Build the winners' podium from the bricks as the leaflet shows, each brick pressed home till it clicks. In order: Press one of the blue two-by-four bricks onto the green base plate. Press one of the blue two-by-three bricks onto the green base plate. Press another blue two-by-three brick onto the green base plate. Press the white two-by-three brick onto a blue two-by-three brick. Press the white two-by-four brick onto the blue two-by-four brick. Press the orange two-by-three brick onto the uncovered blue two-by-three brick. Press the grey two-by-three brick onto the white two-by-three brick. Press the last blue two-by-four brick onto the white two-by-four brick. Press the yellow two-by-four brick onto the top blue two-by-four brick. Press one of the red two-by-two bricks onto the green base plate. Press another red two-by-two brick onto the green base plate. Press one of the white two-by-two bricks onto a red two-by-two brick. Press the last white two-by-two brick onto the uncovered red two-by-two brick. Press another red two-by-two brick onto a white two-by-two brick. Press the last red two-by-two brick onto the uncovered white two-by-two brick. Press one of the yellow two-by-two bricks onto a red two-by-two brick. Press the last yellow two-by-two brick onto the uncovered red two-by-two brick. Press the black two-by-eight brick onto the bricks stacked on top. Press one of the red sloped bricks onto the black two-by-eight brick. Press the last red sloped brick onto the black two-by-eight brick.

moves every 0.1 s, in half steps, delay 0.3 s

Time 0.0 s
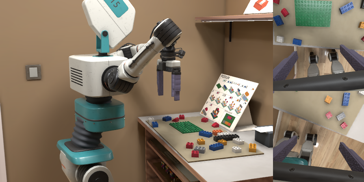C510 R537583663500600500546500411128e530505589 L541591728500600500546500411128e488539779

hold
B500500498
B500500494
B500500489
B500500483
B500500476
B500500470
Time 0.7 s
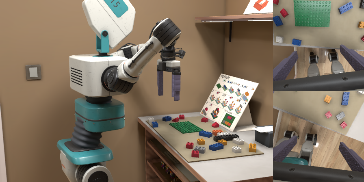C510 R537583662500600500545500411128e529505588 L541591727500600500545500411128e489539779

L501500498 B501500465
B501500461
R501500498 B500500455
B500500450
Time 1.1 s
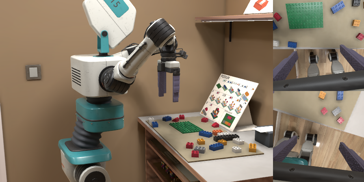C510 R536583655500600500538500408128e523505583 L545591719500600500538500408128e496539776

B500500445
B501500441
B501500437
L501500498 B501500434
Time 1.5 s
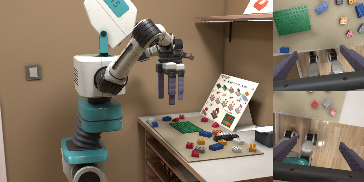C510 R533583642500600500524500403128e510505573 L551591704500600500525500403128e510539768

R498500499 B500500430
B500500427
B501500424
B501500422
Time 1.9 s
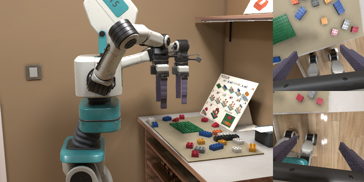C510 R525583625500600500505500400128e490506562 L555591683500600500505500400128e527539754

B501500419
B501500418
B501500417
B500500416
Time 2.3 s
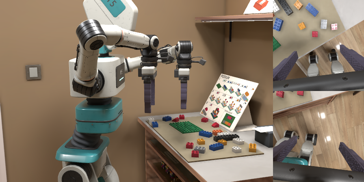C510 R512583608500600500481500402128e463506555 L555592657500600500481500402128e543539733

B500500415
B501500416
B501500416
B501500417
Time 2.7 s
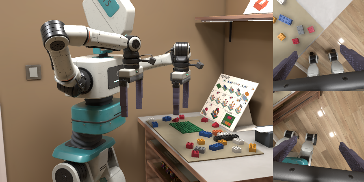C510 R493583593500600500457500410128e432506555 L547592629500600500457500410128e555539706

B501500418
B501500420
B500500422
B500500424
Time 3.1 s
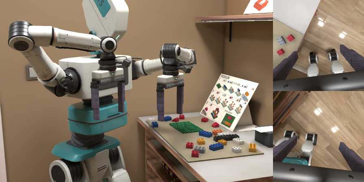C510 R471583584500600500435500424128e402506562 L532591605500600500435500424128e560539677

B501500427
B501500431
B501500434
B501500437
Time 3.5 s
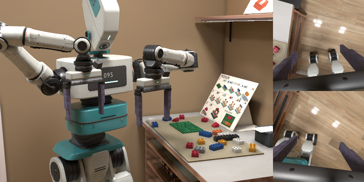C510 R449583581500600500419500441128e377506576 L514591586500600500419500441128e558539649

B500500442
B500499447
B500499451
B501500455
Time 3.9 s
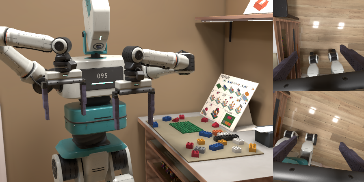C510 R431583582500600500409500459128e359506592 L495591574500600500409500459128e550539626

L502500501 B501501461
R503500499 B500500466
B500500472
B500500477
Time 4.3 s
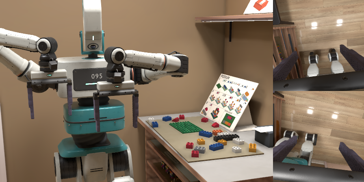C510 R417583585500600500404500473128e347506606 L480591568500600500404500472128e542539611

B500500483
L502500501 B500500489
L502500501
B501500501
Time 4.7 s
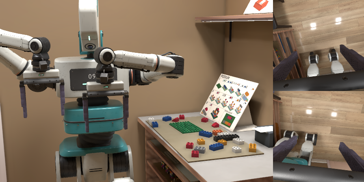C510 R410583587500600500402500480128e342505615 L472591566500600500402500480128e536539603

B502500508
B504500516
B507500524
R503500499 B509500531
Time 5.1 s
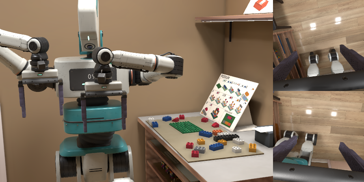C510 R410583587500600500402500481128e341505617 L471591565500600500402500481128e535539601

B511500538
L502500501 B512501544
B514501550
R503500499 B515501556
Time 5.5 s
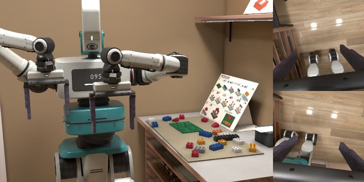C510 R417583581500600500404500473128e346505607 L480591565500600500404500473128e541539604

B517501562
B518501567
L502500501 B520501571
B521501574
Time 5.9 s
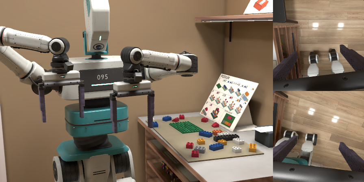C510 R432583573500600500408500461128e359505586 L496591565500600500408500460128e552539614

B521501577
B521502579
B522502581
L502500501 B523502582
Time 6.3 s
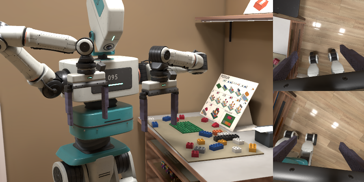C510 R460583563500600500421500439128e382505561 L524591571500600500421500439128e564539630

B523502583
B523502582
B522501581
B521501579
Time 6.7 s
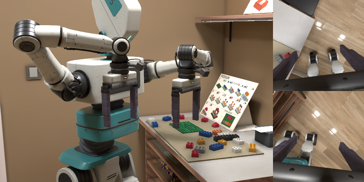C510 R486583560500600500436500423128e414505539 L547591582500600500436500423128e574539651

B521502576
B520502573
B519501569
B518501565
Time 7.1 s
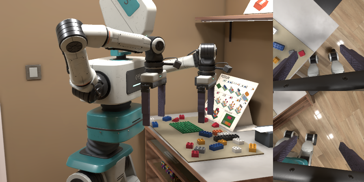C510 R519583565500600500459500409128e451505526 L572591603500600500459500409128e579539674

B517501560
B515501554
L500500500 B513500548
B511500542
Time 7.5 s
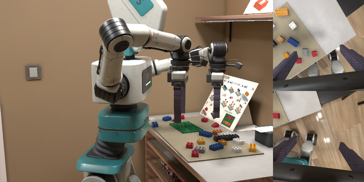C510 R542583574500600500479500402128e485505522 L586591623500600500479500402128e578539694

R498500499 L499500497 B510500535
B508500528
B506500521
B504500514
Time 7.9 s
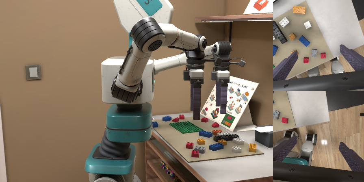C510 R557583583500600500493500400128e509505524 L593591637500600500493500400128e575539708

R498500499 L499498497
R499500497
hold
hold
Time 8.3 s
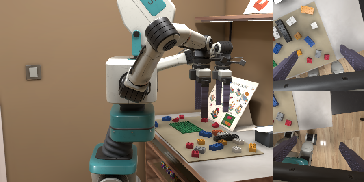C510 R562583588500600500499500400128e520505526 L596592643500600500499500400128e573539713

hold
L499524508500488500460
L497552516500476500460
L498574525500472500460
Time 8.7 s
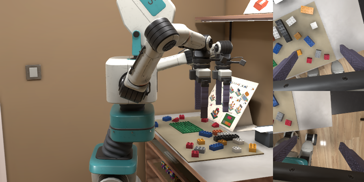C510 R562583587500600500499500400128e520505526 L595591643500600500499500400128e573539713

L496588529500470500500
L495598531500468500500
L496600533500468500460
L495598533500470500464
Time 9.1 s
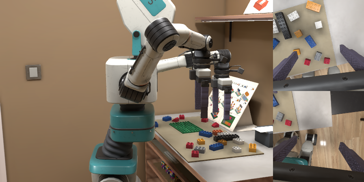C510 R562583587500600500499500400128e520505526 L595604647500600500516500401118e573543717

L496590529500470500500
L498574521500470500500
L498556514500474500500
L499530506500486500500
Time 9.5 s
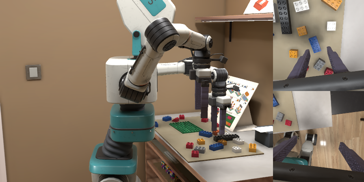C510 R562583587500600500499500400128e520505526 L594626654500600500539500408052e572554725

L499508502
L500500500
L500500500500500500500
L500502500
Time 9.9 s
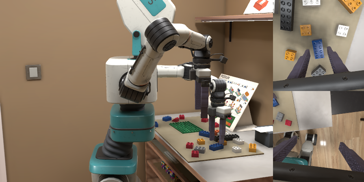C510 R562583587500600500499500400128e520505526 L594635657500600500553500415052e571561728

L500516500
L500530500500498500500
L500532500
L500524500
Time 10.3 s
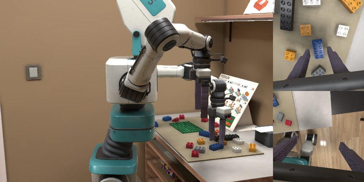C510 R562583587500600500499500400128e520505526 L594636657500600500553500415052e571561728

L500514500
hold
hold
L500500500500500500468
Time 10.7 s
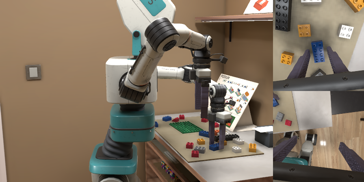C510 R562583587500600500499500400128e520505526 L594642657500600500554500416052e571564727

hold
hold
hold
hold
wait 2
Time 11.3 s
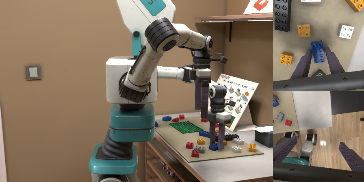C510 R562583587500600500499500400128e520505526 L594642657500600500554500416032e571564727

hold
L500480500
L498462504500498500500
L492456523500488500500
L483462545500476500500
L476476566500468500500
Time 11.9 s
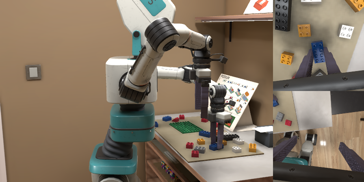C510 R562583587500600500499500400128e520505526 L594641656500600500554500416030e571564727

L470492579499466502500e459490574
L470500585499466502500e451492577
L469502587502464501500e445496577
L467500586502464501500e441496570
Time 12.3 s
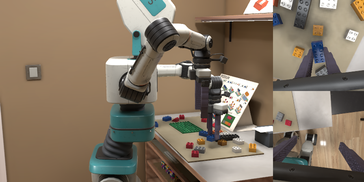C510 R562583587500600500499500400128e520505526 L590633666501600500566500425030e567560737

L467498586502466501500
L467500586501466503500
L469500587499464502500
L469500587500464500500
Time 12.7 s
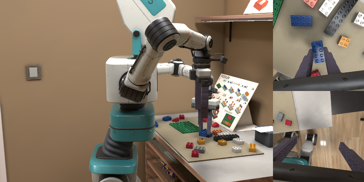C510 R562583587500600500499500400128e520505526 L584633684501600500584499446030e555558754

L468500584502466501500
L468500584502466501500
L467500586502466501500
L469500587502464501500
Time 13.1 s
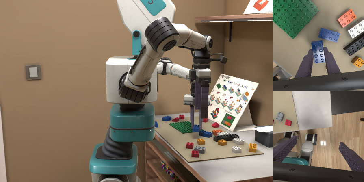C510 R562583587500600500499500400128e520505526 L577633704500600499595499470030e537558768

L470500585500464500500
L469502582500466500500
L470502579502466501500
L475506568501468503500
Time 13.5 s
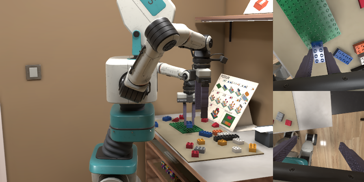C510 R562583587500600500499500400128e520505526 L570633723500600500600500497030e517557776

L481510553499472502500
L489514530500482500500
L496518509503494499500
L500512500
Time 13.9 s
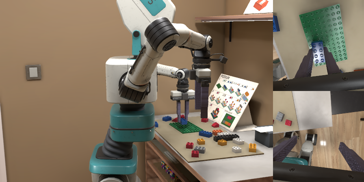C510 R562583587500600500499500400128e520505526 L563633739500600499597500522030e500556778

hold
hold
L501510498
L501522498
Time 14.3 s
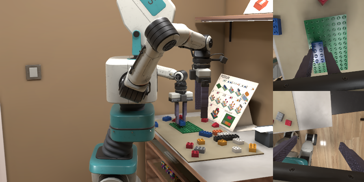C510 R562583587500600500499500400128e520505526 L562636743500600500595500530030e497556778

L502520501
L502512501
L500512500
L500514500
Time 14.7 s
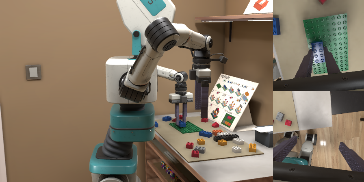C510 R562583587500600500499500400128e520505526 L562639743500600500595500530030e498556778

L500520500
L500524500
L500524500
hold
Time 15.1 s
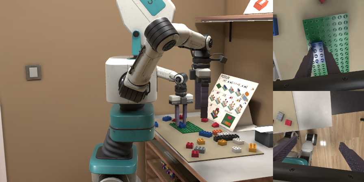C510 R562583587500600500499500400128e520505526 L562640743500600501595499530030e498556778

hold
L500512500
L500504500497500501514
L500502500
L500500500500500500500
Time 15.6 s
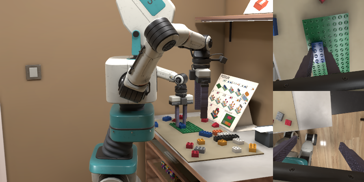C510 R561583587500600500499500400128e520505526 L562641743500600501595500530030e498556778

hold
L498498499
hold
hold
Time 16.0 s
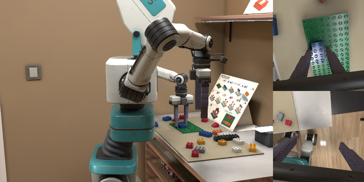C510 R562583587500600500499500400128e520505526 L562641743500600500595500530044e498556778

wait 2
L500482500
L497464503500500500508
L476464509500504500500e463500499
L452474516500508500500e436502496
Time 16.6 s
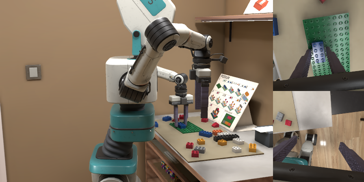C510 R562583587500600500499500400128e520505526 L562641743500600500595500530044e498556778

L433486523500510500500e415500490
L422494525500512500500e403494482
L418500528499512502500e400496474
L420502529499512502500
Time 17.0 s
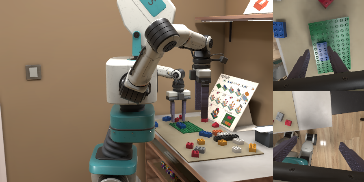C510 R562583587500600500499500400128e520506526 L559634745500600500596500528052e490556778

L424502526500512500500
L429504524500512500500
L444510519501510503500
L461514514501510503500e460496476
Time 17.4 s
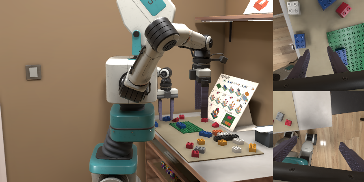C510 R562583587500600500499500400128e520505526 L540633751500600500598500518052e468555772

L480508507
L492502503
hold
hold
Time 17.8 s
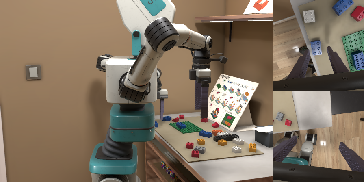C510 R562583587500600500499500400128e520505526 L527635756500600500600500510052e454552764

L502518501
L502534501
L502534501
L500524500
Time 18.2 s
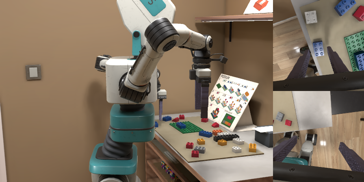C510 R562583587500600500499500400128e520505526 L526635756500600500600500509052e453552763

L500512500
L500504500
hold
L500500500500500500467
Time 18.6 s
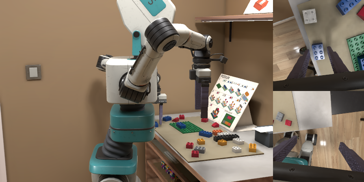C510 R562583587500600500499500400128e520505526 L526642756500600500600500509052e455552765

hold
hold
L500502500
hold
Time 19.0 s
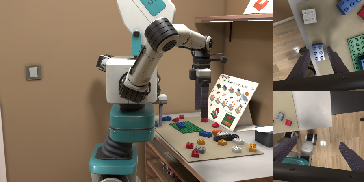C510 R562583587500600500499500400128e520505526 L526642756500600500600500509052e455552765

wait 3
L500482500
L504462500500498500500e492506494
L524456500500494500500
L548460501500490500500
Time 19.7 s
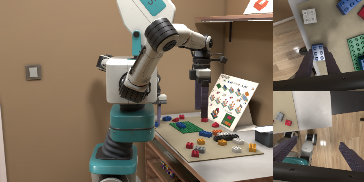C510 R562583587500600500499500400128e520505526 L526642756500600500600500509030e455552765

L571472502500486500500
L585482504500486500500
L588488503500486500500
L584494502501486498500
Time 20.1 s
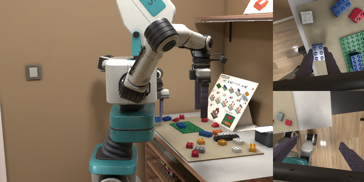C510 R562583587500600500499500400128e520506526 L531634756500600500599500514030e459553767

L574500501501486498500
L558504501501488498500
L532512501
L510516502501498498500
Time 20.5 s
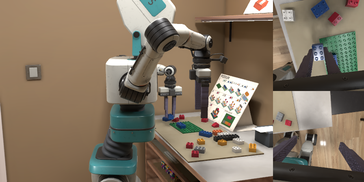C510 R562583587500600500499500400128e520506526 L550631757499600500597501524030e478555776

L499510502
L498504499
hold
hold
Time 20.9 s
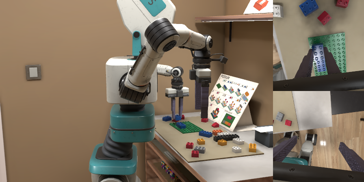C510 R562583587500600500499500400128e520506526 L558633757500600500595500530030e487555777

L500508500
L502518501
L502524501
L500524500
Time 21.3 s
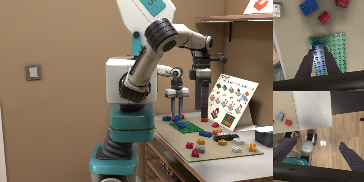C510 R562583587500600500499500400128e520506526 L558634757500600500595500530030e487555777

L500520500
L500516500
L500514500
L500514500
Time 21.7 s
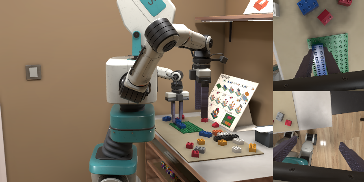C510 R562583587500600500499500400128e520506526 L558639757500600500595500530030e488555778

L500520500
L500524500
hold
hold
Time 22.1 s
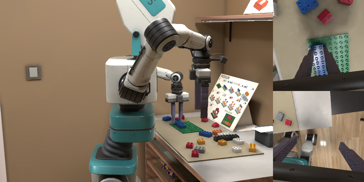C510 R562583587500600500499500400128e520506526 L558640757500600501595499530030e488555778

L500512500
L500504500498500499514
L500502500
L500500500
hold
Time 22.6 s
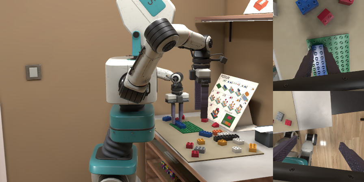C510 R562583587500600500499500400128e520506526 L558641757500600500595500530030e489555778

L500498500
hold
hold
hold
hold
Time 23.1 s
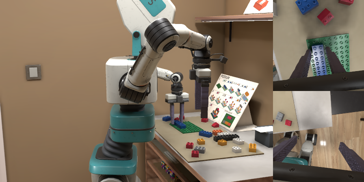C510 R562583587500600500499500400128e520506526 L558641757500600500595500530044e488555778

L500480500e497506501
L499464502500502500496e493508501
L496468509500514500500
L492480518499526502500
L488488528499532502500
L486494533500534500500
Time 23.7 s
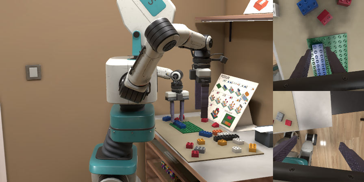C510 R562583587500600500499500400128e520505526 L558637757501600500596499529044e487556777

L487496536501536498500
L487498536502536501500
L487498536502536501500
L487500536500536500500
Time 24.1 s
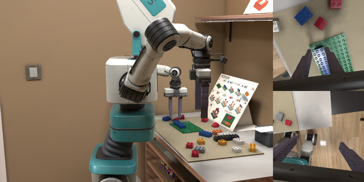C510 R562583587500600500499500400128e520505526 L556633762500600499600500507040e483555777

L485500535500536500500e482506497
L485500535500536500500
L487500536500536500500
L487500536502536501500
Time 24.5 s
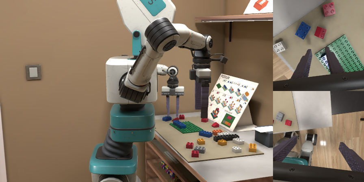C510 R562583587500600500499500400128e520505526 L553633770500600500598500479040e479554776

L485502535502536501500
L485504535500536500500
L488504534500534500500
L489506530500534500500
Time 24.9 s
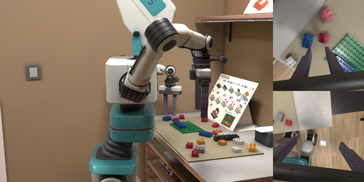C510 R562583587500600500499500400128e520505526 L550633778500600500589500454040e476555775

L490508522500534500500
L494510515500530500500e494506499
L497506507503518499500
hold
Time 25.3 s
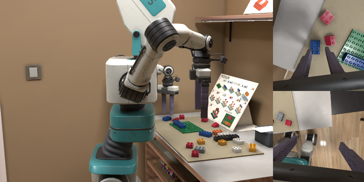C510 R562583587500600500499500400128e520505526 L547634785500600499573500432040e474554774

L500500500500500500500
hold
hold
L501518498
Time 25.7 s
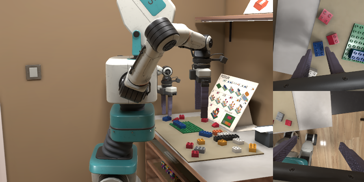C510 R562583587500600500499500400128e520505526 L546635787500600500562500422040e473555774

L503534499
L500534500
L500526500
hold
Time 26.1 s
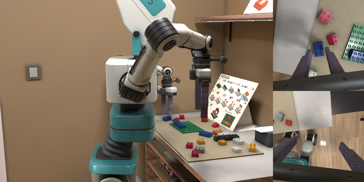C510 R562583587500600500499500400128e520505526 L546637787500600500563500422040e474555774

L500504500
hold
L500500500500500500479
L500500500
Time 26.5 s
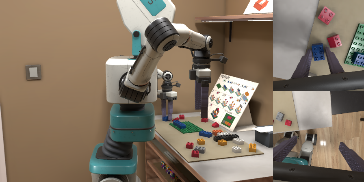C510 R562583587500600500499500400128e520505526 L546642787500600500563500422040e475555775

hold
hold
hold
hold
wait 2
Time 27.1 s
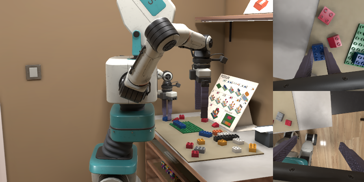C510 R562583587500600500499500400128e520505526 L546643787500600500563500422031e475555775

L500482500
L501462498500498500500
L503450493500486500500
L505450485500474500500e496506498
L513462464499468502500
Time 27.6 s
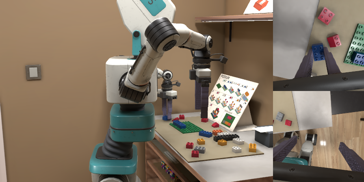C510 R562583587500600500499500400128e520505526 L547640787500600500563500422030e475554775

L519478445499466502500
L524490434500464500500
L525498432500464500500
L525500432498464499500
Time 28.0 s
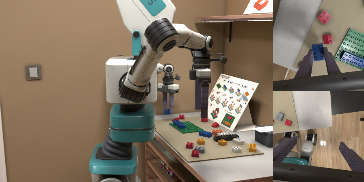C510 R562583587500600500499500400128e520506526 L548631783500600500575500434030e474555774

L525500432498464499500
L523500432498464499500
L523500432498464499500
L524500434500464500500
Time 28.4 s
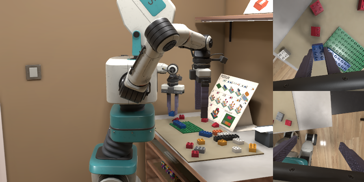C510 R562583587500600500499500400128e520505526 L554630767500600500591500459030e479554776

L524500434500464500500
L525502432498464499500
L525502432498464499500
L523502436498464499500
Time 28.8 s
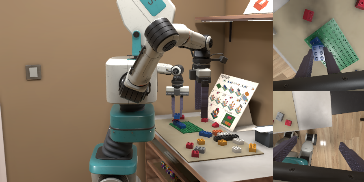C510 R562583587500600500499500400128e520505526 L559630752500600501599500485030e488555778

L522502440500464500500
L519506447500466500500
L514510458498470499500
L508514477498482499500
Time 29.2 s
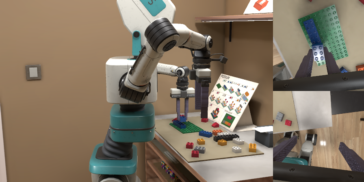C510 R562583587500600500499500400128e520505526 L564630737500600500599500513030e500556778

L503516493
L500512500
hold
hold
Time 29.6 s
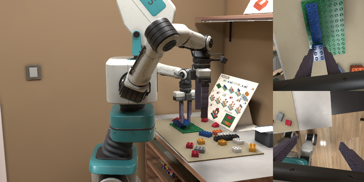C510 R562583587500600500499500400128e520505526 L567633730500600500595500530030e509557778

hold
L502508501
L502518501
L500524500
L498524499
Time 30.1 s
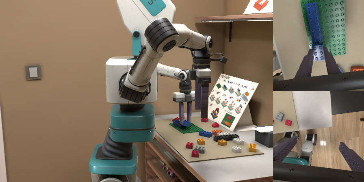C510 R562583587500600500499500400128e520505526 L567634730500600500595500530030e509558778

L500520500
L500516500
L500514500
L500514500
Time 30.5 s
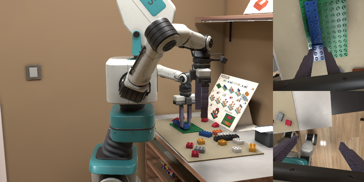C510 R562583587500600500499500400128e520506526 L567638730500600500596500530030e510558777

L500518500
L500522500
hold
hold
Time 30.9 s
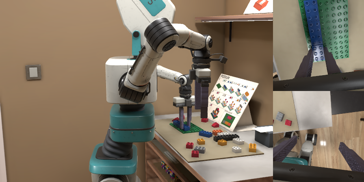C510 R562583587500600500499500400128e520505526 L567640730500600500595500530030e510559777

L500510500
L500504500499500502514
L500500500
hold
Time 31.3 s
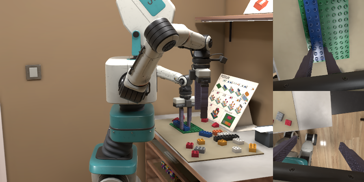C510 R562583587500600500499500400128e520505526 L567641730500600500595500530030e510559777

L500498500
hold
hold
hold
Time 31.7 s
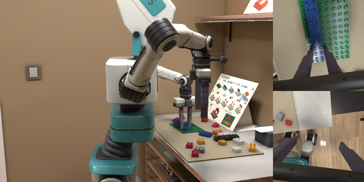C510 R562583587500600500499500400128e520506526 L567641730500600500595500530044e510559777

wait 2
L500482500
L503464497500498500508
Re501500498 L522464479e528490495
L545474456500498500500
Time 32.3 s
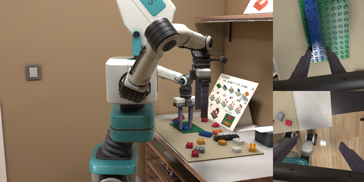C510 R562583587500600500499500400128e520505526 L567640730499600500595501530044e510559777

L564486443500496500500
L571496432500496500500
L574500430500496500500
L576500430500494500500
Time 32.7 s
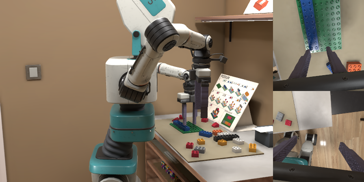C510 R562583587500600500499500400128e520505526 L574633724500600500595500531053e517557776

L576500430
L576498430499496497500
L576498430499496497500
L576500430501496498500
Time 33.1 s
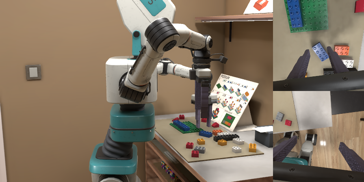C510 R562583587500600500499500400128e520505526 L590633708499600500594501535052e539559767

L576500430501496498500e568496423
L576500430499496497500
L572500435499494497500
L566504439
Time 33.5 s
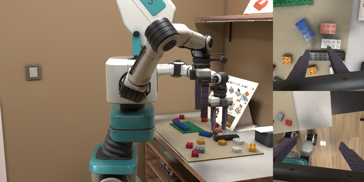C510 R562583587500600500499500400128e520505526 L606633693499600500593501538052e557560752

L551510452499496497500
L537514466
L521510483501498498500
hold
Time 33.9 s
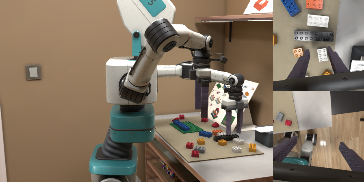C510 R562583587500600500499500400128e520506526 L620633680499600500591501541052e569560734

hold
hold
L501520503
L501538503
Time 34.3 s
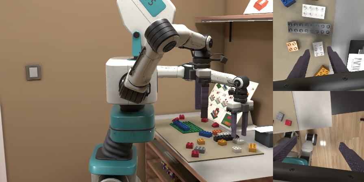C510 R562583587500600500499500400128e520506526 L625635675500600500591500542052e571561727

L499538502
L500526500
L498514499
hold
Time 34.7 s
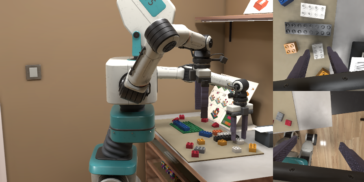C510 R562583587500600500499500400128e520506526 L625640675500600500590500543052e571563727

L500500500
L500500500500500500467
hold
L500502500
hold
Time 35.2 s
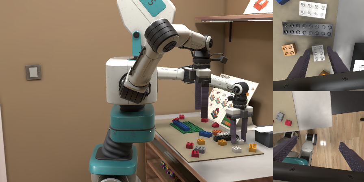C510 R562583587500600500499500400128e520506526 L625643675500600500591500542052e571565727

hold
hold
hold
hold
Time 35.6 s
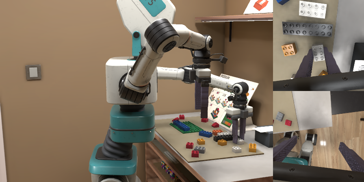C510 R562583587500600500499500400128e520506526 L625643675500600500591500542030e571565727

L500482500
L498460504
L486446518
L469448537500502500500
L453462558
L440478574499504502500
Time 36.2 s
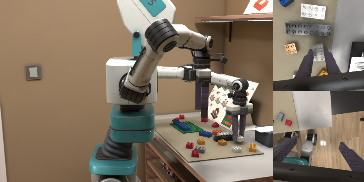C510 R562583587500600500499500400128e520506526 L624637676500600500591500542030e571563728

L433490580499504502500
L432496582499504502500
L432500582
L432502582501504503500
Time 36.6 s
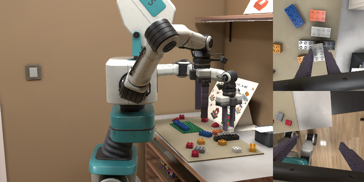C510 R562583587500600500499500400128e520506526 L613630690501600500592499540030e564559743

L432502582501504503500
L432500582501504503500e416492559
L434498583e412488553
L435500581501504503500
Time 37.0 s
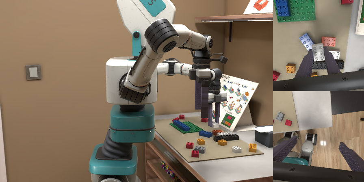C510 R562583587500600500499500400128e520506526 L598630708501600500593499538030e548559760

L433500580
L432500582500504500500
L432500582500504500500
L435500581
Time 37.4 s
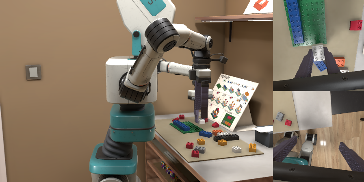C510 R562583587500600500499500400128e520506526 L584630726500600500594500535030e529557772

L435500579501504503500
L438502573
L446506564502504501500
L459510550
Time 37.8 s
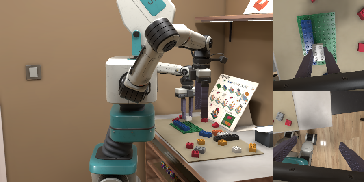C510 R562583587500600500499500400128e520506526 L569630744500600500594500533030e505556778

L477516529
L493518510
hold
hold
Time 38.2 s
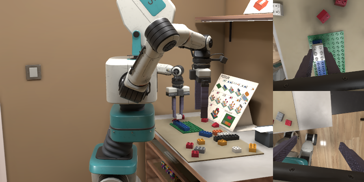C510 R562583587500600500499500400128e520506526 L558631756500600500595500530030e488555778

L501500498
hold
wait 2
L502506501
L502512501500502500500
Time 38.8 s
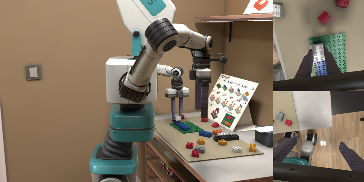C510 R562583587500600500499500400128e520506526 L558633757500600500595500530030e487555777

L502514501
L500512500
L500512500
L498516499
L498522499
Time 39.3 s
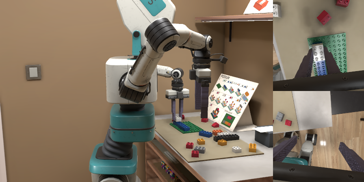C510 R562583587500600500499500400128e520506526 L559635757500600500596500529030e488555778

L498526499
hold
hold
L498512499
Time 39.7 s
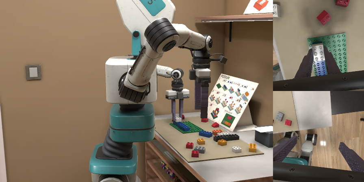C510 R562583587500600500499500400128e520505526 L559635757500600500596500529030e488555778

L498500499
L498496499
hold
L500500500
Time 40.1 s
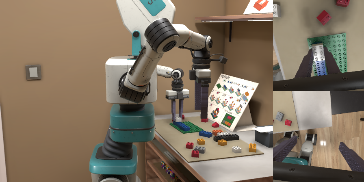C510 R562583587500600500499500400128e520506526 L559635757500600500596500529030e488555778

L500506500
L500512500
L500514500
L500518500e503508503
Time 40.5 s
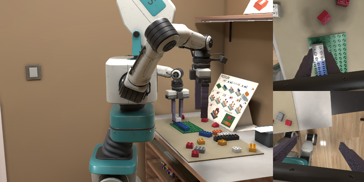C510 R562583587500600500499500400128e520506526 L558635757500600500596500529030e488555778

L500522500
L500520500
hold
hold
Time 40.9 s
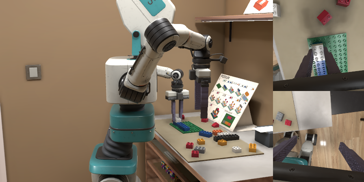C510 R562583587500600500499500400128e520506526 L558636757500600501596500530030e488555778

L500512500
L500504500497500501514
L500502500
L500500500500500500500
hold
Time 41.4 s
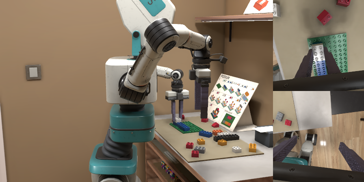C510 R562583587500600500499500400128e520506526 L558637757500600501596500530030e488556778

hold
hold
hold
hold
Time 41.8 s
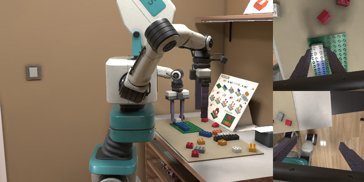C510 R562583587500600500499500400128e520506526 L559636757500600501596500530044e488556778

L500478500
L502458496500498500493
L512458488500488500500
L524468475500476500500
L536480461500468500500
L545492452500466500500
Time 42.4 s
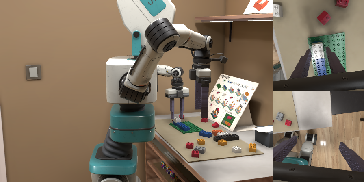C510 R562583587500600500499500400128e520506526 L559632756500600500595500530044e487555777

L548500449499466502500
L551504448500464500500
L549506447500464500500
L548506449498464499500
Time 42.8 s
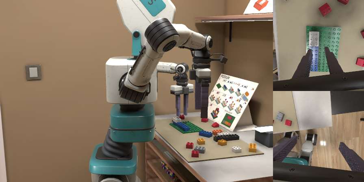C510 R562583587500600500499500400128e520506526 L566627749500600500586500550037e497556778

L548506449498464499500e568500488
L548506449501466498500e567496485
L548506449501466498500
L548508449500464500500
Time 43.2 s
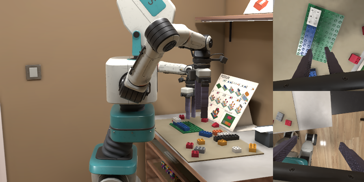C510 R562583587500600500499500400128e520506526 L577628737499600500570501572037e513557777

L548508449500464500500
L548506449499466497500
L548506449499466497500
L548506449500464500500
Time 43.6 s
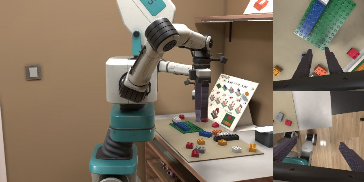C510 R562583587500600500499500400128e520505526 L587630726499600500548500588037e529557772

L548508449500464500500
L547508451501466498500
L544510454501466498500
L541512457499466497500
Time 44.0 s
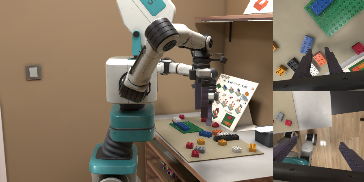C510 R562583587500600500499500400128e520505526 L598631714499600500523500597037e543558764

L532514466499468497500
L523514477500472500500
L512510488500482500500
hold
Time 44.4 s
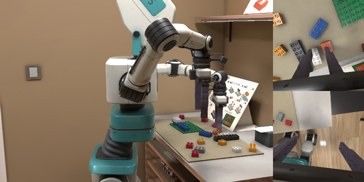C510 R562583587500600500499500400128e520505526 L608633704500600500497500600037e553560755

hold
hold
L500520500
L500538500e501508498
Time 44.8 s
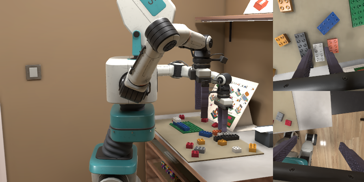C510 R562583587500600500499500400128e520505526 L611635701500600500482500598037e557561752

L500538500
L500524500
L500514500
hold
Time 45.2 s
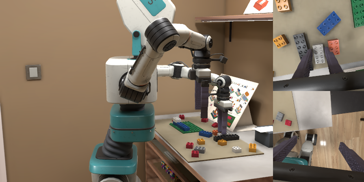C510 R562583587500600500499500400128e520506526 L611640701500600500483500599037e557563752

hold
L500500500500500500482
hold
hold
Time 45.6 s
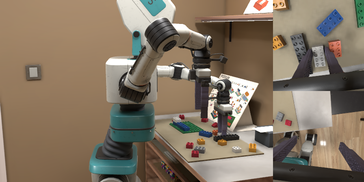C510 R562583587500600500499500400128e520506526 L611643701500600500483500599037e557564751

hold
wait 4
L500474500
L497450501500502500500
L486454512500512500500
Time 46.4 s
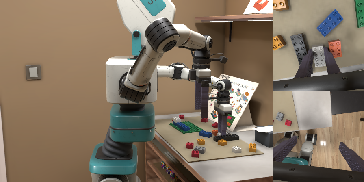C510 R562583587500600500499500400128e520506526 L611643701500600500483500599031e557564751

L474474524500524500500
L463486534500532500500
L459490539500534500500
L457490540499534502500
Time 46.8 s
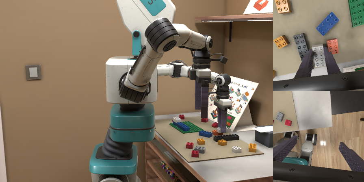C510 R562583587500600500499500400128e520506526 L610635702500600500487500599031e555561753

L457492540499536502500
L457492540500536500500
L457492540502534501500
L457492540501534503500
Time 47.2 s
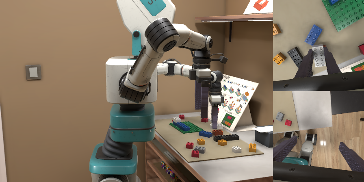C510 R562583587500600500499500400128e520506526 L601633710500600500512500599031e546559762

L457492538499534502500
L457492538500534500500
L457492540500536500500
L457492540501536503500
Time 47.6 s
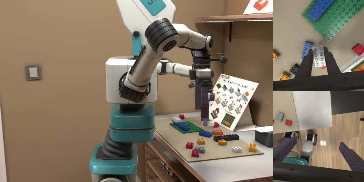C510 R562583587500600500499500400128e520506526 L591631719500600500538500592031e536558769

L457494540501534503500
L457494540500534500500
L457492540500536500500
L457492540500536500500
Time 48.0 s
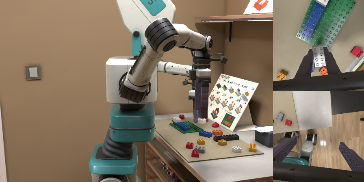C510 R562583587500600500499500400128e520506526 L582629727500600500561500579031e523557774

L457494538500534500500
L459494539501534503500
L460496537501534503500
L467500531500534500500
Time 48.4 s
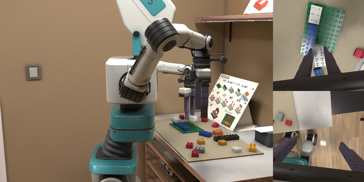C510 R562583587500600500499500400128e520506526 L572628736501600500580500560031e509557778

L474504524500530500500
L486510513502516501500
L494516504
L500512500
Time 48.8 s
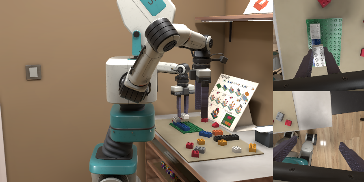C510 R562583587500600500499500400128e520506526 L564627744500600500593500537031e497556778

hold
L500500500498502499500
hold
L500500500500500500500
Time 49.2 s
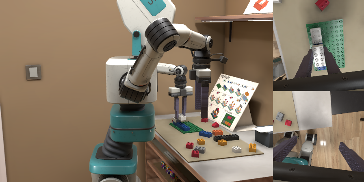C510 R562583587500600500499500400128e520506526 L562629746500600501595500530031e495555778

hold
L500502500
L500508500500498500500
L500518500
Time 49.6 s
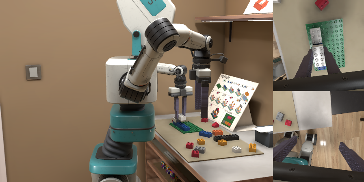C510 R562583587500600500499500400128e520506526 L562629746500600500596500529031e494555778

L500524500
L497526501
L499520502
L500514500
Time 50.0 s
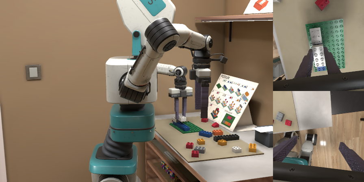C510 R562583587500600500499500400128e520506526 L562631746500600500595500530031e495555778

L500514500
L500514500
L500520500
L500524500
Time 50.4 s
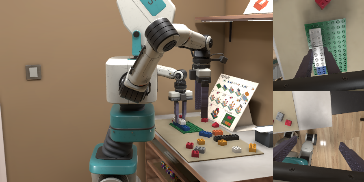C510 R562583587500600500499500400128e520506526 L562636746500600500595500530031e495555778

L500524500
hold
hold
L500512500500500500509
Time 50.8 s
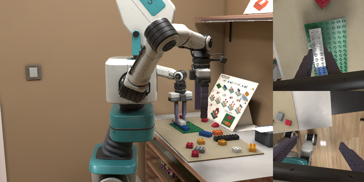C510 R562583587500600500499500400128e520505526 L562637746500600500595500530031e495555778

L500504500500500500513
L500502500
L500500500
L500498500
hold
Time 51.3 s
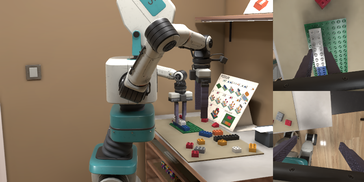C510 R562583587500600500499500400128e520506526 L562637746500600500595500530031e495555778

hold
hold
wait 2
L500480500
L503460499500498500508
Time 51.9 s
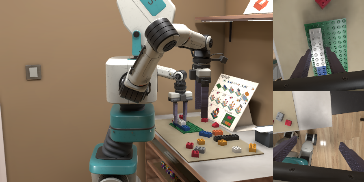C510 R562583587500600500499500400128e520506526 L562636746500600500595500530044e495555778

L509458493500488500500
L519468486499476502500
L532482477499468502500
L541492472500464500500
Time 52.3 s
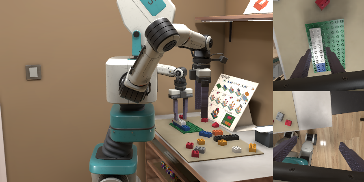C510 R562583587500600500499500400128e520506526 L562631746501600500595499532044e494555778

L542498468500464500500
L542502468500464500500
L542504468500466500500e558500492
Re503496499 L544506469500466500500e557498490
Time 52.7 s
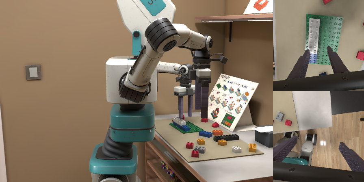C510 R562583587500600500499500400128e520506526 L569627741500600500584500554052e503556778

L544506469501464498500e555500489
L543506471501464498500e551504487
L543506471500464500500e550504485
L544506469500464500500e551502483
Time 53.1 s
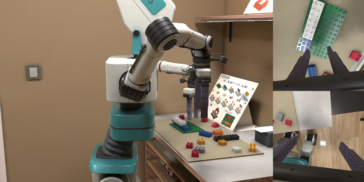C510 R562583587500600500499500400128e520505526 L578628734499600500569501572052e516556776

L542506468501466498500e547500481
L542508468501466498500
L543508471498464499500
L543508471498464499500
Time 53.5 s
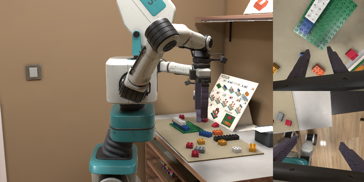C510 R562583587500600500499500400128e520506526 L587629728499600500547500589052e528557773

L542508468500466500500
L542510468501466498500
L541510472501464498500
L536512476500466500500
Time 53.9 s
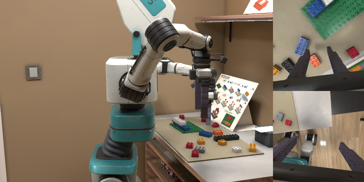C510 R562583587500600500499500400128e520506526 L598631720499600500518500598052e538558767

L528512481500468500500
L519512486501472498500
L510508491499482497500
hold
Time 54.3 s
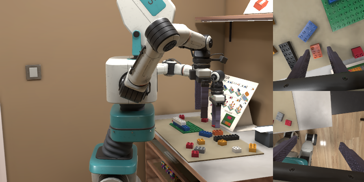C510 R562583587500600500499500400128e520506526 L606634714499600500492500600052e547560761

L499500502500500500500
hold
L500504500
L498520499
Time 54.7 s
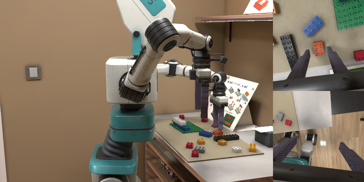C510 R562583587500600500499500400128e520506526 L608635712500600500480500598052e549560759

L498536499
L500536500
L500528500
L500514500
hold
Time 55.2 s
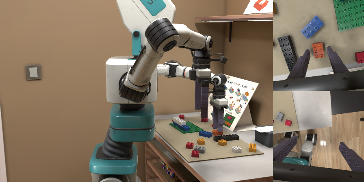C510 R562583587500600500499500400128e520506526 L608639712500600500481500598052e550562759

hold
L500500500500500500468
hold
hold
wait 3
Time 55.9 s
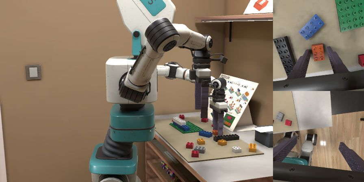C510 R562583587500600500499500400128e520506526 L608643713500600500481500598052e550563759

hold
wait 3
L500482500
L497462501500502500500e498480504
L492460503500512500500e492478509
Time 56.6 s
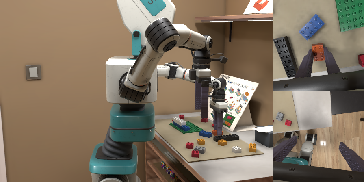C510 R562583587500600500499500400128e520506526 L608643712500600500481500598030e550563759

L484472506500524500500
L476480511500532500500
L470480513500534500500
L465484515499534502500
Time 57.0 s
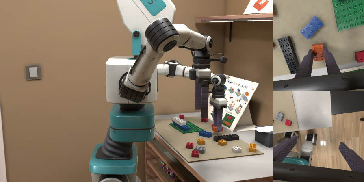C510 R562583587500600500499500400128e520506526 L607637713500600500485500599030e549560760

L463488515499536502500
L463490515500536500500
L462490516500536500500
L462492516501534503500
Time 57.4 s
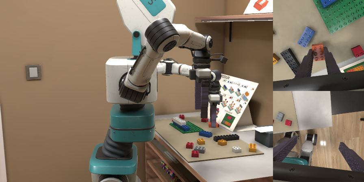C510 R562583587500600500499500400128e520506526 L601633716500600500510500600030e543559764

L462492516501534503500
L463492515500536500500
L463492515500536500500
L462494516500534500500
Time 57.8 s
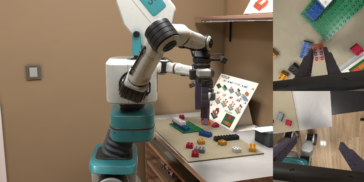C510 R562583587500600500499500400128e520506526 L592631719500600500537500593030e536558769

L464494517500534500500
L462494516499536502500
L462494516499536502500
L462494516500534500500
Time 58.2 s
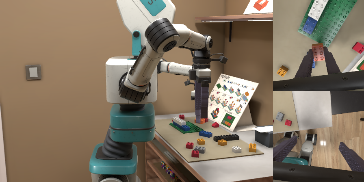C510 R562583587500600500499500400128e520506526 L584629722500600500560500580030e528557773

L463494515502534501500
L463494515501534503500
L465496515499534502500
L470500513500534500500
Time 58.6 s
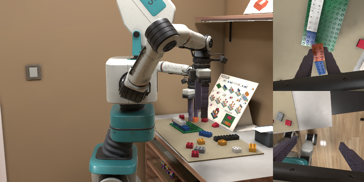C510 R562583587500600500499500400128e520506526 L576627726501600500580500561030e519557776

L476504509500530500500
L487510505500516500500
L495516502
L500512500
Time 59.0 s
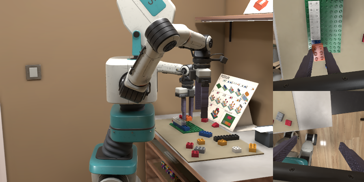C510 R562583587500600500499500400128e520506526 L569627729500600500593500538030e511557777

L500504500500500500500
L500500500
hold
L500502500
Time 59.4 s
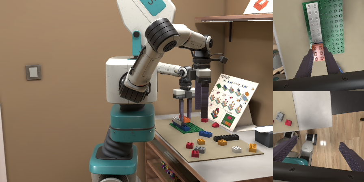C510 R562583587500600500499500400128e520506526 L567629730500600500595500531030e509557778

L501510498
L501518498
L503522499
L502524501
L499522502
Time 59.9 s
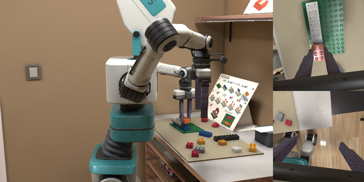C510 R562583587500600500499500400128e520506526 L567631730500600500595500531030e509557778

L500516500
L500512500
L500514500
L500518500
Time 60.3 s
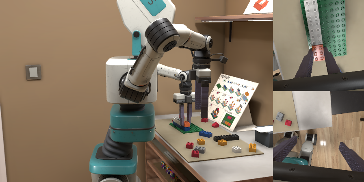C510 R562583587500600500499500400128e520506526 L567636730500600500595500531030e510558778

L500522500
hold
L500518500
hold
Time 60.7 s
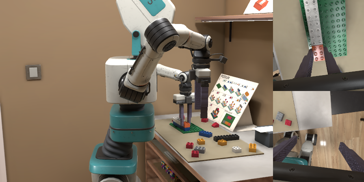C510 R562583587500600500499500400128e520506526 L567636730500600500595499531030e510558777

hold
L500510500500500500509
L500504500500500500514
L500500500
hold
L500500500
hold
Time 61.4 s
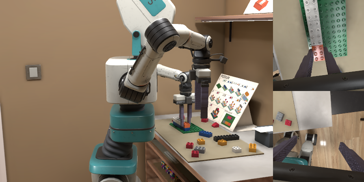C510 R562583587500600500499500400128e520506526 L567637730500600500595500531030e510558777

hold
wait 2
L500478500
L500458496500498500504
L500456470500490500500
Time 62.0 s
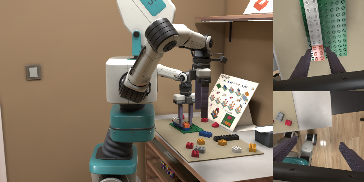C510 R562583587500600500499500400128e520506526 L567636730500600500595500531044e510558777

L504466441499480502500e551494492
L507482414499472502500e579494484
L507496398500470500500e597498472
L507504394500470500500e604504460
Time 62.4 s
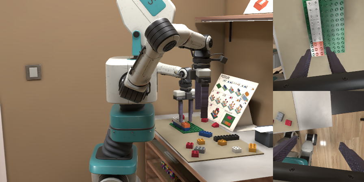C510 R562583587500600500499500400128e520506526 L567629727501600500594499534044e511557777

L507508392500470500500e606508450
L507510392498468499500e602506441
L507510392498468499500e597508431
L507510392498470499500e592506422
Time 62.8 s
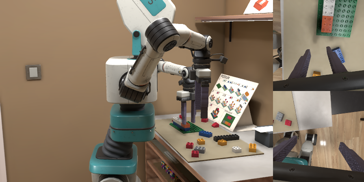C510 R562583587500600500499500400128e520506526 L568627706500600501585500553048e531557771

L508510390498470499500
L507508392498468499500
L507508394498468499500
L507510398498470499500
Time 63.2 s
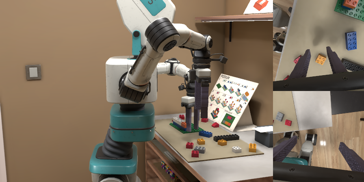C510 R562583587500600500499500400128e520506526 L570629686500600501572500569048e554558755

L507514407498470499500
L506518426498472499500
L503518447498476499500
L501512472498486499500
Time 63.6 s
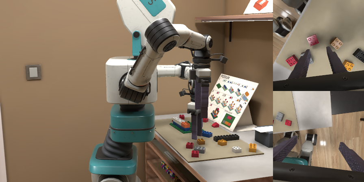C510 R562583587500600500499500400128e520506526 L571632659500600501552499586048e569561734

hold
hold
hold
L502520501
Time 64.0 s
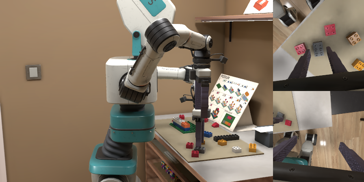C510 R562583587500600500499500400128e520506526 L572635647500600500536500593048e573564722

L502538501
L499538502
L499526502
L500512500
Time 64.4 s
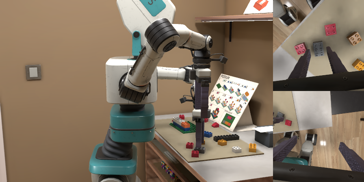C510 R562583587500600500499500400128e520506526 L572637647500600500536500593048e573565722

L500504500
hold
L500500500500500500471
hold
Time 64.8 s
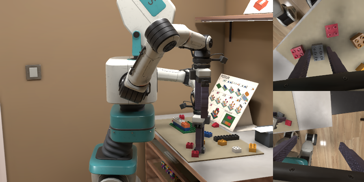C510 R562583587500600500499500400128e520506526 L572643647500600500536500593048e572568722

L500502500
hold
hold
hold
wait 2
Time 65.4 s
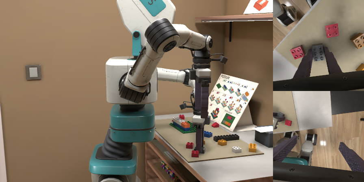C510 R562583587500600500499500400128e520506526 L572643647500600500536500593031e572568722

L500480500
L500460504
L495454531500508500500
L491458561500516500500
L489470587499522502500
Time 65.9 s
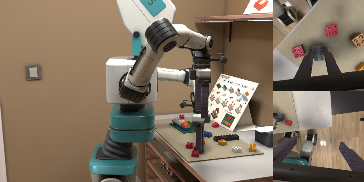C510 R562583587500600500499500400128e520506526 L572640647500600500536500593031e572567722

L487478601501524503500e452478595
L486486607502524501500e440476598
L486488609502524501500
L486490609502524501500
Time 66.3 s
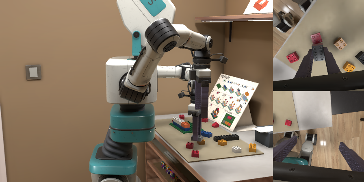C510 R562583587500600500499500400128e520506525 L570632662500600499548501588031e568562735

L486490609502524501500
L486488609502524501500
L486488609502524501500
L486488607502524501500
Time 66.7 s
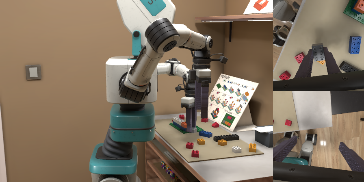C510 R562583587500600500499500400128e520506525 L567629686500600499563501577031e552559757

L486488607502524501500
L486488609502524501500
L485490611502524501500
L486490609500524500500
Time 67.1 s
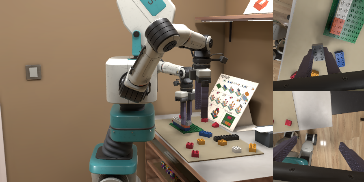C510 R562583587500600500499500400128e520506525 L564627710500600499576501565031e527557773

L488490608501524498500
L487492606503526499500
L486498598502526501500e438504497
L488510582502524501500e456506496
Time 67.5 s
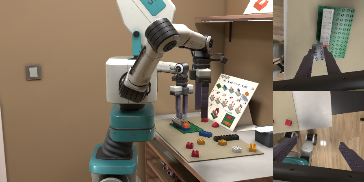C510 R562583587500600500499500400128e520506525 L561624734500600499586501550031e502556778

L493520562502520501500e470502498
L496524533502512501500e487498501
L500522511e497498501
Le499500502
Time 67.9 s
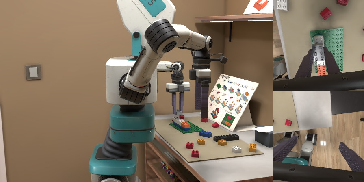C510 R562583587500600500499500400128e520506526 L559625754500600499594500534031e488556778

hold
L499500497
hold
hold
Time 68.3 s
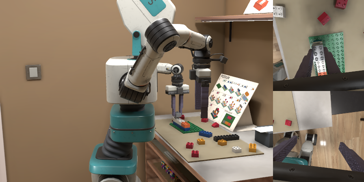C510 R562583587500600500499500400128e520506526 L558629757500600500595500530031e486556777

hold
L502506501
L502512501
L502514501
L500510500
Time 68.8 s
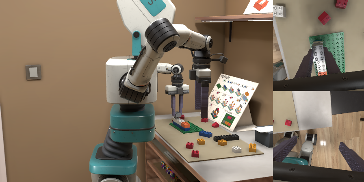C510 R562583587500600500499500400128e520506526 L558629757500600500595500530031e486556777

L500510500
L500514500
L500518500500500500500
L500522500
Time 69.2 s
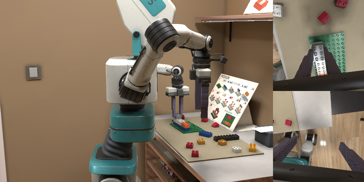C510 R562583587500600500499500400128e520506526 L559631757500600500595500530031e487556777

L500518500
hold
hold
L500510500500500500509
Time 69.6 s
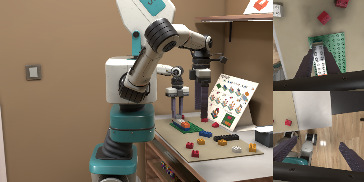C510 R562583587500600500499500400128e520506526 L559632757500600500595500530031e487556777

L500504500500500500513
L500500500
hold
L500498500
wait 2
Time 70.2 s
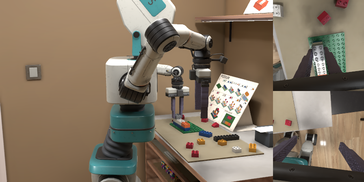C510 R562583587500600500499500400128e520506526 L559632757500600500595500530044e487556777

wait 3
L500478500
L502458494500498500508
L516458474500492500500
L534472447500484500500
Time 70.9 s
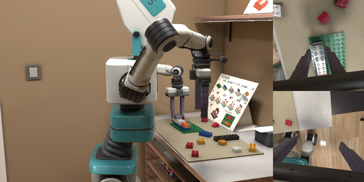C510 R562583587500600500499500400128e520506526 L559632757500600500595500530044e487556777

L549492427499480502500
L556508415499478502500
L559518410500478500500
L559522410501478498500e606502487
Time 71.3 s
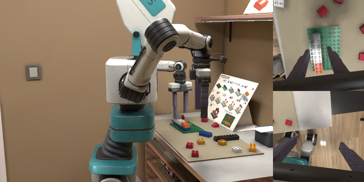C510 R562583587500600500499500400128e520506526 L564623749500600500592500538052e492556778

L559522410498478499500e605500478
L558522412498476499500e603502468
L554524416500476500500e594506464
L550524424499478497500
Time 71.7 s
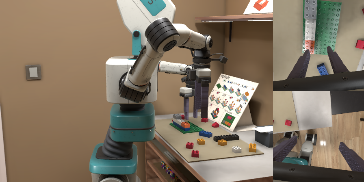C510 R562583587500600500499500400128e520505526 L576627729500600500585500553052e515557777

L540524439499480497500
L527524457498482499500
L514516478500488500500
hold
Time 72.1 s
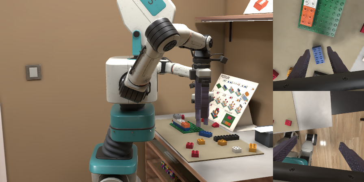C510 R562583587500600500499500400128e520505526 L588633711500600500574500567052e537558768

hold
hold
L500520500
L502538501
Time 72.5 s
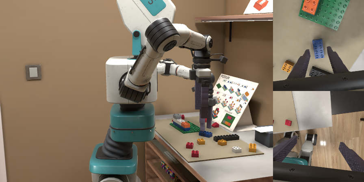C510 R562583587500600500499500400128e520505526 L590635707499600500569500572052e543559764

L500538500
L500526500
hold
hold
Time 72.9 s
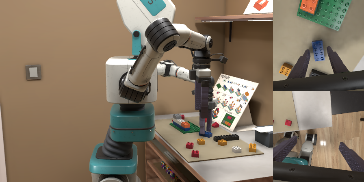C510 R562583587500600500499500400128e520505526 L591640707499600500569500572052e543561764

L501500503
L501500503500500500468
L500502500
hold
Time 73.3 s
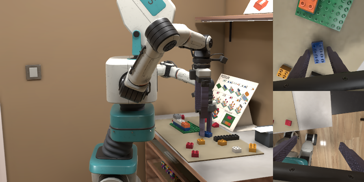C510 R562583587500600500499500400128e520505526 L590643707500600500569500572052e543562764

hold
hold
hold
hold
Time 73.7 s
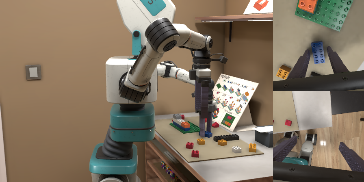C510 R562583587500600500499500400128e520505526 L590643707500600500569500572044e543562764

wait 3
L500480500
L498460504500502500500
L488444517500510500500
L472438534500520500500
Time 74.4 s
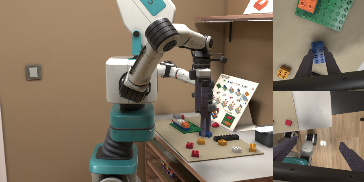C510 R562583587500600500499500400128e520505526 L590643707499600500569500572031e543562764

L457442555500524500500
L443454571500526500500
L437464580499528502500
L436470583501528503500
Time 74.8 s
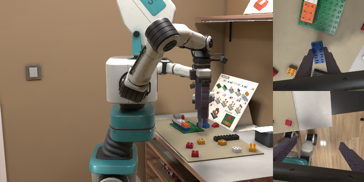C510 R562583587500600500499500400128e520505526 L587630713501600500576500565031e538559767

L436476581501526503500
L441482577502526501500
L450496566502526501500
L463510550502522501500
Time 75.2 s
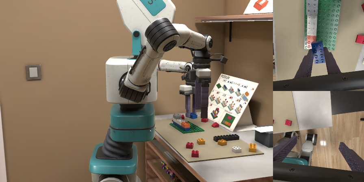C510 R562583587500600500499500400128e520506525 L573622730500600500588500547031e516556776

L480518526501514503500
L494520508
L500512500
hold
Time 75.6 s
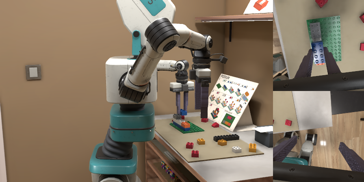C510 R562583587500600500499500400128e520506525 L563622743500600500595500532031e497555778

L500500500
hold
L500502500
L501510498
L501518498
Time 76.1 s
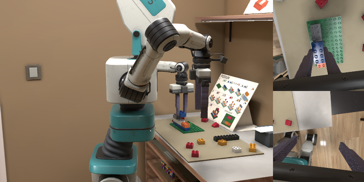C510 R562583587500600500499500400128e520505526 L563624743499600500595500530031e497555778

L502524501
L499524502
L500520500
L500516500
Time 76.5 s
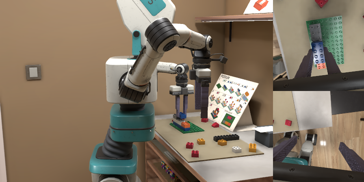C510 R562583587500600500499500400128e520505526 L563627743499600500595501531031e497555778

L500514500
L500514500
L500520500
L500524500
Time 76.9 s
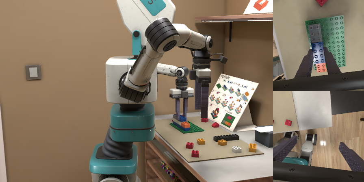C510 R562583587500600500499500400128e520505526 L563631743499600500595500531031e497556778

L500524500498500499500
L500520500
hold
hold
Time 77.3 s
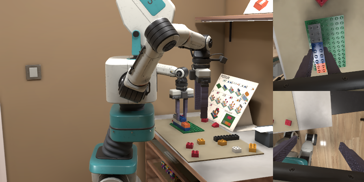C510 R562583587500600500499500400128e520505526 L563632743500600501595500531031e498556778

L500512500500500500509
L500504500500500500513
L500502500
L500500500
L500498500
hold
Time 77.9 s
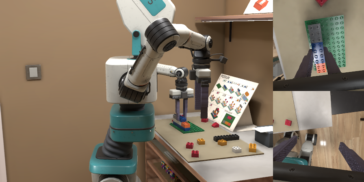C510 R562583587500600500499500400128e520506526 L563632743500600501595500531031e497556778

hold
hold
hold
hold
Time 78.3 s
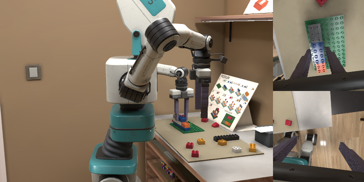C510 R562583587500600500499500400128e520506525 L563632743500600501595500531044e497556778

L500478500
L503458497500502500508
L517456477499506502500
L538464453499510502500
L555482434500514500500
Re499500502 L562498422500516500500e605498484
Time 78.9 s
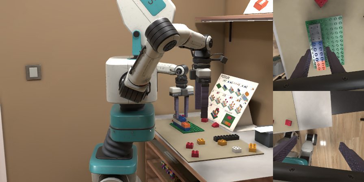C510 R562583587500600500499500400128e520505526 L563627743500600500595500530044e497555778

L564508417500514500500
L567508416501514498500
L564512417498516499500
L566512417498516499500
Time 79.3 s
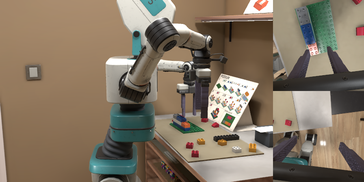C510 R562583587500600500499500400128e520505526 L574623730499600500598500520052e515556776

L566512417498516499500
L567510416499516497500
L567510416499514497500
L566510417501514498500e576498426
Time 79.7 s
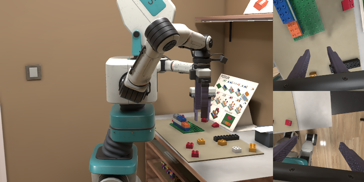C510 R562583587500600500499500400128e520505526 L588625711499600500600501509052e539556767

L566510417501516498500
L566510417499516497500
L564512417498516499500
L566512417498516499500
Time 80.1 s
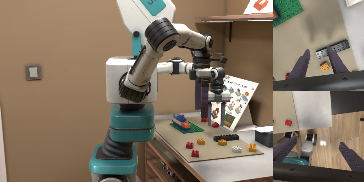C510 R562583587500600500499500400128e520505526 L603627693499600500600501498052e557557752

L566512417499516497500
L565512419499516497500
L564512423499516497500
L559514430501514498500
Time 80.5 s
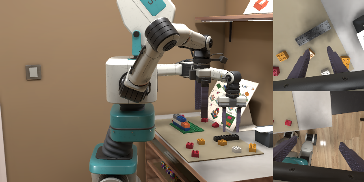C510 R562583587500600500499500400128e520505526 L617630674499600500599501485052e570558732

L548518444501514498500
L534520462499512497500
L519512482499508497500
L508504497
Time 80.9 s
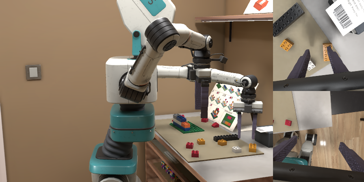C510 R562583587500600500499500400128e520505526 L630632657499600500597501474052e576560707

hold
hold
L500520500
L500538500
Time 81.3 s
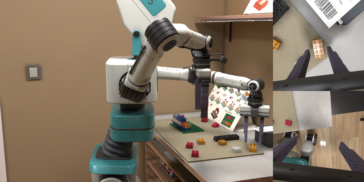C510 R562583587500600500499500400128e520505526 L635635651499600500595501468052e576562697

L500538500
L500526500
L500514500
hold
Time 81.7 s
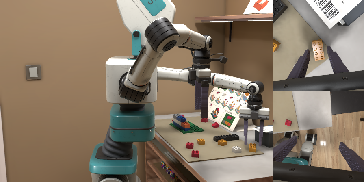C510 R562583587500600500499500400128e520505526 L635639651500600500595500468052e576564697

hold
L500498500500500500468
L500500500
hold
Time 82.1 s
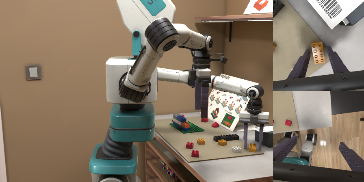C510 R562583587500600500499500400128e520505526 L635643651500600500595500468052e575566696

hold
hold
hold
hold
hold
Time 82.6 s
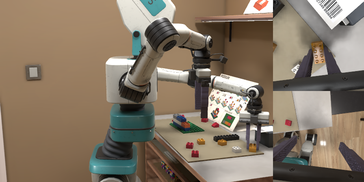C510 R562583587500600500499500400128e520505526 L635643651500600500595500468030e575566696

L500480500
L498462504500498500500
L483454523500494500500
L463458545500490500500
L448468565500486500500
L439478576499484502500
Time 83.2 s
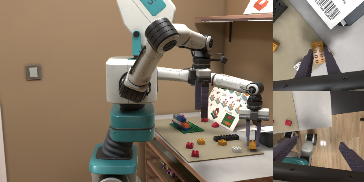C510 R562583587500600500499500400128e520505526 L635639652500600500595500469030e576564698

L434484583498484504500
L433488584499484502500
L434488583501484503500
L434488583501484503500
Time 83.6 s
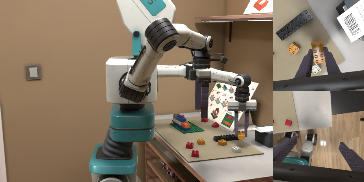C510 R562583587500600500499500400128e520505526 L623631667501600500598499479030e574559720

L434488583501484503500
L436490583501484503500
L436490583499484502500
L434488583499484502500e428490571
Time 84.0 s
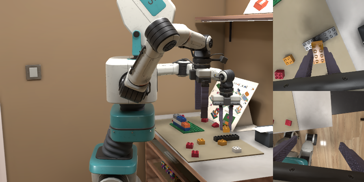C510 R562583587500600500499500400128e520505526 L609628685501600500600499491030e564558742

L434488583501486503500e422488564
L435488581501486503500
L436490581501484503500
L436490583501484503500
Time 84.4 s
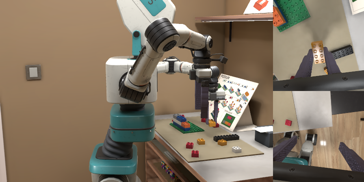C510 R562583587500600500499500400128e520506526 L594626703501600499600499503030e549556760

L436488583499484502500
L435488581500484500500
L436490577502486501500
L441492575501486503500
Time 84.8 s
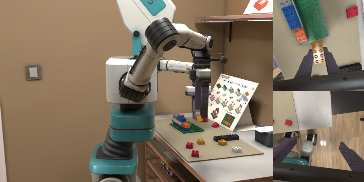C510 R562583587500600500499500400128e520505526 L580623721500600499599500515030e529556772

L450496566499486502500
L461504551500486500500
L477512527502492501500
L492516509
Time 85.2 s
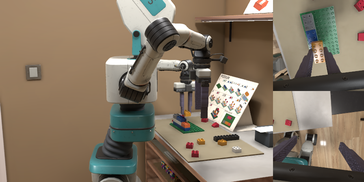C510 R562583587500600500499500400128e520505526 L567621738500600499597500526030e505556778

L499512502
hold
hold
hold
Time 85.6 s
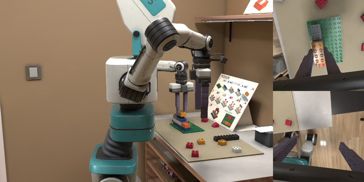C510 R562583587500600500499500400128e520505526 L563624743500600500595500531030e496556778

L503504499
L503508499
L501510498
L500508500
L500510500
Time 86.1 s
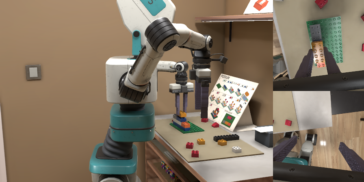C510 R562583587500600500499500400128e520505526 L563624743500600500595500530030e496556778

L500514500
L500520500
L500524500
L500524500
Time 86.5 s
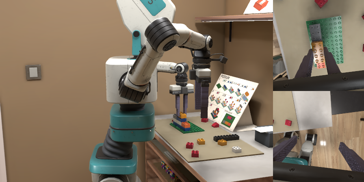C510 R562583587500600500499500400128e520505526 L563626743500600500595500531030e496555778

L500520500
hold
hold
L500512500
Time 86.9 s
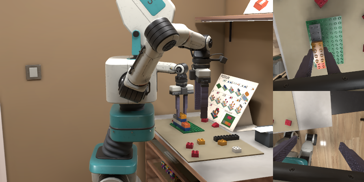C510 R561583587500600500499500400128e520505526 L563626743501600500595499531030e496555778

L500504500499500502514
L500500500
hold
L500498500
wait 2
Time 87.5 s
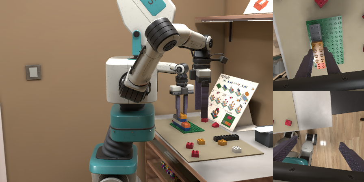C510 R562583587500600500499500400128e520505526 L563626743500600500595500531030e497556778

hold
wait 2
L500482500
L500464496500502500508
L503460468500508500500
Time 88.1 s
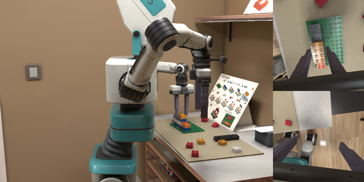C510 R562583587500600500499500400128e520505526 L563626743500600500595500531044e497556778

L507468438500514500500
L509488414500518500500
L509506399500520500500
Re500502500 L507516392500522500500e594498484
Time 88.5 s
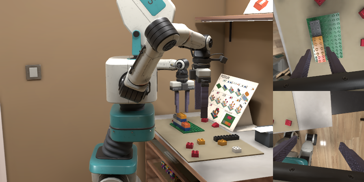C510 R562583587500600500499500400128e520505526 L563619739500600500596500527050e498555778

L507518392498522499500e598492475
L505518393498522499500e605496465
L500518393500522500500
L498518393498522499500
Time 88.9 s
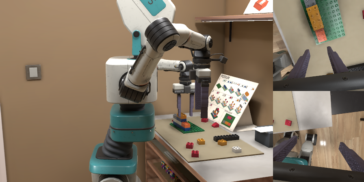C510 R562583587500600500499500400128e520505526 L565620716500600500599500511052e516555776

L498518393497520501500
L497520392497520501500
L494520393498522499500e590508417
L493524401498522499500e577508411
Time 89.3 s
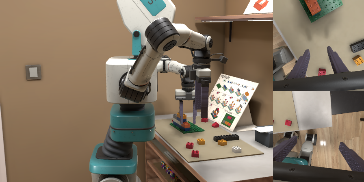C510 R562583587500600500499500400128e520505526 L565624693500600500600500494052e540555766

L494528413500522500500
L493534436498520499500
L496534459498518499500
L498522480
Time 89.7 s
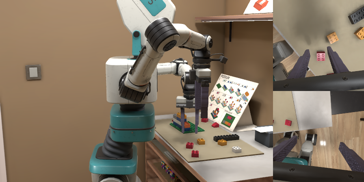C510 R562583587500600500499500400128e520505526 L564629673500600500598500480052e560557748

hold
hold
hold
hold
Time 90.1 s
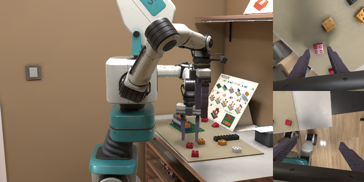C510 R562583587500600500499500400128e520505526 L563635662500600501595500469052e567562737

L500518500
L501534503
L499534502
L500524500
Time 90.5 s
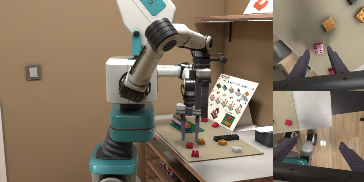C510 R562583587500600500499500400128e520505526 L563636663500600500595500469052e567562737

L500514500
hold
hold
L500500500500502500467
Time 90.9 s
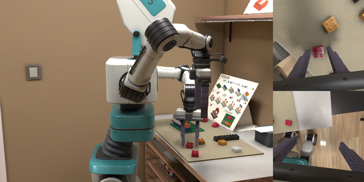C510 R562583587500600500499500400128e520505526 L563642663500600500595500469052e566565737

hold
L501500498500500500500
hold
L500500500
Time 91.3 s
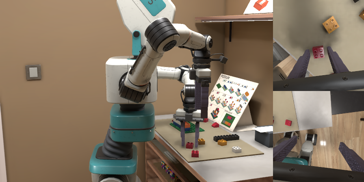C510 R562583587500600500499500400128e520505526 L563642663500600500595500468052e566566737

hold
hold
hold
L500480500
L500460504
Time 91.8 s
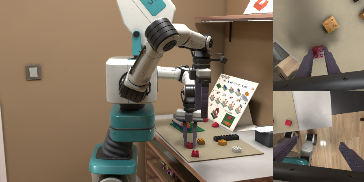C510 R562583587500600500499500400128e520505526 L563642663500600500595500468030e566566737

L503452528500494500500
L506454553500488500500
L509460576500486500500
L511466592502486501500
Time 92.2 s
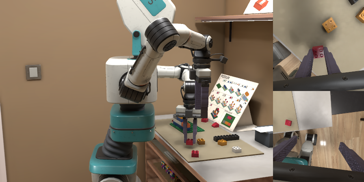C510 R562583587500600500499500400128e520505526 L563637664500600500595500469030e566563738

L510472598502484501500
L511474601500484500500
Re500500500 L511476601502484501500e410482568
L511476601502484501500
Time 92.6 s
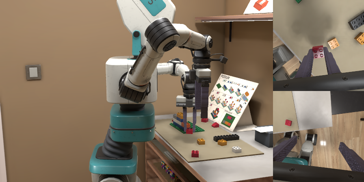C510 R562583587500600500499500400128e520505526 L565628681500600500598500479030e556558753

L512476599502484501500
L512476599502486501500
L511476601502486501500
L511476601502484501500
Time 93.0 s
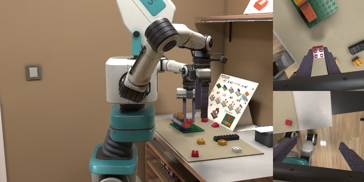C510 R562583587500600500499500400128e520506526 L568623703500600499600500491030e535555769

L512476599503484499500
L512476599501484498500
L513478601500484500500
L512486599502486501500
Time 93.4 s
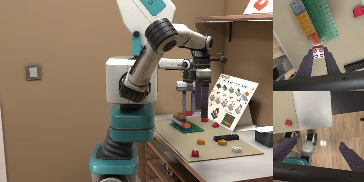C510 R562583587500600500499500400128e520506526 L570618723500600499600500501030e517555776

L512512594502486501500
L511540585503484499500
L506566561503484499500
L506580537503484499500
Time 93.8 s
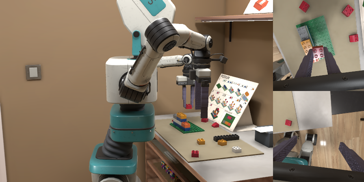C510 R562583587500600500499500400128e520506526 L573614745500600499599500513030e506555778

L503578519503486499500
L501566507500488500500
L499546502
L500528500
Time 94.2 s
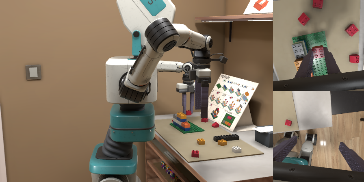C510 R562583587500600500499500400128e520506526 L574629759500600500596500526030e502556778

L501512498
hold
hold
hold
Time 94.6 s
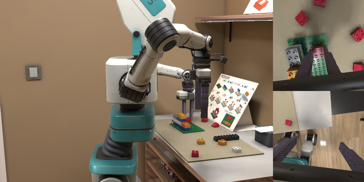C510 R562583587500600500499500400128e520506526 L574638760500600500595500530030e503557778

L500506500
L500512500500498500500
L500514500
L500510500
L500510500
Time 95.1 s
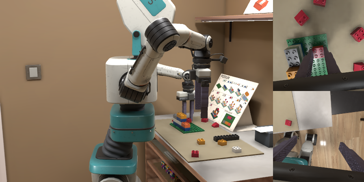C510 R562583587500600500499500400128e520505526 L575639760500600500595500530030e503557778

L500512500
L500518500
L500520500
L500516500
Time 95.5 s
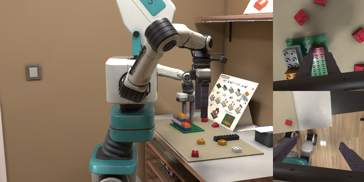C510 R562583587500600500499500400128e520505526 L575640760500600500595500531030e504557778

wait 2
L500510500
L500504500500500500514
L500500500
hold
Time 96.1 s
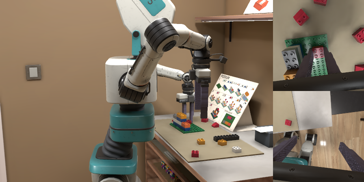C510 R562583587500600500499500400128e520505526 L575641760500600500595500531030e504557778

L500498500
hold
hold
hold
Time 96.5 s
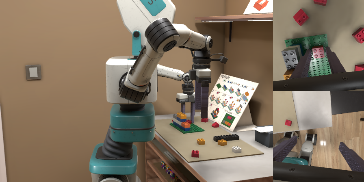C510 R562583587500600500499500400128e520506526 L575641760500600500595500531044e504557778

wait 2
L500482500
L504464502500498500508
L519464511500488500500
L538474523500476500500
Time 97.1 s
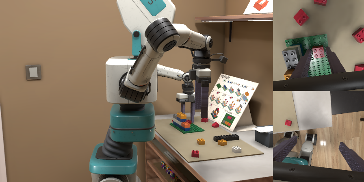C510 R562583587500600500499500400128e520505526 L574640760500600500595500531044e504557778

L552486531500470500500
L560494537500466500500
Re500500500 L564500539500464500500e557496490
L564502539500466500500
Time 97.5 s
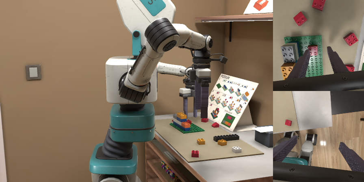C510 R562583587500600500499500400128e520505526 L580633763500600500591500542052e506557778

L561500540501466498500
L553506534501466498500
L543510527503468499500
L531514520503472499500
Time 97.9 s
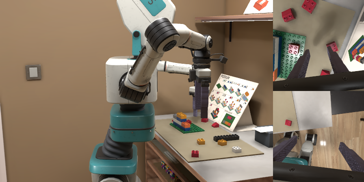C510 R562583587500600500499500400128e520505526 L594633771499600499576501565052e518557776

L516510509501484498500
hold
hold
L500516500
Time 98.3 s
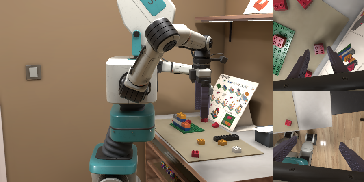C510 R562583587500600500499500400128e520505526 L602635777500600500560500580052e528557773

L500534500
L500536500
L500524500
L500512500
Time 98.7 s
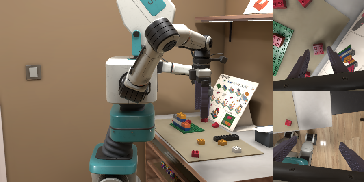C510 R562583587500600500499500400128e520505526 L603638777500600500559500580052e528558772

L500504500
hold
L500500500500500500467
hold
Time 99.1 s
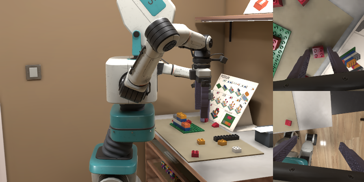C510 R562583587500600500499500400128e520505526 L603642777500600500560500580052e529559772

hold
hold
hold
hold
hold
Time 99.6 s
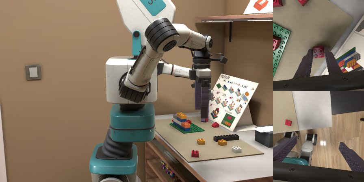C510 R562583587500600500499500400128e520505526 L603642777500600500560500580031e529560772

hold
L500482500
L497464497500502500500
L486466472500512500500
L471480446499524502500
L463488430499530502500
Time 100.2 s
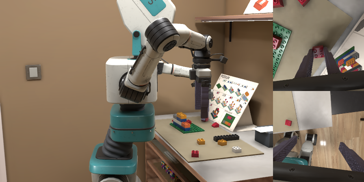C510 R562583587500600500499500400128e520505526 L603640777501600500560500580030e529559772

L459492419500534500500
L457494414500534500500
L456496416499534502500
L457498418497534501500
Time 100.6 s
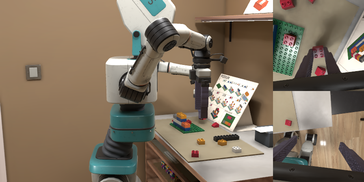C510 R562583587500600500499500400128e520505526 L596635764500600500573499568030e523558774

L459500423497534501500
L466504433499532502500
L475508448499528502500
L487514470499518502500
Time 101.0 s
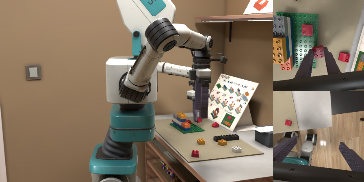C510 R562583587500600500499500400128e520505526 L587634746501600500589499546030e518557776

L495516491
L498512499
hold
hold
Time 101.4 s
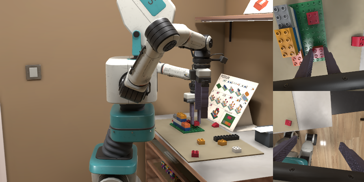C510 R562583587500600500499500400128e520505526 L582636737500600500595500530030e519558776

hold
L500506500
L500512500
L500514500
L500510500
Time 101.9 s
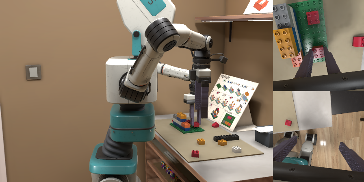C510 R562583587500600500499500400128e520505526 L582638737500600500595500531030e519558776

L502510501498498499500
L502512501e502496501
L500516500500500500500e504494500
L500520500
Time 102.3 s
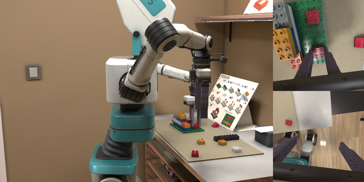C510 R562583587500600500499500400128e520505526 L582640737500600500595500531030e519559776

hold
hold
hold
L500510500
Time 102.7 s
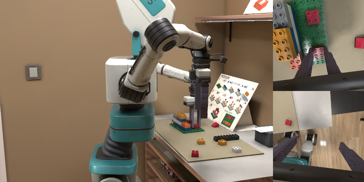C510 R562583587500600500499500400128e520505526 L582641737500600500595500531030e519558775

L500504500500500500514
L500500500
hold
L502498501
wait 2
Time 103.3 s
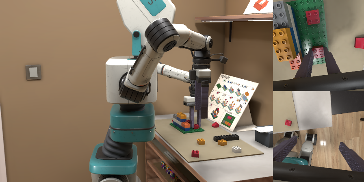C510 R562583587500600500499500400128e520506526 L582641737500600500595500531030e519558776

hold
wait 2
L498482499
L500460496500500500508
L506448481
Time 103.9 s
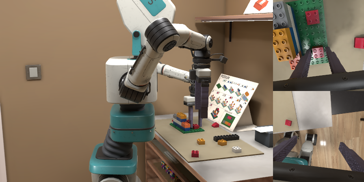C510 R562583587500600500499500400128e520506526 L582641737500600500595500531044e519558775

L515448461500502500500
L523464436
L531482418500502500500
L534496406
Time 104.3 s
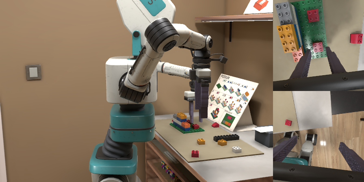C510 R562583587500600500499500400128e520506526 L583632734500600500595500531050e519557775

L534502406500502500500
L534506406500504500500
L534506406e580496445
L534506406500502500500
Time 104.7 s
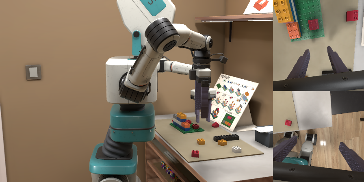C510 R562583587500600500499500400128e520505526 L590628715500600500596500530052e534556770

L536506407498502499500
L534506406498502499500
L533506408
L534506406498504499500
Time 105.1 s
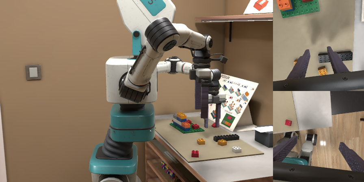C510 R562583587500600500499500400128e520505526 L597630695500600501596500528052e552556757

L534506406
L533506408501502498500
L535506408501502498500
L534508412
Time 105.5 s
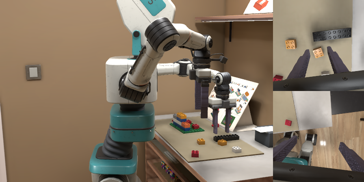C510 R562583587500600500499500400128e520505526 L605631674499600500597501526052e565558741

L530510419498504499500
L523514436
L517516455499502497500
L510512478
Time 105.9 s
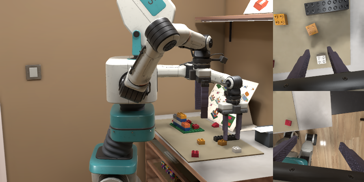C510 R562583587500600500499500400128e520505526 L612633654499600500597501524052e573559721

hold
L500500500
hold
L500502500
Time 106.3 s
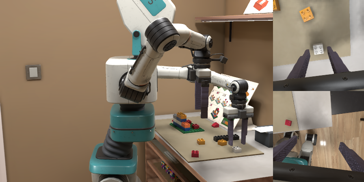C510 R562583587500600500499500400128e520505526 L615635646500600500597500523052e575561709

L500518500
L500536500
L500538500
L500528500
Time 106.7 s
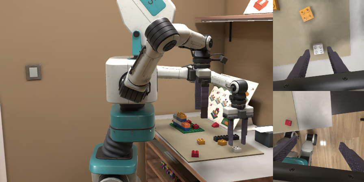C510 R562583587500600500499500400128e520505526 L615636646500600500597500523052e575561710

L500512500
hold
L500500500500500500467
hold
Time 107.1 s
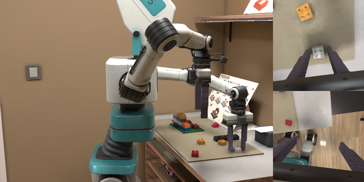C510 R562583587500600500499500400128e520505526 L615643646500600500597500523052e575565709

L500502500
hold
hold
hold
hold
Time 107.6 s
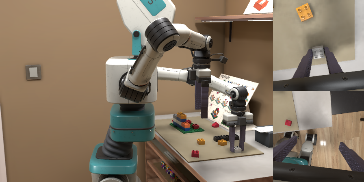C510 R562583587500600500499500400128e520505526 L615643646500600500597500523031e575565709

hold
L500480500
L498462506
L490456528
L480462557500498500500e489474565
L471474581e482476586
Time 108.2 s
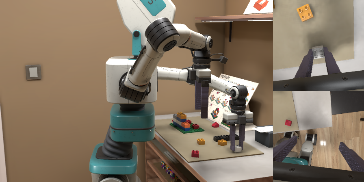C510 R562583587500600500499500400128e520505526 L615640646500600500597500523030e575564709

Re497504501 L465486596499498502500
L462492599501496503500
L463492600
L463498602501498503500
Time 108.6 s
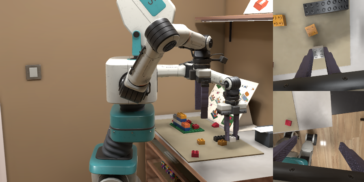C510 R562583587500600500499500400128e520506526 L610634660501600500597499524030e573559722

L465496602501498503500
L463496600
L463496600502496501500
L463496602
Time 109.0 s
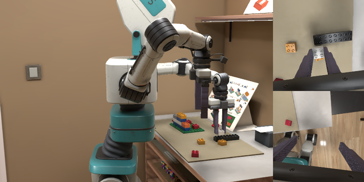C510 R562583587500600500499500400128e520505526 L602632682501600499597500526030e563557743

L463496602500498500500
L463496600499498502500
L463496600501496503500
L465496596
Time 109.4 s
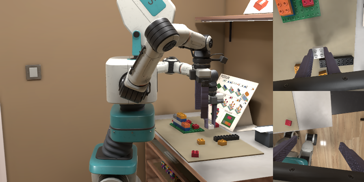C510 R562583587500600500499500400128e520506526 L594631704501600500596499528030e548557760

L467498592502498501500
L472504579500498500500
L478508562500498500500
L488514534
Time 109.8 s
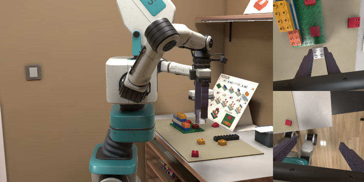C510 R562583587500600500499500400128e520506526 L586630726500600500595500530030e529557772

L497518512
hold
L501504498
hold
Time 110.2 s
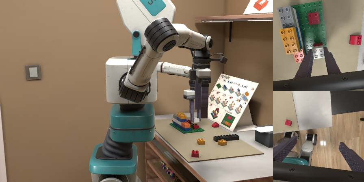C510 R562583587500600500499500400128e520505526 L582632737500600499595500531030e518557776

hold
L500506500
L500512500
L500512500
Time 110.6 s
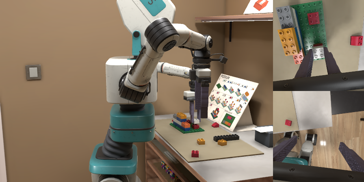C510 R562583587500600500499500400128e520505526 L582633737500600500595500531030e518557776

L500510500
L500510500
L500512500
L500516500
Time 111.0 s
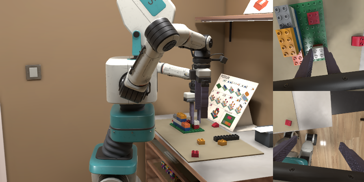C510 R562583587500600500499500400128e520505526 L582636737500600500595500531030e518558776

L500520500
hold
hold
hold
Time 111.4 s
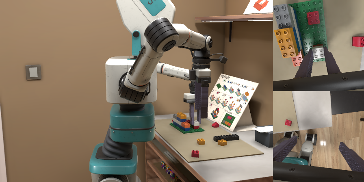C510 R562583587500600500499500400128e520505526 L582637737500600500595500531030e518558776

L500510500500500500509
L500504500500500500514
L500500500
L500498500
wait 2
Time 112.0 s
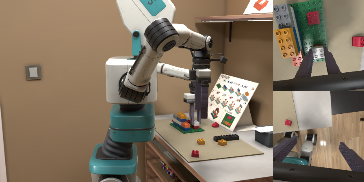C510 R562583587500600500499500400128e520506526 L582637737500600500595500531030e519558776

hold
hold
L500480500
L500456500500500500508
L497436501500502500500
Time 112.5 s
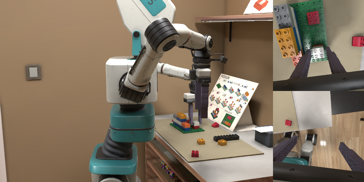C510 R562583587500600500499500400128e520505526 L582636737500600500595500531044e518558776

L489426506500506500500
L474422519500506500500
L455430533499506502500
L436458547499506502500
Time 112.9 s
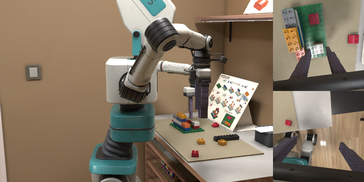C510 R562583587500600500499500400128e520505526 L582626737501600500595500530044e517557776

L424490554500506500500
L420512559502506501500e397512501
Re497504501 L420524559501508503500e398516493
L421530557499508502500e401514483
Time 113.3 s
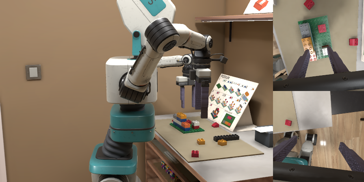C510 R562583587500600500499500400128e520505526 L570614745501600499597500525052e506555778

L421530557500506500500e399512476
L421528557502506501500e408510471
L421528557502506501500e415508465
L421530557501506503500e418508462
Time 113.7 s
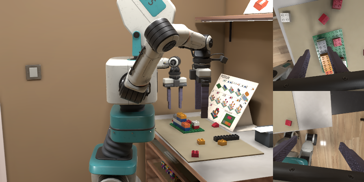C510 R562583587500600500499500400128e520506526 L553619758501600499598499520052e482558777

L421530557499506502500
L427532553500506500500
L436536547502506501500
L453540534502506501500e469504476
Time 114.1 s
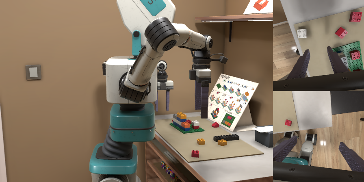C510 R562583587500600500499500400128e520505526 L535625771500600500599500515052e462560769

L471536522502506501500e480506485
L487522510e494506493
Re503498499 Le500502500
L502500501500500500500
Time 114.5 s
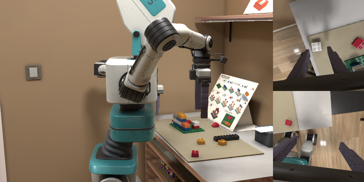C510 R562583587500600500499500400128e520505526 L523633780500600500599500510052e451561762

L500500500
hold
L500504500
L502520501500502500500
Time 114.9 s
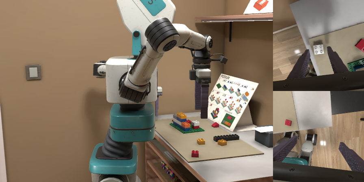C510 R562583587500600500499500400128e520505526 L522635781500600500600500509052e450561761

L502536501
L500536500
L500526500
L500512500
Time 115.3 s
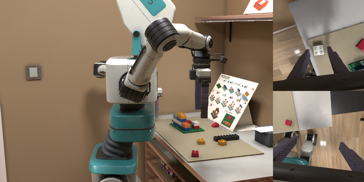C510 R562583587500600500499500400128e520505526 L522638781500600500600500509052e450561761

L500504500
hold
L500500500500500500467
hold
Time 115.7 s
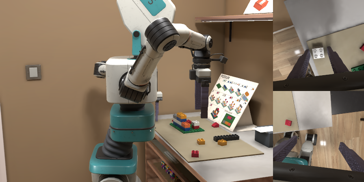C510 R562583587500600500499500400128e520505526 L522643781500600500600500508052e451561762

hold
hold
hold
hold
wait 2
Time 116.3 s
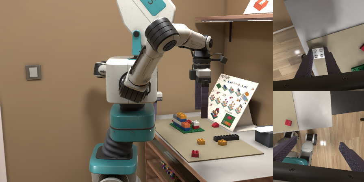C510 R562583587500600500499500400128e520505526 L522643781500600500600500508031e451561762

L500482500e497506497
L503462499
L522452490500498500500
L545450482500494500500
L566454474499492502500e551498537
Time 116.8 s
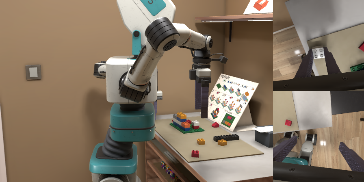C510 R562583587500600500499500400128e520505526 L522640781500600500600500508031e450562761

L579460469499490502500e566500544
L584466467500490500500e579498543
L587468466500492500500e581494539
L589468465499492497500e588492534
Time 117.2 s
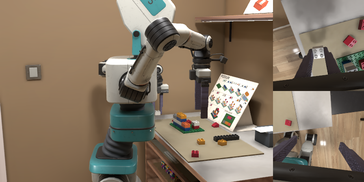C510 R562583587500600500499500400128e520505526 L533630776500600500599500513031e457561766

L587470466499490497500e588492527
L587476466500490500500
L587484466500492500500
L581510468501492498500
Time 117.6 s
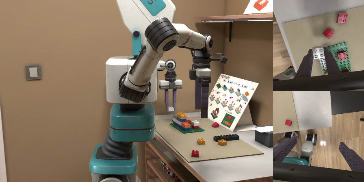C510 R562583587500600500499500400128e520505526 L552623769500600500598500520031e475559775

L568536473501492498500
L542552483499492497500
L518556493499492497500
L504544500
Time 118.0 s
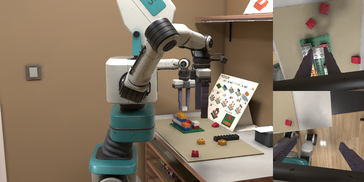C510 R562583587500600500499500400128e520505526 L571622761499600500596501527031e496557778

L500526500
L499512502
L499504502
hold
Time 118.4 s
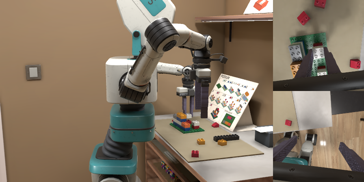C510 R562583587500600500499500400128e520505526 L575632759500600500595500531031e502557778

hold
L500506500
L500512500
L500512500
L500510500
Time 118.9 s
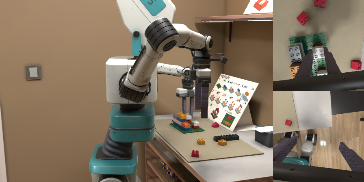C510 R562583587500600500499500400128e520506526 L575633760500600500595500531031e502557778

L500510500
L500512500
L500516500
L500518500
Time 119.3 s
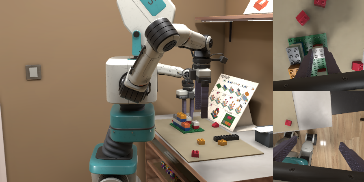C510 R562583587500600500499500400128e520506526 L575636760500600500595500531031e502557778

L500516500
hold
hold
L500510500500500500509
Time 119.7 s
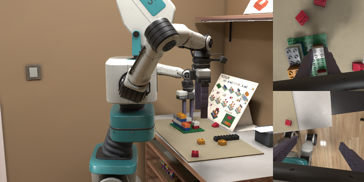C510 R562583587500600500499500400128e520505526 L575637760500600500595500531031e503557778

L500504500500500500513
L500500500
L500498500
hold
hold
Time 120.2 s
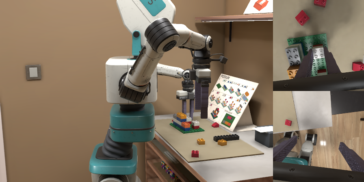C510 R562583587500600500499500400128e520506526 L575637760500600500595500531036e503557778

hold
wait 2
L500478500
L498460504500502500508
L497458523500508500500
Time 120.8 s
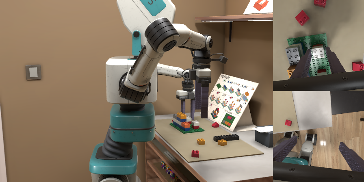C510 R562583587500600500499500400128e520506526 L575636760500600500595500531044e503557778

L495470546499514502500
L493488567499518502500
L490502578500520500500
L488512582500520500500
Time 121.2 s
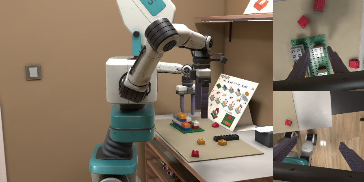C510 R562583587500600500499500400128e520505526 L574629763500600500596500527052e501556778

L488516582502520501500
L490518578503520499500
L491520570501520498500
L491522555500520500500
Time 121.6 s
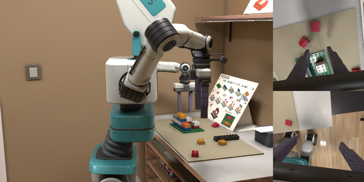C510 R562583587500600500499500400128e520506526 L572630780500600499599500512052e497556778

L496522540502518501500
L498514521
hold
hold
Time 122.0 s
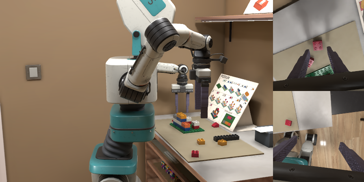C510 R562583587500600500499500400128e520506526 L570634794500600499600500497052e497556778

hold
L502518501
L503538499
L501538498
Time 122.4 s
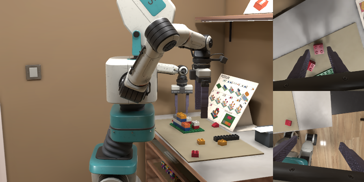C510 R562583587500600500499500400128e520506526 L570635796500600500600500495052e498556778

L500526500
L500514500
hold
hold
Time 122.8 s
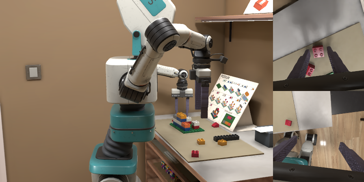C510 R562583587500600500499500400128e520506526 L570642796500600500600500495052e499557778

L500498500500500500468
L500500500
hold
hold
hold
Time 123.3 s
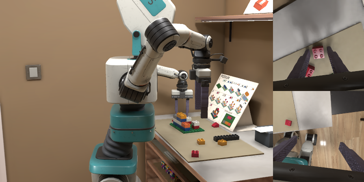C510 R562583587500600500499500400128e520505526 L570643796500600500600500495052e500557778

hold
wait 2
L500480500
L500460496500498500500
L503446477500490500500
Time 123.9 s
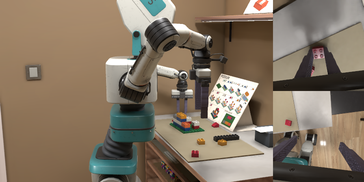C510 R562583587500600500499500400128e520505526 L570643796500600500600500495031e500557778

L506442455500482500500
L509450428500478500500
L511464404500476500500
L512476396500474500500
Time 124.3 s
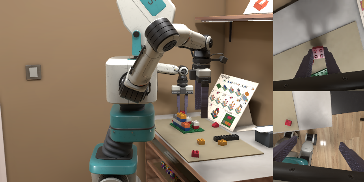C510 R562583587500600500499500400128e520505526 L571634792500600500600500500031e498556778

L513486399497474501500
L511494413497476501500
L510502432497478501500
L506510461
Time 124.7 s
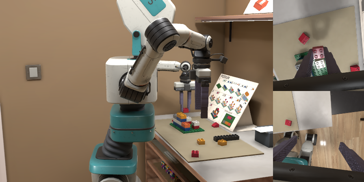C510 R562583587500600500499500400128e520505526 L573626772500600501598499519031e498556778

L501516487498496499500
L500512500
hold
hold
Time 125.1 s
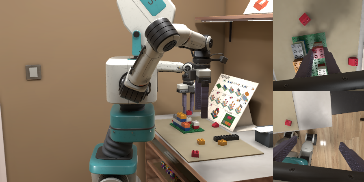C510 R562583587500600500499500400128e520505526 L575627759500600500595500530031e502556778

hold
L500506500
L500512500
L500514500
L500512500
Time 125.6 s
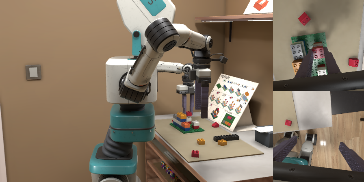C510 R562583587500600500499500400128e520505526 L575629760500600500595500531031e502556778

L500510500
L500512500
L500516500
L500520500
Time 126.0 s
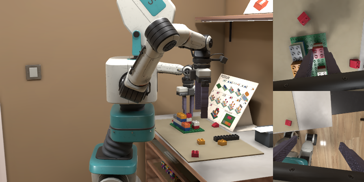C510 R562583587500600500499500400128e520505526 L575631760500600500595500531031e502556778

hold
hold
hold
L497510501500500500509
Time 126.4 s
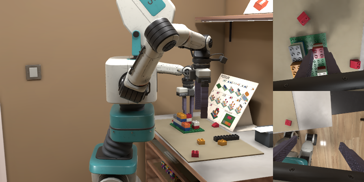C510 R562583587500600500499500400128e520505526 L575632760500600500595500531031e502556778

L497504501500500500513
L500500500
L500498500
hold
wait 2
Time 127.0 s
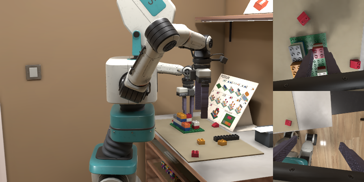C510 R562583587500600500499500400128e520506526 L575632760500600500595500531031e502556778

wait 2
R496500474 L500478500
R492500449 L499456497500498500508
R489500441 L498438484500492500500
R490502448 L497436466500484500500
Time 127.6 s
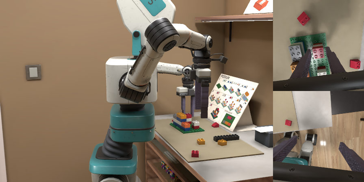C510 R562583587500600500499500400128e520505526 L575631760500600500595500531044e502556778

R496500470 L496454433500478500500
L492476407499476502500
L492496397499476502500
L492510392500476500500
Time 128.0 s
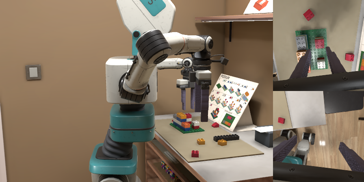C510 R560583575500600501499501400128e513514517 L574618754501600500592499539052e502556778

Re502500501 L492516392500476500500e559496489
L492516392497476501500
L494516393497476501500
L491518394497476501500
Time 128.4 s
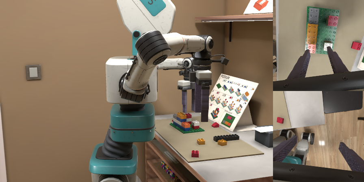C510 R560583575500600500499500400128e513514516 L572618731500600501584499555052e511556777

L491516394498474499500
L492516392498474499500e592504453
L492516392500476500500e598500440
L492516392500476500500
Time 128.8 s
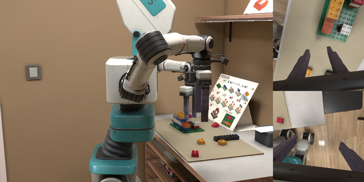C510 R560583575500600500499500400128e513514516 L570622708500600500572500569052e528556772

L494516393498476499500
L493516395498476499500
L491516394498474499500
L492516392498474499500
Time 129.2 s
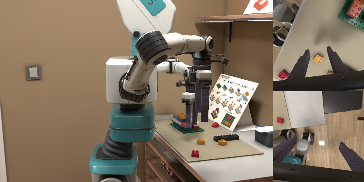C510 R560583575500600500499500400128e513514516 L569625684500600501558499581052e550557759

L492516392497476501500e554508399
L491516394497476501500
L493518401498476499500
L493520410498476499500
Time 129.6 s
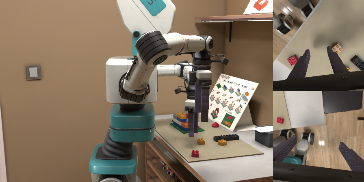C510 R560583575500600500499500400128e513514516 L567629660500600501542499591052e567560738

L495520426498478499500
R500500500 L496520448498482499500
L498514473498488499500
hold
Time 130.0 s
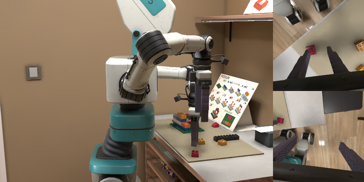C510 R560583575500600500499500400128e513514516 L565633639500600501525500597052e574563716

hold
hold
L501520503
L501538503
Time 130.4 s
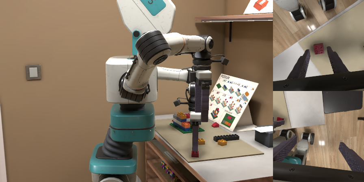C510 R560583575500600500499500400128e513514516 L565635634500600500517500598052e575565708

L501536503500498500500
L500524500
L500514500
hold
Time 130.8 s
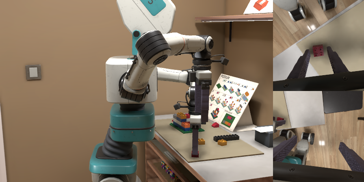C510 R560583575500600500499500400128e513514516 L565640635500600500517500598052e575567709

L500500500
L500500500500500500468
hold
hold
hold
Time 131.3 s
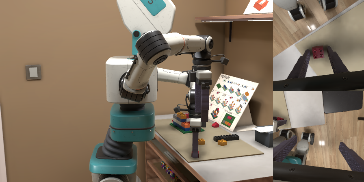C510 R560583575500600500499500400128e513514516 L565643635500600500517500599052e575569709

hold
hold
hold
hold
L500480500
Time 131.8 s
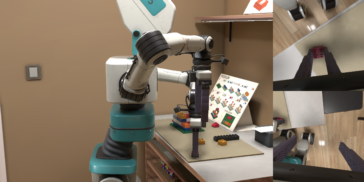C510 R560583575500600500499500400128e513514516 L565643635500600500517500599031e575569709

L500462504
L505464533500496500500
L510476563500492500500
L513484586500488500500
L515486596502486501500
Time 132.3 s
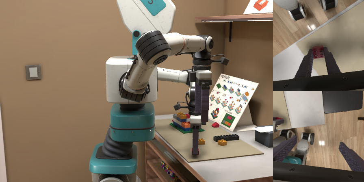C510 R560583575500600500499500400128e513514516 L565639635500600500517500599030e575567710

L516488599502488501500
L515488600502488501500
L515488600502486501500
L515490600502486501500e442480588
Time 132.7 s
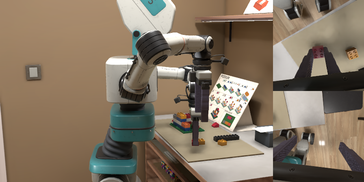C510 R560583575500600500499500400128e513514516 L568634652500600499508501600030e571564728

L516490599502488501500
L516488599502488501500
L518488599500488500500
L517490601500486500500
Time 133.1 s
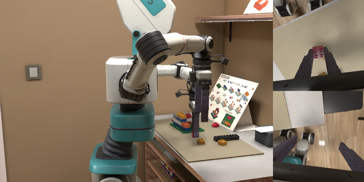C510 R560583575500600500499500400128e513515516 L571632674500600500498500600030e559561749

L515490600502486501500
L516488599502488501500
L516488599502488501500
L516490599503486499500
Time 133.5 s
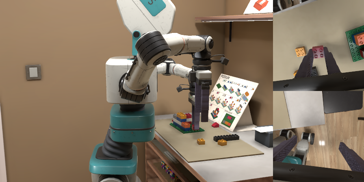C510 R560583575500600500499500400128e513515516 L575629696500600499489501599030e543559764

L517490597501486498500
L515492591500488500500
L512498579502488501500
L510504563502488501500
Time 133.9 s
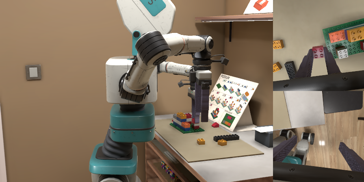C510 R560583575500600500499500400128e513515516 L579627718500600500479500598030e527558773

L508510536
L504516511
hold
L499504497
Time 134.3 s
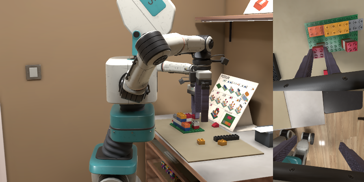C510 R560583575500600500499500400128e513515516 L582626736499600499470500595030e518557776

hold
hold
L500506500
L498512499
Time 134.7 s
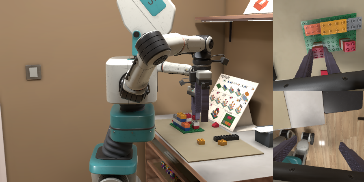C510 R560583575500600500499500400128e513515516 L582628737500600500469500595030e518558776

L498514499
L500512500
L500510500
L500512500
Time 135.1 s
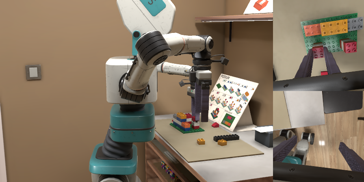C510 R560583575500600500499500400128e513515516 L582630737499600500469500595030e518558776

L500516500
L500520500500500500500
hold
hold
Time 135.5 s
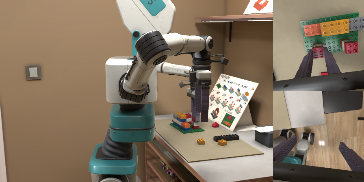C510 R560583575500600500499500400128e513515516 L582631737500600500469500595030e518558776

hold
L500508500500500500509
L500504500500500500514
L500500500
L500498500
hold
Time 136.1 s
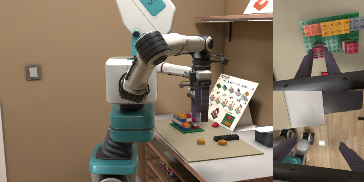C510 R560583575500600500499500400128e513515516 L582632737500600500469500595030e518558776

hold
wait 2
L500480500
L502460496500500500508
L510458472500498500500e524488495
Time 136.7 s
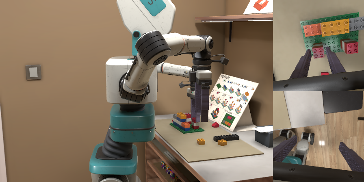C510 R560583575500600500499500400128e513515516 L582632737500600500469500595044e518558776

L518468443500496500500e549490486
L528488421500494500500e569496477
L532504407500494500500e582500466
L534514401500494500500e588502457
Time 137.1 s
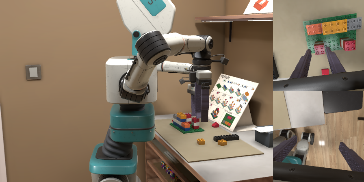C510 R560583575500600500499500400128e513514516 L583625734500600500469500595044e520557775

L535518400500494500500
L535518400498494499500
L534518401498492499500
L534518401498492499500
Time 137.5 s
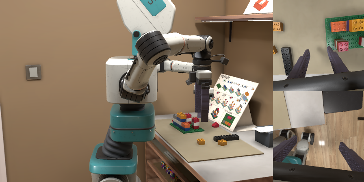C510 R560583575500600500499500400128e513515516 L588624717500600500465500594052e537556768

L534518401500494500500
L533520408501494498500
L529522417499494497500
L522522433498494499500e534506447
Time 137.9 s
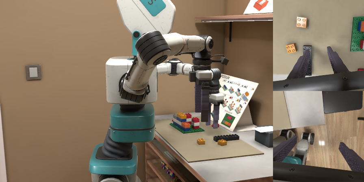C510 R560583575500600500499500400128e513515516 L597629693499600500459500591052e554559754

L516522453498496499500
L510514476
L502506494
hold
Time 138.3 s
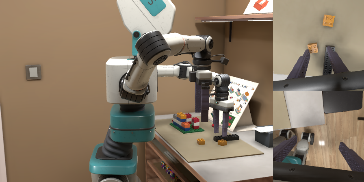C510 R560583575500600500499500400128e513515516 L603633675499600500455499589052e566561739

hold
L500520500
L500538500500502500500
L499538502
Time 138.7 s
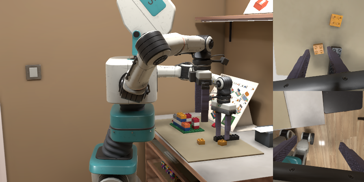C510 R560583575500600500499500400128e513515516 L604635671500600500454500589052e567562737

L500524500
L500512500
L500504500
hold
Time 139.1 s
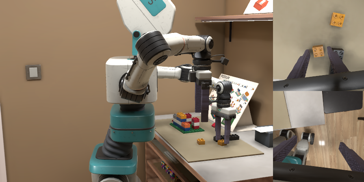C510 R560583575500600500499500400128e513515516 L604641672500600500455500589052e567565736

L500500500500500500467
hold
L500500500
hold
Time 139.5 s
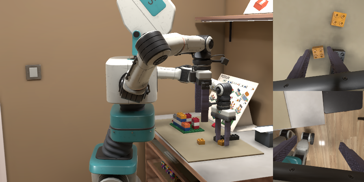C510 R560583575500600500499500400128e513515516 L604643672500600500455500589052e567566736

hold
hold
hold
hold
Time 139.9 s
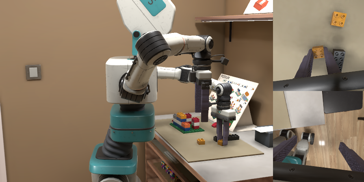C510 R560583575500600500499500400128e513515516 L604643672500600500455500589031e567566736

L500482500
L498460504
L493446521500502500500
L486442542500504500500
L476452566500506500500
L469464587502506501500
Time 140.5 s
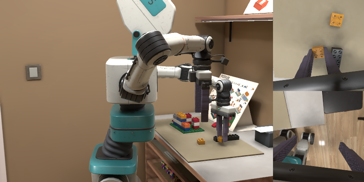C510 R560583575500600500499500400128e513515516 L604637672500600500455500590030e567564737

L467476597501506503500
L466482599501506503500
L466484599500506500500
L467484597500506500500
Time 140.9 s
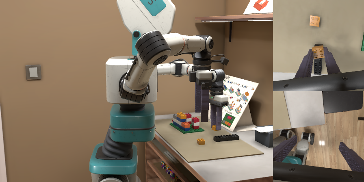C510 R560583575500600500499500400128e513515516 L598627688501600500459500591030e559559749

L466486599501506503500
L466486599501506503500
L468486595502506501500
L468488589502506501500
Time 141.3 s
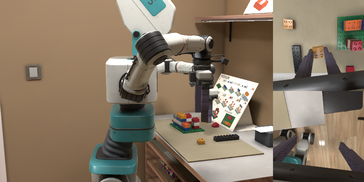C510 R560583575500600500499500400128e513515516 L592624707501600499463501593030e542557765

L473494578
L478502562500504500500
L489510536
L497516512
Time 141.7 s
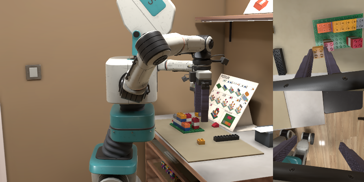C510 R560583575500600500499500400128e513515516 L584621730500600500468500595030e525556774

L500512500502500501500
hold
hold
hold
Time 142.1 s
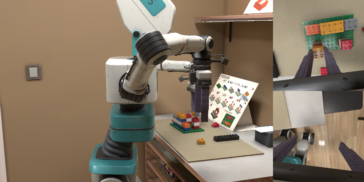C510 R560583575500600500499500400128e513515516 L582623737500600500469500595030e517557776

L500506500
L500512500
L500514500
L502512501
L500510500
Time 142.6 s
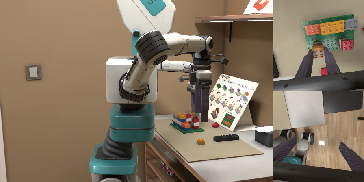C510 R560583575500600500499500400128e513515516 L582624737500600500469500595030e518557776

L500512500
L500516500
L500518500
L500516500
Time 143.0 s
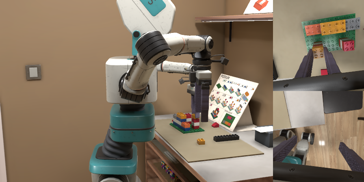C510 R560583575500600500499500400128e513515516 L582626737500600500469500595030e518557776

hold
hold
L500510500
L500504500500500500514
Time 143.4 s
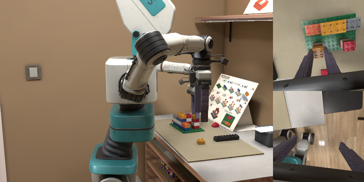C510 R559583575500600500499500400128e513515516 L582627737500600500469500595030e518557776

L500500500
L500498500
hold
hold
hold
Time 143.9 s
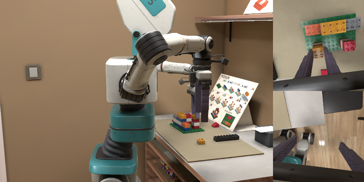C510 R560583575500600500499500400128e513515516 L582627737500600500469500595032e518557776

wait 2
L500480500
L500458496499500502508
Re500500500 L499452478500502500500e512484497
L497458455500504500500
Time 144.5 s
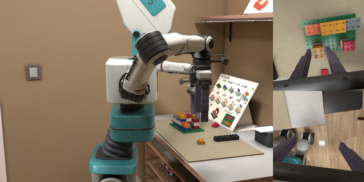C510 R560583575500600500499500400128e513515516 L582626737500600500469500595044e518557776

L498480429500506500500
L497506411500506500500
L495524406500506500500
L495530406499506502500
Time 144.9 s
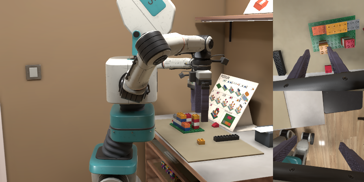C510 R560583575500600500499500400128e513515516 L582617730500600500471500596052e520555775

L495530406499508502500
L495532406498508499500
L497532407498506499500e567508455
L497532407498506499500e569510447
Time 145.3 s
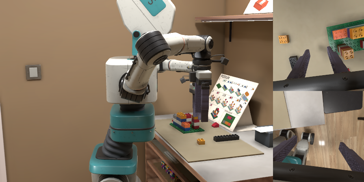C510 R560583575500600500499500400128e513515516 L581622709500600501476499597052e534556770

L497530411498506499500e562512446
L497532422500506500500
L498530440500506500500
L497528457498506499500
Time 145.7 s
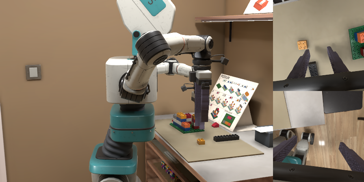C510 R560583575500600500499500400128e513514516 L579629689500600500481500598052e549558760

L499516478
hold
hold
L500500500
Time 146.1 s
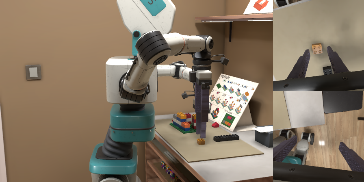C510 R560583575500600500499500400128e513514516 L579635677500600500485500599052e559562749

L500502500
L500520500
L500536500500498500500
L501536498
L500526500
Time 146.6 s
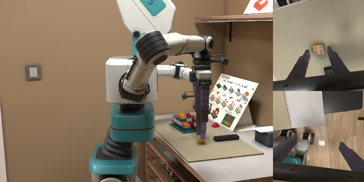C510 R560583575500600500499500400128e513515516 L579635677500600500485500599052e559562749

L500514500
hold
hold
L500500500500500500467
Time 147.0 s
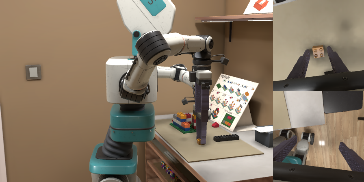C510 R560583575500600500499500400128e513515516 L579642676500600500484500599052e559566748

hold
hold
hold
hold
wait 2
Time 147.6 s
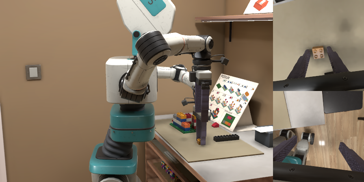C510 R560583575500600500499500400128e513515516 L579643676500600500484500599042e559566748

hold
L500480500
L501460503
L499442513500498500500
L498432530500496500500
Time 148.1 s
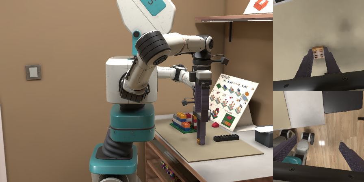C510 R560583575500600500499500400128e513515516 L579643677500600500484500599031e559566748

L497436558500496500500
L496448581502496501500
L494462595501496503500e428476565
L494472600501496503500
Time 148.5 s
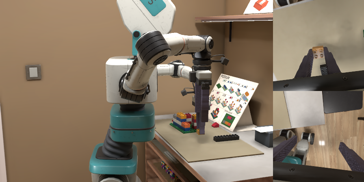C510 R560583575500600500499500400128e513515516 L579629681501600499483501598031e557561752

L493478602500496500500
L493480602501494498500
L494480604502494501500
L495480602502496501500
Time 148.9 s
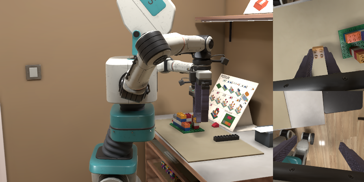C510 R560583575500600500499500400128e513514516 L577621702500600499480501598031e541556765

L495480602502496501500
L494480604502494501500
L495482602
L493486602502496501500
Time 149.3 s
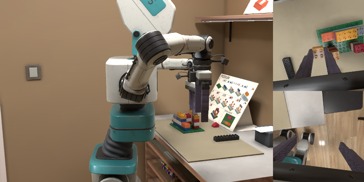C510 R560583575500600500499500400128e513515516 L576617725500600499476501597031e522555775

L495498598502494501500
L494516589
L496536564503496499500
L499548537501496498500
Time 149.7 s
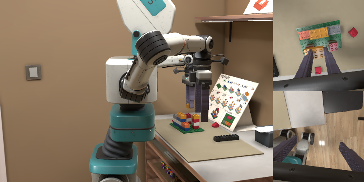C510 R560583575500600500499500400128e513514516 L575613747500600499472501596031e508555778

L500542515
L501526503
L501512498
hold
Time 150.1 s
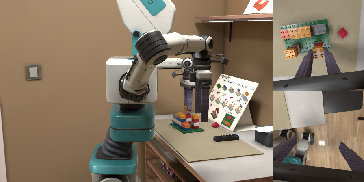C510 R560583575500600500499500400128e513514516 L574621760500600499470501595031e502555778

hold
hold
L500506500
L500512500
L500512500
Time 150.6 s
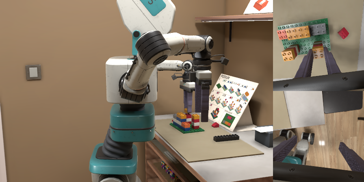C510 R560583575500600500499500400128e513514516 L574624760500600500470500595031e501556778

L500510500
L500510500
L500512500
L500516500
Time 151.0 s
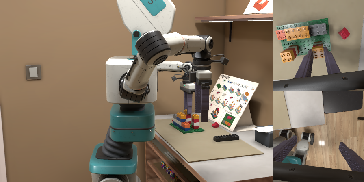C510 R560583575500600500499500400128e513514516 L574626760500600500470500595031e501556778

L500520500
L500516500
hold
hold
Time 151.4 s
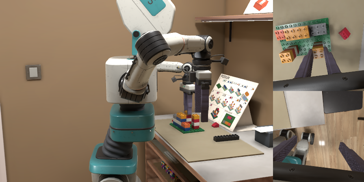C510 R560583575500600500499500400128e513514516 L574627760500600500469500595031e501556778

L500510500500500500509
L500504500500500500513
L500500500
L500498500
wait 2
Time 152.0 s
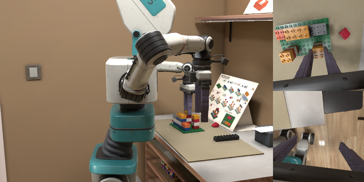C510 R560583575500600500499500400128e513515516 L574627760500600500469500595031e502556778

hold
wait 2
L500478500
L502458496500500500508
L511448481
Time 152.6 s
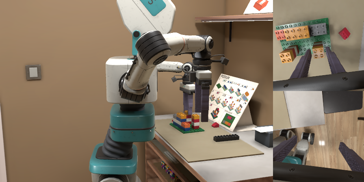C510 R560583575500600500499500400128e513514516 L574627760500600500469500595044e501556778

L521450461
L536466437501502503500
Re500502500 L546486420e576496489
L549504412500502500500
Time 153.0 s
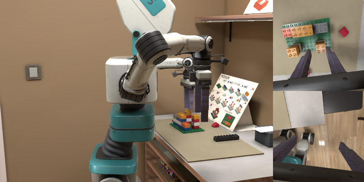C510 R560583575500600500499500400128e513514516 L576618757501600500469500595044e503555778

L549510412498504499500
L549514412
L551512411
L550512410501502498500
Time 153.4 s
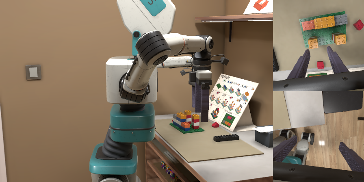C510 R560583575500600500499500400128e513515516 L585615742500600501471499596052e518555776

L549512412
L549514412498502499500e574496449
L551516413498504499500
L551518413
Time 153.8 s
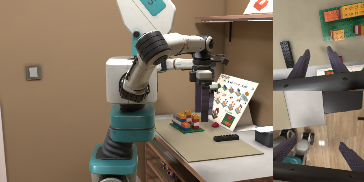C510 R560583575500600500499500400128e513515516 L597618720500600501473499596052e537555768

L547526416
L540540428500502500500
L532552442
L520554465499502497500
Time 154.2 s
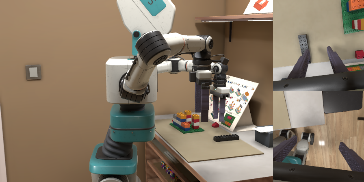C510 R560583575500600500499500400128e513515516 L607622700500600500475500597052e553555756

L509548484499502497500
L503528497
hold
L500500500
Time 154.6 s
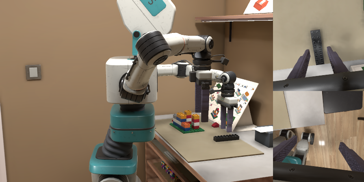C510 R560583575500600500499500400128e513515516 L613633689499600500476499597052e562560745

hold
L500504500
L500520500
L500536500
L500536500
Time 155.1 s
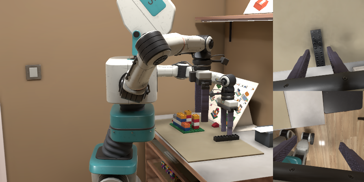C510 R560583575500600500499500400128e513515516 L613635689500600500476500597052e563562744

L500526500
L500514500
hold
hold
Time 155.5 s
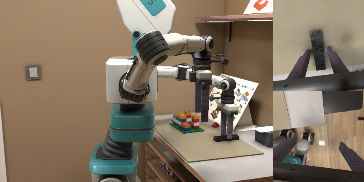C510 R560583575500600500499500400128e513515516 L613641689500600500476500597052e563564744

L500498500500500500468
L500500500
hold
hold
hold
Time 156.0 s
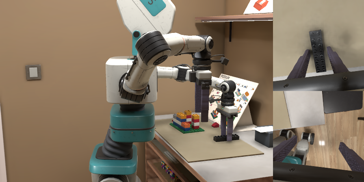C510 R560583575500600500499500400128e513515516 L613643689500600500476500597052e563565743

hold
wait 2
L500480500
L500460500500502500500
L498448504500514500500
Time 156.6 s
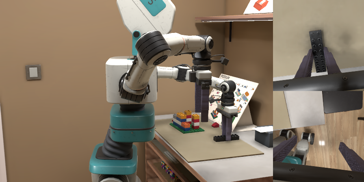C510 R560583575500600500499500400128e513515516 L613643689500600500476500597031e563565743

L495446507500526500500
L491442516500532500500
L484442528499536502500
L474450539499536502500
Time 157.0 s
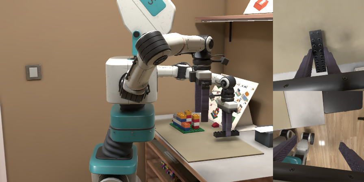C510 R560583575500600500499500400128e513515516 L613636689500600500481500598031e562562744

L470460548500536500500
L467470556502536501500
L465478557502536501500
L464486558499536502500
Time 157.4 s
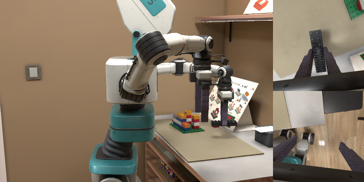C510 R560583575500600500499500400128e513515516 L610624695500600500507500600031e558557750

L464490558499536502500
L463492560500536500500e449494537
L463492560502536501500e445492537
L463490560502536501500
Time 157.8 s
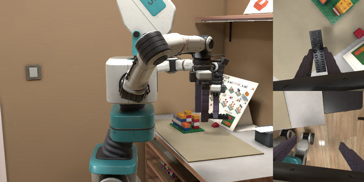C510 R560583575500600500499500400128e513515516 L602618708500600500534500594031e548555760

L465490561500536500500
L465490561499536502500
L463492560501538503500
L464492558502538501500
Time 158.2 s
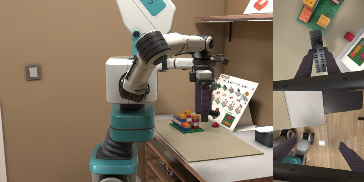C510 R560583575500600500499500400128e513515516 L594616721501600500558500581031e536554769

L464492558500536500500
L466496559500536500500
L467502556502536501500
L472512545502534501500
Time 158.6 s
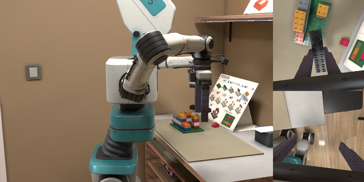C510 R560583575500600500499500400128e513515516 L586615734500600500579500561031e523555774

L479520533500530500500
L490522518500518500500
L498520506
hold
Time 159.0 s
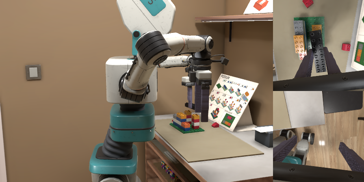C510 R560583575500600500499500400128e513515516 L579615746501600500592500538031e511555777

hold
hold
hold
L503508499
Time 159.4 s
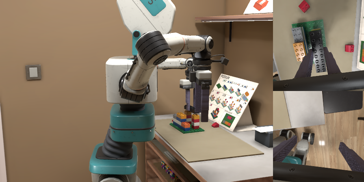C510 R560583575500600500499500400128e513515516 L578619748500600500595500531031e509556778

L503514499
L500512500
L498510499
L498512499
L500514500
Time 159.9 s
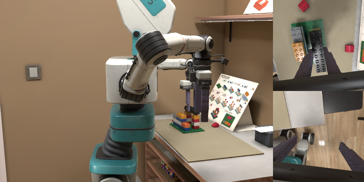C510 R560583575500600500499500400128e513515516 L578620748501600500595500531031e509556778

L500520500
L500526500499500502500
L500526500
hold
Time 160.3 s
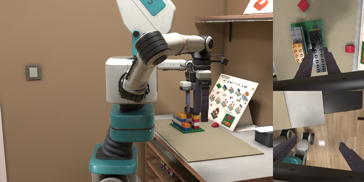C510 R560583575500600500499500400128e513514516 L578621748501600500595499531031e509556778

hold
L500512500499500502509
L500504500499500502513
L500500500
L500498500
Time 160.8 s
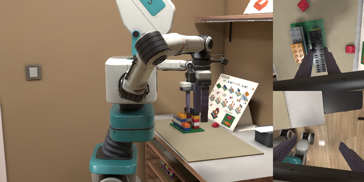C510 R559583575500600500499500400128e513514516 L578622748501600500595499531031e509556778

hold
hold
hold
hold
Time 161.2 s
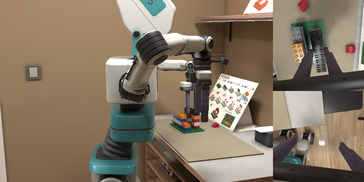C510 R560583575500600500499500400128e513515516 L578622748500600500595500531044e509556778

hold
L500480500
L497460503500498500508
L485460524500490500500
L470474550500482500500
L461486570500476500500
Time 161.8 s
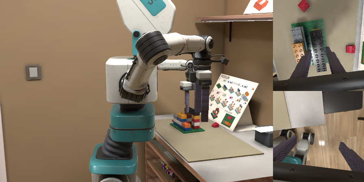C510 R560583575500600500499500400128e513514516 L578620748500600500595500531044e509556778

L455494579500474500500
L453502580500474500500e436506501
L453512578502474501500e442508497
L458532571502472501500e453506497
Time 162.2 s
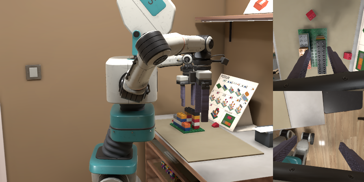C510 R560583575500600500499500400128e513515516 L573614758500600500591500542052e501555778

L465552561500472500500e462502497
L475568544500474500500e473498497
L484574526502474501500e487498499
L493564512502474501500e497498501
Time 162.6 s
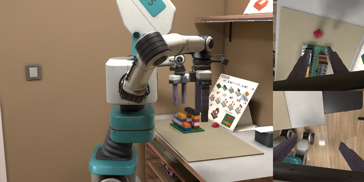C510 R560583575500600500499500400128e513515516 L563617775500600500580500560052e488556778

L498548504500478500500e501500503
L502526501500488500500e501500503
L500508500
L500500500
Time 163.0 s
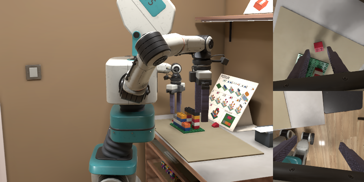C510 R560583575500600500499500400128e513515516 L559632781500600500566500575052e485556777

hold
L500502500
L500520500
L500536500
R500500500 L500536500
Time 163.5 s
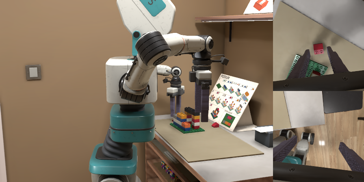C510 R560583575500600500499500400128e513515516 L559635782500600500562500578052e485556777

L500526500501498498500
L500514500
L500504500500500500500
hold
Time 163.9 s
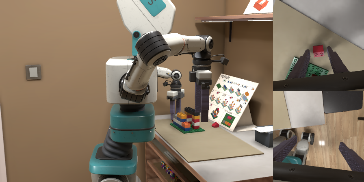C510 R560583575500600500499500400128e513515516 L559641782500600500562500578052e486556777

L500500500500500500468
hold
hold
hold
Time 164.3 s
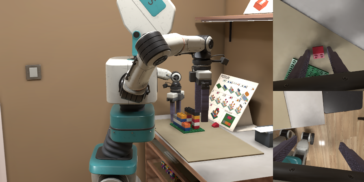C510 R560583575500600500499500400128e513515516 L559643782500600500562500579052e487556777

hold
hold
hold
hold
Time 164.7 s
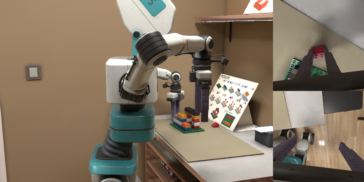C510 R560583575500600500499500400128e513515516 L559643782500600500562500579031e486556777

L500480500
L500458500500502500500
L501436498500512500500
L505418493500524500500
L512406481499530502500e506506502
L519404467499532502500e523506503
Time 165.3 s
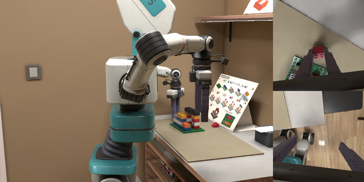C510 R560583575500600500499500400128e513515516 L559637782500600500563500578031e485556777

L533420444499532502500e541502507
L545442426500532500500
L554470416500534500500
L554490415500534500500
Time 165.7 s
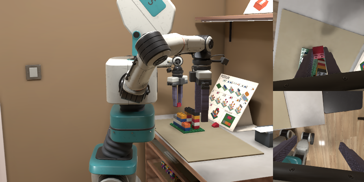C510 R560583575500600500499500400128e513515516 L562616776501600500579500562031e486556777

L546504424500530500500
L537510440500526500500
L521514467498516499500
L507518490
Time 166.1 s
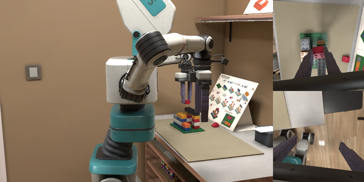C510 R560583575500600500499500400128e513515516 L573611758500600501592500540031e500555778

L500512500
hold
hold
hold
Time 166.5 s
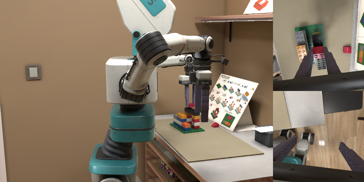C510 R560583575500600500499500400128e513515516 L577614752500600500595500531031e507555778

L502504501
L502506501
L503508499
L502508501
L500508500
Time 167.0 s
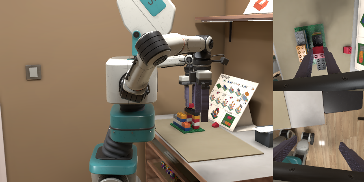C510 R560583575500600500499500400128e513515516 L577614752500600500595500531031e507556778

L500508500
L500510500
L500512500
L500516500
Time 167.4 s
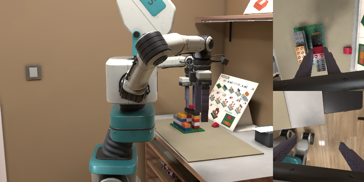C510 R560583575500600500499500400128e513515516 L577616752500600500595500531031e507556778

L500520500
hold
hold
hold
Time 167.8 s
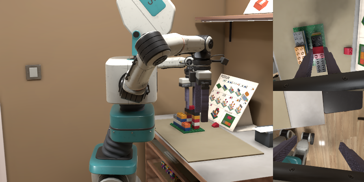C510 R560583575500600500499500400128e513515516 L577617752501600500595499531031e507556778

L500510500500500500509
L500504500500500500513
L500500500
L500498500
hold
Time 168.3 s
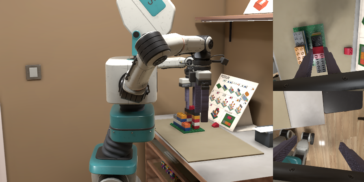C510 R560583575500600500499500400128e513515516 L577617752500600500595500531031e507556778

hold
hold
hold
hold
L500480500
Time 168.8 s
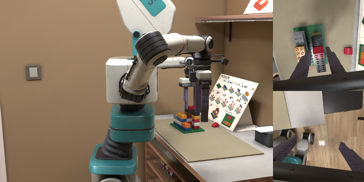C510 R560583575500600500499500400128e513515516 L577617752500600500595500531044e507556778

L500460500500498500508
L505456498499488502500
L513464499499474502500
L527478498500466500500
L541488496500464500500
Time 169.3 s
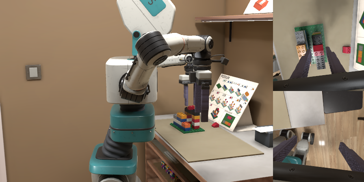C510 R560583575500600500499500400128e513515516 L578612752501600500595500533044e507555778

L545500496502464501500e543492490
L547508496502464501500e540490487
L547512496501464498500
L545516496501464498500
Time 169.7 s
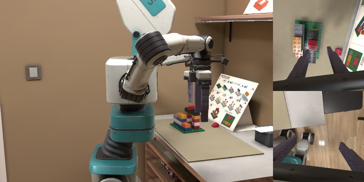C510 R560583575500600500499500400128e513515516 L584607751500600500583500555052e514555777

L544518495500462500500
L543520497500462500500
L541524496501464498500
L538526497501464498500
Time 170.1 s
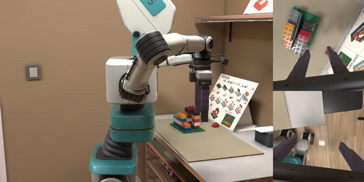C510 R560583575500600500499500400128e513515516 L594610750500600500565500576052e523554774

L538528499501464498500
L536532498500464500500
L530536496500464500500
L528540497501464498500
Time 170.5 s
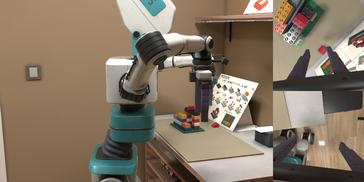C510 R560583575500600500499500400128e513515516 L603615750500600500540500591052e531554771

L522542499501464498500
L518542499501464498500
L512542498501464498500
L507540499498464499500
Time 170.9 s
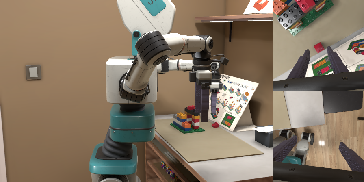C510 R560583575500600500499500400128e513515516 L610624749499600500514500599052e537557768

L504534500498466499500
L502526501500470500500
L500512500500482500500
L500504500501494498500
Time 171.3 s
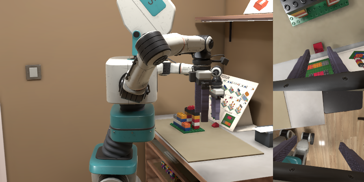C510 R560583575500600500499500400128e513515516 L612633749500600500486500599052e539560767

hold
hold
L500520500
L498538499
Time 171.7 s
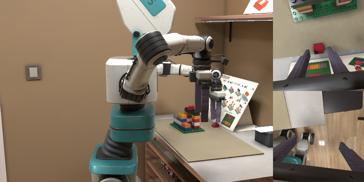C510 R560583575500600500499500400128e513515516 L613635749500600500474500597052e540561766

L500536500
L500526500
L500514500500500500500
hold
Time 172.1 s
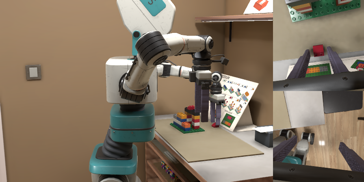C510 R560583575500600500499500400128e513515516 L612641749500600500475500597052e540562766

hold
L501498498500500500468
L501500498
hold
hold
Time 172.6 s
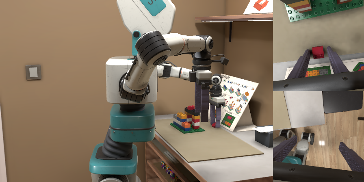C510 R560583575500600500499500400128e513515516 L612643749500600500475500597052e540563766

hold
hold
hold
hold
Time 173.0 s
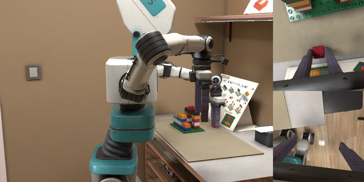C510 R560583575500600500499500400128e513515516 L612643749500600500475500597031e540563766

L500480500
L500462500500498500500
L500458500500486500500
L497464501500474500500e501482503
L497464501500468500500
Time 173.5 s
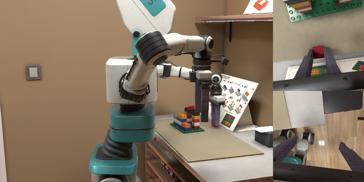C510 R560583575500600500499500400128e513515516 L612640749500600500474500597031e540563766

L496460500499466502500
L492458499499464502500
L489460500500464500500
L487460499500464500500
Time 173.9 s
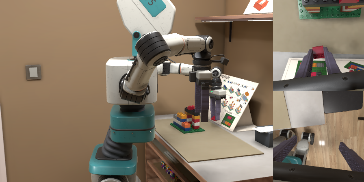C510 R560583575500600500499500400128e513515516 L612633749500600500459500591031e539559767

L484460497500464500500
L479464498500464500500
L477466497499464502500
L476468496499464502500
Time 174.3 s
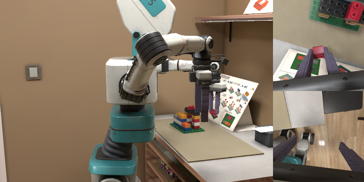C510 R560583575500600500499500400128e513515516 L609623748500600500433500574031e537557768

L472470494500464500500
L467474496500464500500
L465476496499464502500
L465480496499464502500
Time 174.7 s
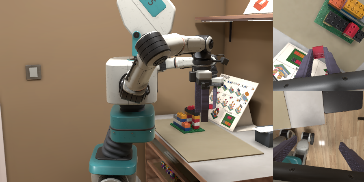C510 R560583575500600500499500400128e513515516 L604615748500600500415500553031e533555770

L463482495500464500500
L461484494500464500500
L460486496499464502500
L460488496499464502500
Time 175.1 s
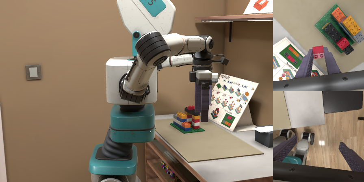C510 R560583575500600500499500400128e513515516 L597610747500600500404500527031e528554773

L461488494499464502500
L461492494499464502500
L463496495500466500500
L471504496500468500500
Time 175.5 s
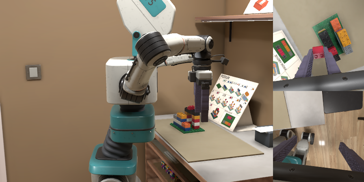C510 R560583575500600500499500400128e513515516 L588607746500600500400500500031e521554775

L479512498499470502500
L490518498499482502500
L498520499
L500512500
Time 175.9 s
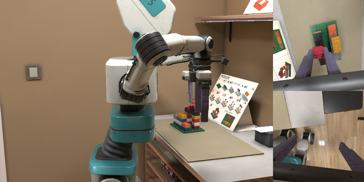C510 R560583575500600500499500400128e513515516 L581607745501600500403501477031e515555777

L500504500
hold
hold
L501508498
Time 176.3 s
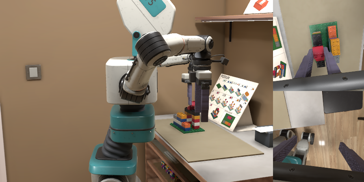C510 R560583575500600500499500400128e513515516 L580610745500600500405500470031e513555777

L501518498
L498524499
L497526501
L500520500
L502514501
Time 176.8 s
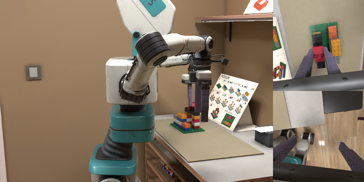C510 R560583575500600500499500400128e513515516 L580612744500600500405500470031e513555777

L502514501
L500514500
L499516502
L499518502
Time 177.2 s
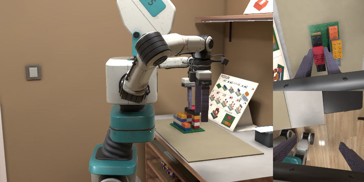C510 R560583575500600500499500400128e513515516 L580616744500600500405500470031e513556777

hold
L500516500
hold
hold
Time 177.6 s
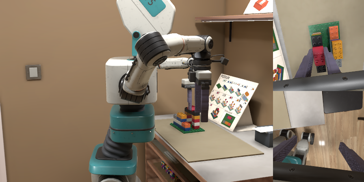C510 R559583575500600500499500400128e513515516 L580617744500600500405500470031e513556777

L499510502500498500509
L499504502500498500513
L500500500500500500500e497494501
L500498500e498494499
Le498496499
hold
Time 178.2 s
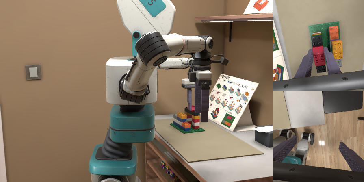C510 R560583575500600500499500400128e513515516 L580618744500600500405500469042e513556777

hold
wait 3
L500478500
L497458497
L481454479
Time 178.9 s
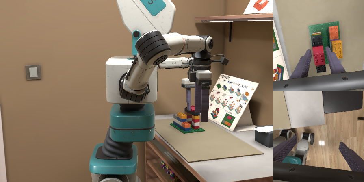C510 R560583575500600500499500400128e513515516 L580617744500600500405500469044e512555777

L464460458
L454458445500502500500
L450454439
L450454439
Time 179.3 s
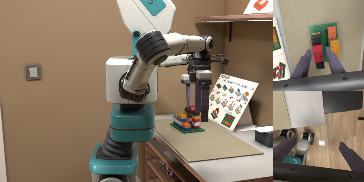C510 R560583575500600500499500400128e513515516 L578610742500600500405500469044e512555777

L455458443499502502500
L462466453
L471476466
L484486482
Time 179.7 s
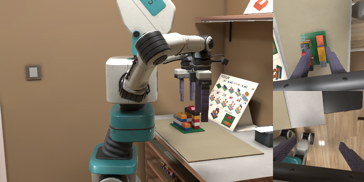C510 R560583575500600500499500400128e513515516 L568600730501600501405501470044e512553777

hold
hold
hold
hold
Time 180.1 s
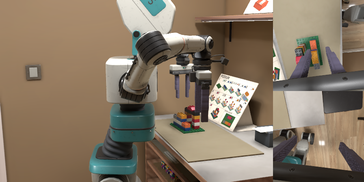C510 R560583575500600500499500400128e513515516 L561595722501600501404501471044e515552776

hold
hold
hold
hold
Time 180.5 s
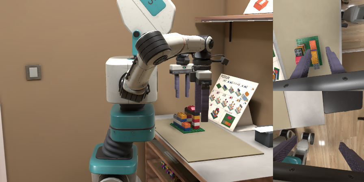C510 R560583575500600500499500400128e513515516 L561595722500600500404500471044e515552776

hold
hold
hold
hold
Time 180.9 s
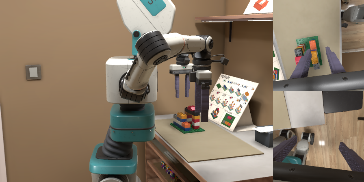C510 R560583575500600500499500400128e513515516 L561595722500600500404500471044e515552776

hold
hold
hold
hold
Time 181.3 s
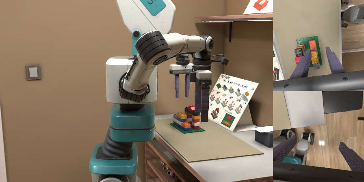C510 R560583575500600500499500400128e513515516 L561595722500600500404500471044e515552776

done
